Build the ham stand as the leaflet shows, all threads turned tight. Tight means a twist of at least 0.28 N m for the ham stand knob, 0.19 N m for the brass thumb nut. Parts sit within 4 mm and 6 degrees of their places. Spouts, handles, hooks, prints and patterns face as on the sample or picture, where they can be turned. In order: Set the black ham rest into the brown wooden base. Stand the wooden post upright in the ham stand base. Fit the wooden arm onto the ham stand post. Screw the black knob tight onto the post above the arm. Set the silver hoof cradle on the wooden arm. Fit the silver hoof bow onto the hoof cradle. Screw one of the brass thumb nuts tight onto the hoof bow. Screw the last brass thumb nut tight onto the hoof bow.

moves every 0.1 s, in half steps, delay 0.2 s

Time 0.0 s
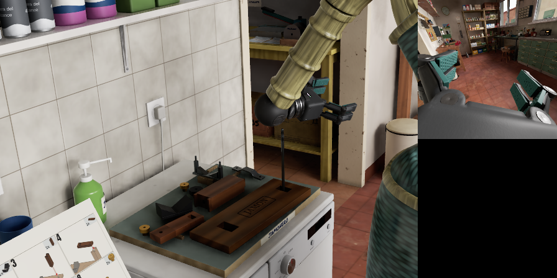C521 R581618625586507551544539419112e594519553

hold
E510501
E534504
E563508
E581510
E577510
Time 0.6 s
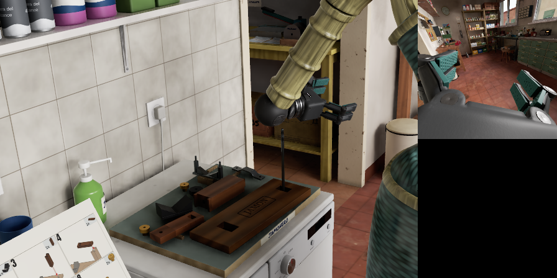C521 R581618625586507551544539419112e594519553

E554507
hold
hold
hold
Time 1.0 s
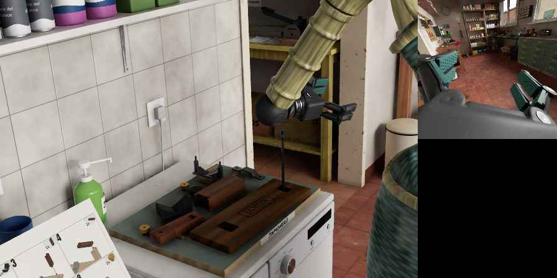C521 R581618625586507551544539419112e594519553

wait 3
B500500499
B500500491
B500500475
R504500500 B500500457
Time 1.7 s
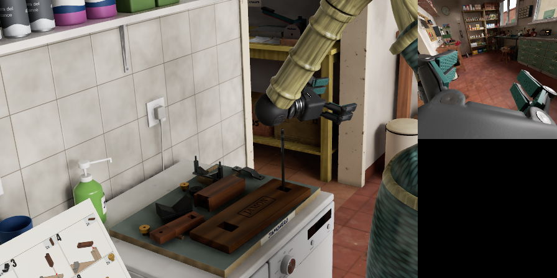C521 R582618625586507550544539419112e595519553

B500500445
B500500441
R500498500 B500500444
B500500454
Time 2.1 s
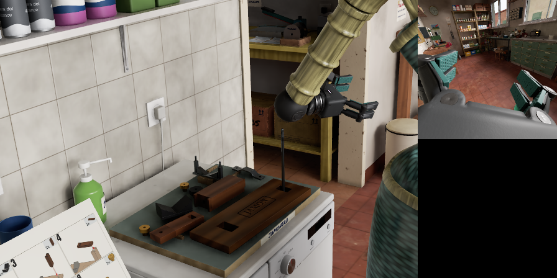C521 R605618627592507538533539414112e610519554

B500500469
R496500499
R493500499
hold
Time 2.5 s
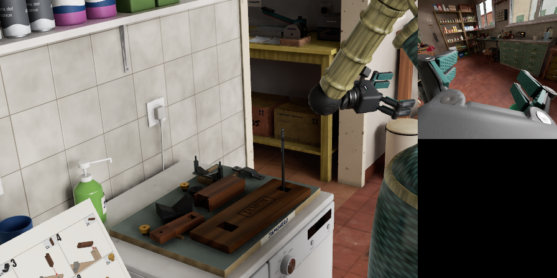C521 R626618627596507527522539410112e619519554

hold
hold
hold
hold
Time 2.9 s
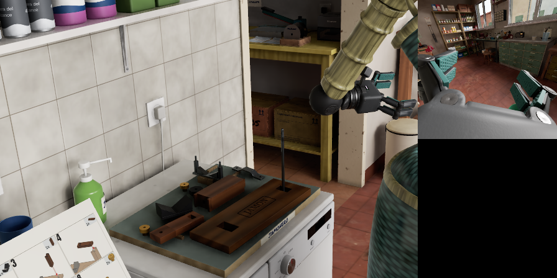C521 R625618627596507527522539411112e619519554

R500494500
R500482500e500484500
R499468499e499466501
R499454499e500456500
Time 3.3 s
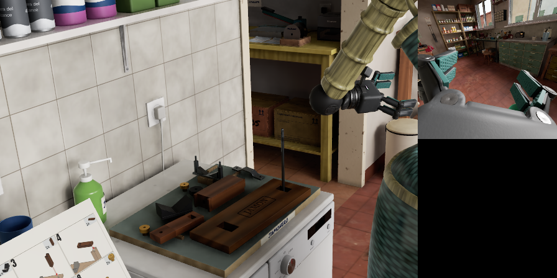C521 R625617627596507527522539411112e619518553

R500448497e504454493
R501452499e503456494
R500456500e499458499
R499460501e499460501
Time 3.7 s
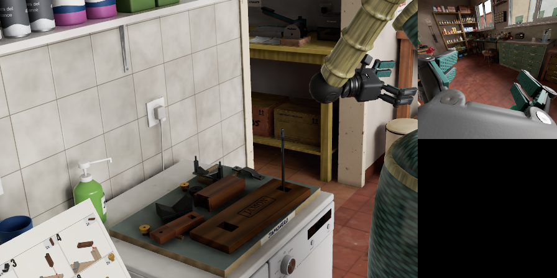C521 R625607627596507527522539411112e619508553

R499462499e499460501
R500460497e500460500
R501460499e499460501
R500472500e496464510
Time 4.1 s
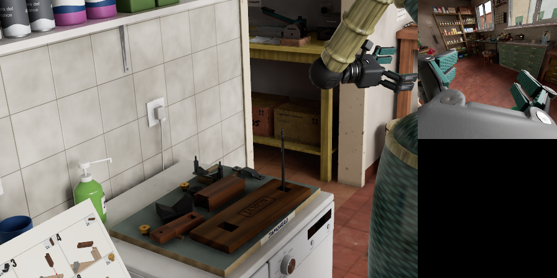C521 R625598627596507527522539411112e619499553

Re496480510
R499498501
hold
R500496497
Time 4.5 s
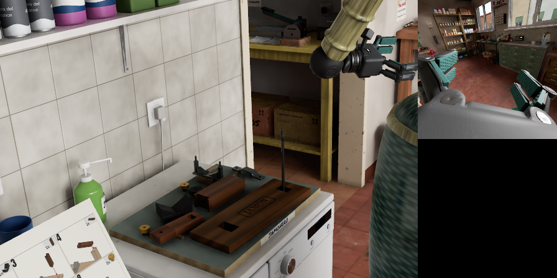C521 R625593627596507527522539411112e619494554

hold
R496500499
R481508496502502504500e471502490
R459516492503506511500e444504478
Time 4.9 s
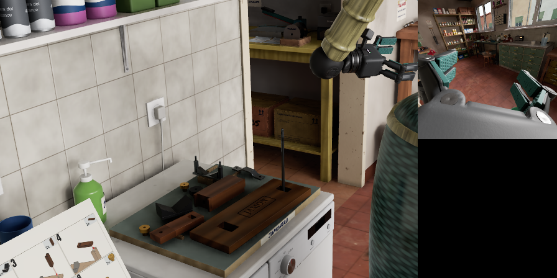C521 R625593626596507527522539411112e619494554

R430528484505510518500e442510489
R409538481505512524500e455516507
R403546481505514527500e464518518
R403546481505516530500e468518520
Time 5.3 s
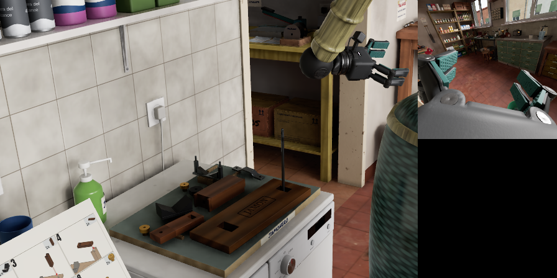C521 R616597625596514523515542411112e609496551

R402544480505516530500e467518518
R399542480507514528500e467520518
R400544481507514528500e470520518
R400546481505514530500e470520518
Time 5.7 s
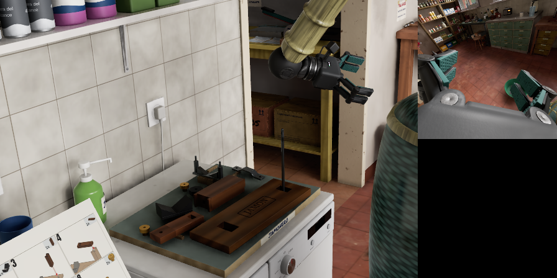C521 R592608620593535513494548412112e599501556

R400546481505514530500e470522518
R402544480507514528500e471522517
R400544478507516528500e471522517
R400544481507516528500e471522514
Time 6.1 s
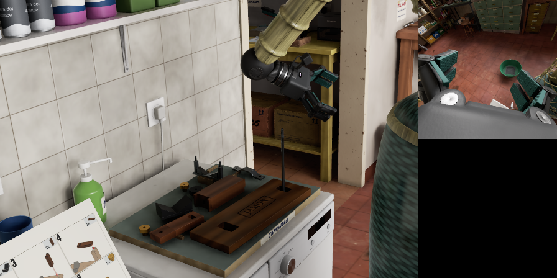C521 R569618615584553506475549416112e591506559

R399544483505514530500e471522514
R400544481505514530500e474522514
R400544481507514528500e474522511
R400544481507514528500e474524511
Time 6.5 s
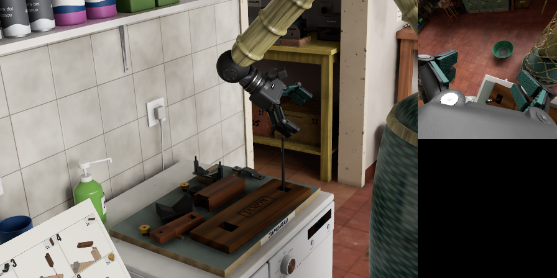C521 R547628611572569500456545422112e583511562

R399544480505514530500
R400544481505514530500
R397544481507514531500e474524511
R399544483508514529500e481526523
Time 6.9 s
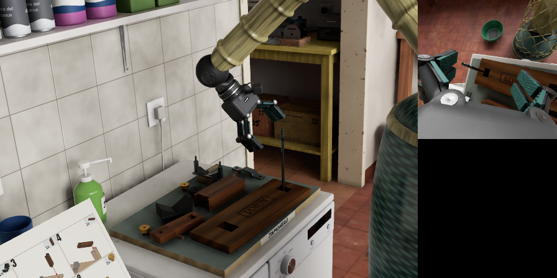C521 R525638606556582496439538430112e576517564

R399544483508514529500e480528522
R402542482505514530500
R399542480505514530500
R397542481507514531500
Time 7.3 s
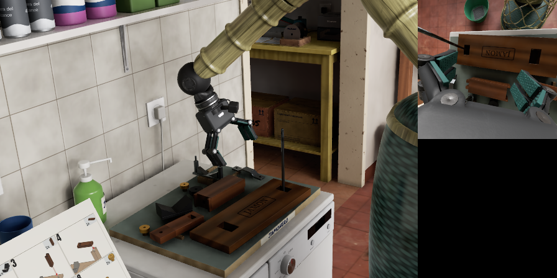C521 R503648602538592496426528439112e570524567

R397544481507514531500
R399544483508514529500
R406542484507514528500
R416540485507512525500
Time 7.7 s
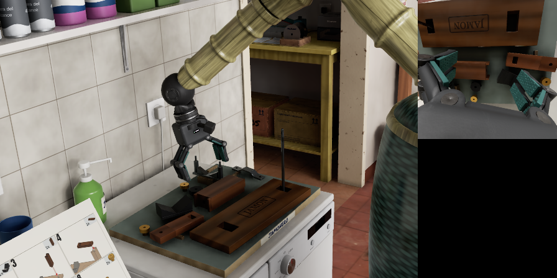C521 R480657598517598497415513449112e561530565

R439542490504508520500
R463542496502504513500e482526508
R485530502502504507500e492516509
hold
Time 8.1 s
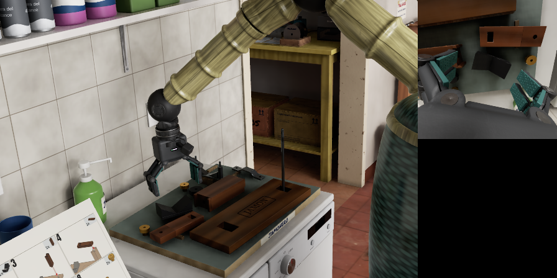C521 R465665594503600499411502455112e555535564

R500500500501500501500
R501500499
hold
hold
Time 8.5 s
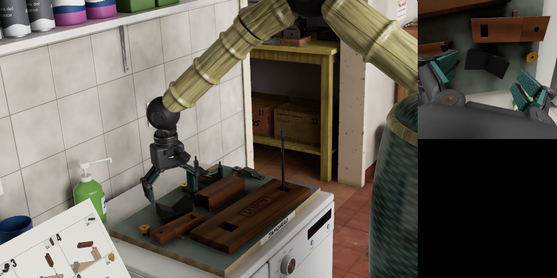C521 R463669594500600500410500457112e554538565

hold
hold
R503514500
R506532500
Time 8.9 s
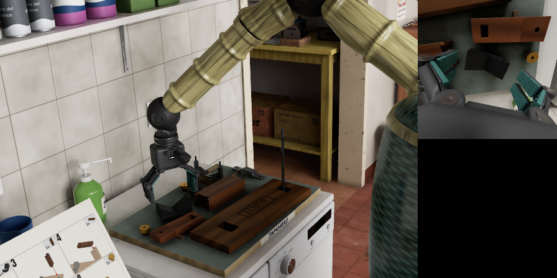C521 R463670595500600500410500457112e554538565

R504544498
R500544500
R500528500
R500510500
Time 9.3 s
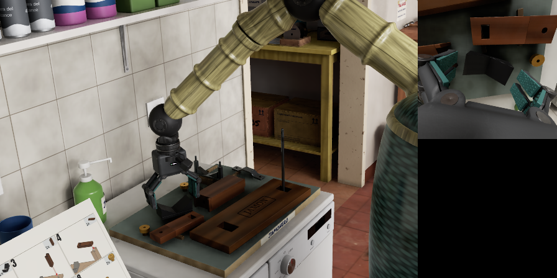C521 R464677595500600500410500457112e551542566

hold
hold
R499500499500500500466
hold
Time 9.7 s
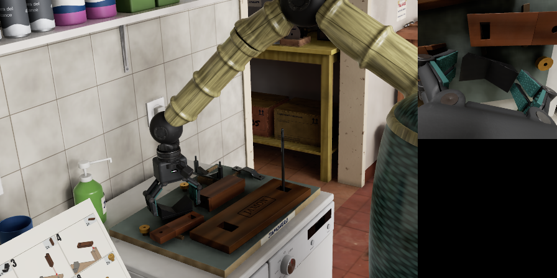C521 R464679595500600500410500457112e551543566

hold
hold
hold
hold
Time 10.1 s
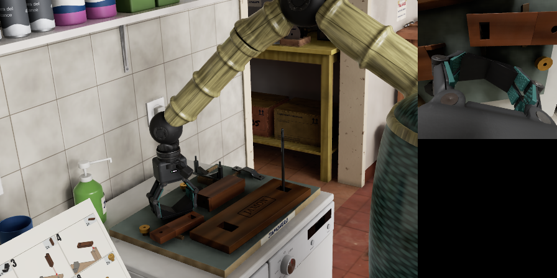C521 R464679595500600500410500457090e551543566

hold
hold
R501480499
R504462498500504500500
R515452490500514500500
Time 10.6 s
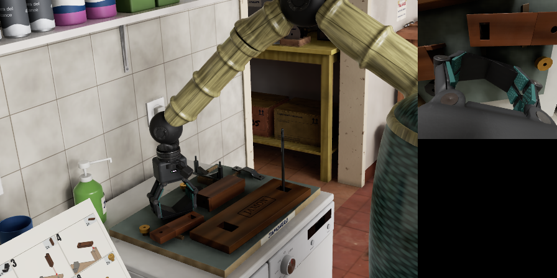C521 R464678595500600500410500457089e551542566

R526456481500526500500
R534464475500532500500
R536474473500534500500
R537482472499536499500e516466468
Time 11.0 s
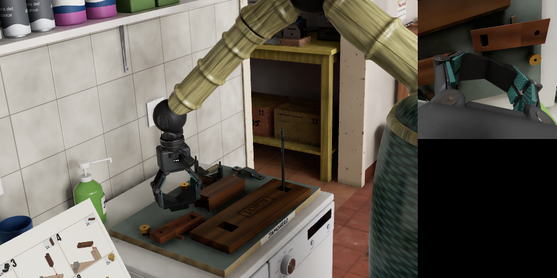C521 R468670592500600500405500470089e554535562

R539486473499536499500e516468471
R539488473500536500500e519468477
R540492472500536500500e521472484
R540494469500534500500e516474477
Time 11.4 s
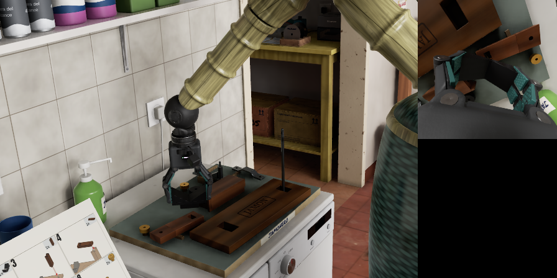C521 R476666586500600500400500497089e558527554

R541496470499536499500e512474467
R539498470499536499500e513478474
R540498469500534500500e519478485
R541500470500534500500e521478489
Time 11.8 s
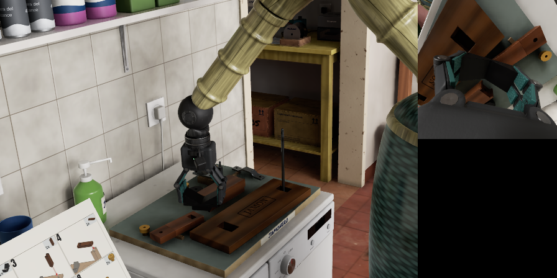C521 R486665578500600500404500528089e562519547

R541498470500536500500e521480492
R540502469500536500500e520482494
R539506470500534500500e515486492
R529518478499526499500e501496496
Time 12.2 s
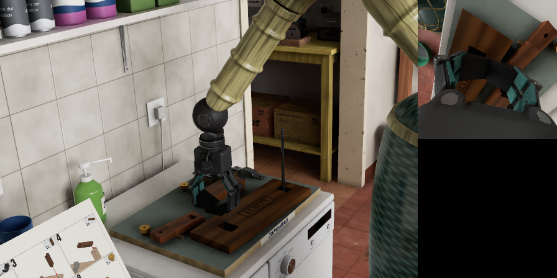C521 R495666572500600500415499553089e567514544

R519526485499516499500e495508506
R508520494e498508514
R504508498500502500500e502504515
R500500500e503502511
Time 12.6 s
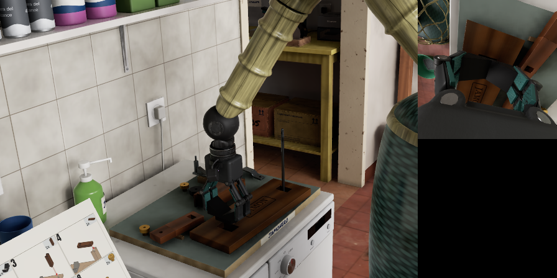C521 R500670568500600500423500564089e567515545

Re502502504
hold
hold
hold
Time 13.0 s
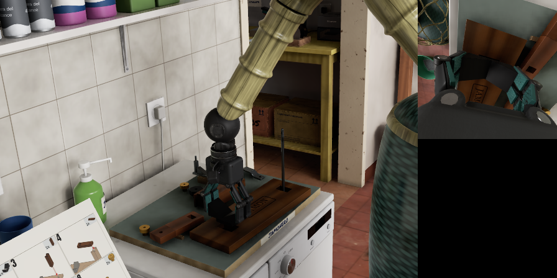C521 R500670568500600500423500564089e567515547

R499508499
R497518497
R499522499
R500522500
R500522500
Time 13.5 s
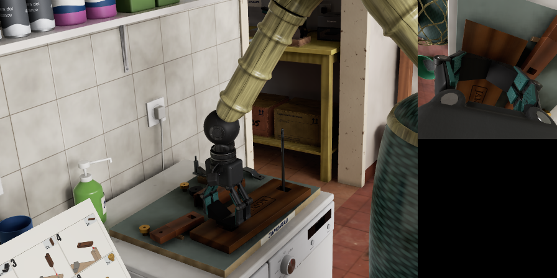C521 R499673568500600500423500564089e565517547

R500524497
R500526497
R499528499
R499522499
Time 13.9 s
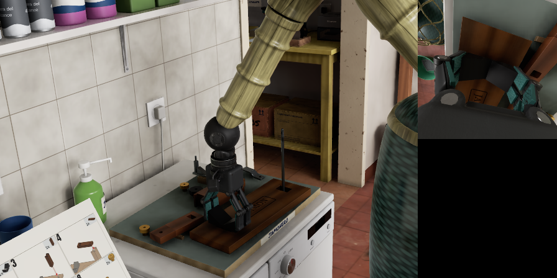C521 R499676568500600500423500564089e563518547

hold
R499510499
R500502497
R500500497
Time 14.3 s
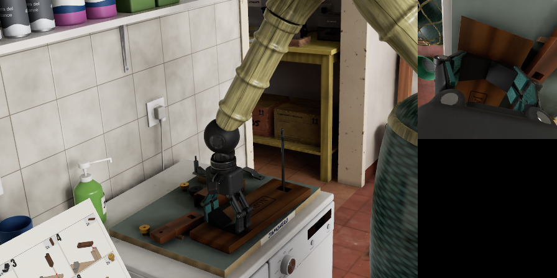C521 R499677568500600500423500564090e562519548

hold
hold
R499500499500500500516
R499498499
hold
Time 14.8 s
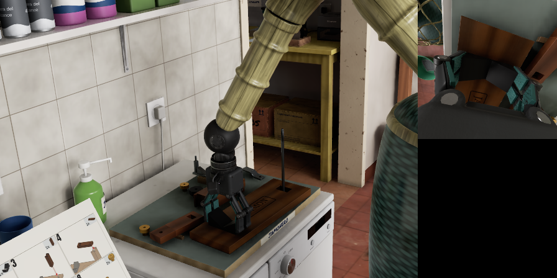C521 R499677568500600500423500564089e562519547

hold
hold
hold
hold
Re508502521
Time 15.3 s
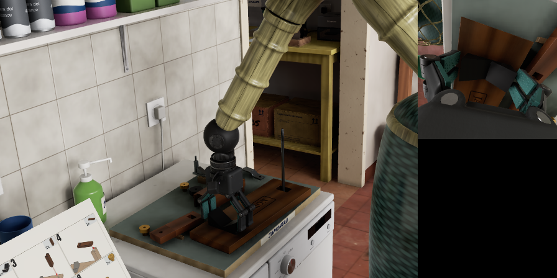C521 R499677568500600500423500564106e562519547

Re517504540
Re522506550
R501502499e523510554
Re525510556
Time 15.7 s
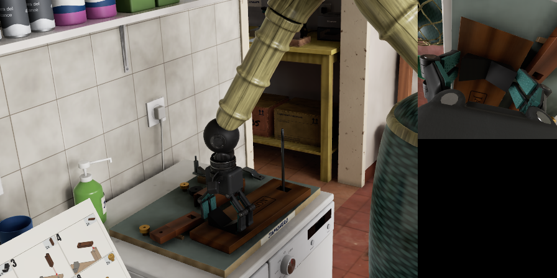C521 R499677568500600500423500564106e565520554

Re525514556
Re525516559
R500500500e525518559
R499490499e527512547
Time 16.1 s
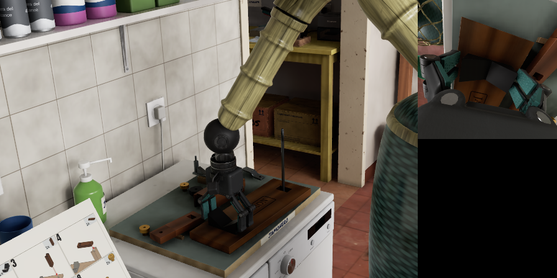C521 R499677568500600500423500564106e571522567

R499472499e529496524
R497458509503500497500
R491454527511500491500
R482462549518500484500
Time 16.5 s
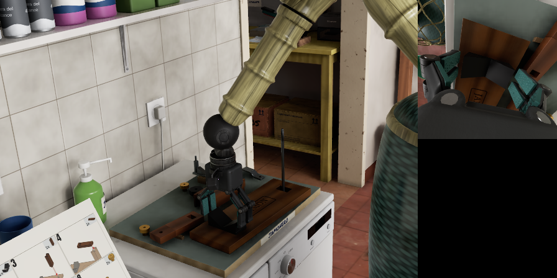C521 R499673568500600500423500564106e575523573

R476476565525502479500e454502449
R476486573527502476500e445516460
R476488576529500475500e441526464
R476490576530500476478e435530459
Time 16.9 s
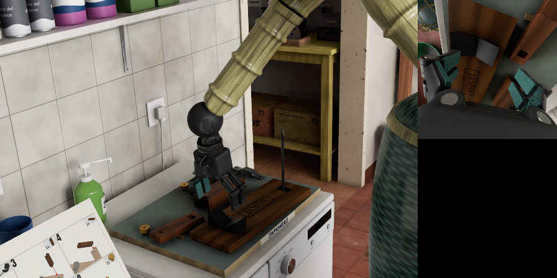C521 R495666580513598514424500565106e572521565

R476492576530500476500e433536457
R474494575530500476500e441548484
R476498573530500476500e452558513
R480508569528502479500e455560519
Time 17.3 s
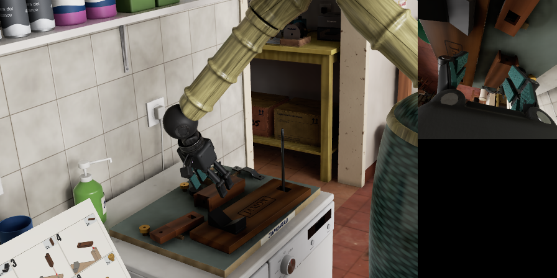C521 R489664598532587536424501565084e556530558

R486524544519500485500e462554514
R491528522511500491500e478542518
R497518509e494524521
Re503510517
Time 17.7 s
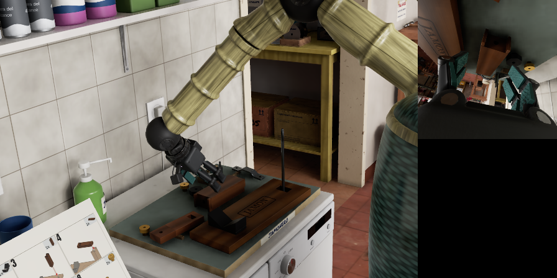C521 R486667608542578547425501566084e550539562

hold
hold
hold
hold
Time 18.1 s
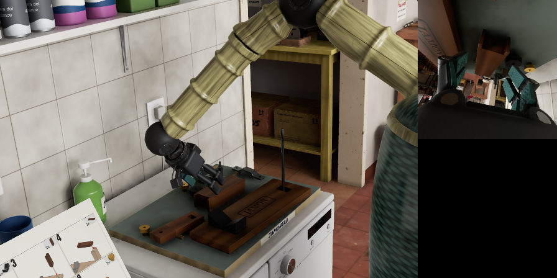C521 R486668609542577548425500566084e550543565

hold
hold
R498516496500498500500
R497534494
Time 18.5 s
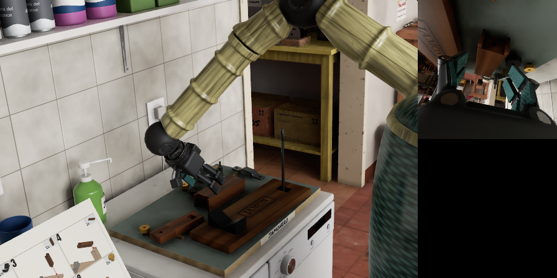C521 R486668609542577548425500566084e550543565

R498546496e483528506
R499544499e486528509
R500530500e490518505
R500510500e496506502
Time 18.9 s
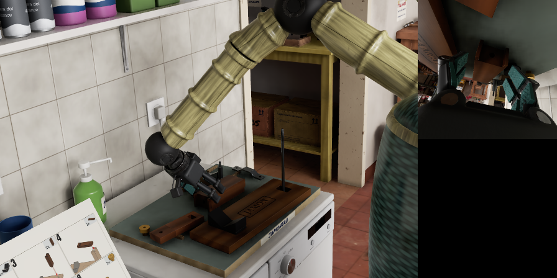C521 R486677608542577548424501565084e546548566

hold
hold
R500500500500500500462
hold
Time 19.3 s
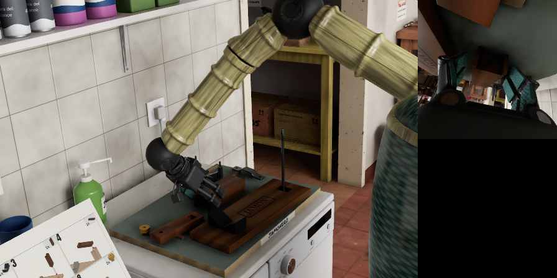C521 R486678608542577548424500565084e546549566

hold
hold
hold
hold
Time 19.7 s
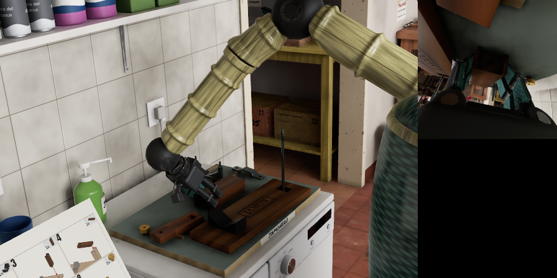C521 R486678608542577548424500565058e546549566

R501480501
R504458501497500503500
R517436505489500509500e556446525
R530424509482500516500e587434548
R539422514475500521500e610430558
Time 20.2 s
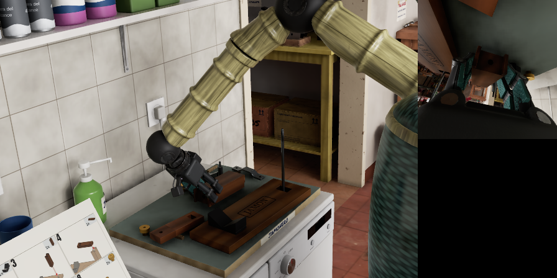C521 R487671609539580545424500565058e552542568

R542424514472500521500e618440563
R540422513471500522500e627450566
R540422513473500524500e630462566
R544424514474500522500e631474564
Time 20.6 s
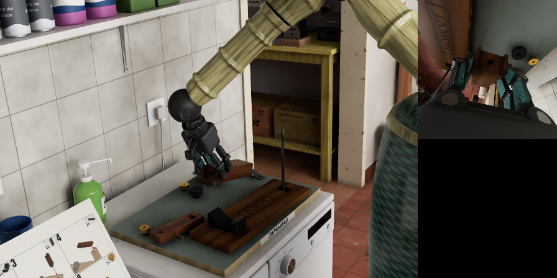C521 R495654612524593528424500565058e578529582

R542422514471500522500
R540422513471500522500
R542424514471500522500e628504553
R540424513471500522500e625516553
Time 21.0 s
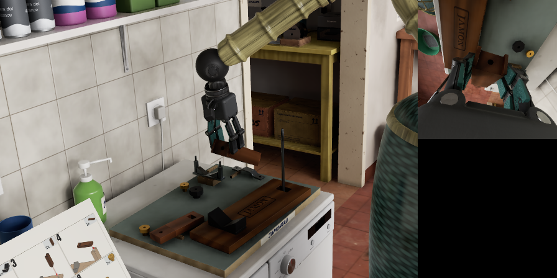C521 R505638615507599508424500565058e607524595

R542422514473500524500e624524549
R543424513473500524500e619528542
R543424510471500522500e610534537
R543424510471500522500e606540533
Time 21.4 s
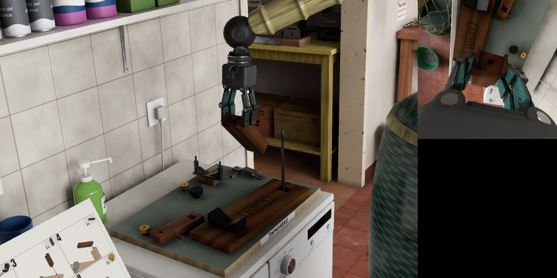C521 R514621618489598487424500564058e634529605

R546424510473500524500e602544529
R548424510473500524500
R550424508473498524500
R551430507471498525500
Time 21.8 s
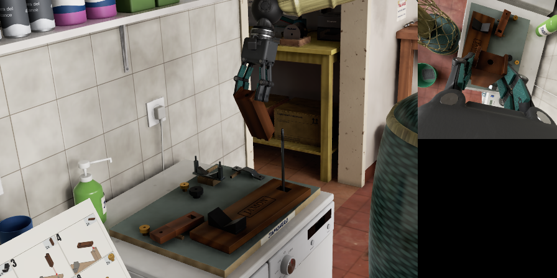C521 R524605620472590467424500564058e657538611

R554438506470500524500e588560519
R564452505471500522500e591568516
R568472503474500522500
R554498501479500516500
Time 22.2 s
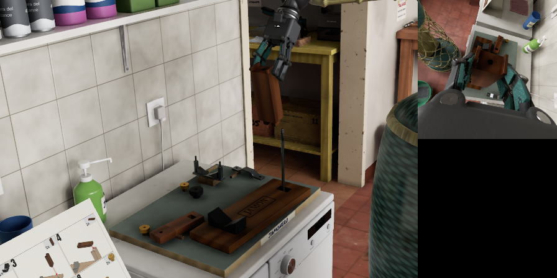C521 R537592621457574449423500564058e676550615

R534518499488498510500
R513518498
R500508497497500500500
hold
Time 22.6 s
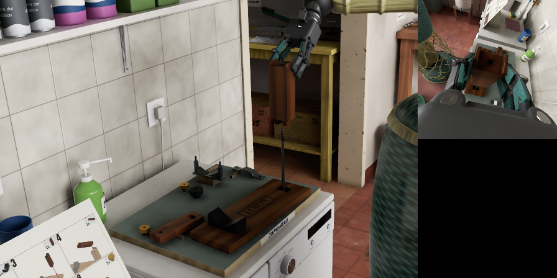C521 R545594622451565441423499564058e687559616

hold
hold
R499510499
R500520497
R500528497
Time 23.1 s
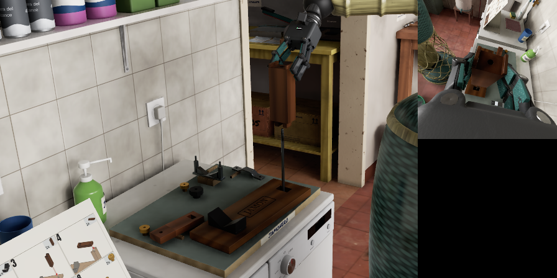C521 R545594622451564441423500564058e687560616

R499530499
R500532500
R501530499e503518508
R499528499e502516507
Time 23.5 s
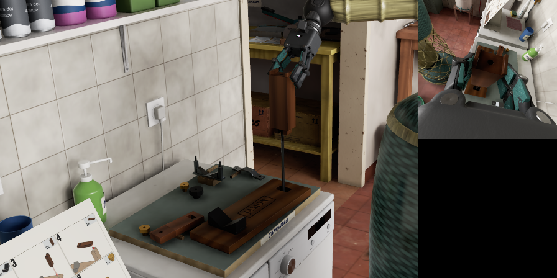C521 R545600622451564441423500564058e687561617

R497530500e496506504
R494530500
hold
hold
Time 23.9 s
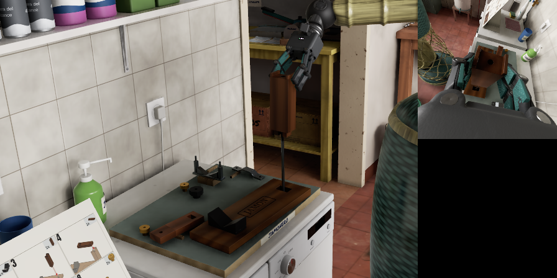C521 R546601622449563441423499564058e689563618

hold
hold
R494534497
R494540497
hold
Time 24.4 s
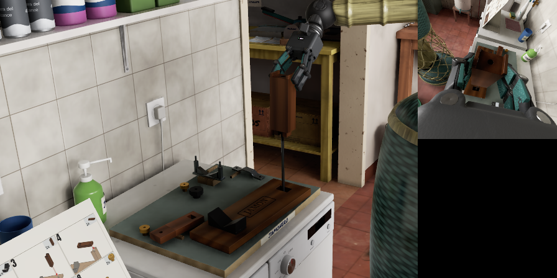C521 R546601622449563441423499564058e689564618

R494540500
hold
R493538499
hold
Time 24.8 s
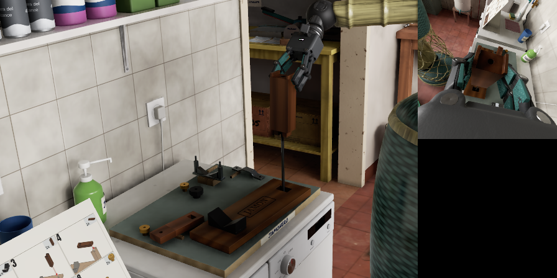C521 R546601622449562440423498564058e689564618

hold
hold
R494524500
R494512500
R494502500503498494500
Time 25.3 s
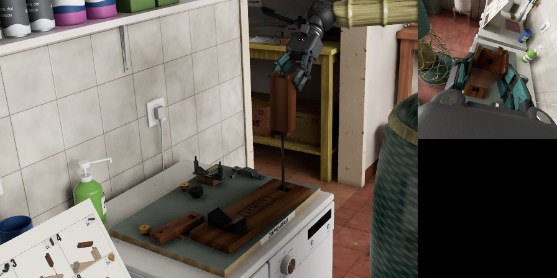C521 R546602621449562440423498564058e689564618

R496494502503498497500
R497492500
hold
R500496497
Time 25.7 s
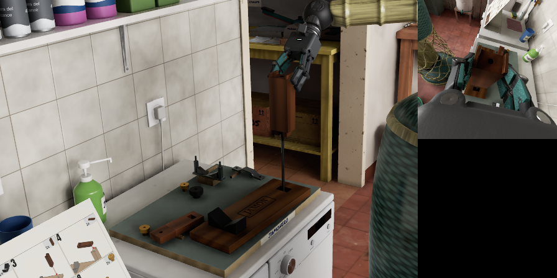C521 R545601622451563440423500563058e687563618

R500498500499500501500
hold
hold
hold
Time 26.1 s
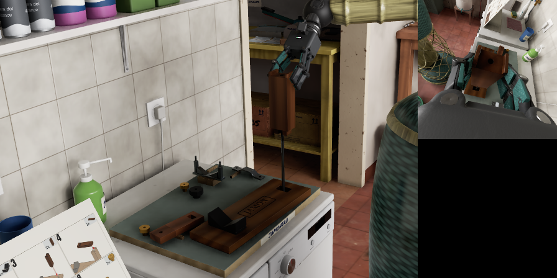C521 R545600622451563440423500563058e687562617

hold
hold
R499504499
R499510499
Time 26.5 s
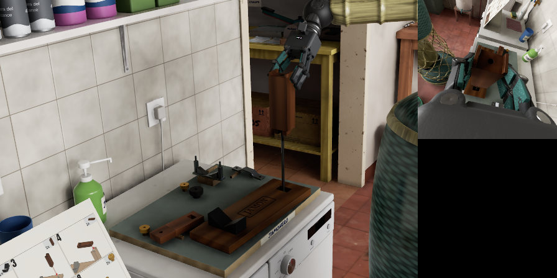C521 R545600622451563440423500563058e687562617

R500512497
R500512497
hold
R499510499
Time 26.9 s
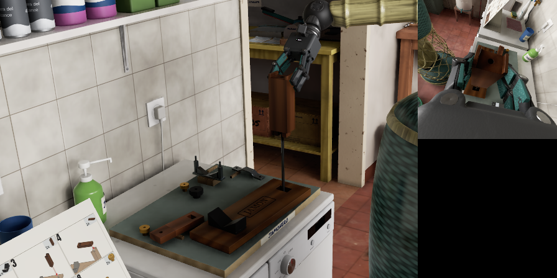C521 R545602622450563440423499563058e687563618

hold
hold
hold
R499514499
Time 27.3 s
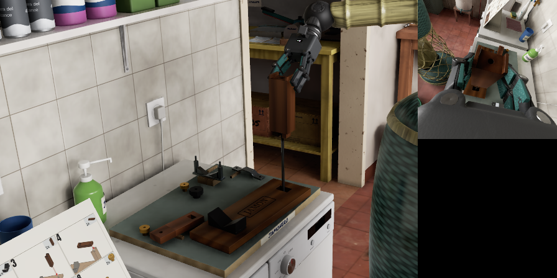C521 R545602622450563440423499563058e688563618

R499520499
R497520497
R497518497
R497518497
hold
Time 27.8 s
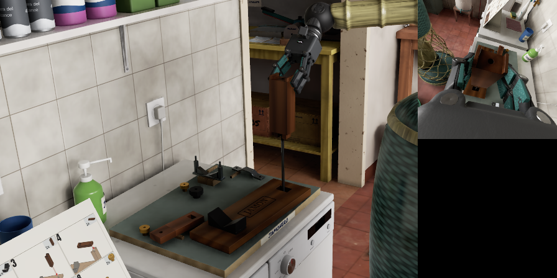C521 R545603622450562440423499563058e688563618

hold
R497522497
R497526497
R497528497e497512506
R497530497
R497528497
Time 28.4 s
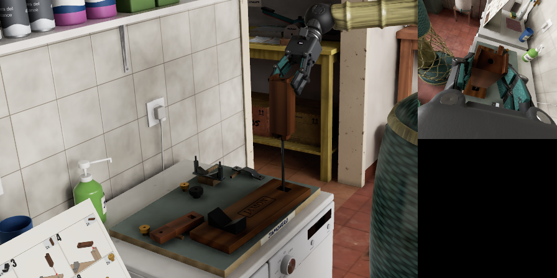C521 R545604622450562440423499563058e688564618

R497524497
hold
hold
hold
R497536497
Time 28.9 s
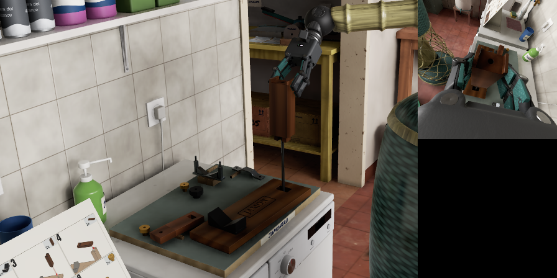C521 R545606622450562440423499564058e688565618

R497556497
R497568497
R496572499
R497574497
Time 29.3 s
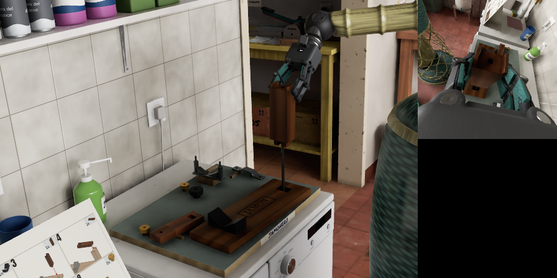C521 R545610622450562440423498563058e688566619

R497574497e493522510
R497574497e492524512
R497576497
R497574497
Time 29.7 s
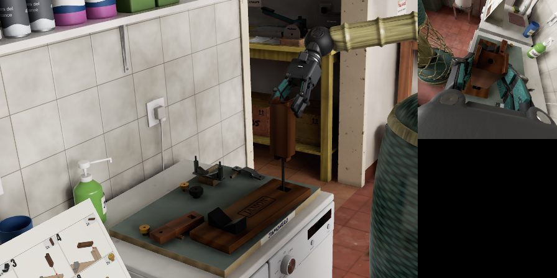C521 R545622622450562440423499563058e688570620

R497574497
R497574497
R497570497
R497560497e490520510
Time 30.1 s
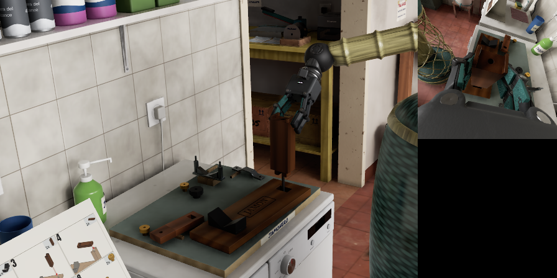C521 R545635622450562440423499563058e686574623

R498550496
R498546496
R498544496
R497544497
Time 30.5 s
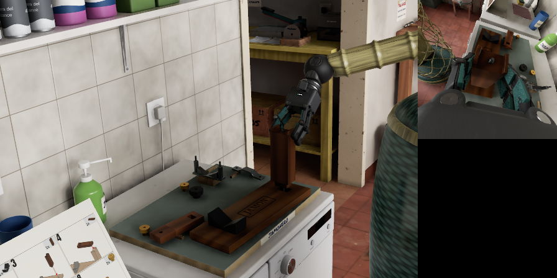C521 R545642622450562440423499564058e686577624

R498544496
R498548496
R499542499
R498532496
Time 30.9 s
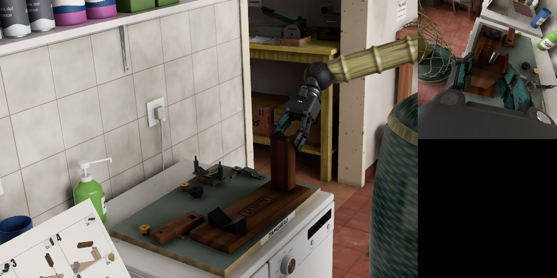C521 R545647622450562440423499564058e685579625

hold
R498516496
R498504496
R498502496
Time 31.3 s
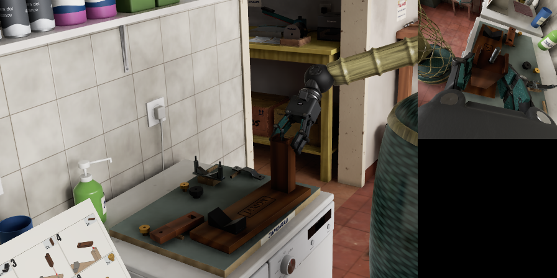C521 R545648622450562440423499564058e685579625

R498500496
hold
hold
R498502496503498497516
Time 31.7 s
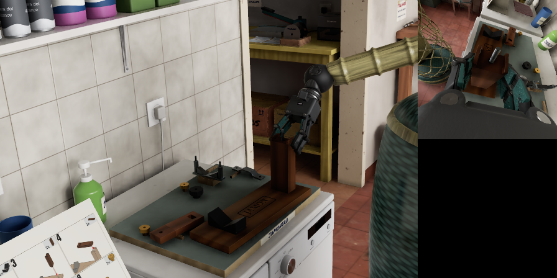C521 R545648622450562440423499564058e685578624

R498500496
hold
R499500499501500499500
hold
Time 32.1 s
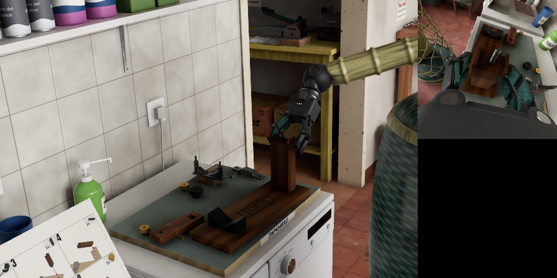C521 R545648622451563440422499563074e684578624

R500500500
hold
hold
hold
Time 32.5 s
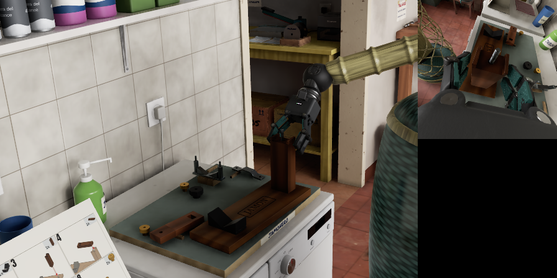C521 R545648622451563440422500563074e684578624

R500482500
R499460499e508492494
R495444493e507484493
R490440485501500499500e500474492
R473440464505502494500e484458491
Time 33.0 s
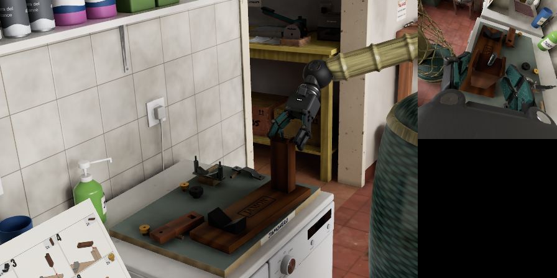C521 R545642622451563440422500563074e685576623

R454452444508504491500e467446491
R435478437510504493500e440444497
R421508441511504491500e419448502
R418528451510504490500
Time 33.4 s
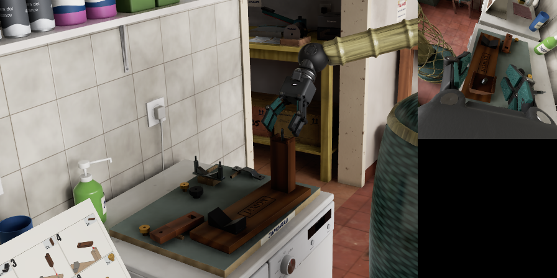C521 R537630613453568444424500565074e678565622

R418538453508504491482
R418542454510504493500e394464500
R418544454510504493500e392468496
R418544456510504493500e389470490
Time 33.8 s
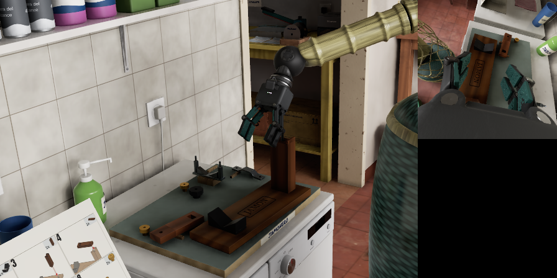C521 R519637602456575450425501566068e655555622

R419544458511504491500e386470484
R418544456511504491500
R418544456510504493500
R416544458510504493500
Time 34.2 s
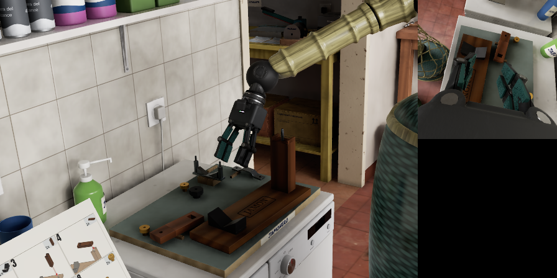C521 R501646592461581457427501568056e630548619

R416544458510506493500e383484462
R418544456510506493500e382490456
R419544458510504493500e384494452
R425544460511504494500e393498450
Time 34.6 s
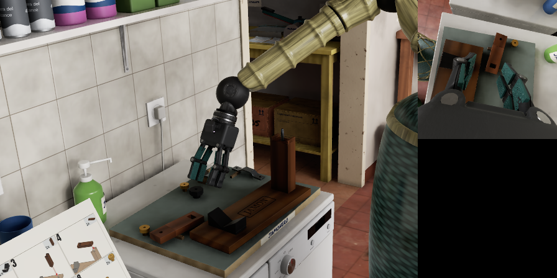C521 R485655584464586463429501570056e610545613

R435542467508504494500
R455540478506502497500
R476538488504502498500
R490526496
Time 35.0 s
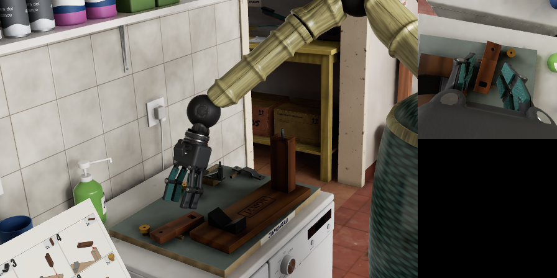C521 R469664575469590469431501572056e587545603

R499512499
hold
hold
hold
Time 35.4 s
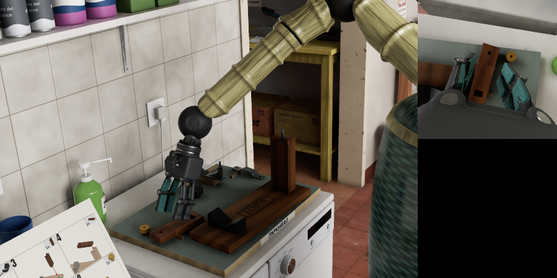C521 R466670573469591471431500573056e581547600

R499514499
R500530497500498500500
R500540497
R500538500e488522508
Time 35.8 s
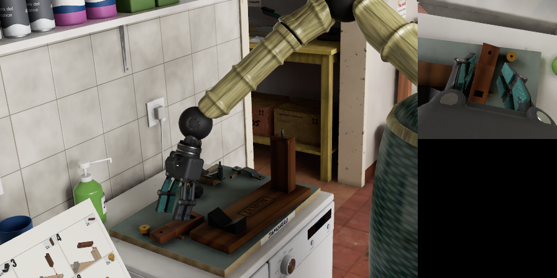C521 R466672573469591471431500573056e579549600

R501526499e493516507
R500510500e497506503
Re500502500
hold
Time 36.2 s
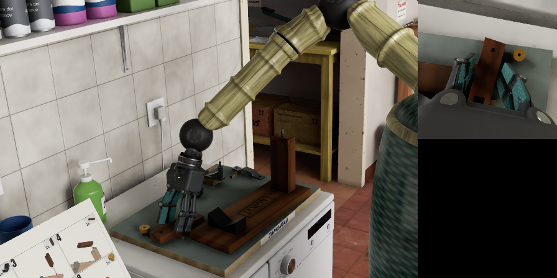C521 R466679573469591471431500572056e578552602

R500500500500500500476
hold
hold
hold
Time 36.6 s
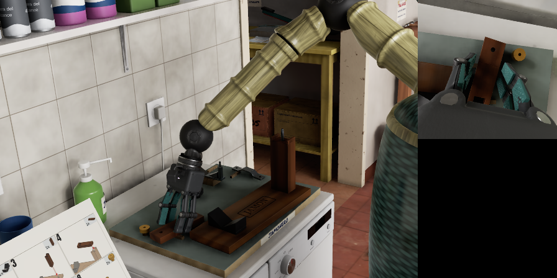C521 R466679573469591471431500572051e578552602

hold
hold
R501480499
R504460501503494500500
R513454507508482500500
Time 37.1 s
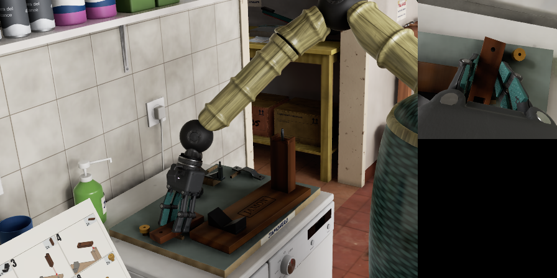C521 R466679573469591471431500572043e578552602

R522462509511472500500
R524470512511468500500e526492513
R523474513513466501500e525496515
R523478513513464501500
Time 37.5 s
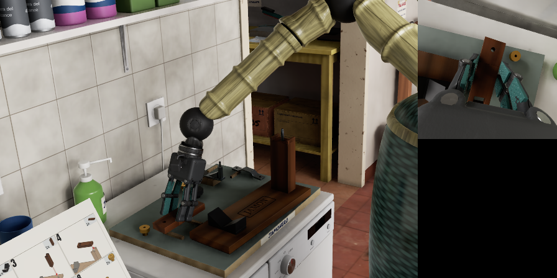C521 R468671574473592472423496563043e582547601

R524478512514464499500
R524478512514466499500
R524476512513466501500
R524476512513466501500e521492506
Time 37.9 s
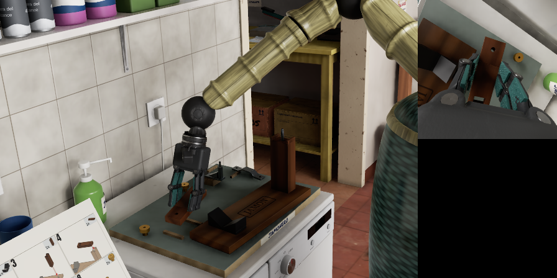C521 R474665578480595476407490537043e588545603

R524476512514466499500e520492505
R524476512514466499500
R523478513513466498500
R523476513513466498500
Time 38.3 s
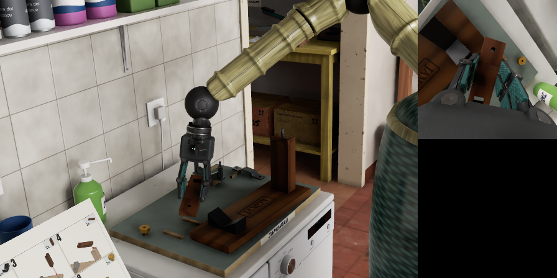C521 R480660580485597481401487510043e593543604

R523476513513466501500
R524476512513464501500e524490503
R526476510513464498500e523494505
R524478512511466497500
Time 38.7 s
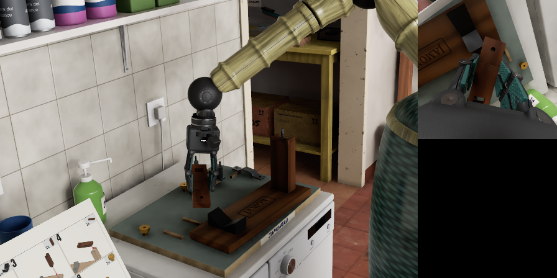C521 R485655584489599488402487482043e597540604

R523478513508466497500
R524476512507464495500
R524474512508464494500
R524476512508464494500e517498505
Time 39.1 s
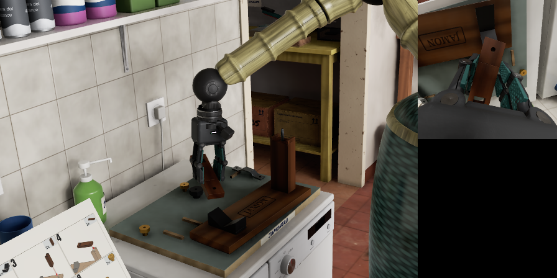C521 R490651586493599492409490459043e601539605

R524478512507464493500e517502508
R524478512505464491500e516502506
R523476513505466491500e514498505
R524476512505466491500e514496502
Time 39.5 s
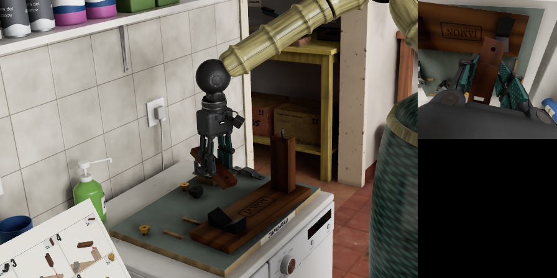C521 R496645589499600497426498432043e606538607

R524476512505464491500e514496502
R524478512505464491500e516496501
R523476513505464491500e516494501
R524476512505464491500e516494501
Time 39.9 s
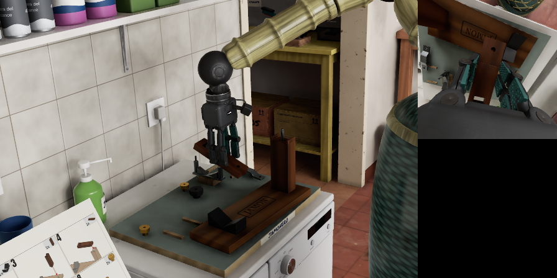C521 R501640592505600501444504417043e609538607

R524476512507464493500e517494499
R524478512507464493500e517494499
R524476512505466491500e517494499
R524478512504466490500e517496502
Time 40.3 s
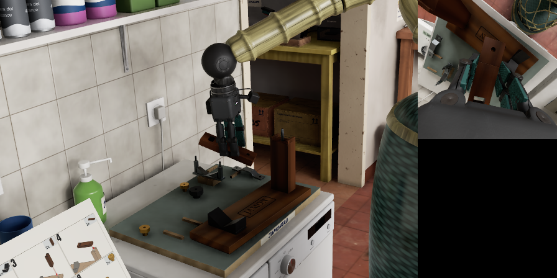C521 R507635595510599509473511404043e614536607

R525480515504464490500
R525482515502466489500
R526482513502466489500
R529482513501466487500e520500505
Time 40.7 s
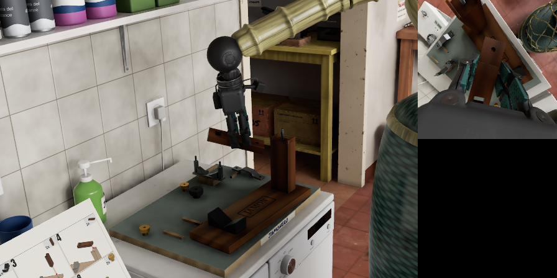C521 R513630598514598515501515401043e618535608

R530484514502466486500e519504506
R529488516501466484500
R527488515499466486500
R529486513498466485500
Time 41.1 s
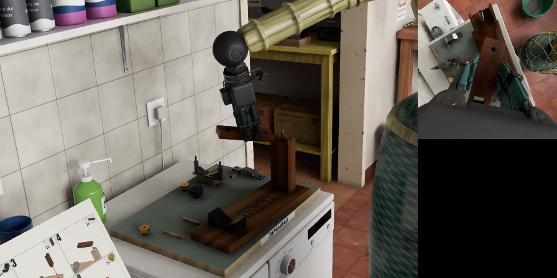C521 R519627601518596520528515405043e623535609

R530488514499468483500
R532488516501468484500e517502505
R529490516501466484500e521504506
R529490516498466485500e520504505
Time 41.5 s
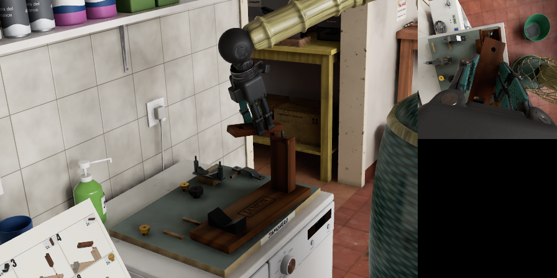C521 R525624604523594524550510414043e626535609

R527492512499470486500e519502504
R516496506500482492500
R506498503
hold
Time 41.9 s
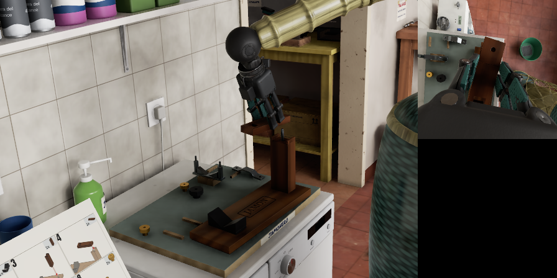C521 R532622608527591531572502431043e631536611

hold
R504512501500492497500
R510522504500486494500
R507518504
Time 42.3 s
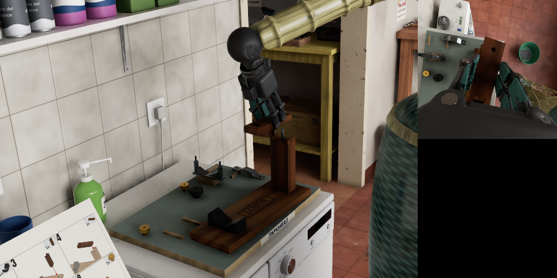C521 R533623608527591531573501432043e631536611

hold
R501502499
hold
hold
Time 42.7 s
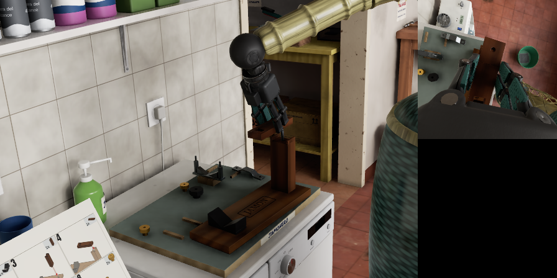C521 R534626609527591532577500436043e631537611

hold
R499498499
hold
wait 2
R499508499
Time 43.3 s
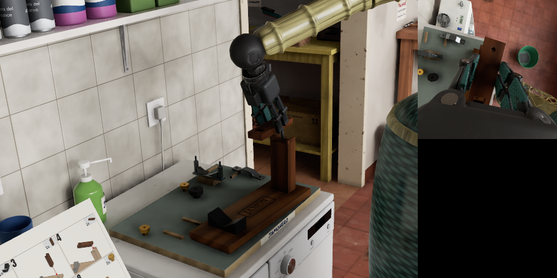C521 R534626609527591532576500436043e631537611

R497516497
R499520499503498500500
R499520499
R499520499500500500500e495512509
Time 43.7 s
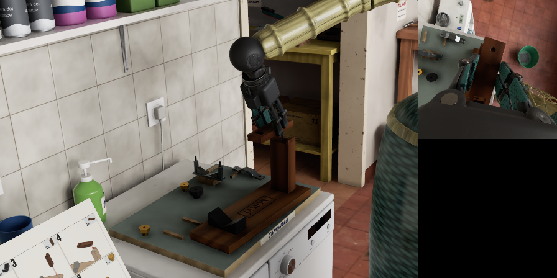C521 R534629609527590533577500436043e630538612

R499522499e498516511
R499522499
R500520497
R500518497
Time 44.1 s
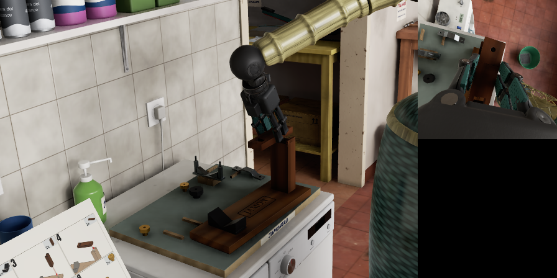C521 R534634609528590533577500436043e628540613

R499518499
R499520499
hold
hold
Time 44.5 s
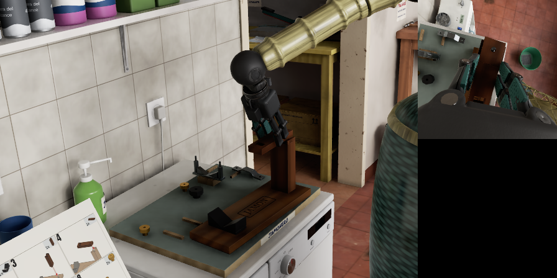C521 R534636609527589535577502436043e627540613

R499518499
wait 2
R499506499
R499492499e510506507
R499476499e514500502
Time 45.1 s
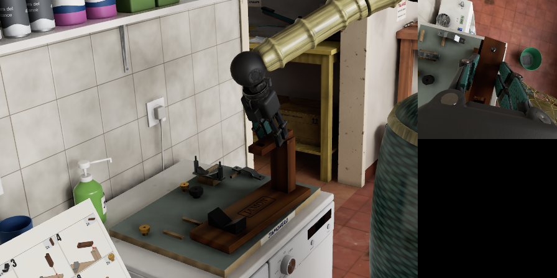C521 R534636609527589536577502436043e627540613

R500460497e511488494
R498458496e511484491
R499464499e508486491
R497480500
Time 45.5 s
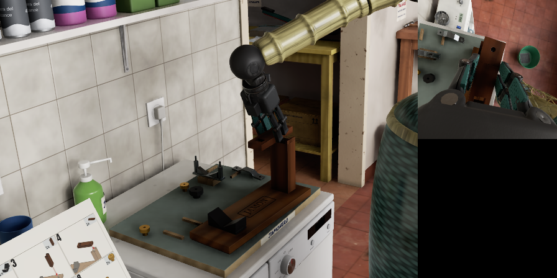C521 R534630609528590533577500436043e630538612

R500492500
hold
R500498500
hold
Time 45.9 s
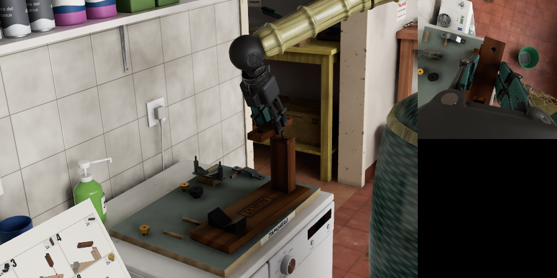C521 R534626609527590533577500436043e630537611

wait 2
R500508497
R501516499
R500520500499500501500
R500520500
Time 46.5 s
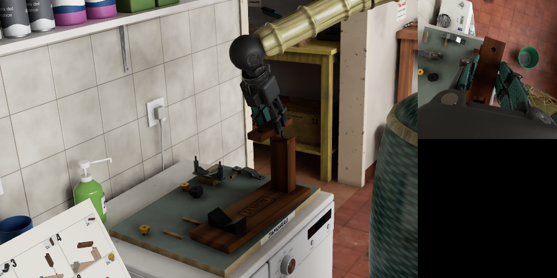C521 R534628609528590533577500436043e630538612

R500520500
R499520499e495514509
R499520499
R500520497
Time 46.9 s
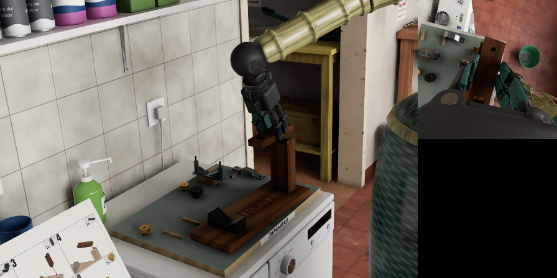C521 R534632609527591532577500436043e629539612

R500520497
R499518499
R499512499
R499504499
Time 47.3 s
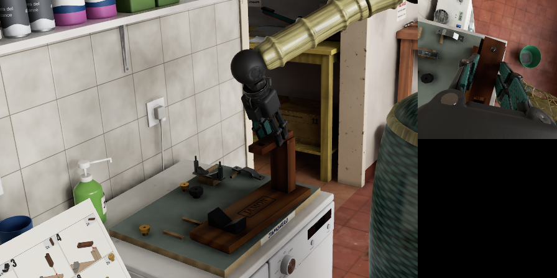C521 R534637609527591532577500436043e628541614

hold
hold
hold
R499504499506500497500
R497504497510500493516
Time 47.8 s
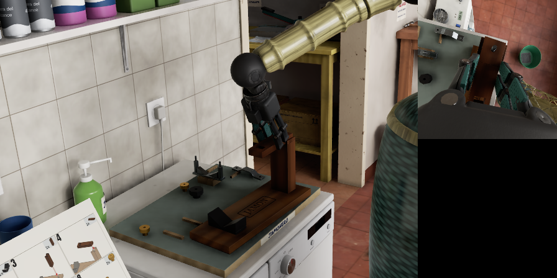C521 R534638609527591532577500436043e627541614

hold
R497500497503500500500
hold
hold
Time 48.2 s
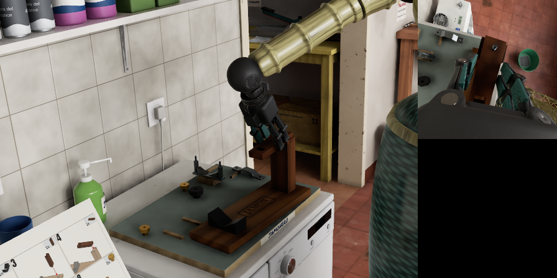C521 R533638609531588536577500436060e623540612

hold
hold
hold
R501480499e508498500
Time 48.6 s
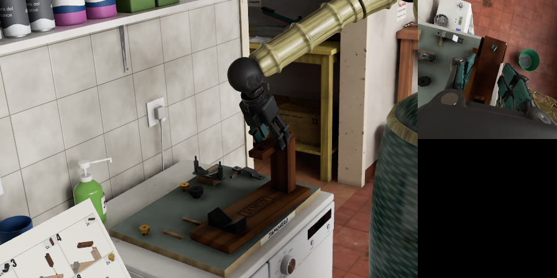C521 R533638609530588537577500436060e624540612

R497462500499498499500e513492495
R483456506496492499500e507492495
R467464513490484499500e497500500
R451482517486476498500e485514508
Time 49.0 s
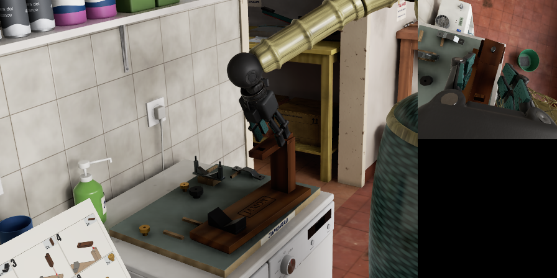C521 R533634609530588537577500436060e625539612

R443502521483472498500e474526514
R440514521483470498500e469532515
R440516521482468499500e469534515
R443522518483468501500e472538518
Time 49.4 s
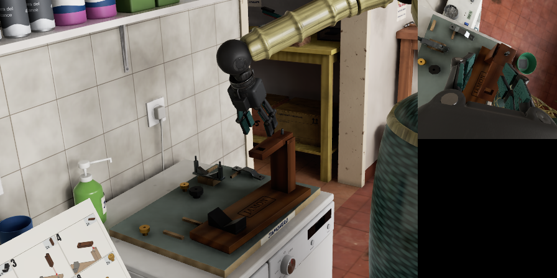C521 R522630613525592531588492452060e620543614

R445530518486468501500e472540518
R448538515487466502500
R450542513486466503500
R454542512487468505500
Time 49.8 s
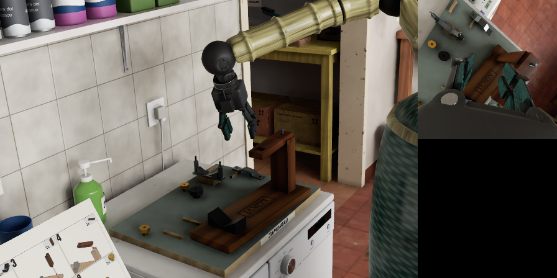C521 R510636617519595525596487477060e614552617

R455546510487468505500e482548519
R455550510487466505500
R454550512487466505500
R454548512487466505500
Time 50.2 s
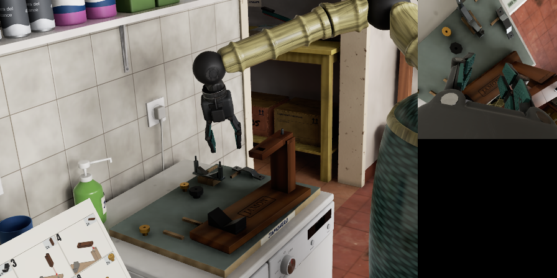C521 R499646620511598518599488502060e609562621

R454546509487466505500e476552514
R455548510487466505500e476556514
R455550510487468505500e474556511
R457552512487468505500
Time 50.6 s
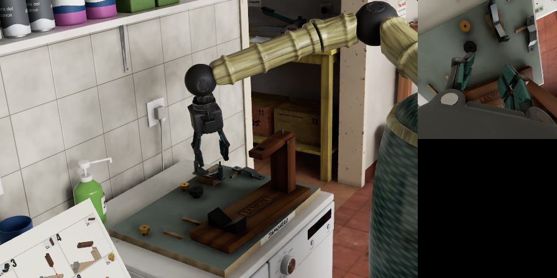C521 R490655622506599511596492526060e604570623

R459550509487470505500
R470550505492478503500
R483546503496486502500
R492528500
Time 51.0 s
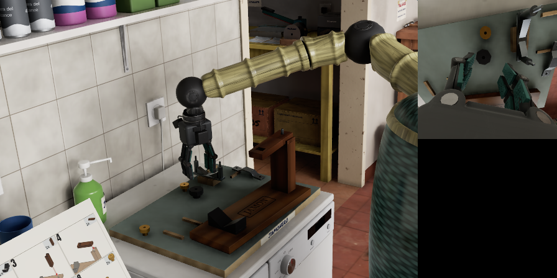C521 R480667625501600501586499551060e596583625

hold
R501500499
hold
hold
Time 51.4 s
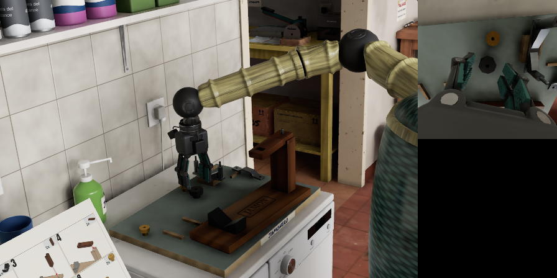C521 R478672625501600500584500554060e595586625

hold
R500514500e502516504
R500528500499502501500
R500538500
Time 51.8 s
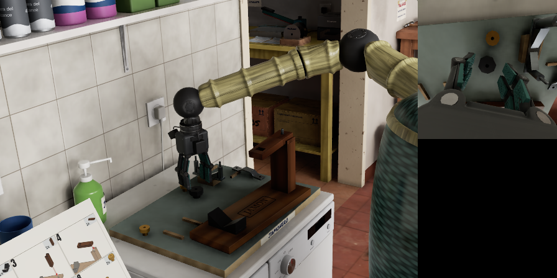C521 R478673625500600500584500554060e595587625

R500534500
R500524497
hold
hold
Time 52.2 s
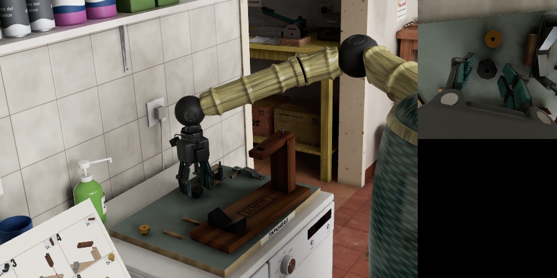C521 R479680625500600499585501553060e595590626

R500500500500500500467
hold
hold
hold
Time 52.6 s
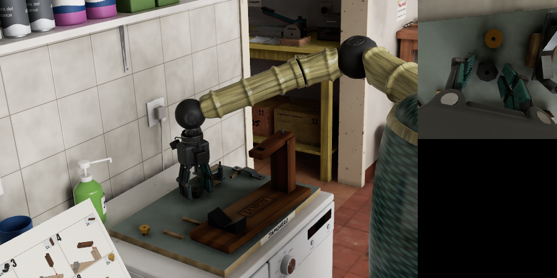C521 R479681625500600499585500553054e595590626

hold
hold
R501478499
R507456498500498500500e513480501
R528436496500488500500e537470507
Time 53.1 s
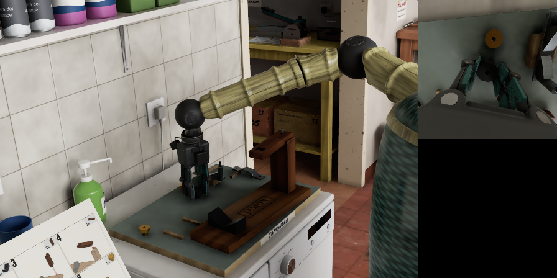C521 R479681625500600499585500553038e595589626

R552428494500478500500e560462512
R568422495500474500500e573458513
R573422492500470500500e578462513
R573422492499470499500e578464510
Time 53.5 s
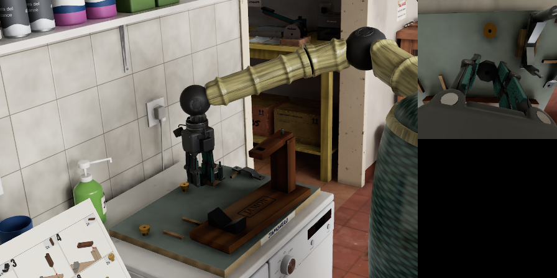C521 R486667624499600500578501562038e607582628

R575422493500470497500e577464506
R575422490500468497500e578468504
R575422490499468499500e578472501
R576424492499470499500e576476500
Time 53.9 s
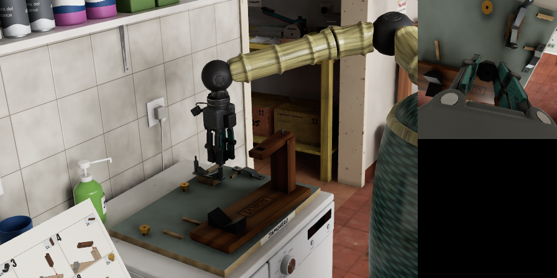C521 R503650623499600501562500579038e624574629

R578424493499470499500e581480498
R582430491499468499500e581482496
R586438490500468497500e583488495
R589448490500470497500e585494494
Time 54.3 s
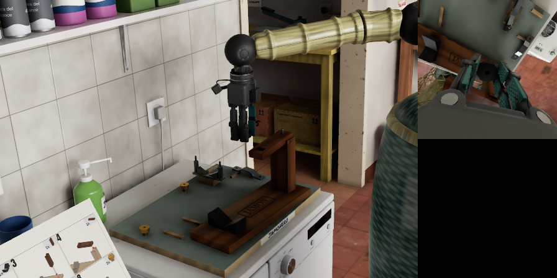C521 R517635621499600500545500589038e638570629

R587462491499472499500e585504494
R566490493499478499500
R541514494499486499500
R517518497
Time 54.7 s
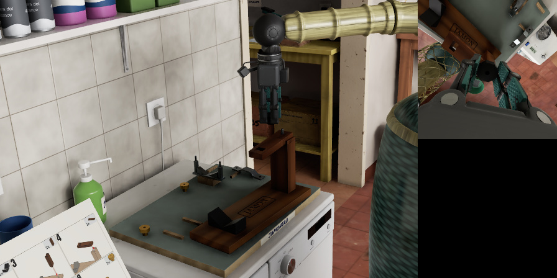C521 R536624619499600500523500597038e657569628

hold
hold
hold
hold
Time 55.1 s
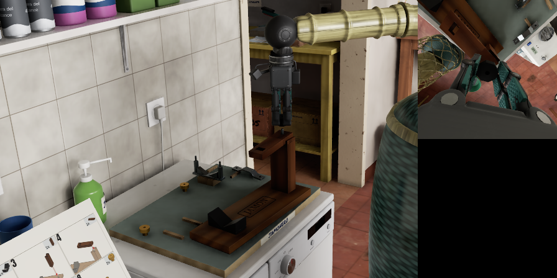C521 R542626619499600500517500599038e662571628

hold
hold
R500508500
R500514500
R499518499
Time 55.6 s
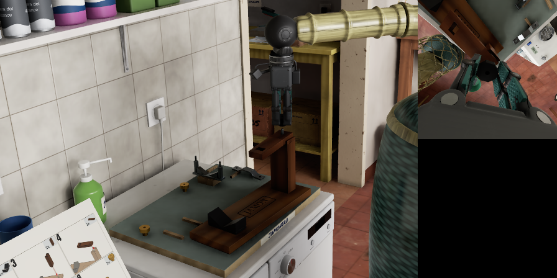C521 R542626619499600500517500599038e662571628

R500518497
R500516497
R500514500
R500510500
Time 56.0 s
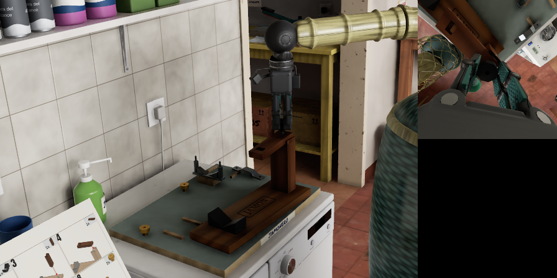C521 R542630619499600500517500599038e662572628

hold
hold
hold
hold
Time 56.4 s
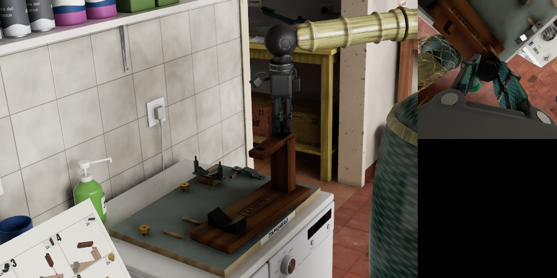C521 R542632619499600499517501599038e662573629

R500504500501544499500e500498500
R500504500500588500500
R500504500500602500500e500484494
R501504499501604499500
R501504499500606500500e500480492
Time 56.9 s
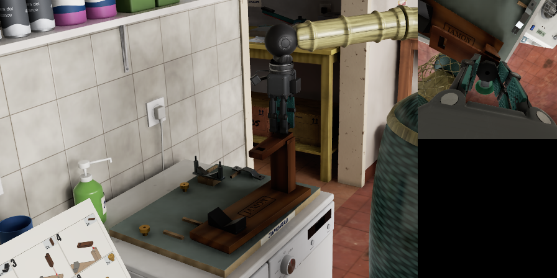C521 R542632619500600500564501577038e662570628

R500504500500606500500
R500504500500606500500e497478492
R500504500500606500500
R500504500500606500500e497478492
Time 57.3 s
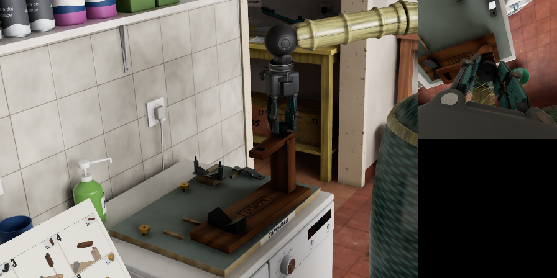C521 R542632619499600500600501509038e662565626

R500504500500606500500
R500504500500608500500e498478490
R500504500500606500500
R500504500500604500500e497476489
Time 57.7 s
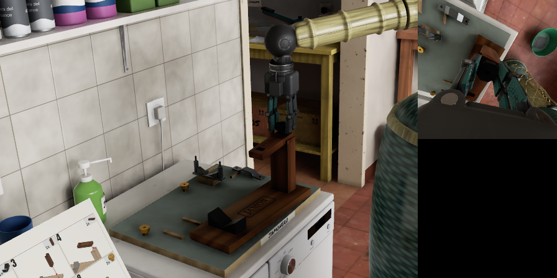C521 R542632619500600500582500442038e661561624

R500504500500606500500
R500502500500608500500e497470486
R500502500500606500500
R500502500500606500500e497472486
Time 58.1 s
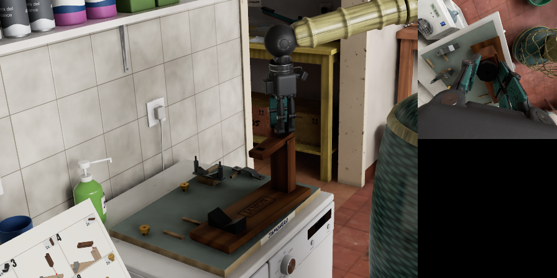C521 R542632619500600500506500400038e660554621

R500502500500606500500
R500502500500604500500e495468482
R500502500501604501500
R500502500500606500500e492464479
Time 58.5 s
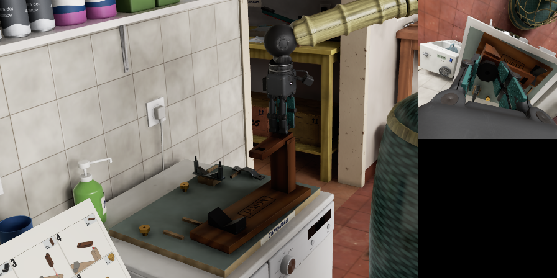C521 R542632619500600500432500426038e659547617

R500502500500608500500
R500502500501608501500e489458474
R500502500501608501500
R501502501500608500500e483454468
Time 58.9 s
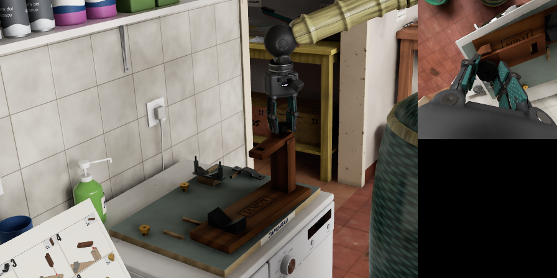C521 R542632619500600500400500499038e656538612

R503502500500610500500e480454465
R503502500500604500500e480454463
R501502501501562499500
R501502501501522499500
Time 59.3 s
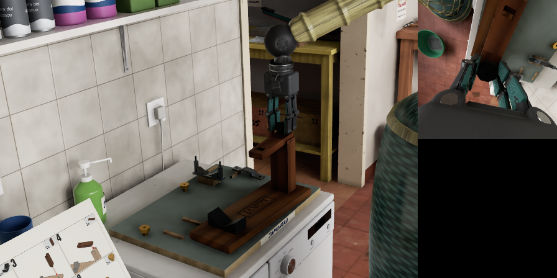C521 R541632619500600499431500572038e652528604

hold
hold
R501502499500452500516e514526521
R501502499500406500500e524548539
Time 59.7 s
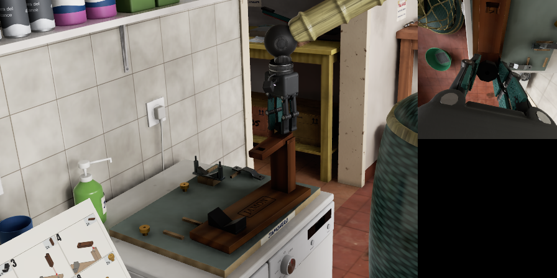C521 R541632619500600499438500579038e651526603

R501500501500390500500
R500500500501390499500e520546535
R497498497503390500500
R497500497500390500500e515546531
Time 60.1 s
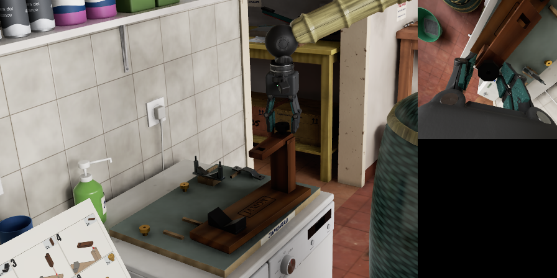C521 R542632619500600500401500514054e656536611

R500500500500394500500
R499500501500396500500e511542524
R499498499500396500500
R500500497500396500500e508536521
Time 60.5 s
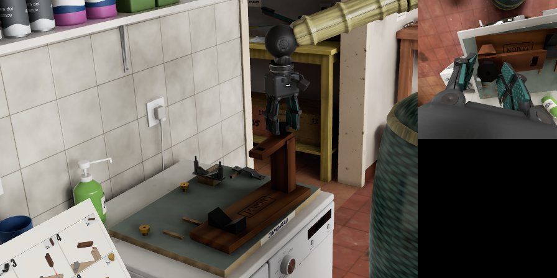C521 R542632619500600500423500437054e659546616

R499500499500394500500
R499502499500394500500e505534518
R499502499501396499500
R499500499500396500500e503532514
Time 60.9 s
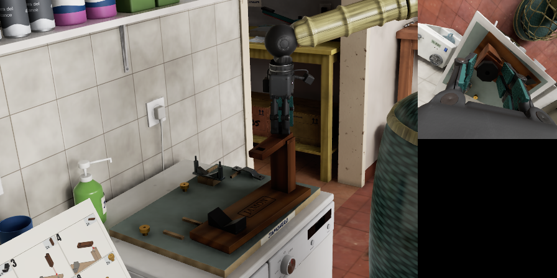C521 R542632619499600500491500400054e660553620

R499498499500396500500e505534515
R500500500500396500500
R500500500500396500500e502528513
R499500499500396500500
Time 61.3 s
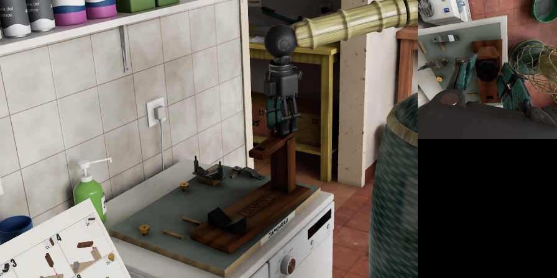C521 R542632619500600500558500418054e661558623

R499500499500394500500e500526511
R500500497501396499500
R500500497500398500500e500524508
R499498499500396500500
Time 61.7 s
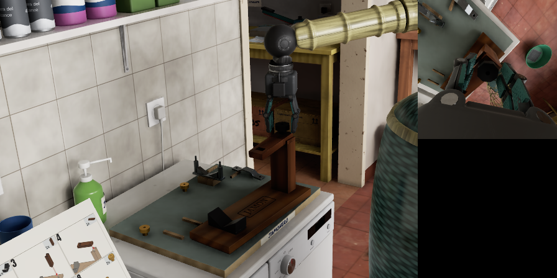C521 R542632619500600500600500494054e661565626

R500500500500396500500e500524508
R499500499500396500500
R499500499500416500473e499518507
R500500500500492500500
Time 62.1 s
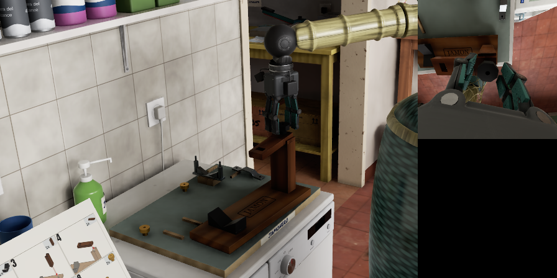C521 R542632619500600500581500559054e662569627

R500500500500568500500e501488496
R500498497500600500500
R500498497500606500500e500478492
R500498497500604500500
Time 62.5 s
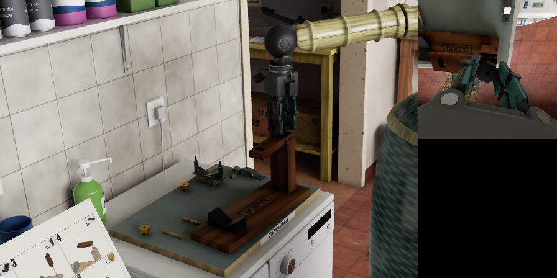C521 R542632619500600500591500542038e662568627

R499498499500606500500e497478492
R497498497500606500500
R497498497500604500500e498476490
R497498497500606500500
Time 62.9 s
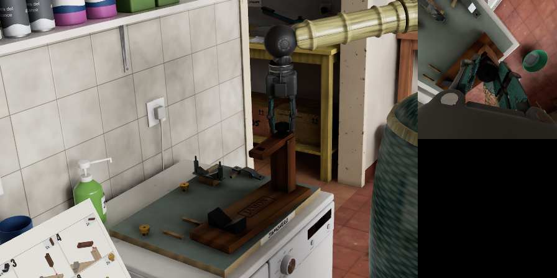C521 R542632619500600500594500465038e661563625

R499498499500606500500e500476489
R499498499501604501500
R499498499500604500500e497474489
R497498497500604500500
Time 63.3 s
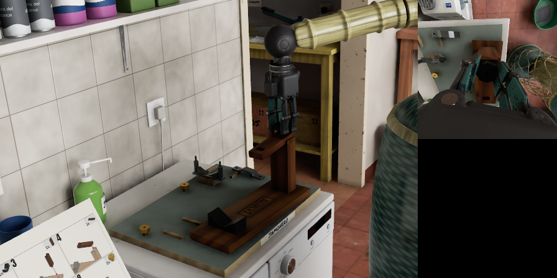C521 R542632619500600500539500408038e661557622

R497498497501604501500e495470485
R499498499500604500500
R497498500500604500500e494468483
R497498500500604500500
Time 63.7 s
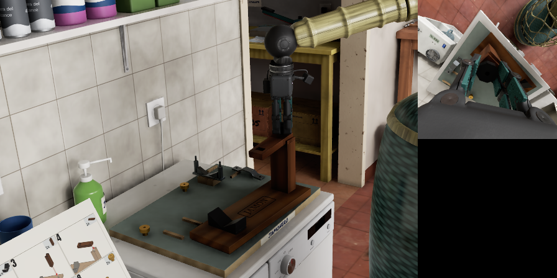C521 R542632619500600500472499404038e660552620

R497498500500606500500e491464481
R497498500500606500500e491466481
R497498500500606500500
R499498501500608500500e485458472
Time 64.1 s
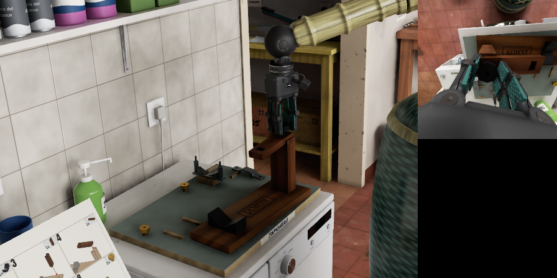C521 R542632618500600499407500462038e658543615

R500498500500610500500e486460471
R500498500500610500500e482454467
R500498500500610500500e479450464
R500498500500596500500e479456467
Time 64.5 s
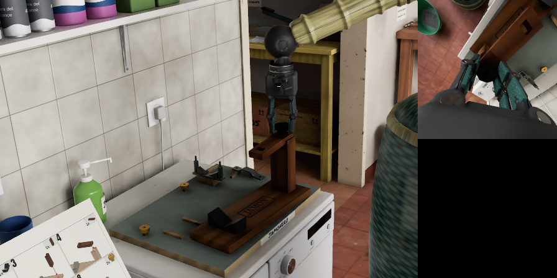C521 R541632618500600500410500543038e654533608

R500498500500556500500
hold
hold
R500498500501454499516e511524518
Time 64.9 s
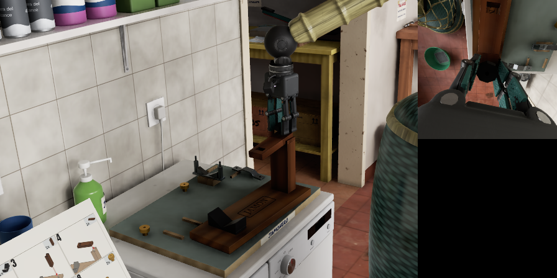C521 R541632618499600500438500578038e652527604

R500498500501408499500
R501500501500390500500e524552539
R500500500500390500500
R499500499500390500500e515548533
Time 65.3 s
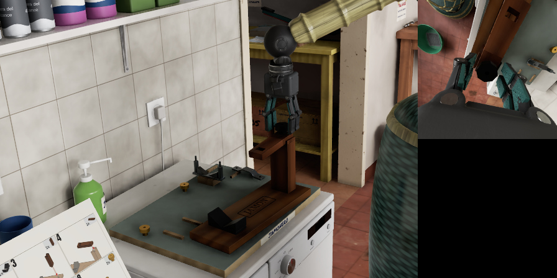C521 R542632619500600500406500534055e655534609

R497500497500390500500
R499502499500392500500e512544528
R500500500500394500500
R500500500500396500500e509540522
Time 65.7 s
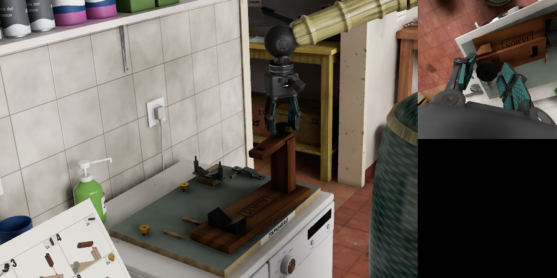C521 R541632618500600500412500453054e658544616

R499498499501396499500
R500500497501396499500e505534518
R499500499500396500500
R500502500499396499500e506534517
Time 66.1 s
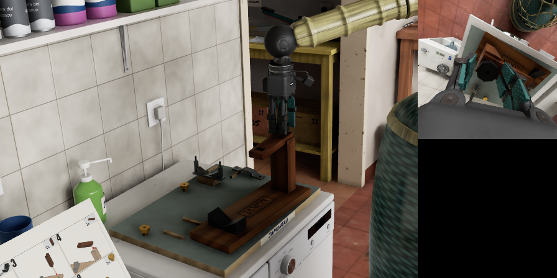C521 R541632618500600500472500404054e660552620

R499500499500396500500
R499500499500396500500e505530513
R500498497500396500500
R499500499500396500500e502528513
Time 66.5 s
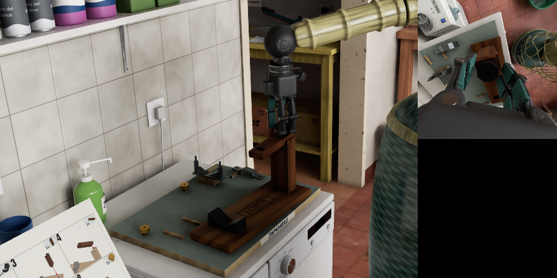C521 R541632619500600500549500413054e661558623

R499500499500396500500
R499500499500396500500e500526511
R500500497500396500500
R500500500500396500500e502524510
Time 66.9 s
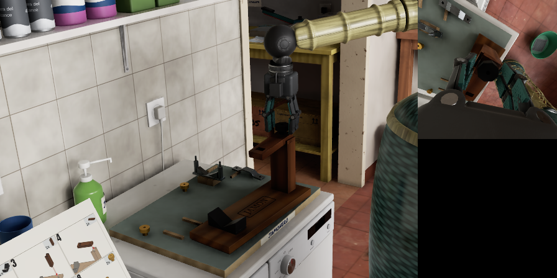C521 R541632619500600500593500464054e661563625

R500498500501396499500
R499500499500394500500e500524508
R497500497500396500500
R500500500500418500473e502520507
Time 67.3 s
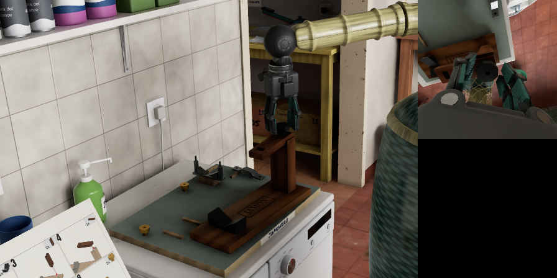C521 R541632618500600500586500551054e661569627

R500500500500492500500
R499500499500568500500e501488496
R500498497500600500500
R500498497500604500500e501480493
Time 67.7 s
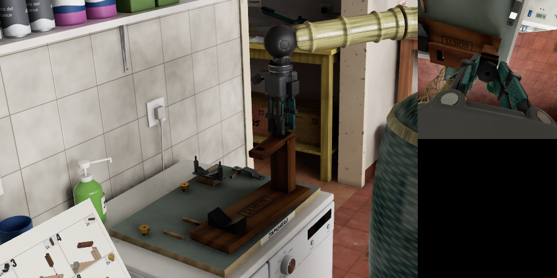C521 R541632619500600500575500567039e661571628

R498498496500604500500
R498498496500606500500e497476492
R498498496500604500500
R498498496500604500500e498478490
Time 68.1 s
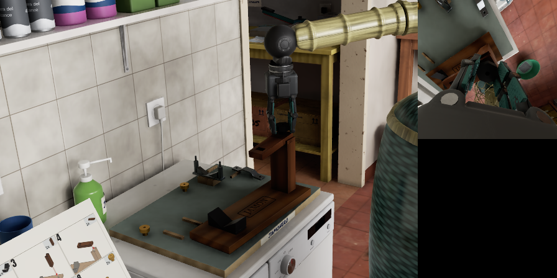C521 R542632619500600500599500484038e661565626

R498500496500606500500
R498500496500606500500e497474489
R498500496500604500500
R497500497500604500500e495472487
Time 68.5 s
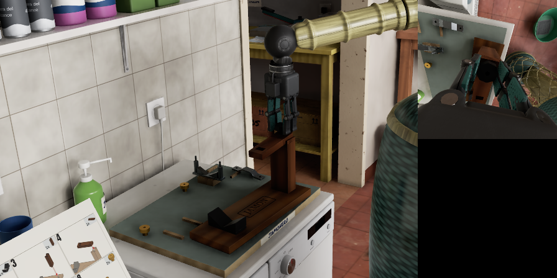C521 R542633619500600500557500418038e661559623

R497500497500606500500
R497500497500606500500e494472486
R497500497500606500500
R497500497500604500500e494468483
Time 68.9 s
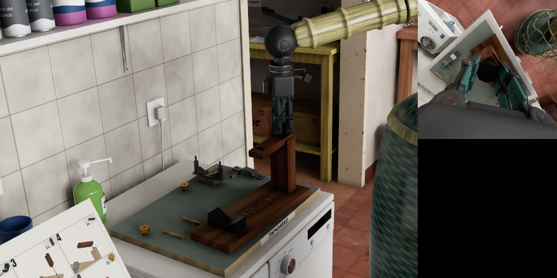C521 R542633619500600500491500400038e660554621

R497500497500604500500
R497500497500604500500e492466482
R496500499500604500500
R496500499500604500500e489464479
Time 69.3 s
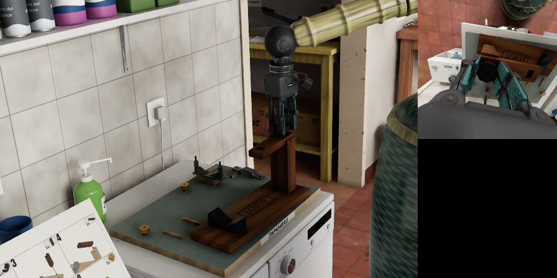C521 R542633618500600500417500444038e658546616

R497500500500606500500
R497500500500608500500e488458472
R497500500500610500500e485456469
R499500499500610500500e480452465
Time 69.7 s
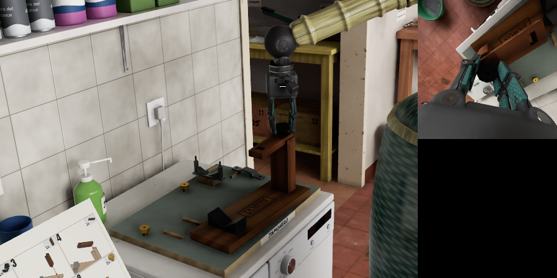C521 R542633618500600500401500511038e656539612

R500500500500598500500e480456465
R500500500500560500500
hold
hold
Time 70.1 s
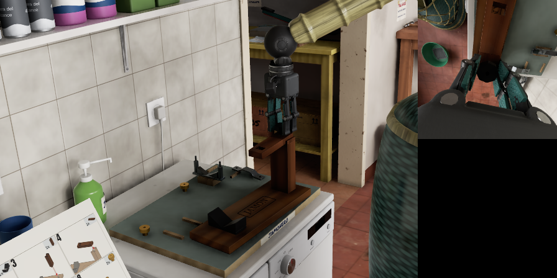C521 R541633618500600500435500576038e652529605

R500500500500492500516
R500500500500454500500e512524519
R499500499500412500500e520542535
R499500501500392500500e520550537
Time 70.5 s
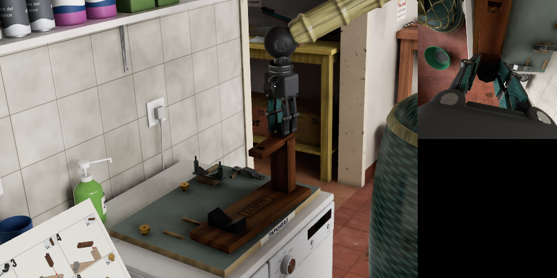C521 R541633618500600499427500569055e653530606

R499500501500390500500
R499500499500392500500e515546531
R498498496500394500500
R499500499500394500500e514542526
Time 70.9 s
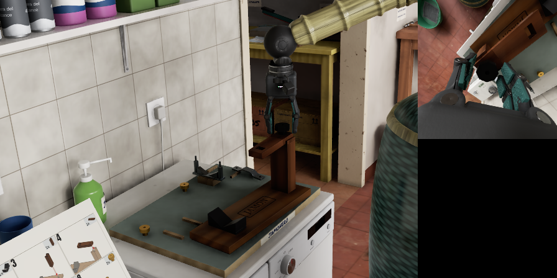C521 R541633619500600500400500504054e656538611

R500500500500396500500
R500500500500396500500e511538521
R499500499500396500500
R500500497500396500500e508534518
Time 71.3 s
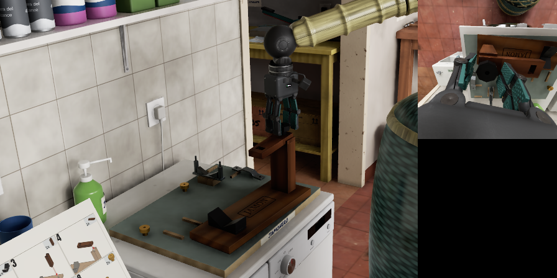C521 R541632619500600500435500424054e659549618

R499500499500396500500
R499500499500394500500e505532515
R499500499500396500500
R500500500500396500500e506530514
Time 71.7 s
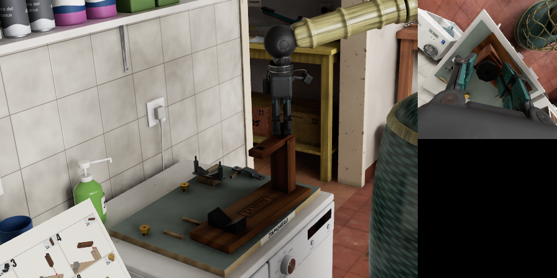C521 R541633618500600500500500400054e660554621

R499498499500398500500
R500500497500398500500e502528513
R499500499500394500500
R500502500500396500500e502526510
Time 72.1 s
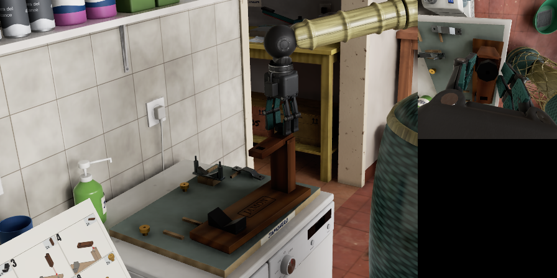C521 R541632618500600500571500429054e661560624

R500500500500396500500
R500500497500396500500e502526510
R499498499500396500500
R499500499500396500500e500522508
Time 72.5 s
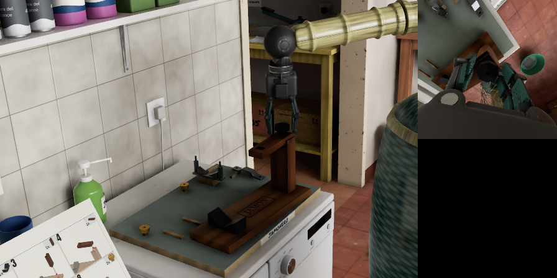C521 R541632618500600500599500512054e661567627

R499500499500396500500
R500500497500410500473e502520507
R500500500500484500500
R500500500500564500500e501488496
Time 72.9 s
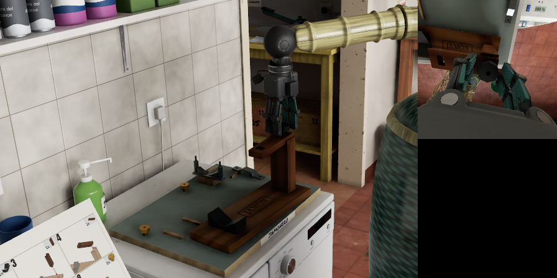C521 R541633618500600500564500577050e661571628

R498500496500598500500
R498500496500606500500e498480493
R500500497500606500500
R500500497500606500500e500478492
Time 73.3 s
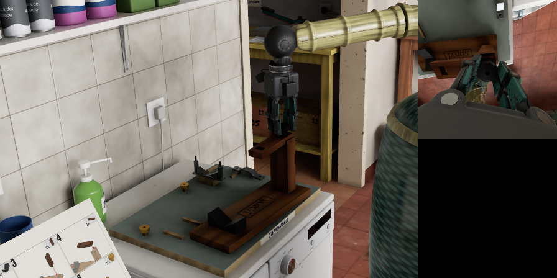C521 R542633619500600500597500526036e661568627

R497500497500606500500
R497500497500604500500e497478492
R497500497500606500500
R497500497500606500500e498476490
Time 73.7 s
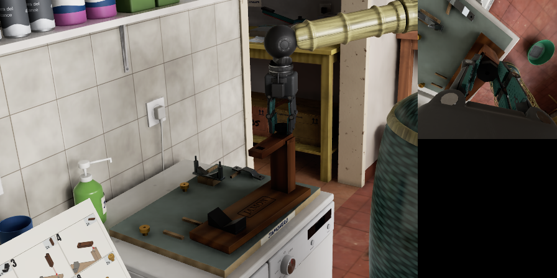C521 R542633619500600500591500458036e661564625

R499500499500606500500
R499500499500606500500e497476489
R499500499500604500500
R499500499500604500500e495470485
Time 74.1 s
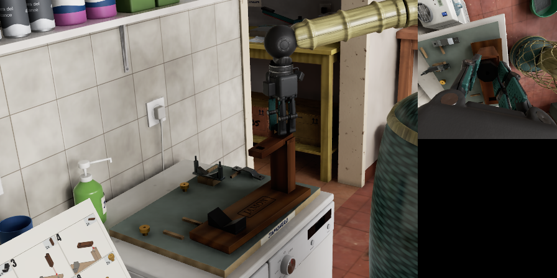C521 R542633619500600500523500403036e661557623

R499500499500604500500
R499500499500606500500e495470485
R499500499500606500500
R499500499500606500500e492466482
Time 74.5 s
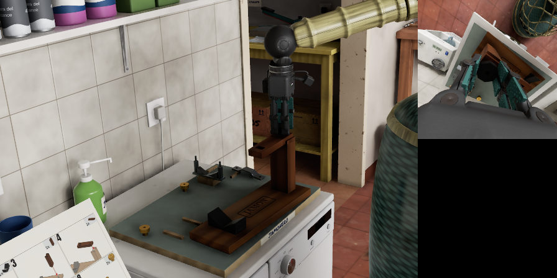C521 R542633618500600500447500415036e659550619

R499500499500604500500
R499500499500604500500e489464479
R499500499500606500500
R499500499500608500500e488460475
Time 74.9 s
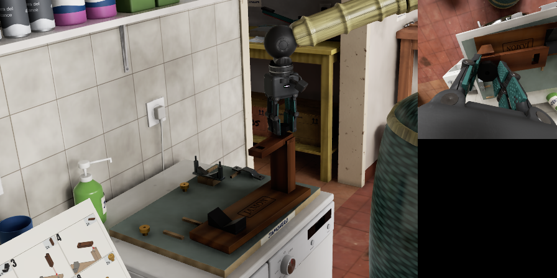C521 R541633618500600500402500479036e657542615

R499500499500608500500
R499500499500608500500e483456468
R500500500500602500500
R501500499500564500500e489474479
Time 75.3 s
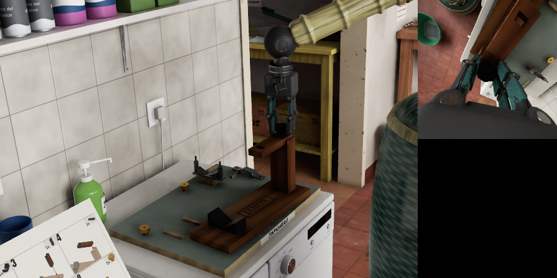C521 R541633618500600500418500557036e654533608

R501500499500524500500
hold
hold
R499500499500452500518e511524518
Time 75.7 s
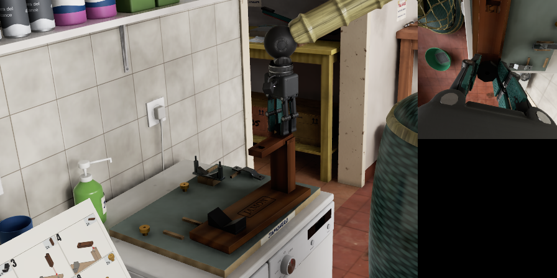C521 R541633618500600500438500579036e652529605

R499500499500404500500e520544535
R501500499500388500500e521550536
R500500500500390500500e518548533
R499500499500394500500
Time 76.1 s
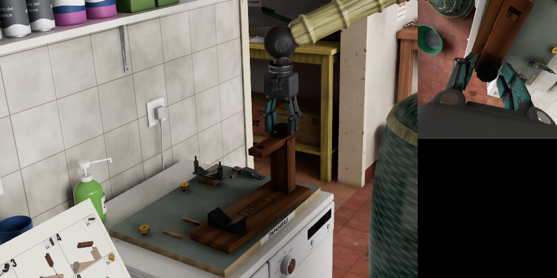C521 R541633618500600500410500543054e654534609

R499500499500396500500e514542526
R499500499500394500500
R500500500500396500500e509538522
R500500500500396500500
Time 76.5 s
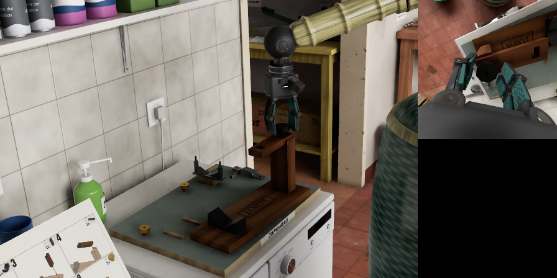C521 R541633618500600500411500455054e658545616

R499500499500396500500e506536520
R499500499500396500500
R500500500500396500500e506534517
R499500499500396500500
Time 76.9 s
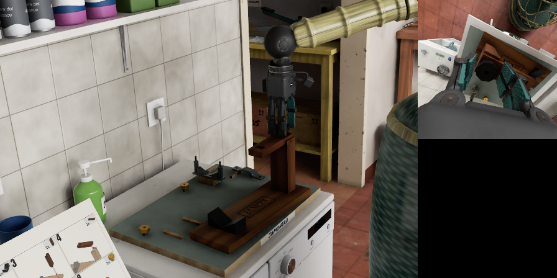C521 R541633618500600500461499408054e660551620

R499500499500396500500e503530514
R499500499500396500500
R499500499500394500500e505528513
R501500499500396500500
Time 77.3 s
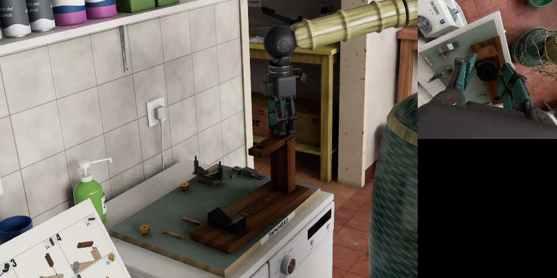C521 R541633618500600499547500412054e661559623

R500500500500396500500e503526511
R499500499500396500500
R499500499501396501500e502526510
R499500499501396501500
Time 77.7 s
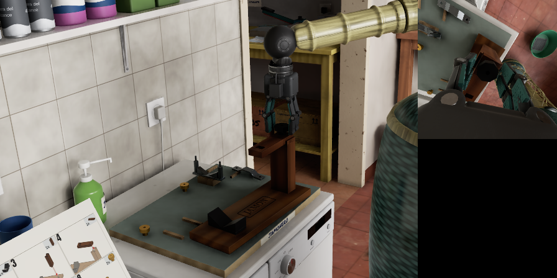C521 R541633618500600499596500472054e661565626

R501500499500396500500e500524508
R499498499500396500500
R499500499500396500500e499522507
R499500499501410499473
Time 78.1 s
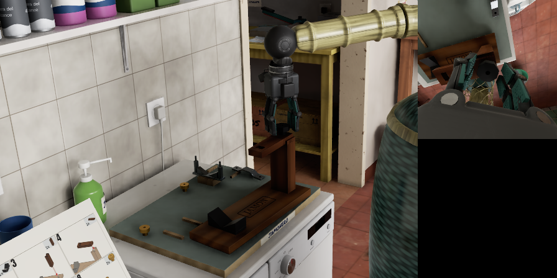C521 R541633618499600500587501549054e662570628

R500500500501484499500e500506503
R500498500500564500500
R500500497499598501500e501482493
R500500497499606501500
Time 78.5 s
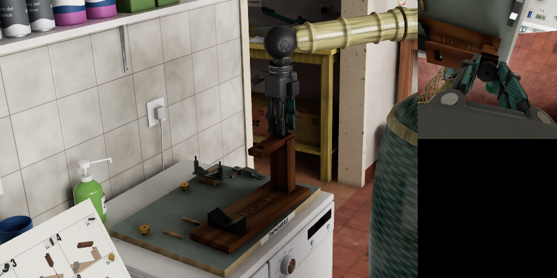C521 R541633619500600500573500568037e661572628

R500500497499604501500e501480493
R498500496500604500500
R498500496500604500500e500478492
R498500496499606501500
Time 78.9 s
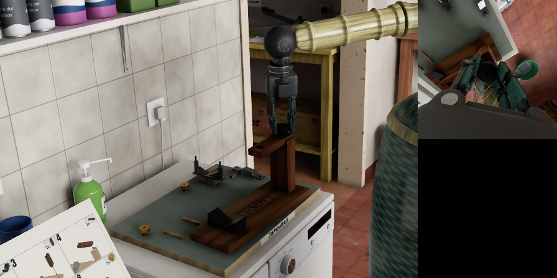C521 R542633619500600500599500486037e661565626

R497500497501606501500e500480492
R497500497501604501500
R499500499501604501500e500476489
R499500499501604501500
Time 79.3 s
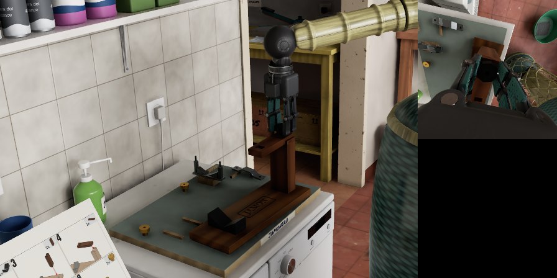C521 R542633618500600500566500425037e661562625

R499500499501604501500e498474487
R499500499501604501500
R499500499501604501500e497470486
R499500499501604501500
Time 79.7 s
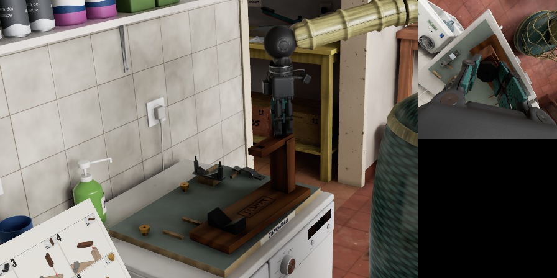C521 R542633618500600499483499401037e660554621

R499500499501604501500e494468483
R499500499501606501500
R499500499500604500500e491466481
R500500500500604500500e489466479
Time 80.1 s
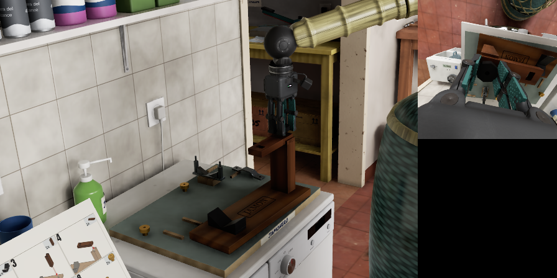C521 R541633618500600499424499435037e659549619

R500500500500604500500e489464476
R500500500501608499500e486460474
R500500500501610499500
R500500500500608500500e483452468
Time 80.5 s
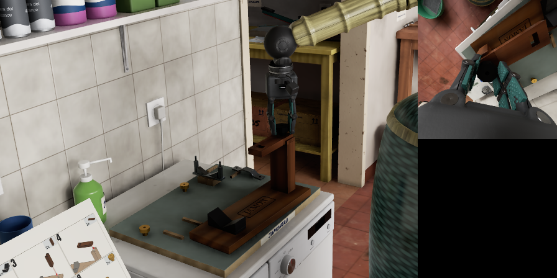C521 R541633618500600499402500520037e656539612

R500500500500602500500e482458470
R501500499501564499500
R501500499501522499500
hold
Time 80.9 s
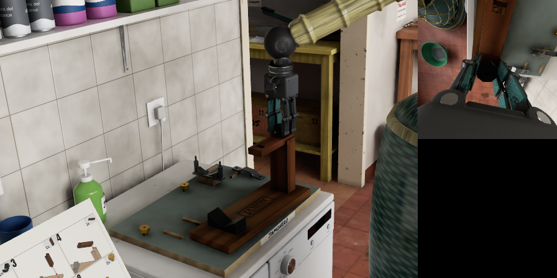C521 R541633618499600500437500577037e653530606

hold
R501500499500456500517e511522518
R501500499500414500500e517542532
R500500500501402499500e517544532
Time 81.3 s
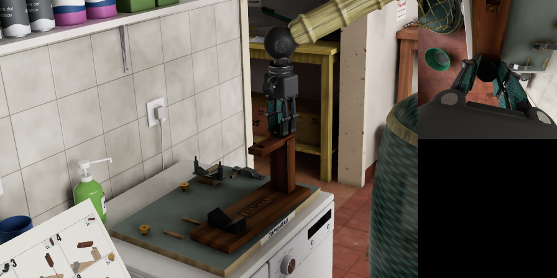C521 R541633618499600500429500570037e654532607

R499500499501400499500
R499500499500402500500e514540526
R499500499500400500500e514542526
R500500500500400500500e512540525
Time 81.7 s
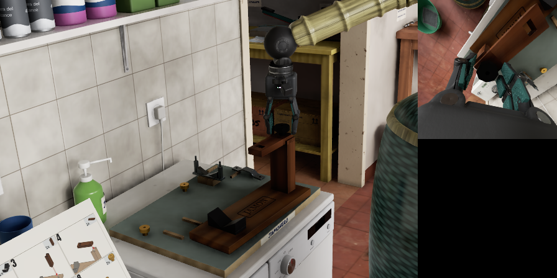C521 R541633618500600500400500503054e657541613

R500500500500402500500
R499500499500402500500e509534519
R499500499500414500473
R500500500500474500500e502510504
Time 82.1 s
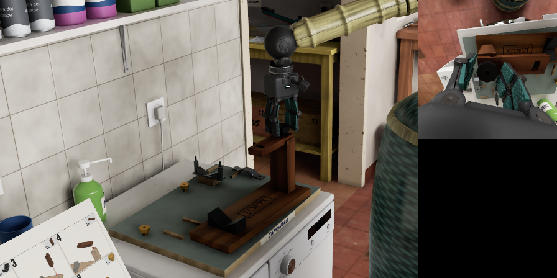C521 R541633618499600500426500433054e659549618

R500500500500536500500
R500498497500564500500e495480490
R500498497500566500500
R500502497500556500500e493482490
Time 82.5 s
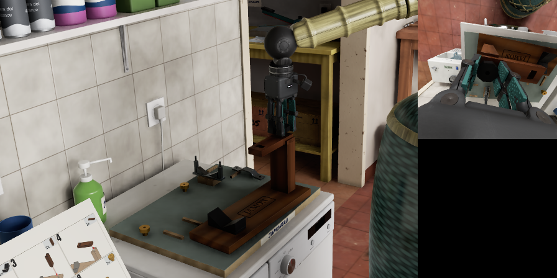C521 R541633618499600500420499440037e659548618

R500506497500548500500
R500506497500568500500e491480486
R500506497500586500500
R500506497500562500500
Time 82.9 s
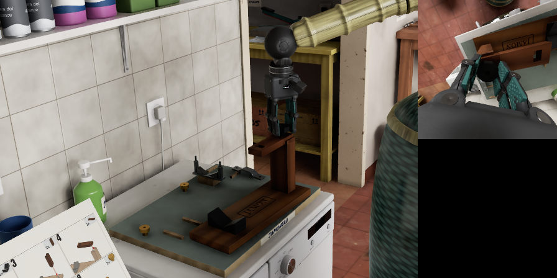C521 R541633618499600500402499482037e658544615

R500506500499526499500e494494497
R500506500499510499500
hold
hold
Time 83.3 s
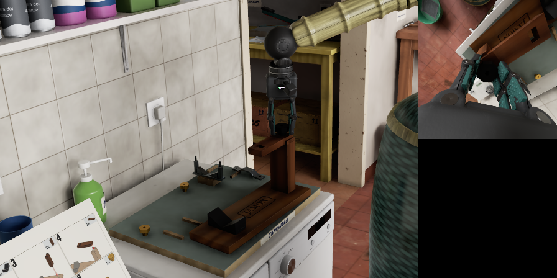C521 R541633618499600500400499508037e657540613

R499500499500504500517
R499496499
hold
hold
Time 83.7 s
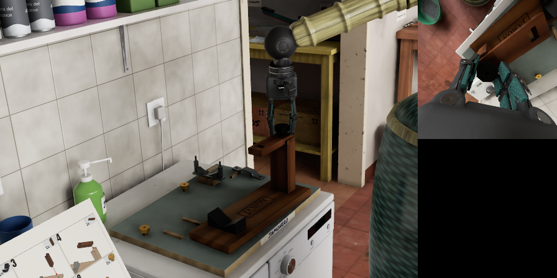C521 R541633618499600500400499509051e657540613

hold
R500500500
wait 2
R500480500500500500540
R496464502500498500540e504494496
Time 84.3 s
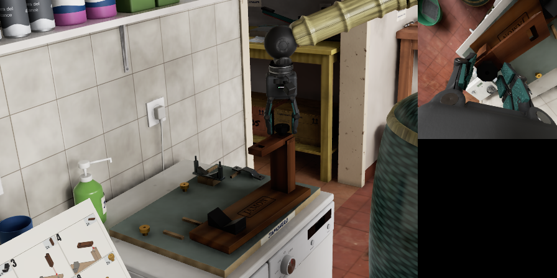C521 R541633618499600500401499510054e657540613

R478466515500488500540e485500502
R457484531500478500540e461508510
R441504543499472499519e443518518
R434520548501468499500e431526521
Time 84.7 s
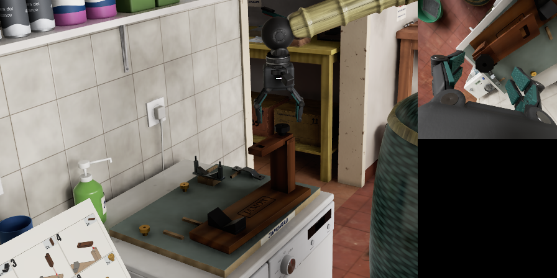C521 R538627621499600500400499504101e656539613

R431528548501466501500e430532522
R431530545501464501500e431532521
R434534542501464501500e431534518
R434540539501466501500e433538517
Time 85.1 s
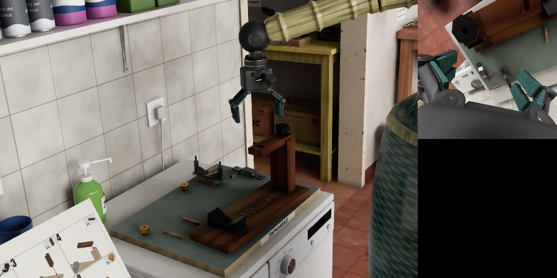C521 R524631631500600499402500479112e642545617

R435546535501466501500e434542515
R438550532501466501500e433542514
R437552529501466501500e434544512
R436554528501464501500e434548510
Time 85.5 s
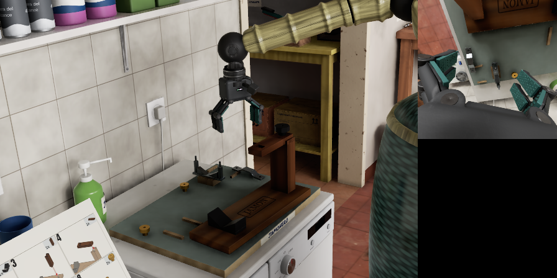C521 R508642640500600499413500451112e623555621

R436558528501464501500e434550507
R439556528501466501500e435552505
R444554525501470501500e442550504
R454552520501476501500e452544502
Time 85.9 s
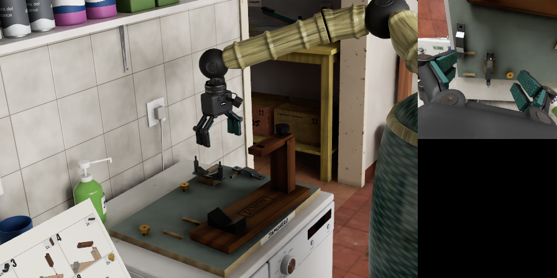C521 R494654647501600499429500430112e608566623

R474542511503486503500e470530503
R490532505503488503500e492518503
R500518500501454501500e502518507
R501504499500416500500e507520510
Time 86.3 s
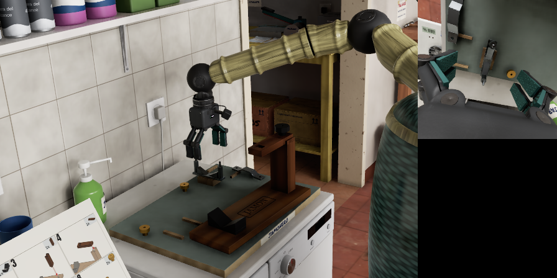C521 R488664650500600500439500421112e601574624

R499500499500400500500
R499500499500398500500e507524510
R499498499500396500500
R501500499500394500500e509522508
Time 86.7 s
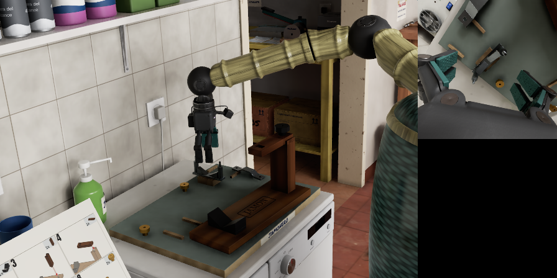C521 R488665650500600500495500400112e602577625

R500500500500400500500
R500500500500410500500e506516505
R499498499500438500500
R500500497500472500500
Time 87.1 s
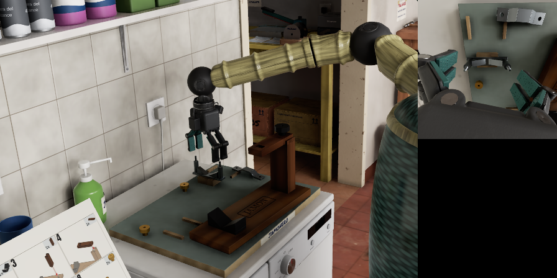C521 R488664650500600500572500431112e604582627

R499500499500492500500
R500500500500498500500
hold
hold
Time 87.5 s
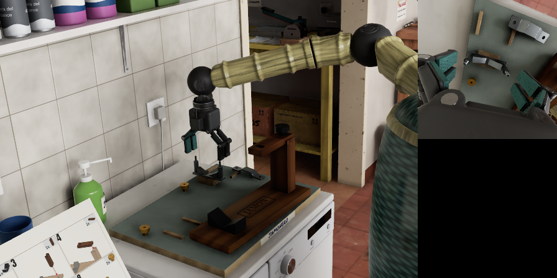C521 R488664650500600500581500441112e604583627

R500514497
R499532499e500516503
R499546499e499524504
R500552500e496526504
R500550500e496528504
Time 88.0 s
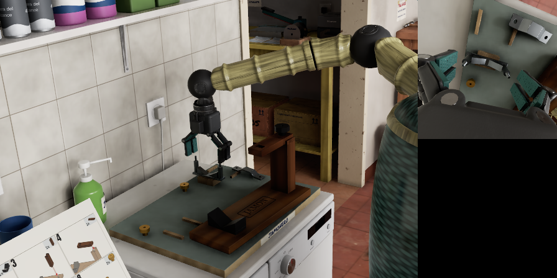C521 R488669650500600500581500441112e603586628

R500544500
R499526499
R499510499
hold
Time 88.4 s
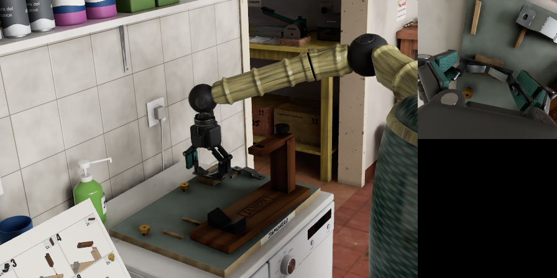C521 R488679650500600500581500441112e602590628

R501498499501500501480
hold
R500500500
hold
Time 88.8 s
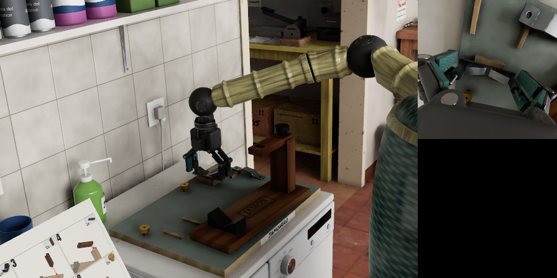C521 R488680650500600500580500441106e603591628

hold
hold
R500480500
R503458497
R508434486e514470499
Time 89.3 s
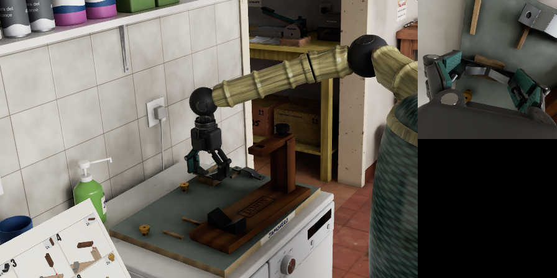C521 R488680650499600500580501441102e602591628

R516422471e524464501
R529422454500502500500e538452500
R540424442e550446500
R546424433499502499500e551448498
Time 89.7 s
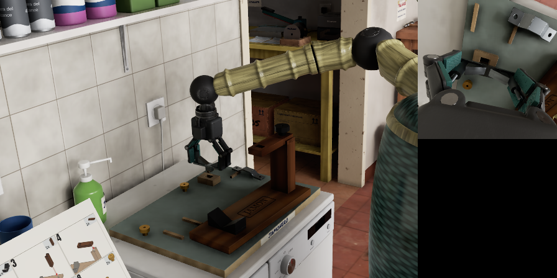C521 R490666646499600501580501440102e609581628

R546424430499504499500e548452495
R543426430e546454494
R544426432499502499500e545456493
R546426433499502499500e545456490
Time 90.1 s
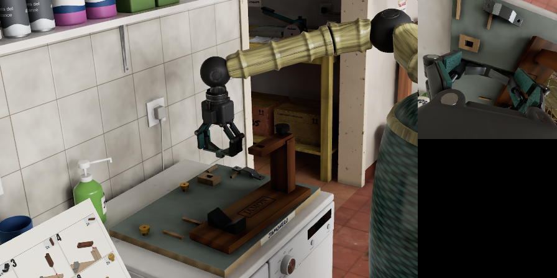C521 R500650631499600501579501439102e620571628

R546428430499504499500e543458488
R548432430e543460488
R553440429499502499500e546462488
R558454426499502499500e551470490
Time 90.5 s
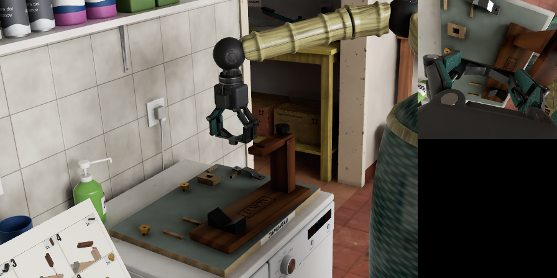C521 R510635616499600501578501437102e631561625

R560470427499502499500e549478491
R546496445499502499500e535492497
R527518468
R511520488
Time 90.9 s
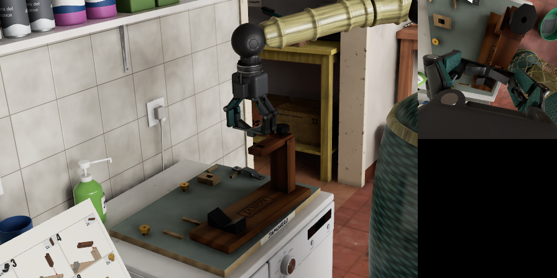C521 R522627601499600501577501436102e641556624

R503508497
hold
hold
hold
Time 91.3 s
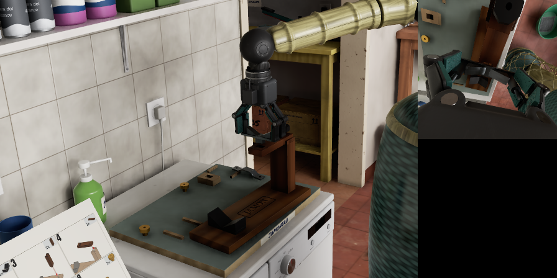C521 R525630598500600500577500436102e641557624

hold
hold
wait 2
R499506499
R499514499
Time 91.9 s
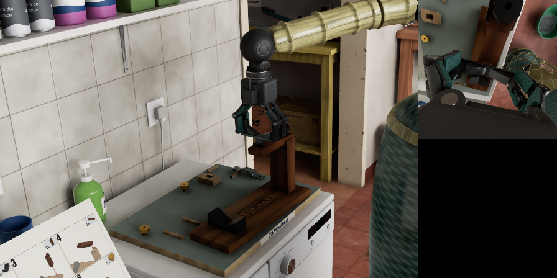C521 R525630598500600500576500436102e641557624

R499516499
R500516500
R500518500
R500522500
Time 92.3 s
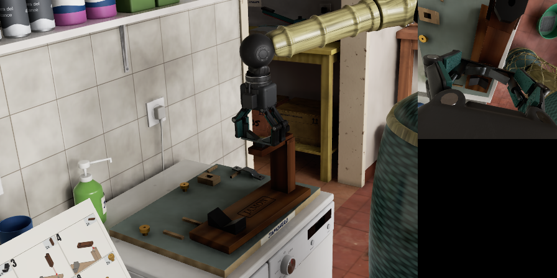C521 R525634598500600500576500436102e641558624

R500526500500502500500
R500530500
R501530499e496518507
R501530499
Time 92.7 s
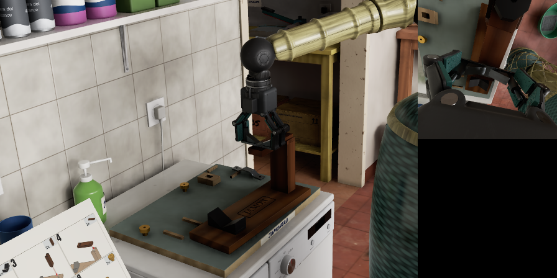C521 R525637598499600501576501435102e640559625

R501532499
R500530500
R501518499
R501504499
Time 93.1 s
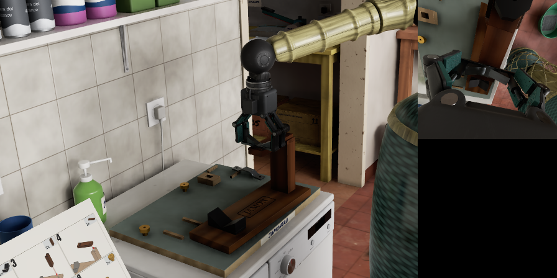C521 R525637598499600501576501435102e640560625

R501502499
hold
hold
R501504499501498499510
R500502500
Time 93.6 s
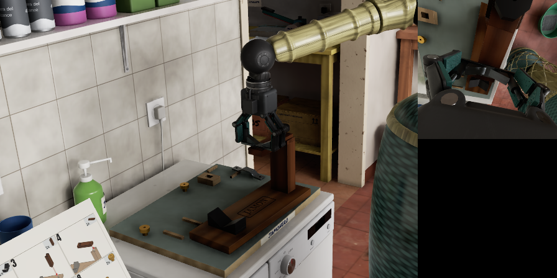C521 R525637598499600501576501435102e641559625

hold
R499500499500500500500
R500500497
hold
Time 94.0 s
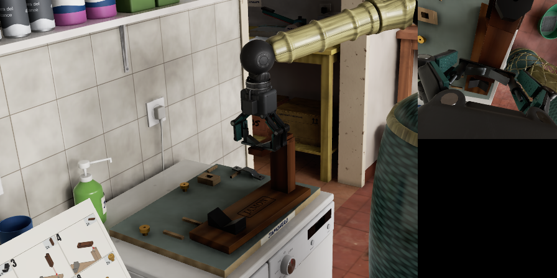C521 R525637598500600501576501435112e640559625

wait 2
R500478500
R500454500e505488494
R500438500e505482491
R496436504500496500500e507480490
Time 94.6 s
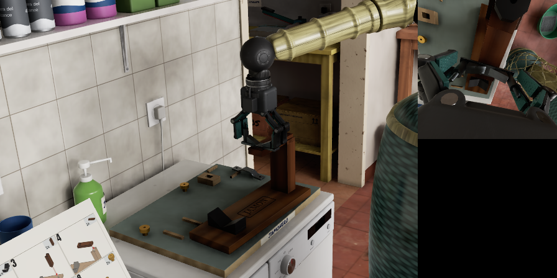C521 R525632598500600501576501435112e641558624

R487450523503486503500e503488494
R479474540507474504500e499502501
R475496550509468505500e499514507
R475512553509466508500e499522510
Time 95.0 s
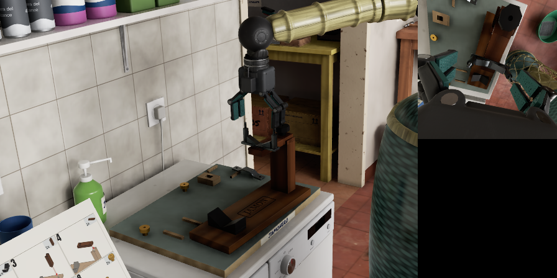C521 R523622602498600502581503441112e642555623

R474518555512464508500e500524511
R475522556512464508500e498524511
R477526555512464505500e500524511
R479528552513464504460e500526511
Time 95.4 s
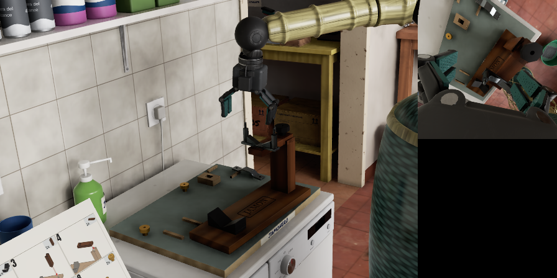C521 R517625616491599509594512469112e641560625

R486532550514466505460e506528511
R495536547516466504460e515526511
R502540542517466502460
R506544541517466502476
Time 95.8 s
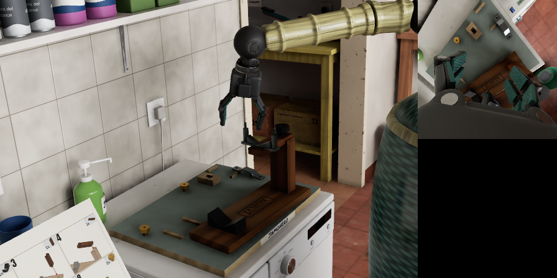C521 R514632627485598515599516497068e642566628

R509544541517466502500
R510546542517466499500e526530510
R511546541517466499500
R510548542518466501500
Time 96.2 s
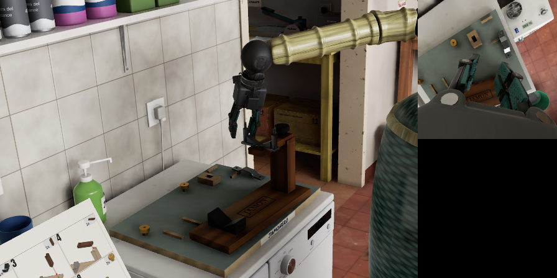C521 R515641635480595522597516521044e646570629

R510546539517466502500
R511546538516466501500e529532507
R510546539517466499500e526534508
R510546542518468501500e524534506
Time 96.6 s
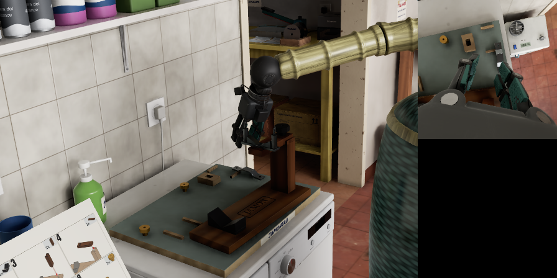C521 R518653646472592528586511550044e652578631

R510550542518466501500
R511550538516468501500
R508552527513476501500
R503548517508484500500
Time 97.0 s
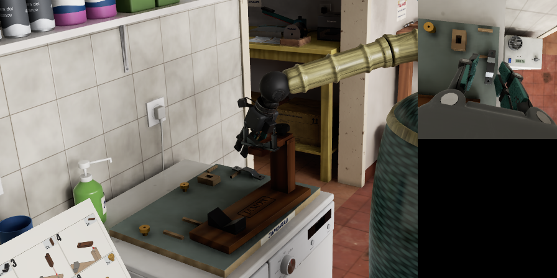C521 R520664655465588532571503571044e658585633

R502530507e504520504
R500510500e506514503
Re503502500
hold
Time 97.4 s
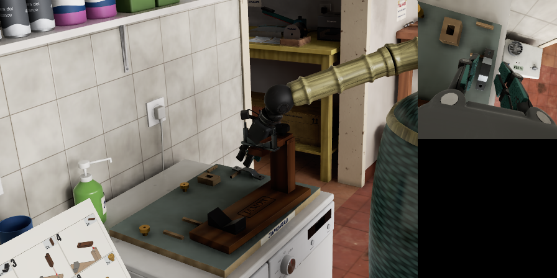C521 R521671657462587532565500576044e659589633

hold
hold
R500500500
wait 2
R499512499501498501500
R499526499
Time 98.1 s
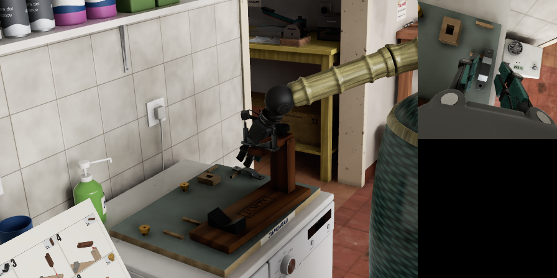C521 R521671657463587532565500576044e658588633

R499538499
R499538499
R500526500
R500508500
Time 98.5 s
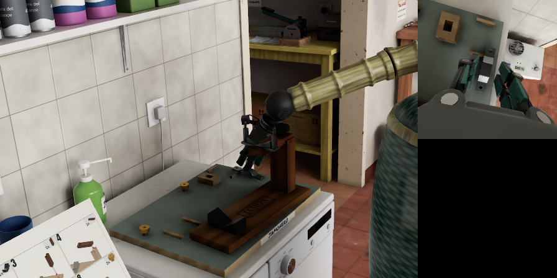C521 R521677657462586533565500576044e657591634

hold
R499498499500500500468
R499500499
hold
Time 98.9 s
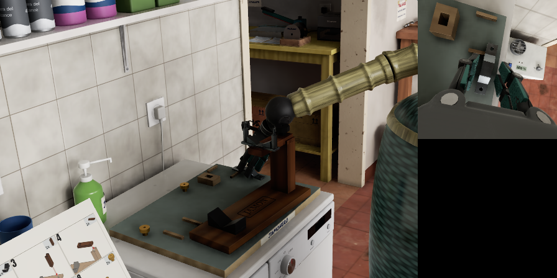C521 R521679657462586533565500576044e657591634

hold
hold
hold
hold
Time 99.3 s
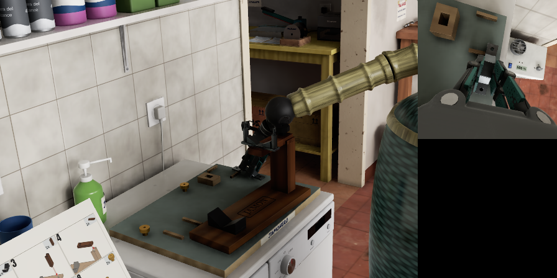C521 R521679657462586533565500576023e657591634

hold
R499478499e508500500
R500456497
R501442493
R499432483
R497424468e508466491
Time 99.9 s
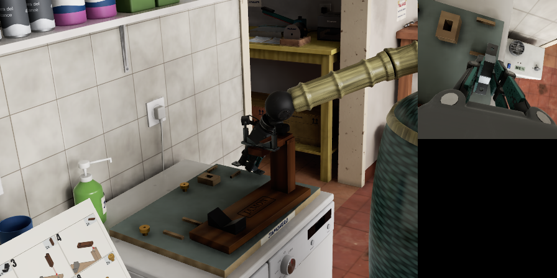C521 R521674657462586533565500576023e658590634

R498416455499500499500e507464490
R499414445497500497500e504464490
R501414438498500496500e502460489
R499414436498500496500e498456487
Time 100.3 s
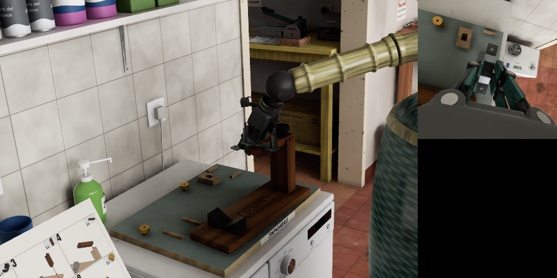C521 R521654648462587532565500576023e661581631

R499414436497500497500e497454486
R498416435497500497500e497454486
R500416432497500497500e494456486
R502422428497500497500e492456485
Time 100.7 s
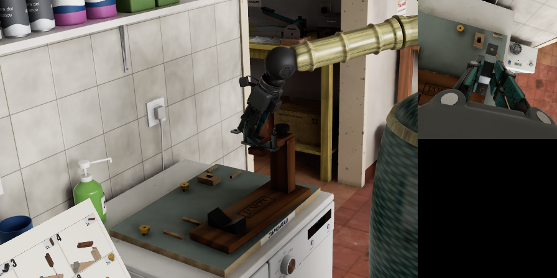C521 R521635634464588531565500576023e660571628

R506428423497500497500e494456483
R510436416497500497500e495458482
R514444412496500496500e494460483
R516456409e492464485
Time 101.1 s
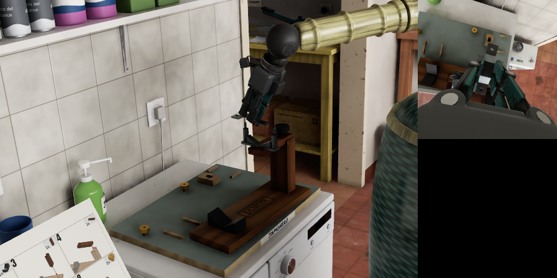C521 R522619617465589529565500576023e660561625

R517468412498500496500e492466485
R513492436e491482492
R507512460e493494499
R502516483497500500500
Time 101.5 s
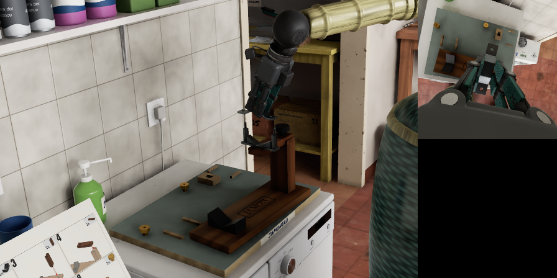C521 R526612599467590529565499576023e658555622

hold
R500502497
hold
hold
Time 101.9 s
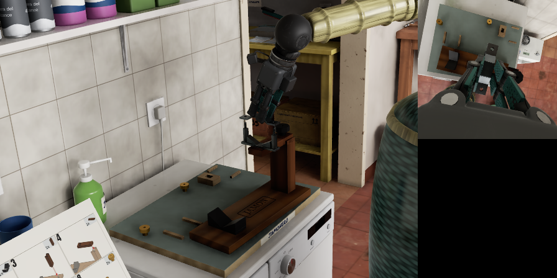C521 R526615597467591527565500576023e658555622

hold
hold
R499508499
R499516499501500499500
R499520499
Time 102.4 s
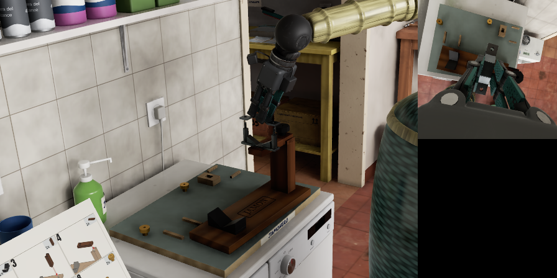C521 R526615597467590527565500576023e658555622

R499522499
R500522500
R500520500
R500512500
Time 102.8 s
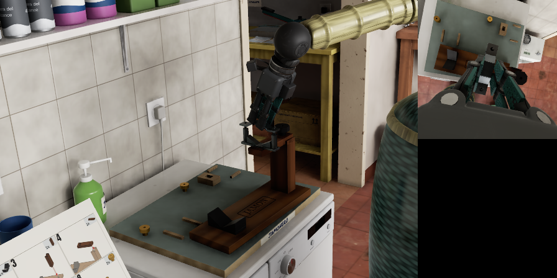C521 R526620597468591528565499576023e657556622

R500504497
hold
R499502499
hold
hold
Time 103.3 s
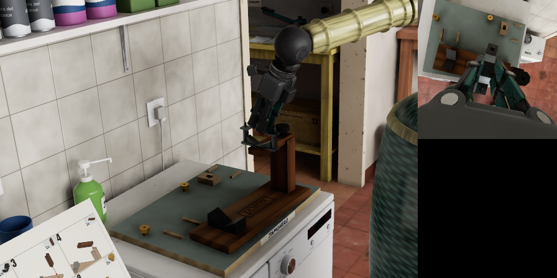C521 R526622597468591528565500576023e656556623

R500502500500500500517
hold
hold
R499498499
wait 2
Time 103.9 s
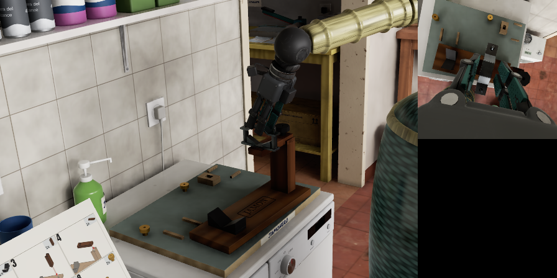C521 R526622597468591528565500576040e657557623

hold
R500480500e501500499
R494460503499500499500
R472462521496500496500
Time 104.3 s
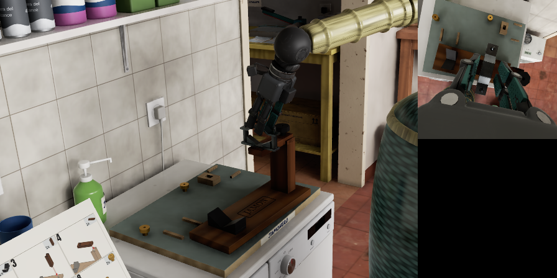C521 R526622597468591528565500576040e656556623

R448478542495498493500e455494502
R431504556494498489500e435508508
R424526561491498489506e424516511
R428546554491498489500e421522511
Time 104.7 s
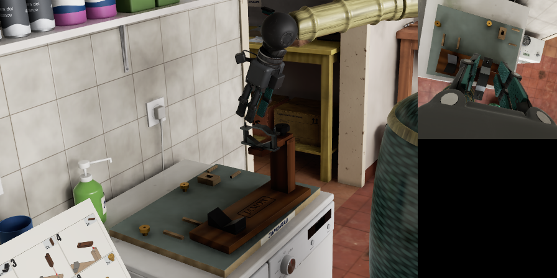C521 R516616605473593524564499577040e648555623

R431560548491498489500e421528511
R435570543491496489500e423536510
R436574542493496490500e424538509
R439576539493498490500e422542507
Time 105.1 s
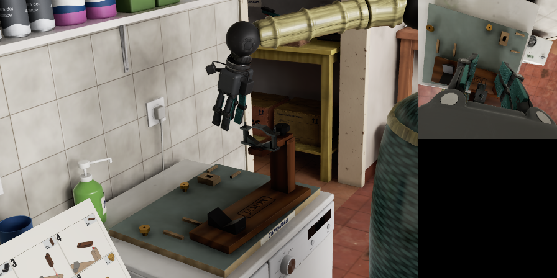C521 R501628616481597516562500578046e630562625

R439574539493498490500e422544504
R438576538493496490500e419550502
R439576539494496489500e418550497
R439576539494498489500e416554493
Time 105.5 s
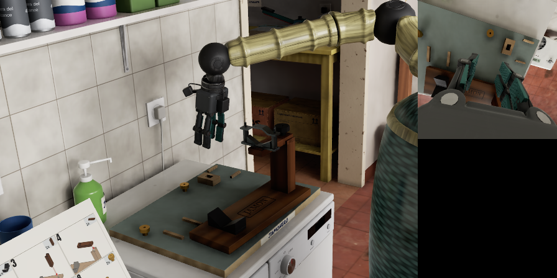C521 R489642624488599509561500579046e617569626

R441574538493498490500
R445572533493498490500
R453566530495498493500
R467558521498498496500
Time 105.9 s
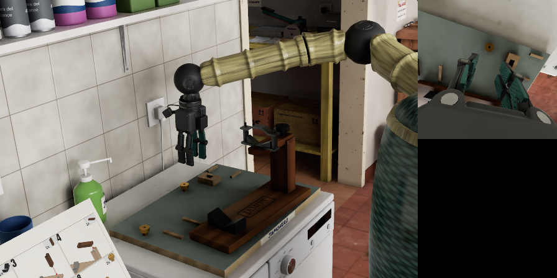C521 R476659633497600502559500581046e599580625

R482548511499500499500e473538497
R493528505500500500500
R499512501
hold
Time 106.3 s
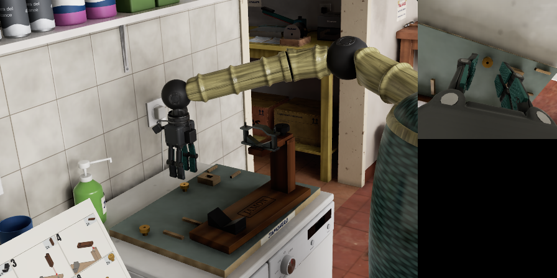C521 R470671637500600499558500581046e587591622

hold
R500500500
hold
hold
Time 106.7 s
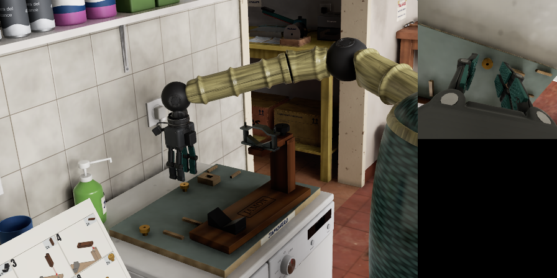C521 R469671637500600500558500581046e587591622

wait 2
R500514500
R500528500
R499538499
R501538499
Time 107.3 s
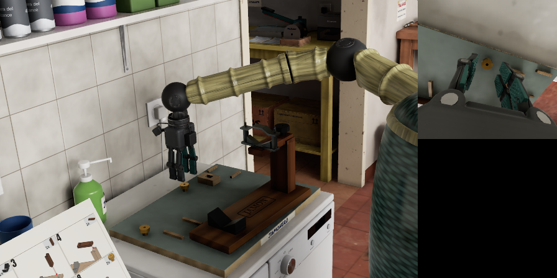C521 R469672637500600500558500581046e587591622

R501526499
hold
R500500500
R500500500500500500466
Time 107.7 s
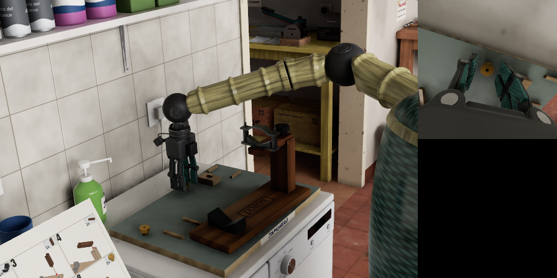C521 R469680637500600500558500581046e586594622

hold
hold
hold
hold
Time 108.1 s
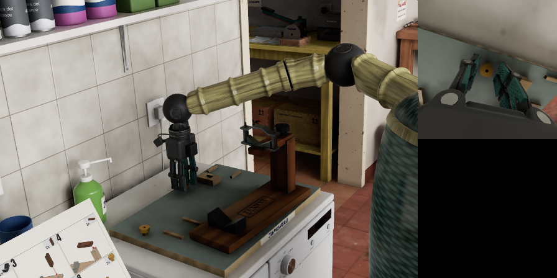C521 R469680637500600500558500581024e586594622

hold
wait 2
R501478499e504494501
R505454494500498500500e514480502
R519430485500492500500e527464506
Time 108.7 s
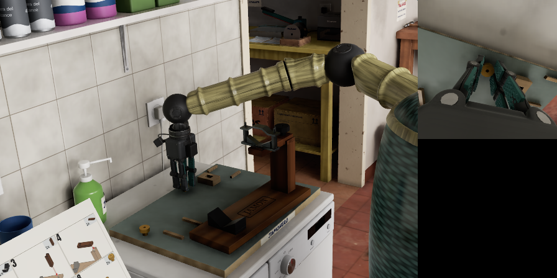C521 R470679637500600500558500581024e586594623

R533416476500486500500e541452508
R543406472500484500500e551446509
R548406468499482499500e554450509
R550406467499480499500
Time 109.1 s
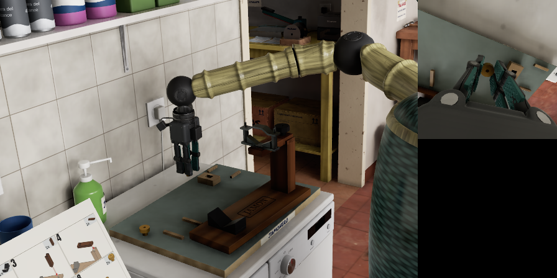C521 R476661632499600501551500586024e595584624

R550408467499480499500
R551408466499482499500e552454502
R552410464499482499500e554458501
R557414463499480499500e555460499
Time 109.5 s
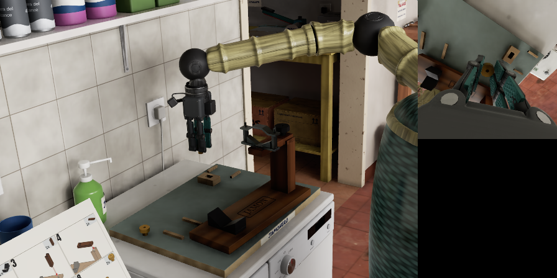C521 R487641625499600500538500593024e607573625

R561418458499480499500e558462499
R568424454499480499500e562466501
R572430452499480499500e564470499
R570438454499482499500e562474498
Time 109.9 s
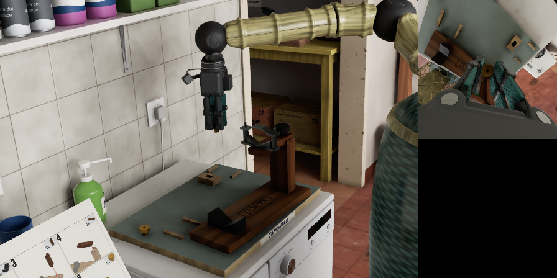C521 R498625618499600500525500597024e617566625

R566448455500482497500e557480498
R551474466500486497500
R533500476499492499500
R515508490499496499500
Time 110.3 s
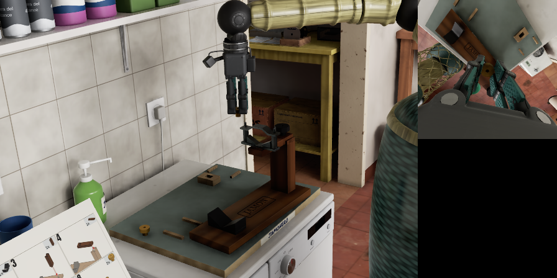C521 R514613607499600501511499599024e633560625

R503506497499498499500
hold
hold
hold
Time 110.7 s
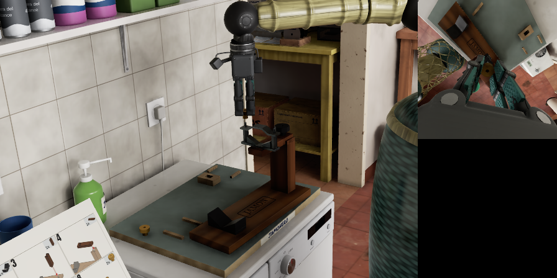C521 R516614606500600500509500600024e635561625

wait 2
R500508500
R500518500
R500522500
R500520500
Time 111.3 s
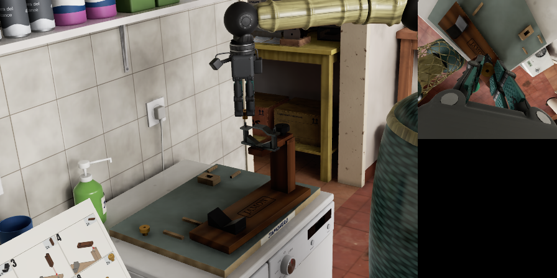C521 R516615606500600500509500600024e635561626

R501514499
R500506497
hold
hold
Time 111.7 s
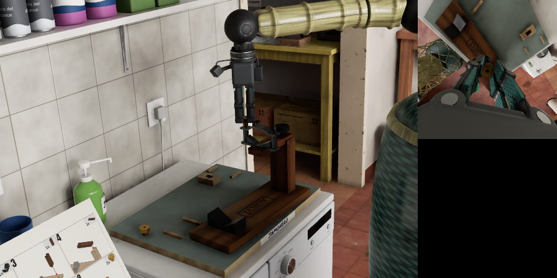C521 R516619606500600500509500600024e635562626

hold
R500502500500544500500e503494497
R500502500499588501500
R501502499500604500500e504472487
R500502497500606500500
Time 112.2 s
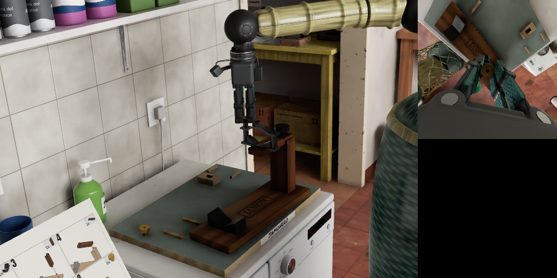C521 R516619606500600500531500595024e635560625

R499502499500606500500e499470486
R499502499500606500500
R500502500500604500500e502468483
R501502499501604501500
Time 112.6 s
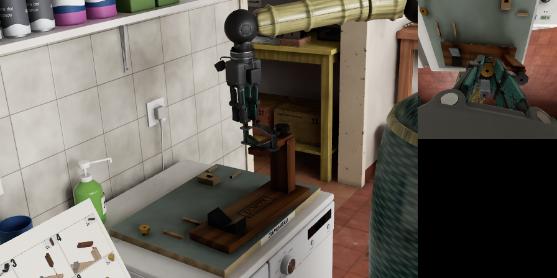C521 R516619606500600500590500544024e635553622

R501502499501606501500e502466480
R500502500500606500500
R500502500500606500500e496462477
R501502499501606501500
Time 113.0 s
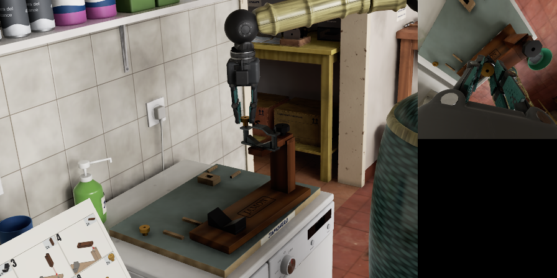C521 R516619606500600499594500466024e635545617

R500502500500610500500e495456470
R500502500500610500500
R500502500501610499500e492456465
R501502499501610499500
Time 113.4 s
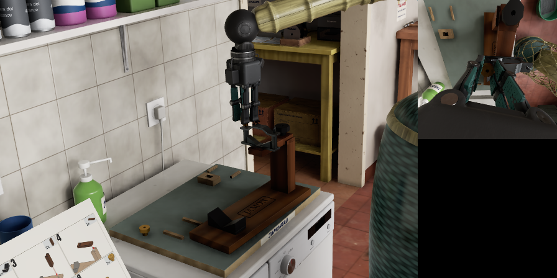C521 R516619606499600499549500413024e634538613

R501502499500610500500e487452458
R500502500500610500500
R500502500501610499500e480450451
R500502500501610499500
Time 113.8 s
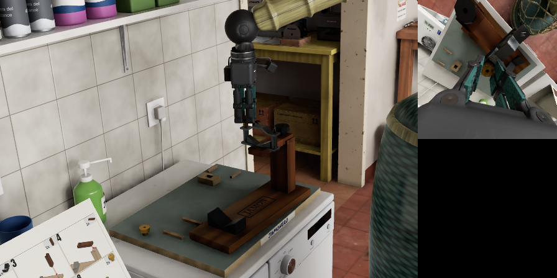C521 R516619606499600499458499409024e631525601

R500502500500610500500e475448441
R501502499500610500500e472450439
R501502499500612500500
R500502500501610499500e462454429
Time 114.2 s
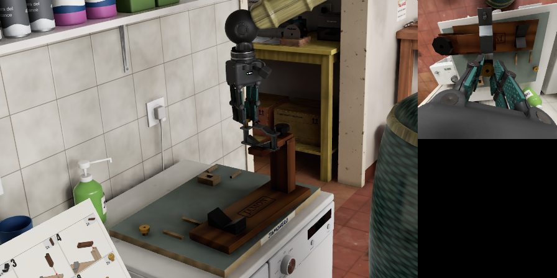C521 R516619606499600499405499470024e626514589

R501502499501608499500
R501502501500610500500e456458424
R501500501500584500500
R500500500501540499500
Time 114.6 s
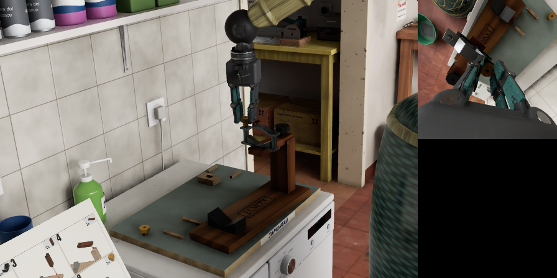C521 R516619606499600499414499551024e618505573

hold
hold
R501502499500452500513e523518537
R501502499501406499500
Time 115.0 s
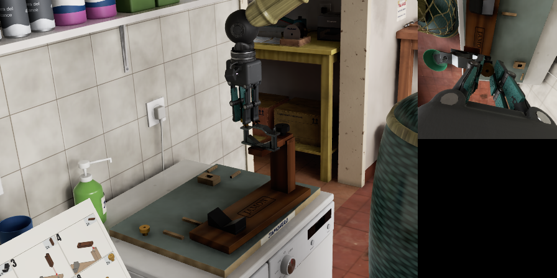C521 R516619606499600500432500573024e615503569

R501500501500390500500e543542578
R499500499500390500500e541548579
R497500497500390500500
R499500499500390500500e531550567
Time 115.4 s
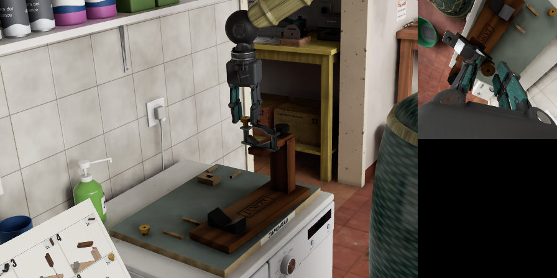C521 R516619606499600500401499516037e624511585

R500500500500390500500
R500500500500390500500e523554560
R499500499500392500500
R499500499500392500500e519552550
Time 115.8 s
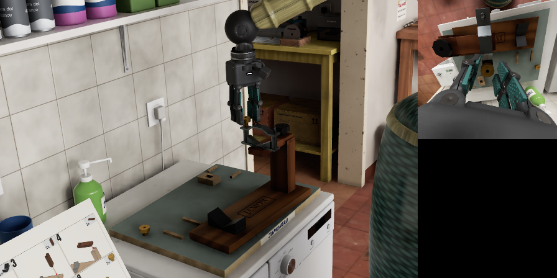C521 R516619606499600500422499437037e630522598

R499500499500390500500
R500502500500390500500e512550543
R499500499500390500500
R499500499500390500500e508548535
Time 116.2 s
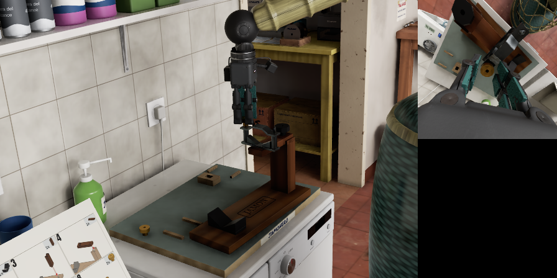C521 R516619606500600500494500400037e633533609

R499500499500390500500
R500500500500390500500e505546532
R499500499500392500500
R499502499500396500500e502540524
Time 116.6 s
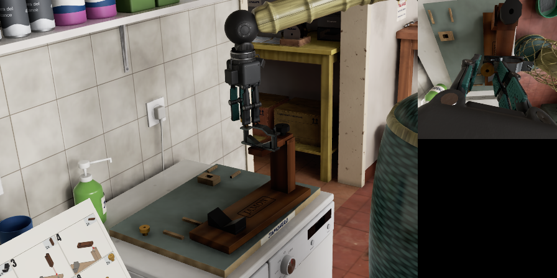C521 R516619606500600500571500429037e635543616

R500500497500396500500
R501500499500396500500e502538521
R499500499500396500500
R499500499500396500500e499536518
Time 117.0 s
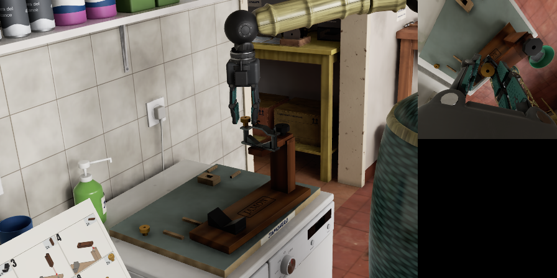C521 R516619606500600499600500492037e635549619

R499498499500396500500
R500500500501396501476e499534516
R500500500501452501500
R500502500500536500500
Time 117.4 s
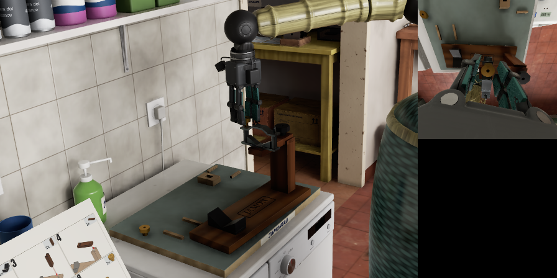C521 R516619606499600500569501572037e635559624

R500500497500588500500e498474487
R498498496500604500500
R499500499500606500500e498468485
R500500500500604500500
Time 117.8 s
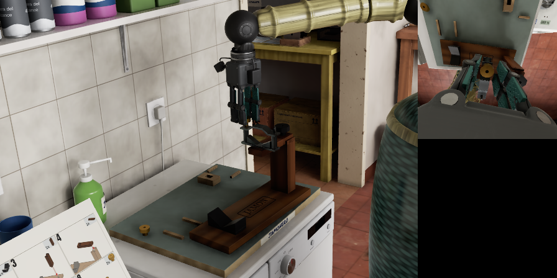C521 R516620606499600500587501549025e635554622

R500500500500604500500e499464480
R500500500500604500500
R500500500500606500500e496464477
R499500499500608500500
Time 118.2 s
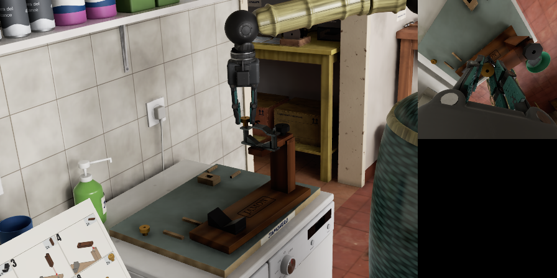C521 R516620606499600500596501472024e635546618

R499500499500608500500e493458472
R500500500500608500500
R500500500500610500500e493456466
R500500500500612500500
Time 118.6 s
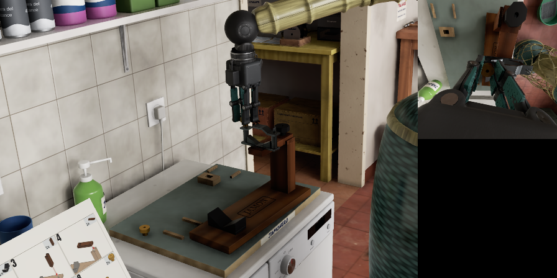C521 R516620606500600500545500411024e634537612

R500500500500610500500e489454462
R501500499500610500500
R501500499500610500500e484452455
R501500499500610500500
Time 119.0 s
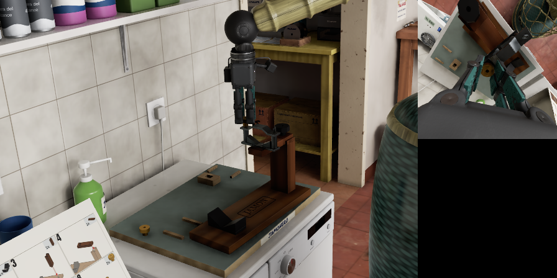C521 R516620606500600500474500404024e632530606

R500500500500610500500e477450446
R499500499500608500500
R500500500500608500500e471452437
R500500500500610500500
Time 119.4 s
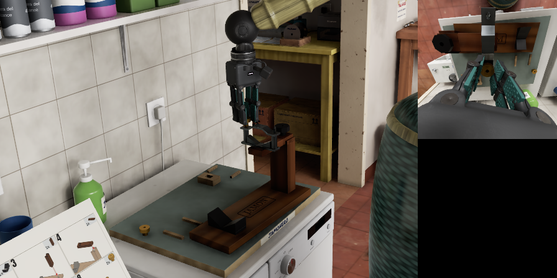C521 R516620606499600500406499465024e626516591

R500500500500610500500e463454431
R500500500501610499500
R500498500501594499500e462464432
R500498500503554500500
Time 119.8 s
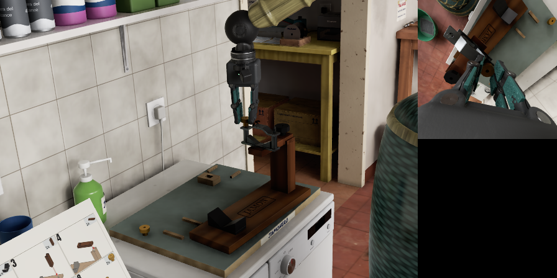C521 R516620606499600499411500546024e618506576

hold
R501498501500502500500
hold
R500498500500484500513
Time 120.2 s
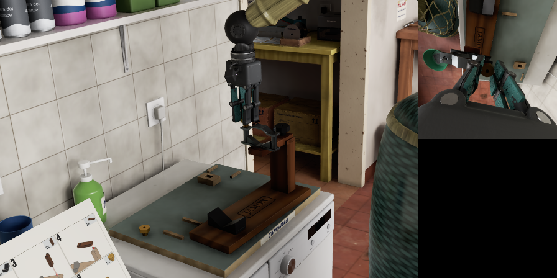C521 R516620606500600499432500573024e616503571

R500500497503442500500e526520540
R501500499501406499500
R501502501500394500500e538542574
R497500500500392500500
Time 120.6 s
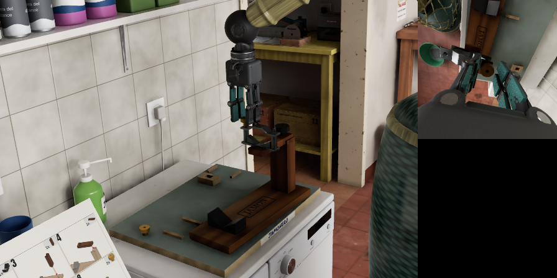C521 R516620605500600500414500550037e620507579

R499500499500390500500e534550570
R499500499500390500500
R500500500500392500500e526554563
R499500499500392500500
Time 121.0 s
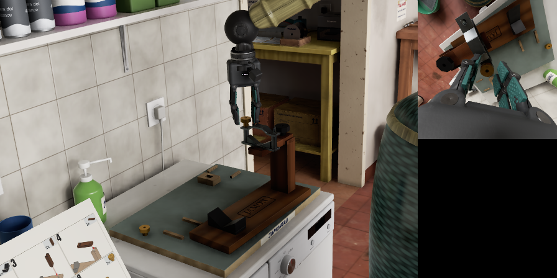C521 R516619606500600500402500480037e626515590

R499502499500392500500e517552552
R500500497500390500500
R500500497500390500500e513552545
R499500499500392500500
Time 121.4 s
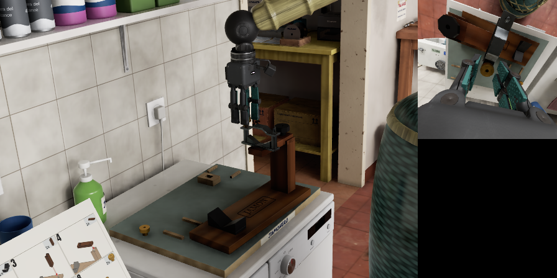C521 R516620606499600500458500409037e632529605

R499502499500390500500e507550537
R499500499501390499500
R500500500501394499500e504544531
R499500499500396500500
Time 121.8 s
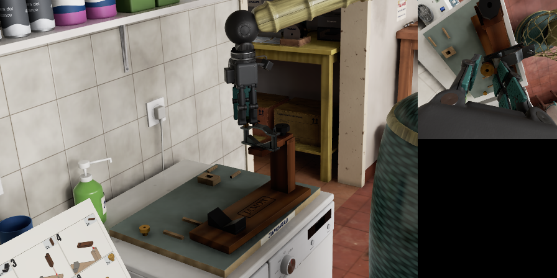C521 R516620606499600500540500408037e634539613

R499502499500396500500e502542527
R500500500500394500500
R500500500500396500500e501538523
R500500497500396500500
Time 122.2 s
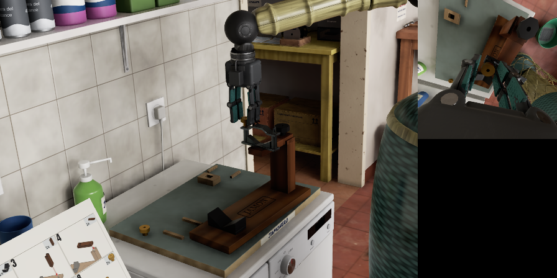C521 R516620606499600500593501464037e635548619

R499500499500396500500e499536518
R499500499501394499500
R500500500501396499500e498536517
R500498497500398500475
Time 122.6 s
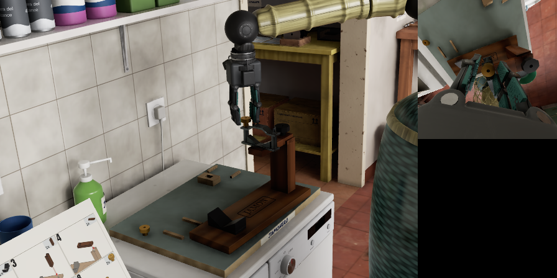C521 R516620606499600500591501542037e635556623

R500500497500460500500
R500500500500544500500e500488494
R499500499500592500500
R499500499500604500500e501468484
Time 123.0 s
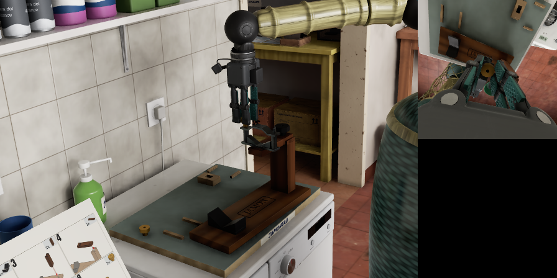C521 R516620606499600500564500577024e635558624

R499500499500604500500
R499500499500604500500e499468483
R499500499500606500500
R499500499499604501500e499466480
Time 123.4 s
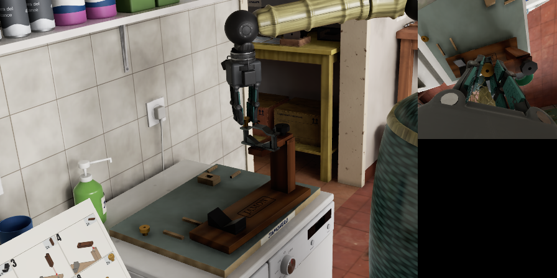C521 R516620606499600500600500510024e635551621

R500500500499604501500
R499500499500604500500e496462477
R499500499500604500500
R499500499499608499500e495458470
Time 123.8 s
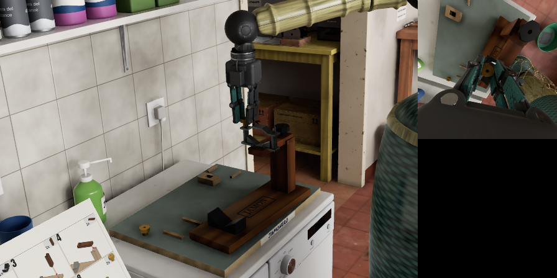C521 R516620606499600500576501436024e635543616

R500500497499608499500
R501500499500610500500e492456465
R501500499500610500500
R500500500500610500500e486454459
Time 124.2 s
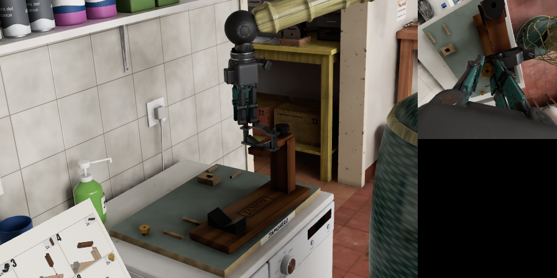C521 R516620606499600500505500400024e633533608

R499500499499610499500
R499500499499610499500e481450453
R501500499500608500500
R501500499500610500500e477452446
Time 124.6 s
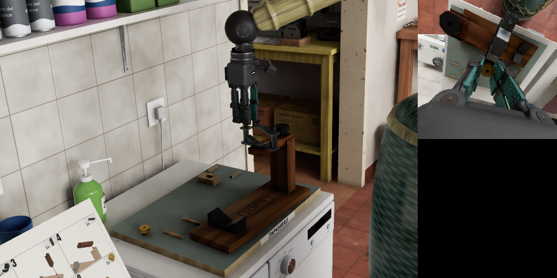C521 R516620606499600499429499430024e630522599

R501500499500610500500
R500500500500610500500e466452433
R500500500500608497500
R500500500501610499500e456456427
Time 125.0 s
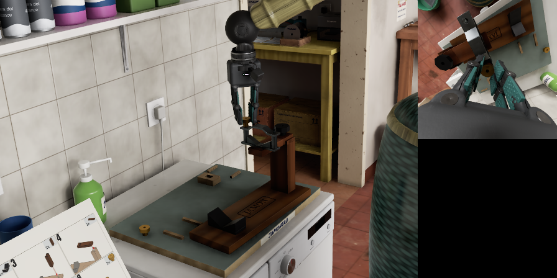C521 R516620606499600499400499506024e624511585

R500500500501596499500
R500500500501554499500
hold
hold
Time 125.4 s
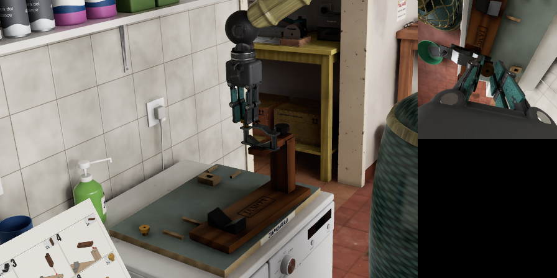C521 R516620606499600499427500568024e618505574

R500500500500454500513e521518536
R501500499500406500500
R501500501500390500500e541544573
R500500500500390500500e538550574
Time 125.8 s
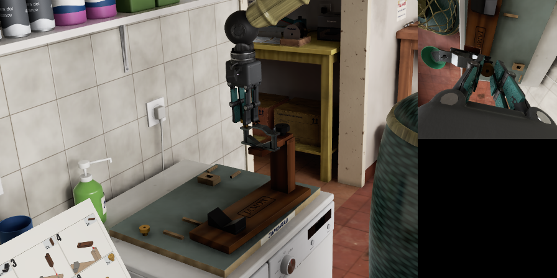C521 R516620606499600500417500555035e620508579

R499500499500390500500
R499500499500390500500e528550564
R499500499500392500500e525552561
R499502499500392500500e521552557
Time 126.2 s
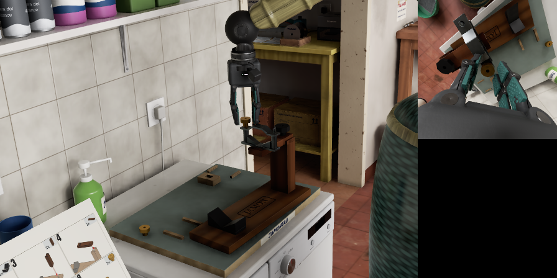C521 R516620606499600500403499474037e628518594

R499500499500390500500
R499500499500390500500e516552548
R499500499500392500500
R500502500500392500500e511550541
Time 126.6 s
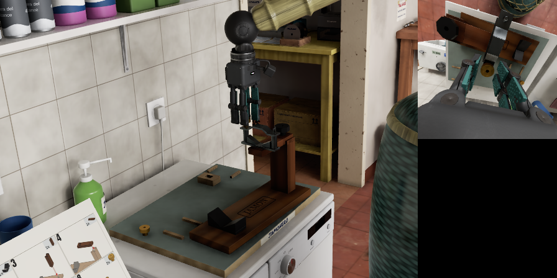C521 R516620606500600500454499411037e632530606

R499500499500392500500
R499500499500390500500e507546534
R500500497500392500500
R500502500500394500500e504544528
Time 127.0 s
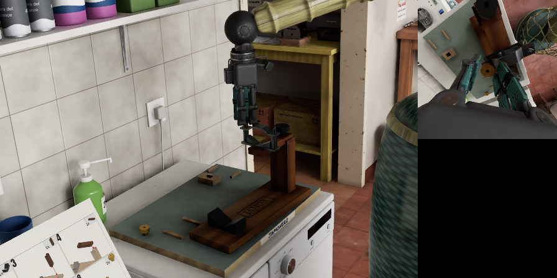C521 R516620606500600500535500406037e634540614

R499500499500396500500
R499500499500396500500e502540524
R500500497500396500500
R500500500500394500500e501538520
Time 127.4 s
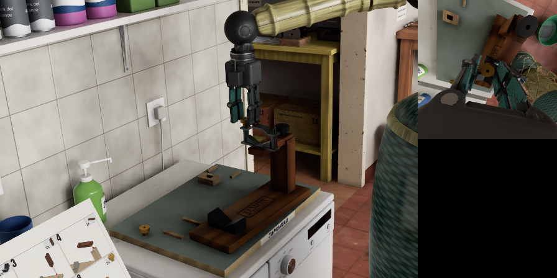C521 R516620606500600499592500460037e635549619

R500500500501396501500
R499500499500396500500e499536518
R500500497501396499500
R499500499500396500500e498532514
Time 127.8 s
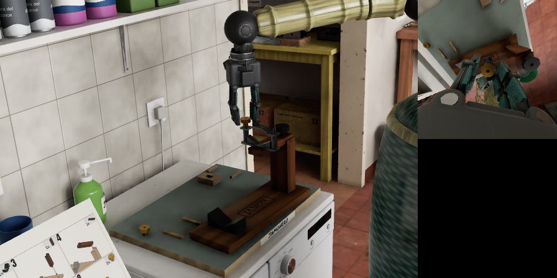C521 R516620606499600500592501538037e635556623

R499500499500442500476
R500500500500526500500
R500498500500586500500e500474489
R499498499500604500500
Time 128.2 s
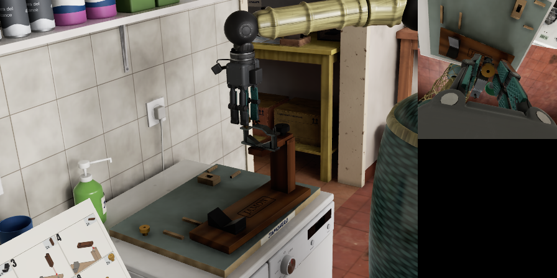C521 R516620606500600500561500579026e635559624

R499498499500606500500e501468484
R500498497500604500500
R499498499500604500500e501466482
R499498499500606500500
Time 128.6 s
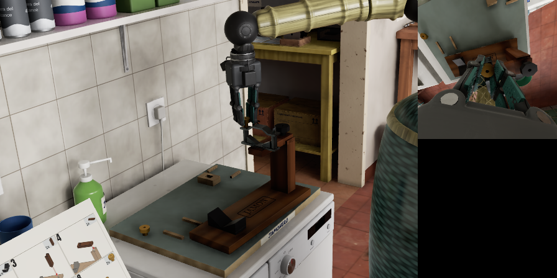C521 R516620606500600500599500513023e635552621

R499498499500604500500e498464479
R499498499500604500500
R499498499500604500500e496460475
R499498499500608500500
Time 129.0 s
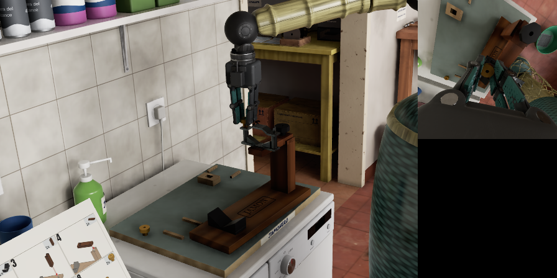C521 R516620606500600500579500439023e635544616

R499498499500608500500e493458472
R499498499500610500500
R500498500500608500500e490456464
R499498499500610500500
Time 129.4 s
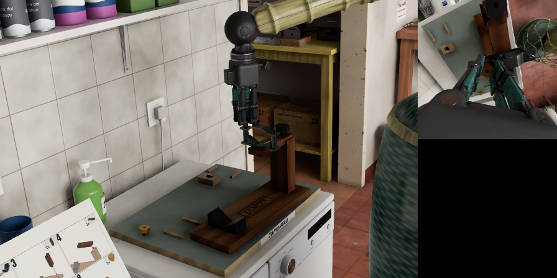C521 R516620606499600500509500400023e633534610

R500498500500610500500e486452457
R500498500500610500500
R500498500500610500500e481450450
R500498500500610500500
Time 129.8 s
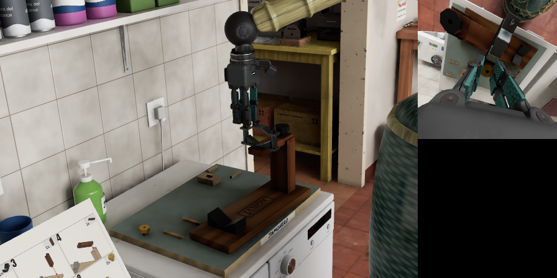C521 R516620606499600500432500427023e630524600

R500498500500608500500e474452443
R500498500500610500500
R500498500500608500500e465452432
R500498500501610499500e462454429
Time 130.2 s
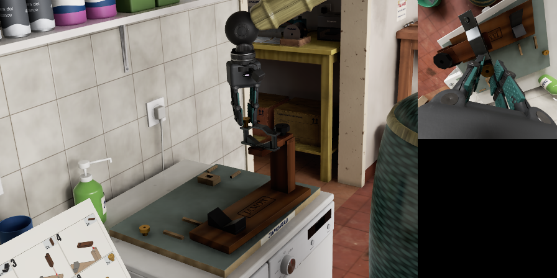C521 R516620606499600499400499502023e625513588

R500498500501602499500
R500498500501562499500
R500498500501522499500
hold
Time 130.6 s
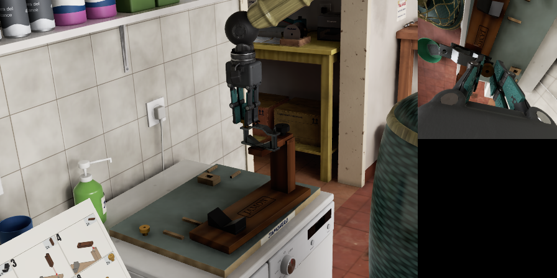C521 R516620606499600499429500571023e617505574

hold
R500498500500452500514e521518536
R499498499501406499500e539536566
R500498500500392500500
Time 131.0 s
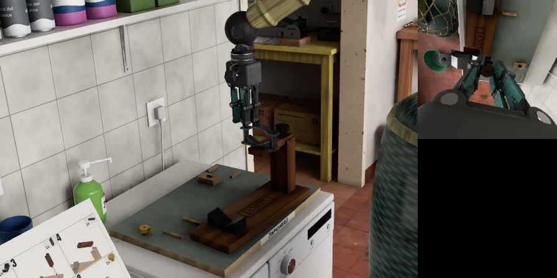C521 R516620606500600499429500570023e619506577

R500500500500390500500e538548571
R500500497500390500500
R500502497500390500500e529552563
R500502500500390500500
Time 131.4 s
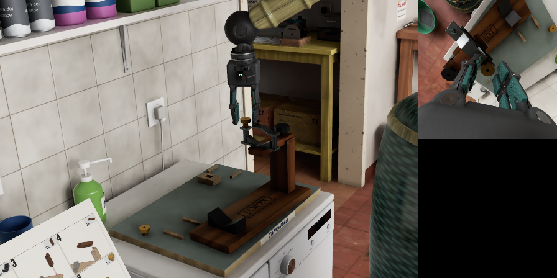C521 R516620606500600500400500495037e627516592

R499500501500392500500e520554554
R499498499500390500500
R499500499500390500500e516552548
R499500499500390500500
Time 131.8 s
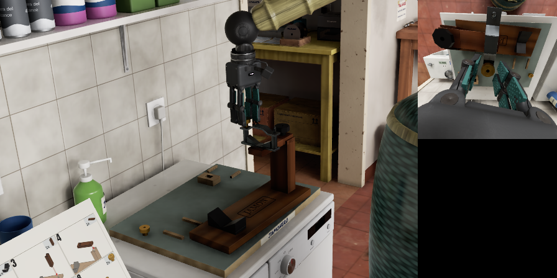C521 R516620606499600500437500423037e632528604

R500502500500392500500e510548539
R500500497500390500500e508550538
R500500497500392500500
R499500499500394500500e504542528
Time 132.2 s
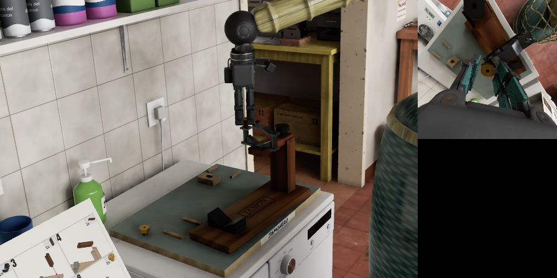C521 R516620606499600500515500401037e634539613

R499500499501394499500
R499502499501396499500e501540525
R499500499500396500500
R500500500500396500500e504540523
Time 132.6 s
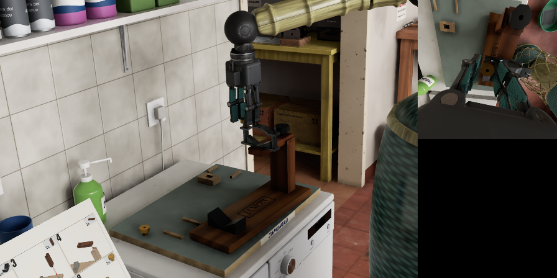C521 R516620606500600500577500436037e634545617

R500500500500396500500
R499500499500396500500e502536518
R499500499500396500500
R500500500500396500500e499534516
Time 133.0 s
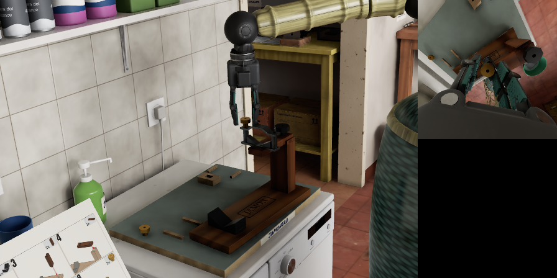C521 R516620606500600500600500509037e635553622

R500500497500394500500
R499500499500444500475
R499500499500528500500e499494499
R500498497500586500500
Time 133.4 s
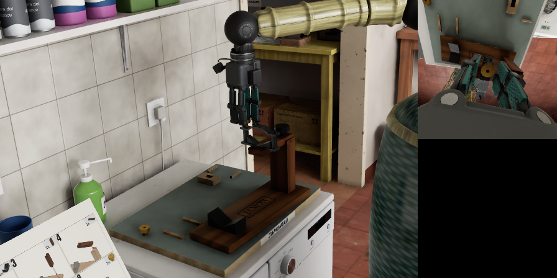C521 R516620606499600500562501578037e635560625

R500498497500604500500e502470486
R500498497500604500500
R499498499500604500500e499468483
R499498499500604500500
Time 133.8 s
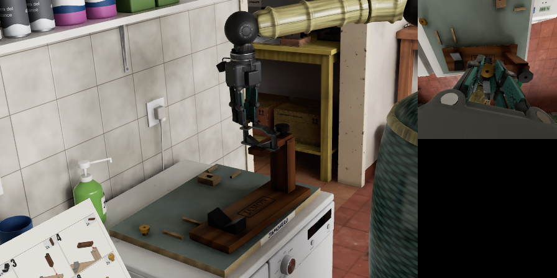C521 R516620606499600500595501532023e635555622

R499498499500604500500e498466482
R499498499500604500500
R500498500499606499500
R500498500499606499500e496462475
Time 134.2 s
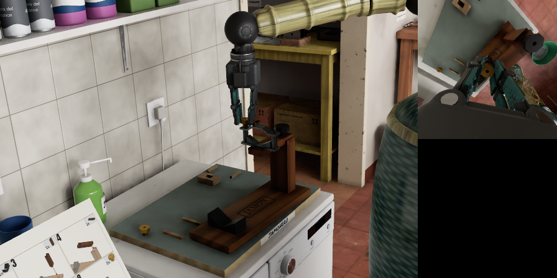C521 R516620606499600500594501465023e635549620

R499498499500606500500
R499498499500608500500e493458472
R499498499500610500500
R499498499500610500500e490454466
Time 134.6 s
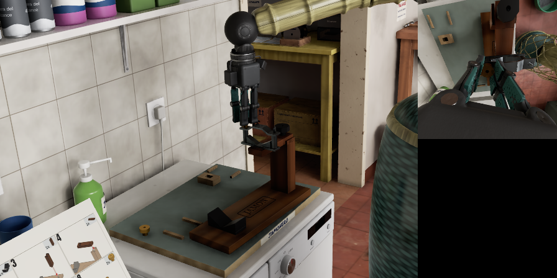C521 R516620606499600500529500404023e634538612

R500498500500610500500
R500498500500608500500e487454458
R500498500500610500500
R500498500500610500500e481450450
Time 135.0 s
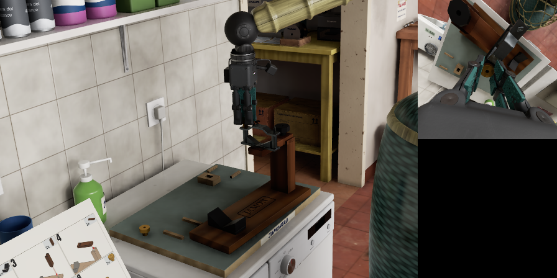C521 R516620606499600500449499414023e631528604

R500498500500610500500
R500498500500610500500e474450443
R500498500500610500500
R500498500500610500500e466452433
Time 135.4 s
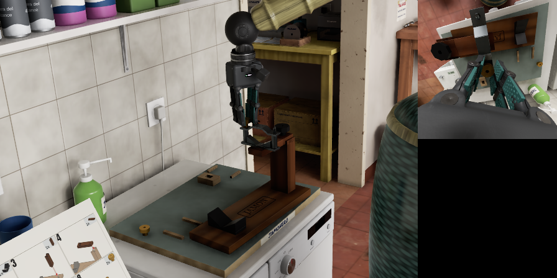C521 R516620606499600499402499481023e627517592

R500498500501610499500
R500498500501602499500e461458431
R500498500501562499500
R500498500501522499500
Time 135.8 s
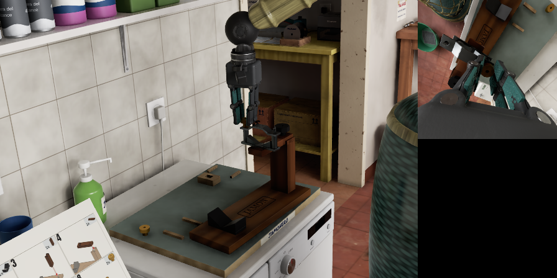C521 R516620606499600499414500551023e621509581

R500498500500504500500
hold
R500498500501494499514
R500498500501462499500
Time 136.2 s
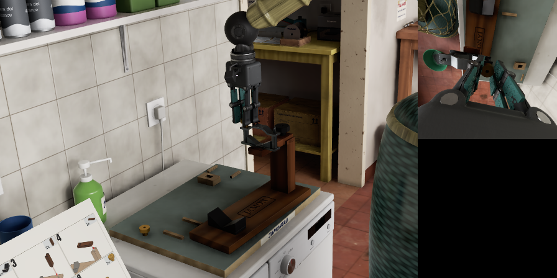C521 R516620606499600499432500573023e618506576

R500498500500428500500e530528550
R501502501500416500500
R501502501500412500500e530540558
R498500496500412500500
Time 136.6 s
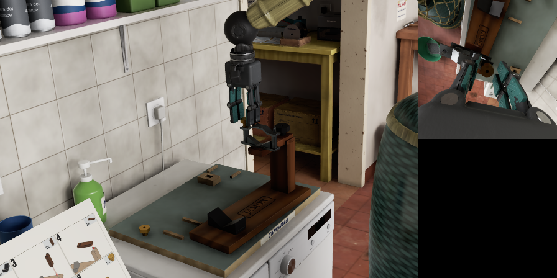C521 R516620606500600500410500544037e622511584

R497500497500412500500e526542554
R499500499500414500500
R500502500500414500500e520542549
R499500499500412500500
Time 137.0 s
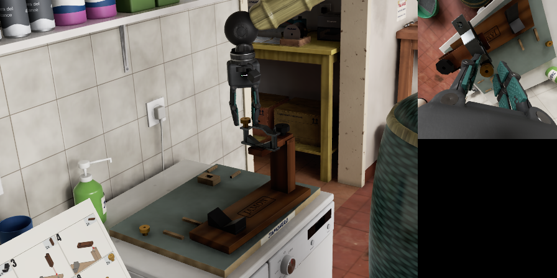C521 R516620606500600500402500479037e628519595

R499498499500426500476e514536538
R501500499500496500500
R501502499500566500500e488472469
R498498496500574500500
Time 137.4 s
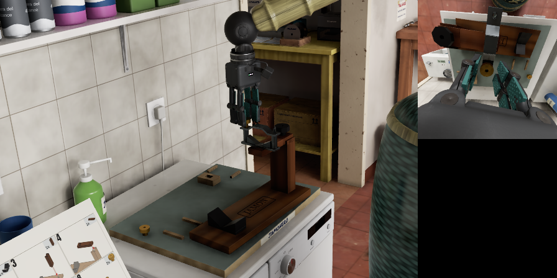C521 R516620606499600500427500431037e631526602

R498498496500550500500
R500498500500524500500
R500498500
hold
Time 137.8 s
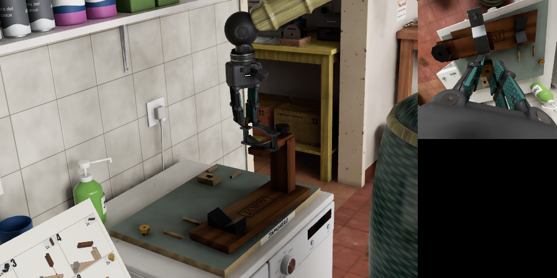C521 R516620606500600500405500469023e628519595

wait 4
R499496499
hold
hold
R500496500500548500500e492480479
R500496500500586500500
R500496497500564500500
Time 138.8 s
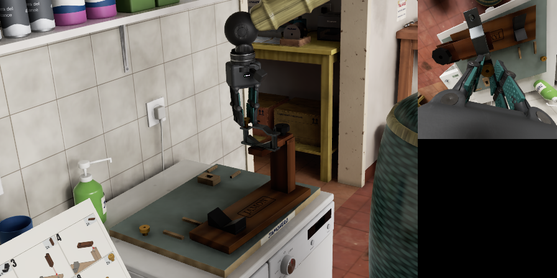C521 R516620606500600500403500475023e628519595

R498496496500528500500
R499496499
hold
hold
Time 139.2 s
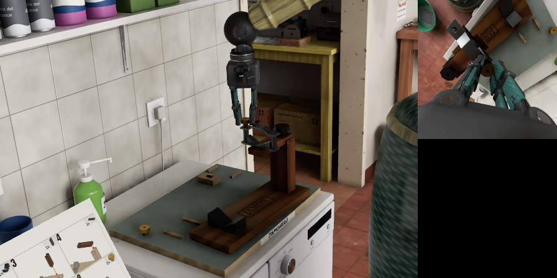C521 R516620606500600500401500515023e624513588

hold
R499496499500546500500e491482475
R499496499500586500500
R498496496501566501500
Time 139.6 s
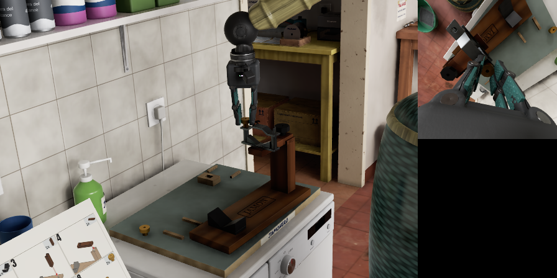C521 R516620606500600500404500528023e623512586

R498496496501528501500e495488482
hold
hold
R499496499500504500500
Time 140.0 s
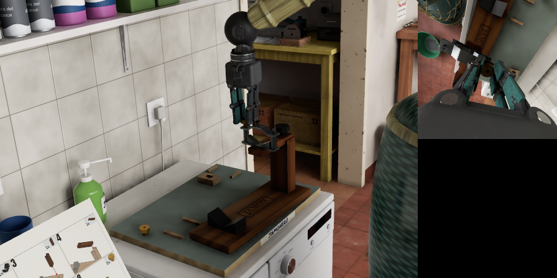C521 R516620606499600500416500554023e621509581

hold
R497496497500504500514
hold
R500496497
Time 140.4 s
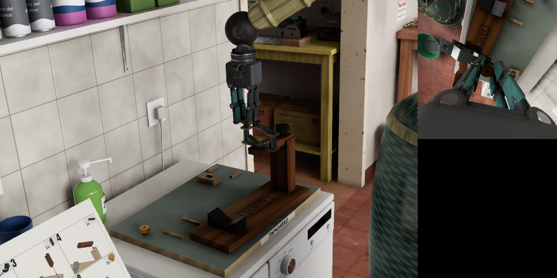C521 R516620606499600500416499555027e621508581

hold
hold
R500500500
hold
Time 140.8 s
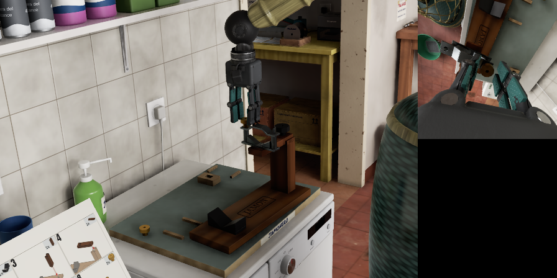C521 R516620606499600500417499556037e621508580

R499496499
R496480499500498500500
R488466495500494500500
R463470482500484500500e482504499
R434484468501472499500e454514506
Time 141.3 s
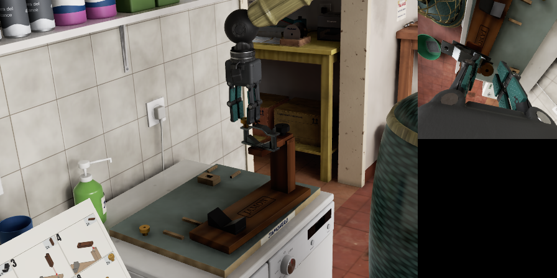C521 R515617606499600500416500555037e621507579

R419506463501466499500e437522509
R418524462500464500509e431528512
R427538465499464501500e431534515
R431548469499462501500e433540517
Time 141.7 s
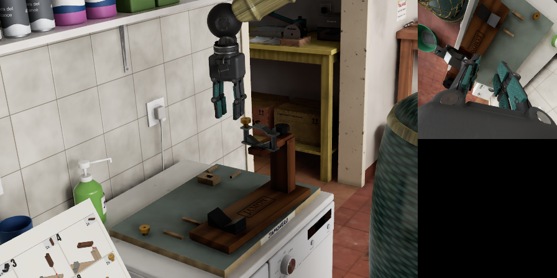C521 R501615599500600500407500536038e609512581

R432560470500462500500e431544518
R432566470500464500500e430546517
R434564471501464501500e433548514
R435564470500464503500
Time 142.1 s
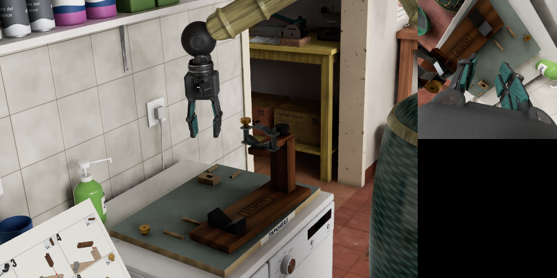C521 R487625592500600500401501511046e597519584

R435566470499464501500
R437566471500464500500
R435566470501462501500e435558505
R435564470500462503500e437562507
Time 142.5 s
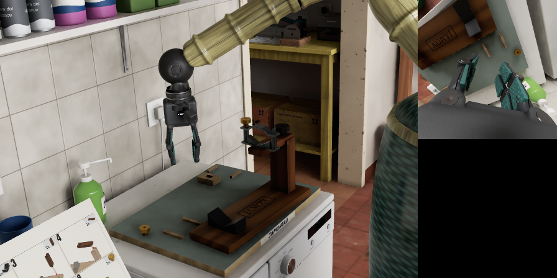C521 R471641585501600499402500480046e577533586

R435564473499464501500e436564501
R435564473501466501500e436564495
R441564472501466501500
R448560476501470501500
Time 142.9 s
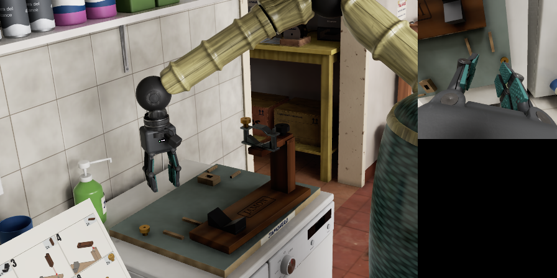C521 R456655579501600499411500454046e563548586

R464556483500480503500
R480546489500488503500
R493528496
R499510501
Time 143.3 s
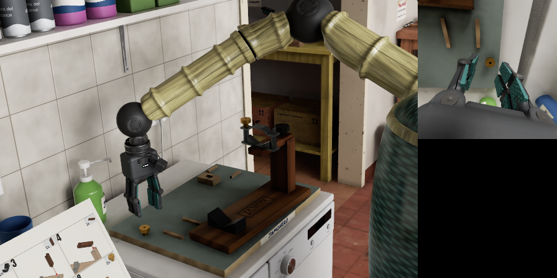C521 R446669574500600500422500438046e554558585

R501502501500500500500
hold
hold
hold
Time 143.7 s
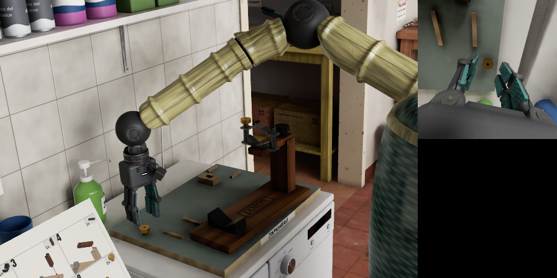C521 R446671574500600500423500436046e553559585

R500498500
R500500500
R499514499e496512504
R499528499e493520505
R499538499e490522502
R499536499e490520502
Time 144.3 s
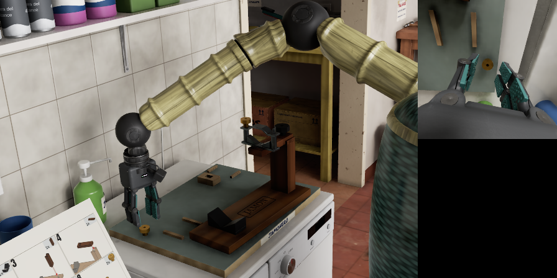C521 R446673574500600500423500436046e553560585

R500524500
hold
R501502499
R500500497500500500466
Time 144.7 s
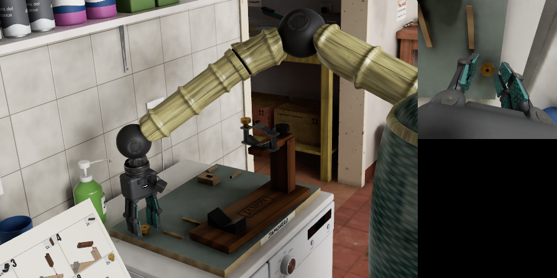C521 R446680574500600500423500436046e551564585

hold
hold
hold
hold
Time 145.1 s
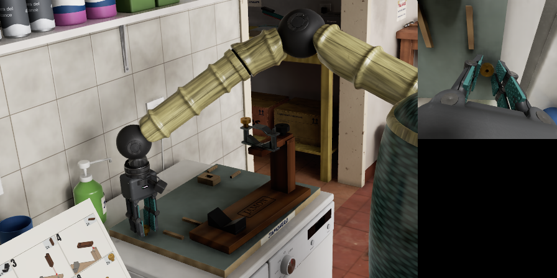C521 R446680574500600500423500436025e551564585

hold
hold
hold
R501500501
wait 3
R501482499
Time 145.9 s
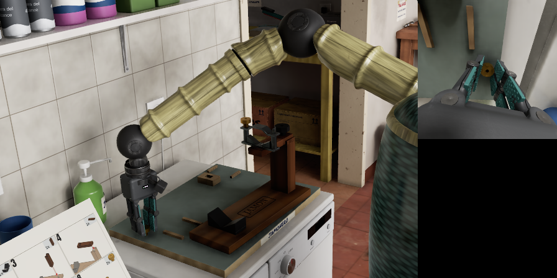C521 R446680574500600500423500436025e551564586

R507460501500496500500
R528444505500486500500
R551436509500474500500e556454528
R567436513500468500500e569454537
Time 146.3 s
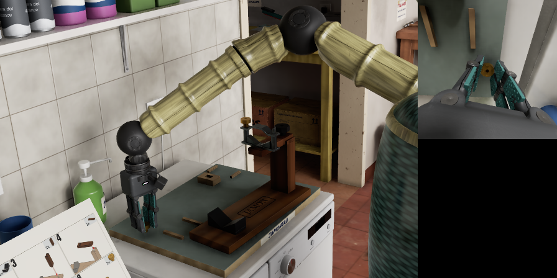C521 R447674574500600500425500434025e555559586

R571438514499464499500e574456538
R571440514499464499500e575458537
R571440511500464497500e576464535
R573440513501464499500
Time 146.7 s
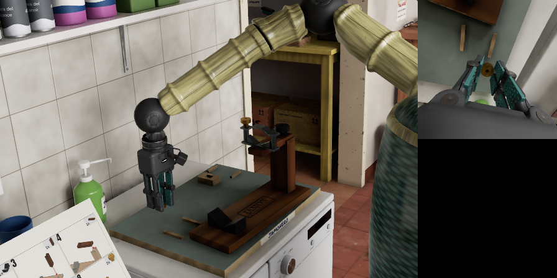C521 R461661577499600500443499418025e571549594

R574440514500462500500
R573440513499462499500
R573440513500464497500e580480528
R570440513500464497500
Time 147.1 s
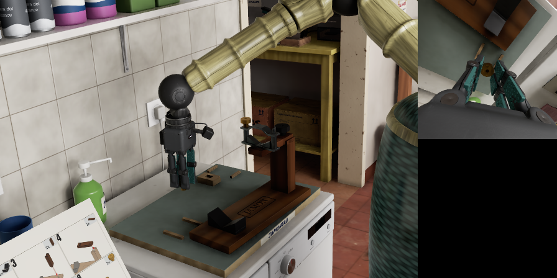C521 R477648580499600500468500405025e589541601

R571440514499464499500
R574440514499462499500
R573440513501462499500e583492522
R571442514501464499500
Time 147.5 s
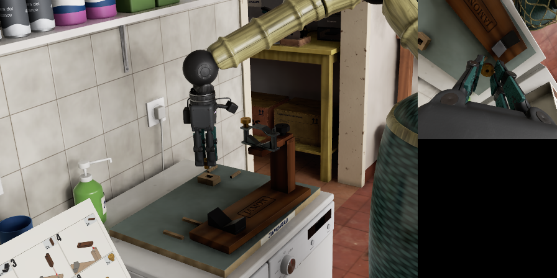C521 R493635583499600500495500400025e608537606

R571440514499464499500
R573440513499462499500
R573440513500462497500e581502515
R573444513500464497500e580508514
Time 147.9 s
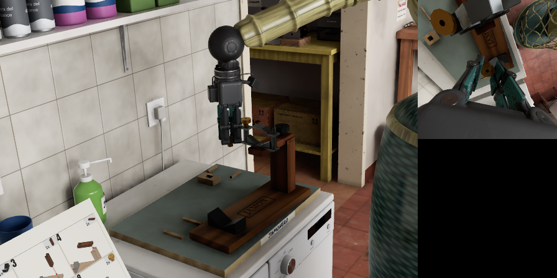C521 R509622586499600500523500403025e627535610

R573452516500464497500e581510513
R574470514499466499500e580518514
R571492512499470499500e571522514
R546514507501480499500e544520511
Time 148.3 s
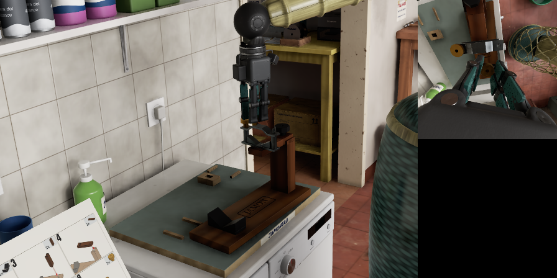C521 R525610589499600500549500413025e645538613

R516524504501484499500
R500520500501454499500
R499508499500416500500e498536523
R500500500500400500500e497542527
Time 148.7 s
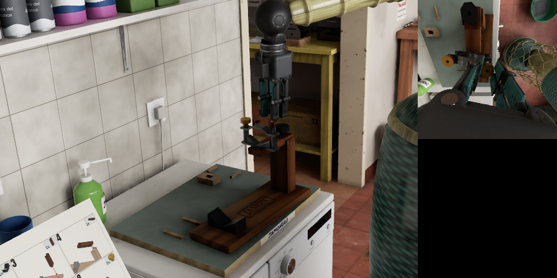C521 R533614591499600500564500423025e650542615

R500498500500398500500
R499500499500396500500e497538521
R499498499501396499500
R499500499500396500500e494538519
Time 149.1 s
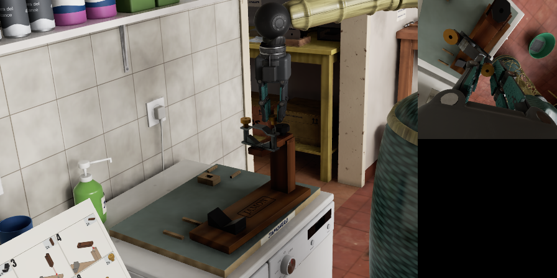C521 R533614591499600500599501488025e650551621

R500500500500396500500
R500500500500396500500e495536517
R500498497501396499500
R499500499501396499500e492532514
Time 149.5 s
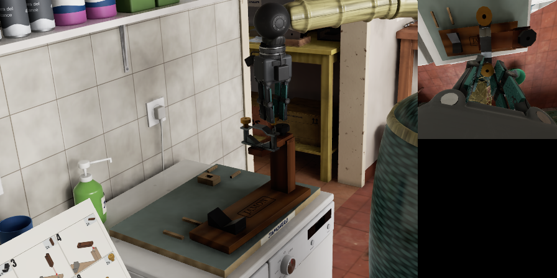C521 R533614591499600500584501555025e649557623

R499500499500394500500
R500500500499414499500e495528512
R500500500500450500500
R499500499500480500500
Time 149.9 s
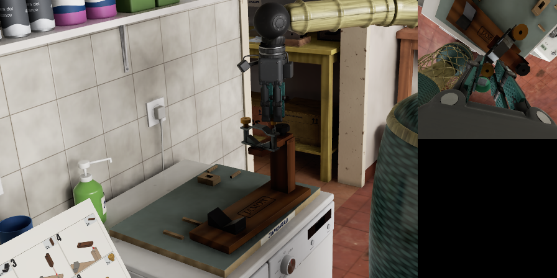C521 R533614591499600500511500599025e648565627

R500498497500494500500
R500498497500498500500
hold
hold
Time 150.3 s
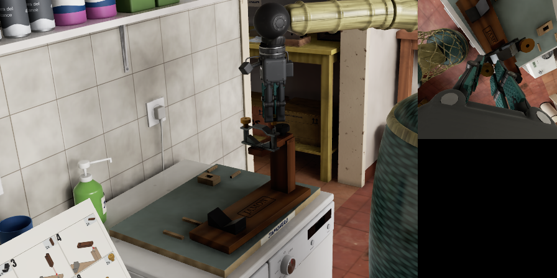C521 R533614591500600500496500600025e648566628

R499508499
R499518499
R499522499
R499520499
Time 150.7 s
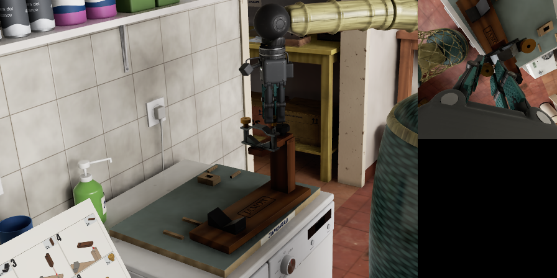C521 R533615590500600500496500600025e648566628

R499514499
R500506500
R500502497500498500500
hold
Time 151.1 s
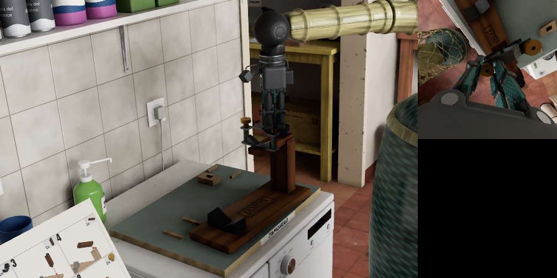C521 R533619591499600500496500600025e647568628

hold
R499502499500544500500e501494499
R500502500500590500500
R500502500500604500500e502472489
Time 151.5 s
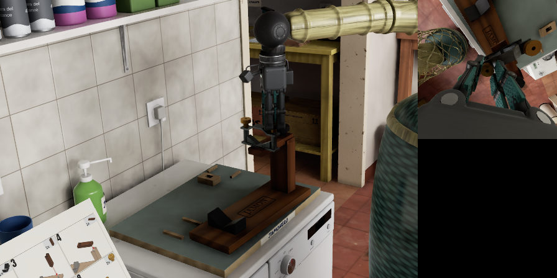C521 R533619591499600500508500600025e647567628

R499502499500604500500
R499502499500604500500e504470487
R499502499500606500500
R500502500499604499500e504470487
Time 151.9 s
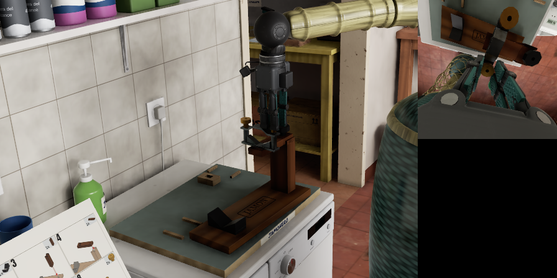C521 R533619591499600500570500572025e648562626

R500502500499604499500
R500502500500606500500e502468483
R499502499500604500500
R499502499500604500500e501466482
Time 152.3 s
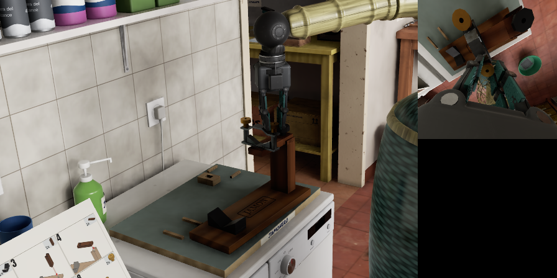C521 R533619591500600500600500500025e649555623

R499502499500604500500
R500502500500606500500e501464479
R500502500500604500500
R500502500500606500500e498460473
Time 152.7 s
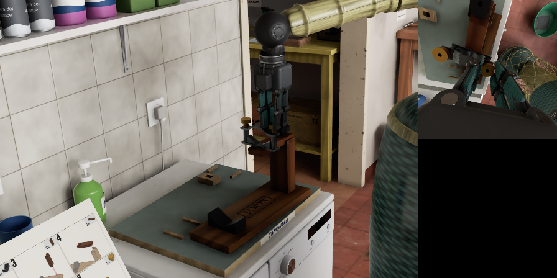C521 R533619590499600500570500428025e650547618

R500502500500608500500
R500502500499610499500e495456468
R500502500499608499500
R500500500500608500500e493452463
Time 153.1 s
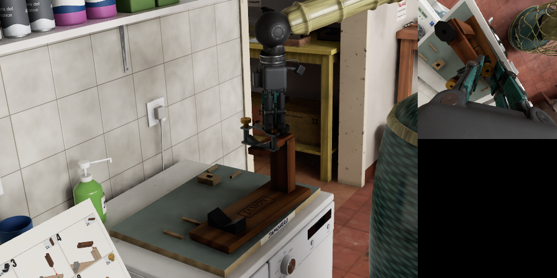C521 R533619591499600500495500400025e649538612

R500500500500612500500
R500500500500610500500e488448454
R500500500501610499500
R500500500501610499500e482446445
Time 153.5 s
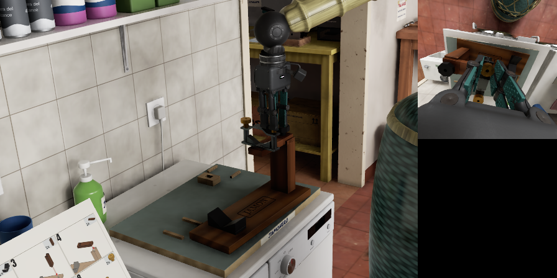C521 R533619591499600500417499445024e648524601

R500500500500610500500
R500500500500610500500e476444434
R500500500501608499500
R500500500501592499500e471452437
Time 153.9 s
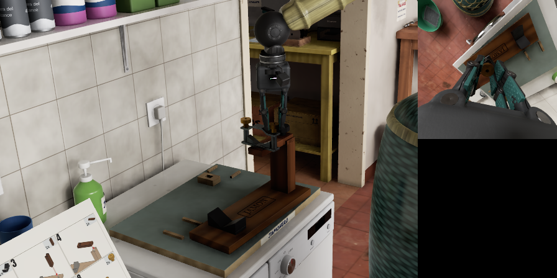C521 R533619591499600499401499515024e645515592

R500500500501550499500
R501500501500514500500
R501500501
hold
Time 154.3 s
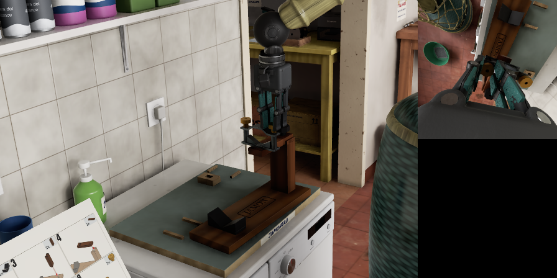C521 R533619590500600500422500563024e640506580

hold
R500500497501452499513
R501500499500406500500e525548564
R500500500500392500500e530560577
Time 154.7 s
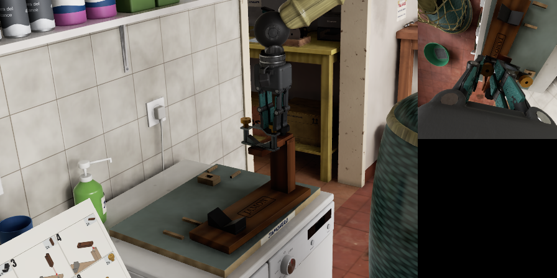C521 R533619590500600500414500551029e641508582

R499502501500390500500
R499500499500390500500e519558562
R497500497500392500500
R499500499500390500500e513558553
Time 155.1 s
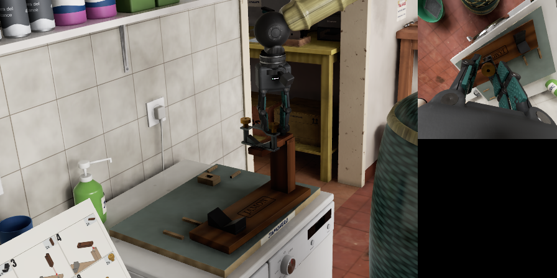C521 R533619591500600500404500471037e646520597

R500500500500392500500
R500500500500392500500e509554544
R499500499500390500500
R499502499500390500500e503550538
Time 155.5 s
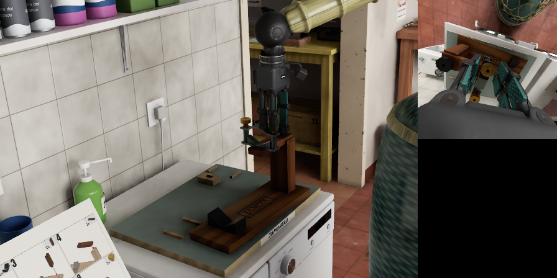C521 R533619591499600500457500410037e649532608

R499500499500390500500
R500500500501394499500e500544530
R500500497501396499500
R499500499500394500500e501542525
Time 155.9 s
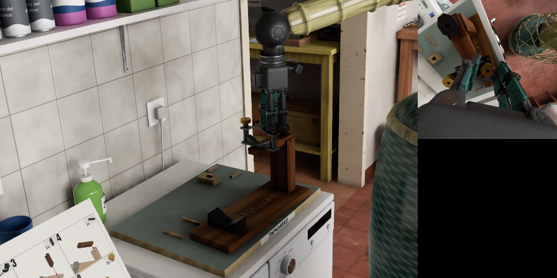C521 R533619591500600500538500407037e649542615

R499500499500394500500
R500500500500396500500e498540523
R499500499500396500500
R500502500500394500500e495538520
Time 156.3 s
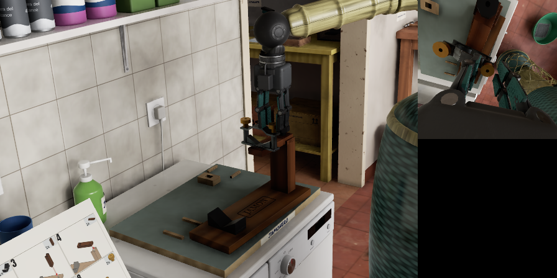C521 R533619591499600500593501462037e649551620

R499500499501396499500
R499500499501398499500e495534517
R499500499500396500500
R500500500499396499500e496536516
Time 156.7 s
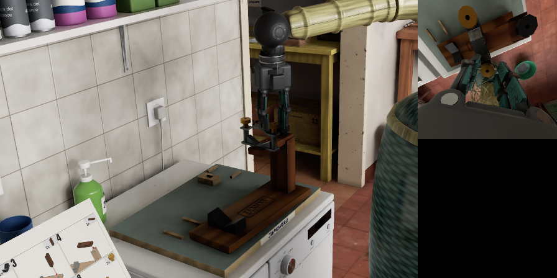C521 R533619591500600500595500531037e649556623

R500500500500396500500
R499500499500436500475
R500500497500518500500e500494497
R500498497500580500500
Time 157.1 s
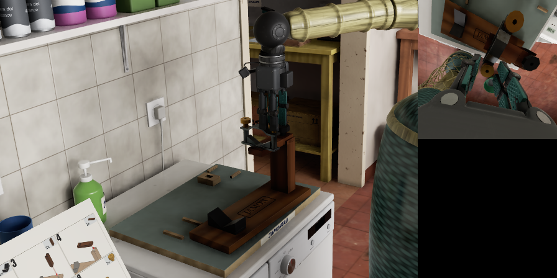C521 R533619591499600500548500588037e648564627

R500500500500602500500e504472487
R500500500500606500500
R500500500500604500500e502470486
R499500499500604500500
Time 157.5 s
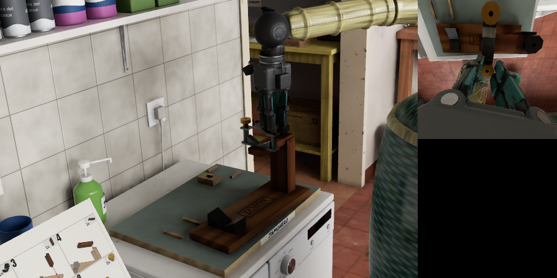C521 R533619591500600500592500538025e649558624

R499500499500604500500e502466483
R499500499500606500500
R499500499500606500500e501466482
R499500499500604500500
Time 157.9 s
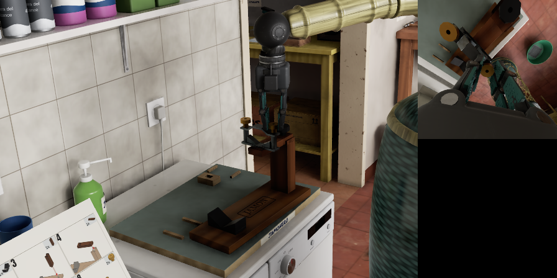C521 R533619591500600500592500460025e649550620

R499500499500602500500e501464479
R499500499500604500500
R499500501499608501500e499458472
R499500501499608501500e498460473
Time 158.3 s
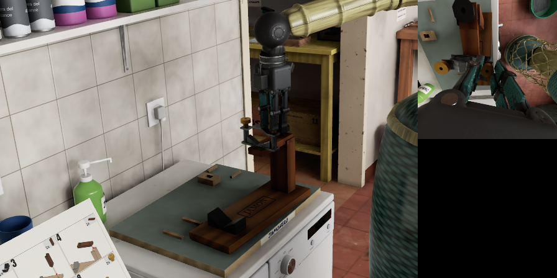C521 R533619591500600500536501407025e649542615

R499500501499610499500
R497500500499610499500e493452463
R497500500500610500500e494454462
R500500500500610500500
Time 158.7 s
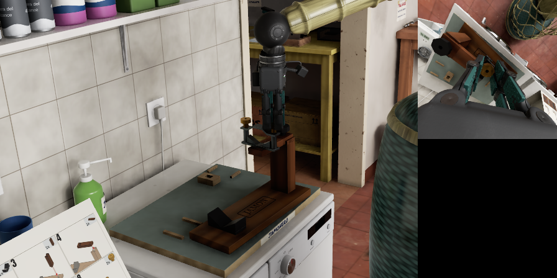C521 R533619591500600500466500406025e649535610

R500500500500610500500e491448454
R500500500501610499500e485448451
R500500500500610500500
R500500500500610500500e481442438
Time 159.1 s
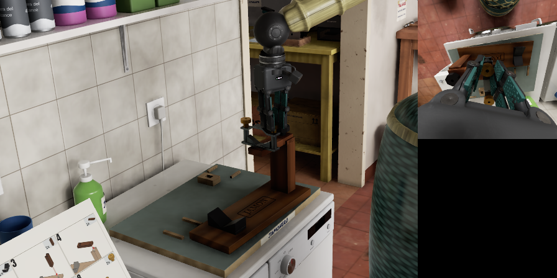C521 R533619591500600499404500473024e646521598

R500500500501612499500e476444434
R500500500501606499500
R500500500501572499500e478462450
R500500500501528499500
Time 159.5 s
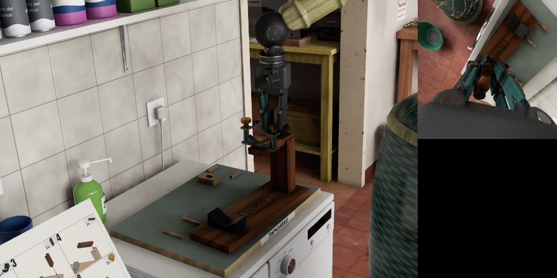C521 R533619591499600499415500553024e641509584

hold
hold
hold
R500500500501452499513
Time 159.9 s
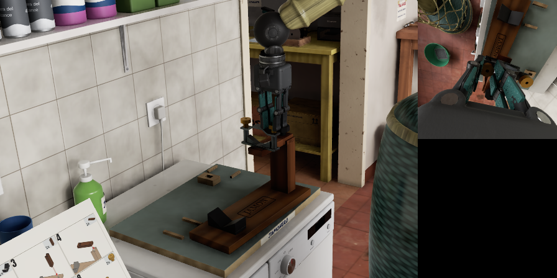C521 R533619591499600499423500563024e640507582

R500500500501406499500e525546561
R500500500500390500500
R500500500500390500500e525560570
R497500497500390500500
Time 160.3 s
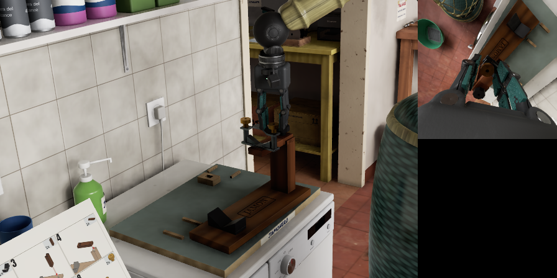C521 R533619591500600500401500512037e644515591

R499500499500392500500e516558556
R500500500500392500500
R500500500499390499500e509554546
R499500499499390499500
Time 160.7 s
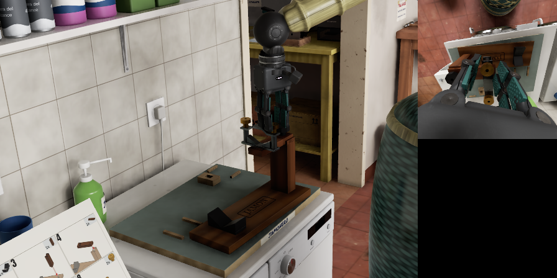C521 R533619591499600500424500435037e648527604

R499502499500390500500e506552541
R499500499500390500500
R501500499500390500500e503548532
R499500499500394500500
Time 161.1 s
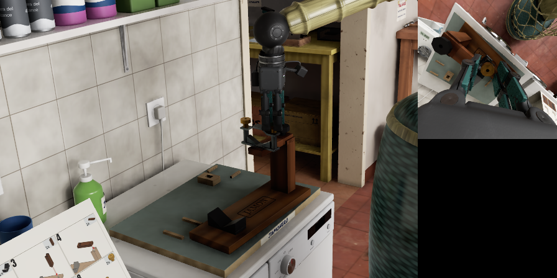C521 R533619591500600500498500400037e649538613

R499500499500394500500e500544527
R499500499500396500500
R499502499500396500500e498540523
R499500499500394500500
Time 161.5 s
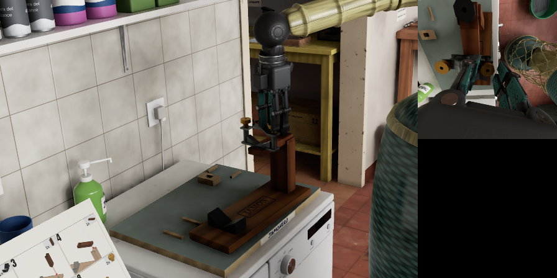C521 R533619591500600500571500429037e649547618

R499500499500394500500e497538521
R500500500500396500500
R501502499500396500500e496536519
R500500497500396500500
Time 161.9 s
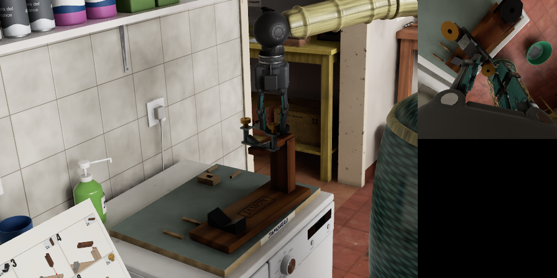C521 R533619591500600500600500502037e649555623

R499500499501396499500e494534516
R499500499501396499500
R500500500500396500500e496532513
R500498500500434500476
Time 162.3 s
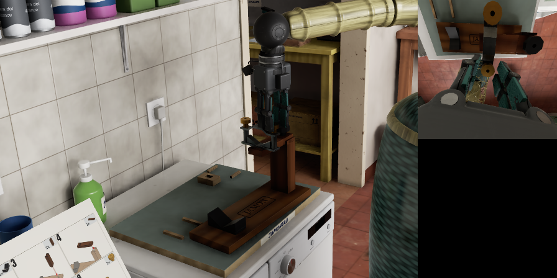C521 R533620591500600500569500572037e648562626

R500500500500518500500
R499500499500582500500e504476490
R497500497500602500500
R499500499499606501500e502470486
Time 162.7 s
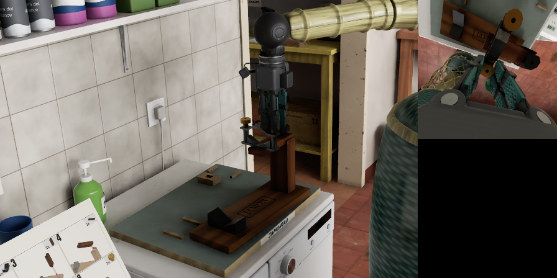C521 R533619591500600500563500578024e648564627

R499500499499604501500
R499500499500606500500e502470486
R499498499500606500500
R499498499500604500500e504466481
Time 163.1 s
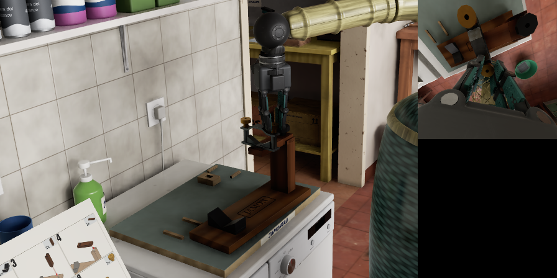C521 R533620591500600500600500510023e649557624

R499500499501604501500
R499500499501606501500e502464480
R499498499500604500500
R497498500500604500500e501462476
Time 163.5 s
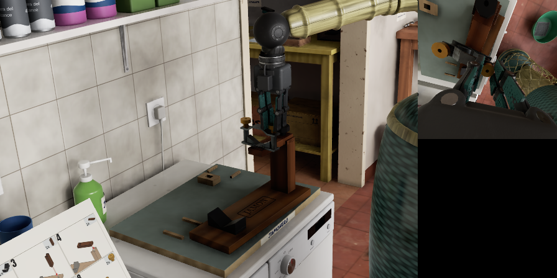C521 R533620591500600500576500436023e649549620

R500500500501606501500
R500500500501610501500e500456470
R497500500500610500500
R497500500500610500500e493452466
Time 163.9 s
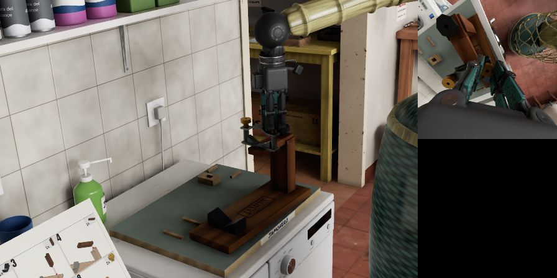C521 R533620591500600500496500400023e649539613

R500500500500612500500
R500500500500608500500e493450458
R500500500500610500500e490450455
R500500500501610499500e485448451
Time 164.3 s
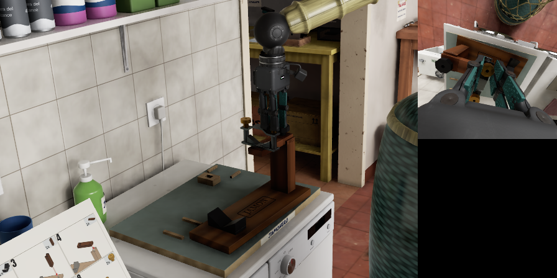C521 R533620591499600499423499436023e648528604

R500500500501608499500
R500500500501610499500e479442440
R500500500501610499500
R500498500500606500500e473444432
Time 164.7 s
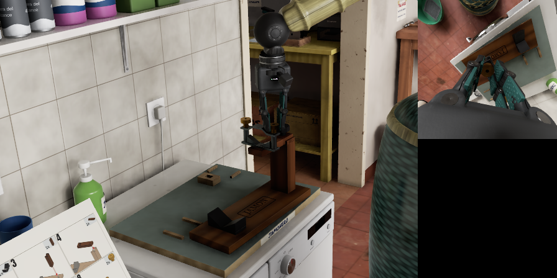C521 R533620590499600499401499515023e645516593

R500498500501572499500
R500498500501530499500
hold
hold
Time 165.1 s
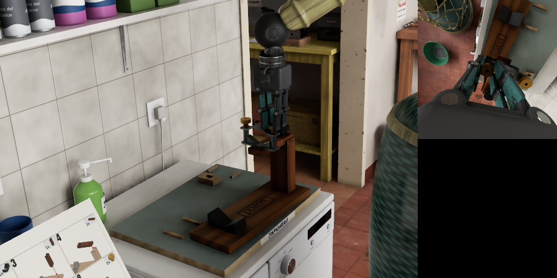C521 R533620590499600500423500563023e640508583

R500498500501452499514e514528535
R500500500501406499500
R501500501500390500500e525558570
R500500500500390500500e522560567
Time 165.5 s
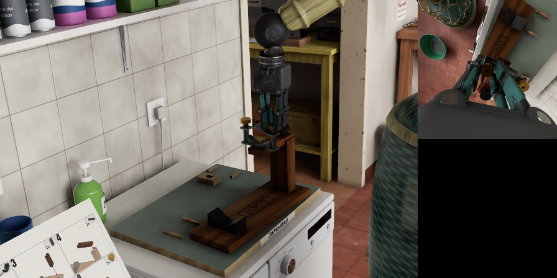C521 R533620590500600500409500543031e642510585

R497500497500390500500
R497500497500390500500e513556553
R499500499500390500500e512558552
R501502501500390500500
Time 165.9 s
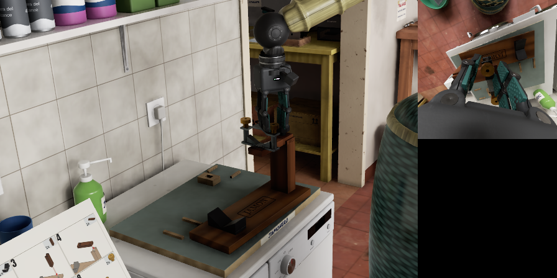C521 R533619590500600500412500452037e647525602

R500500500500390500500e507552542
R497498497500390500500
R499500499501390499500e500548535
R500502500501392499500
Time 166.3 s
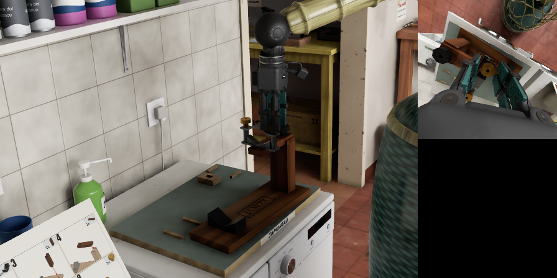C521 R533619591499600500478500403037e649536611

R500502500500394500500e501544528
R499500499500394500500
R500500497500396500500e499540524
R499500499500396500500
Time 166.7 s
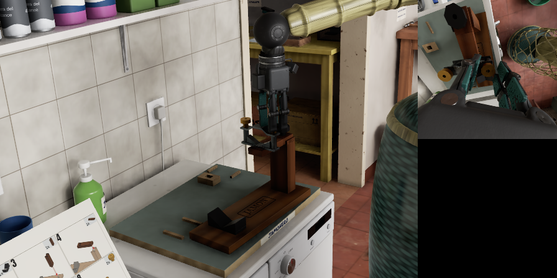C521 R533620591500600500556500417037e649546618

R499500499500396500500e497540521
R500500500500396500500
R500500500501396499500e496536519
R499498499501396499500
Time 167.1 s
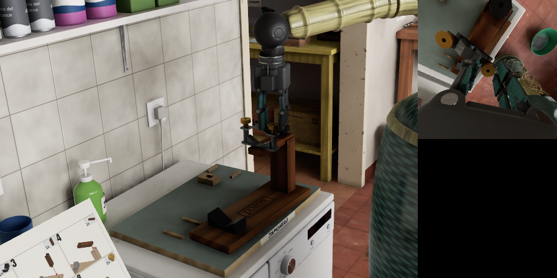C521 R533620591499600500598501482037e649554622

R497500497500396500500e494534516
R500500497500396500500
R500502500500396500500e495532514
R500500500501396499500
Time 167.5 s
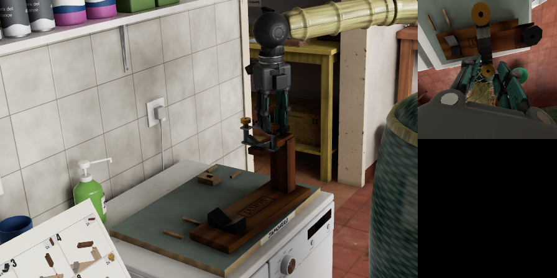C521 R533619591499600500582501558037e648561626

R499500499500436500475
R500500497500520500500e501498499
R501500499500582500500
R499500499500604500500e502472489
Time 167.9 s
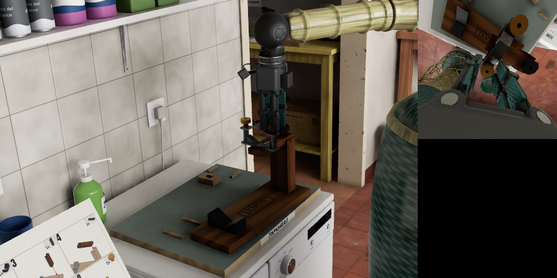C521 R533620591499600500555500584024e648564627

R499500499500606500500
R499500499500604500500e502470486
R499500499499604501500
R499500499499604501500e504468484
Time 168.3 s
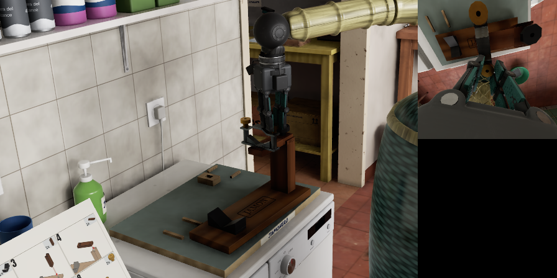C521 R533620591500600500598500519023e648558624

R499500499500604500500
R497500500500606500500e501466482
R497500500500606500500
R497500500500604500500e501464479
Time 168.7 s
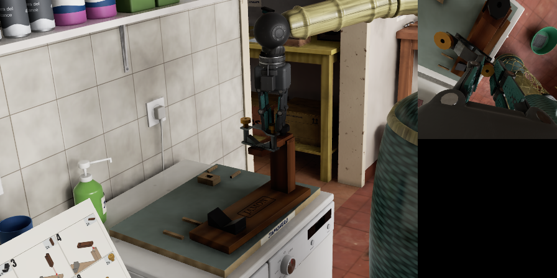C521 R533620591500600500582500443023e649550620

R497500500500604500500
R497500500500606500500e499460475
R497500500500608500500
R497500500500610500500e497456470
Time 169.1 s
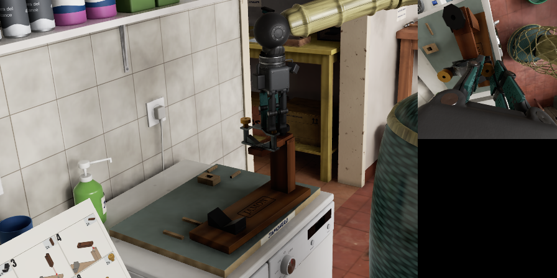C521 R533620591500600500517500401023e649542615

R499500499500610500500
R499500499500610500500e494452465
R497500500500608500500
R499500501500608500500e490450458
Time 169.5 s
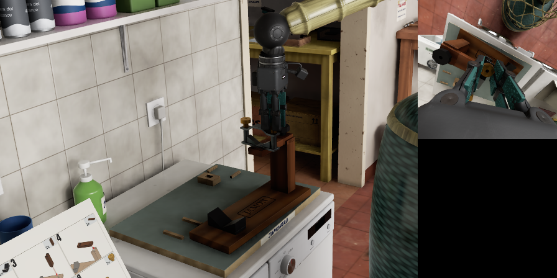C521 R533620590500600500437500422023e648531607

R499500501500610500500
R500500500500610500500e487446447
R500500500500610500500
R500500500500610500500e479444437
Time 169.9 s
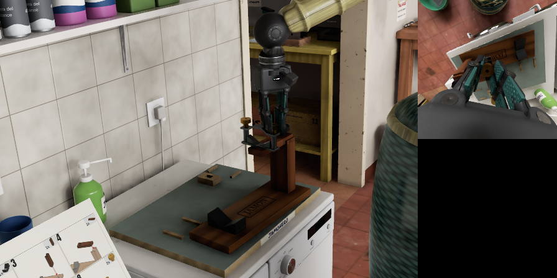C521 R533620591500600499400500493023e646520597

R500500500501606499500e474448437
R499500501501574499500
R500500500501528499500
hold
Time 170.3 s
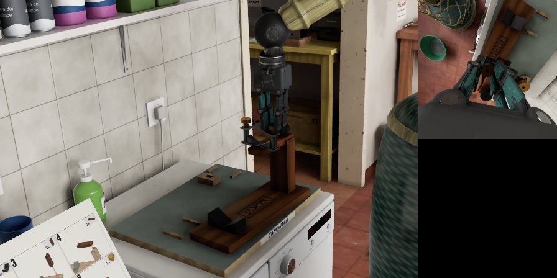C521 R533620590499600499419500559023e642511587

hold
R500500500501452499514e511524532
R500500500501406499500
R499500501500392500500e524556566
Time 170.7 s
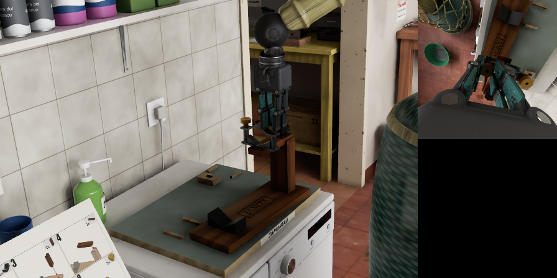C521 R533620590500600500420500559023e641509584

R500500500500390500500e522562567
R499500499500390500500
R499500499500390500500e513556553
R499500499500390500500
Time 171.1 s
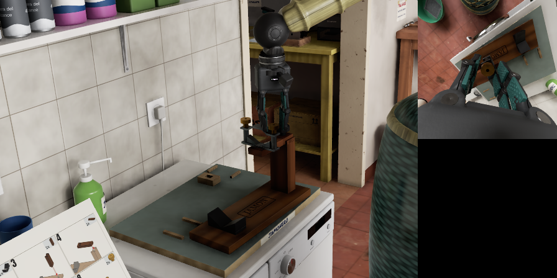C521 R533620591500600500404500471037e647523600

R500502500500392500500e509552544
R499500499500392500500
R499500499500390500500e504552537
R500500497500390500500
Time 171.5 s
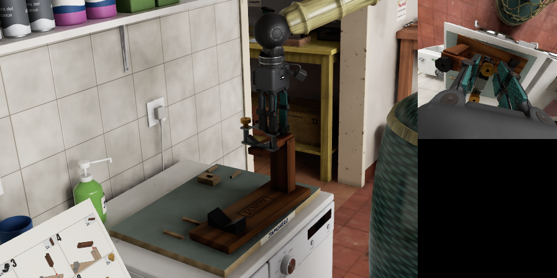C521 R533620591499600500457500410037e649535610

R500500500500392500500e501546531
R499500499501392499500
R499502499501394499500e498542526
R499500499500396500500
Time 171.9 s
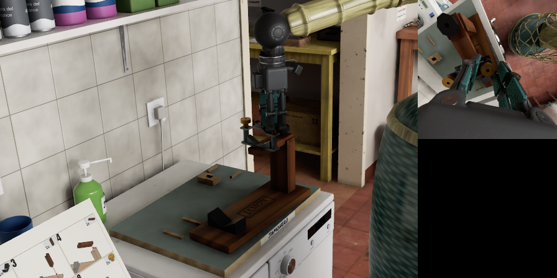C521 R533620591500600500538500407037e649544617

R500500500500396500500e499542524
R500500500500396500500
R499502499500396500500e496536519
R500500497500394500500
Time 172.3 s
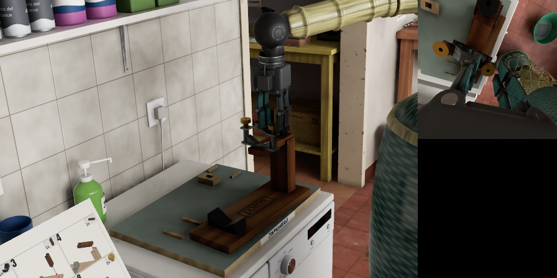C521 R533620591499600500593501462037e649553622

R500500497501394499500e495534517
R499498499501396499500
R499500499500396500500e495534514
R500500500500396500500
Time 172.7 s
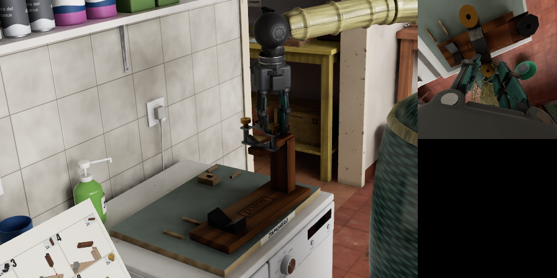C521 R533620590500600500595500531037e648559624

R501502501500396500500e496532513
R499500499500436500476
R499500499500520500500
R500500497500582500500e501476490
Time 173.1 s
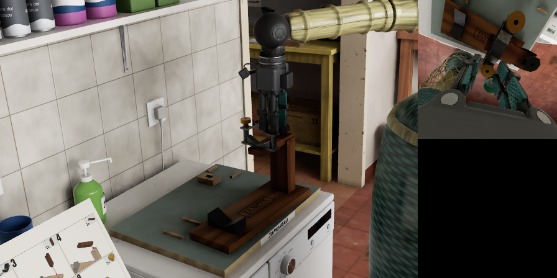C521 R533620591499600500546501589031e647566628

R499500499500602500500
R499500499500604500500e502470486
R499500499500608500500
R499500499499606501500e504468484
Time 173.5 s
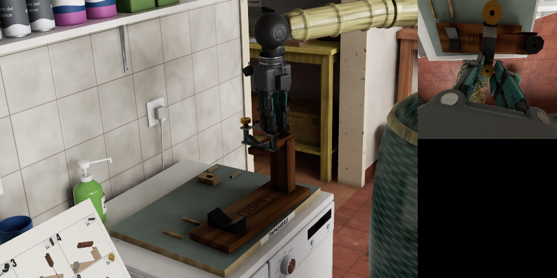C521 R533620591500600500587500548023e648562626

R499500499500604500500e502470486
R499500499500604500500
R499500499500604500500e501464482
R497500500500606500500
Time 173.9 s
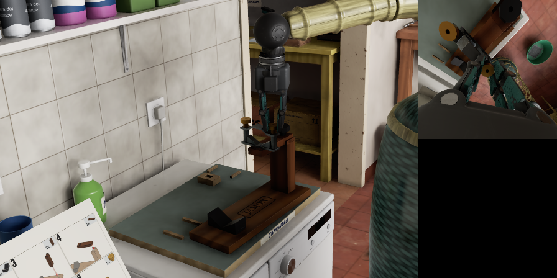C521 R533620591500600500592500461023e649553621

R497500500500604500500e499464480
R497500500500604500500
R497500500500606500500e499460475
R499500499500610500500
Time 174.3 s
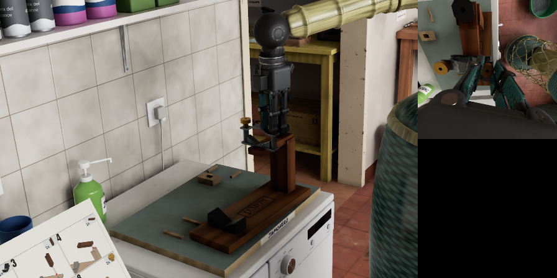C521 R533620591500600500546500411023e649547618

R499500499500610500500e497458470
R497500500500610500500
R497500500500610500500e493454466
R497500500500612500500
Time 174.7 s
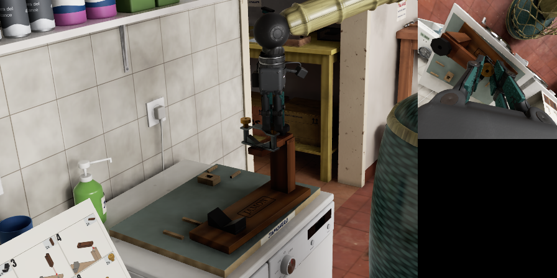C521 R533620591500600500456500410023e648535610

R497500500500610500500e493448458
R499500499500610500500
R500500500500610500500e488446451
R500500500501608501500
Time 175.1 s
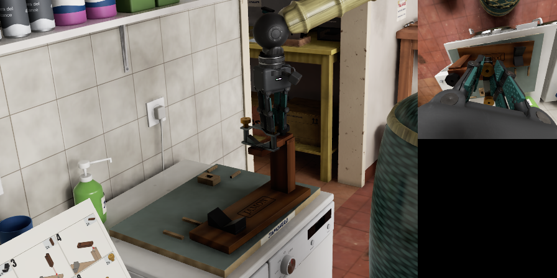C521 R533620590500600500404500473023e646523600

R500500500501610501500e481446441
R499500499500608500500
R499500501500572500500
R500500500501528499500
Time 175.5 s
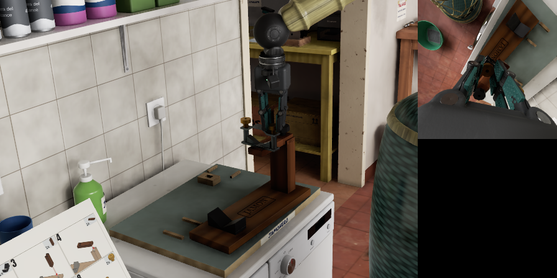C521 R533620590500600499415500553023e642512588

Re500500497
hold
R500500500500496500514
R500500500500468500500
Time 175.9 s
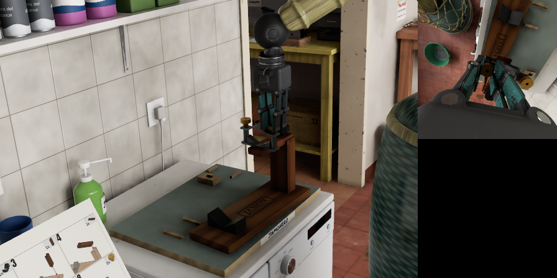C521 R533620590500600499422500563023e642510586

R499500499503430500500e514534543
R499500501501410501500
R500500503500406500500e518550555
R499500499500406500500
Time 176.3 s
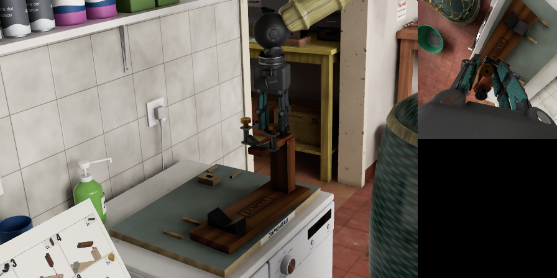C521 R533620590500600500405499533037e643514590

R497500497500408500500e512548546
R499500499501406499500
R500502500501406499500e509546541
R501500499500406500500
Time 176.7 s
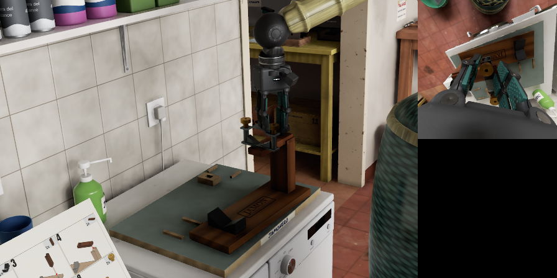C521 R532620591500600500411500454037e647527603

R501500499499414499476e507542534
R499500499500476500500
R499500499500556500500e495476482
R499500499500576500500
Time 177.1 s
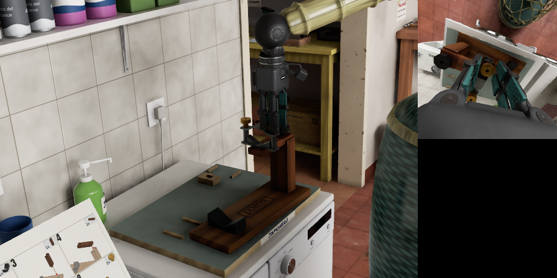C521 R533620591500600500444500417024e648534609

R499500499500556500500
R499500499500530500500
R499500499500512500500
hold
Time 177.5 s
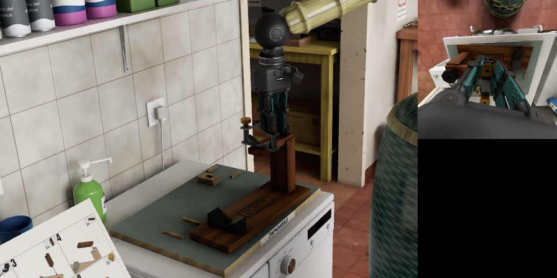C521 R533620591500600500415500447023e647528605

hold
R499500499500546500500e497484486
R499500499500586500500
R499500499500564500500
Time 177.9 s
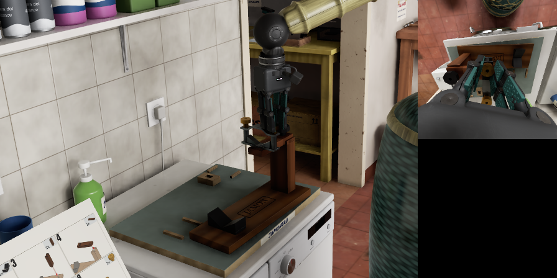C521 R533620591500600500412500452023e647528604

R499500499500526500500
hold
hold
R500500500500546500500e495482482
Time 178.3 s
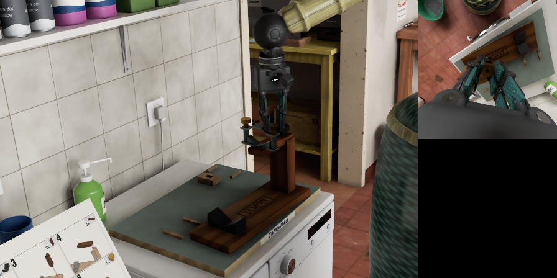C521 R533620590500600500401500489023e646521599

R500500500500586500500
R499500499500566500500e489468465
R499498499501528499500
hold
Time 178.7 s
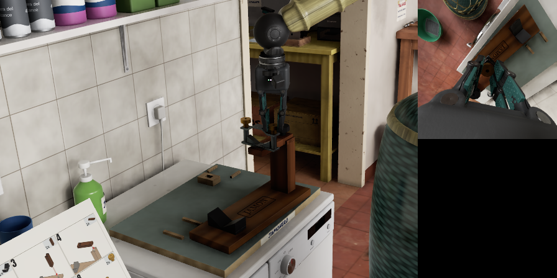C521 R533620590500600500404500529023e644516593

hold
hold
R500500500500548500500e490476472
R500500500500586500500
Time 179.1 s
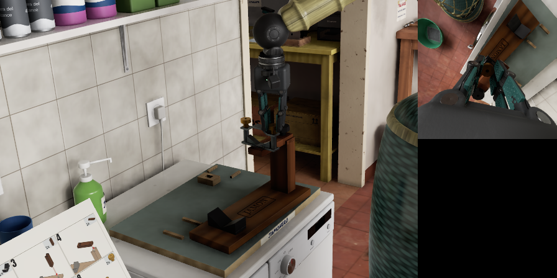C521 R533620590500600500405500532023e644516592

R500498500503566500500e483466457
R500498500503530500500
hold
hold
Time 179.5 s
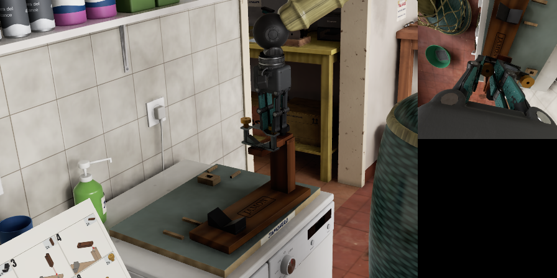C521 R533620590500600500427500568023e641510585

hold
R499498501500490500500
R500498503500478500500
R500500500500482500500
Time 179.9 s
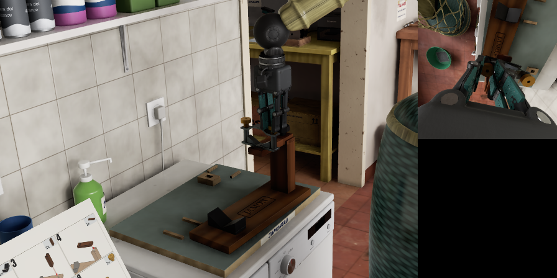C521 R533620591500600500426500567023e641510585

R499500499499490501514
hold
hold
hold
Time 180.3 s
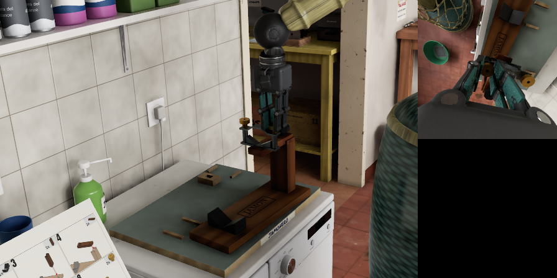C521 R533620591500600500421500561026e642511586

R500498500500500500500
hold
hold
hold
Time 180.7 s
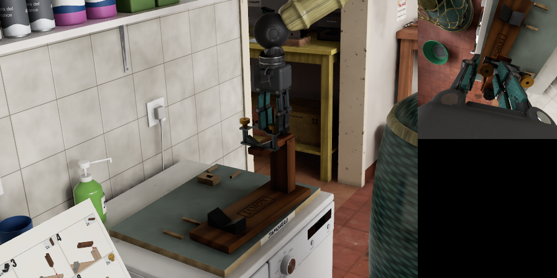C521 R533620591500600500420500560037e642511587

R500486500
R500468497
R504454493e521492489
R514448488e531492488
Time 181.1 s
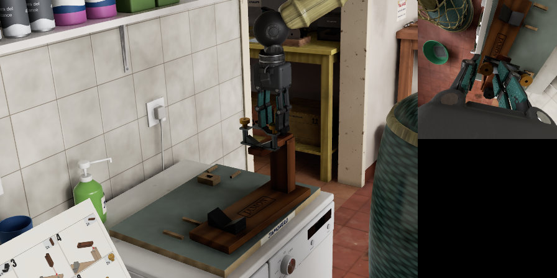C521 R533617591500600500420500560037e643510586

R528446479e545488481
R540448469e553486475
R538458467e547488478
R529474475e533494485
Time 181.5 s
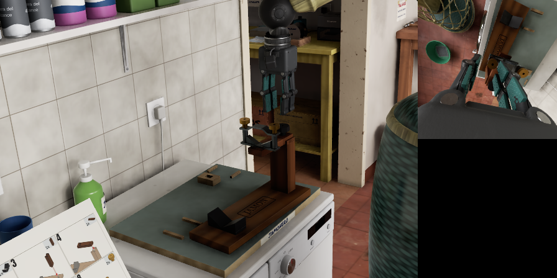C521 R539605587499600500420500560037e653508582

R514488488
R504496496
R501498499
hold
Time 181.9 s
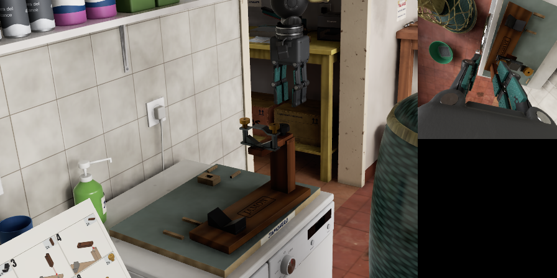C521 R543601583499600500420500560037e658507579

hold
hold
hold
R499500499
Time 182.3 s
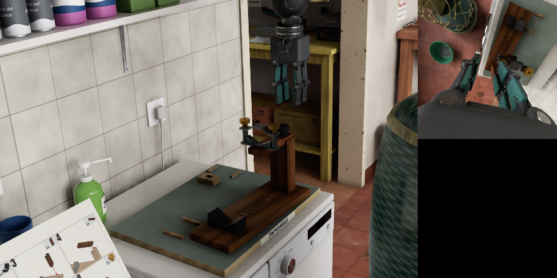C521 R543601583500600500420500560037e658507579

hold
hold
hold
hold
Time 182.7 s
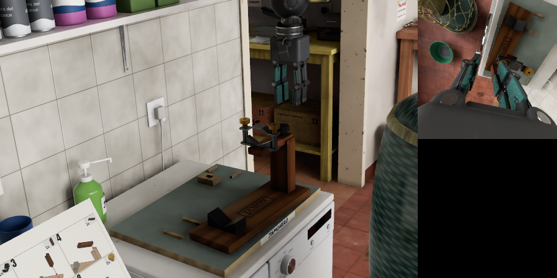C521 R543601583500600500420500560037e658507579

hold
hold
hold
hold
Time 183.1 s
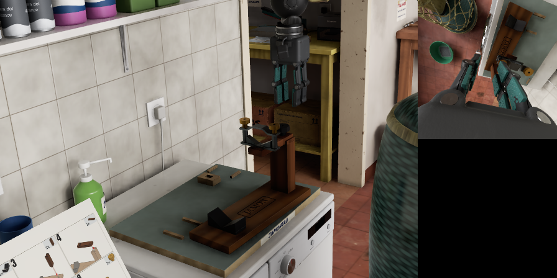C521 R543601583500600500420500560037e658507579

done
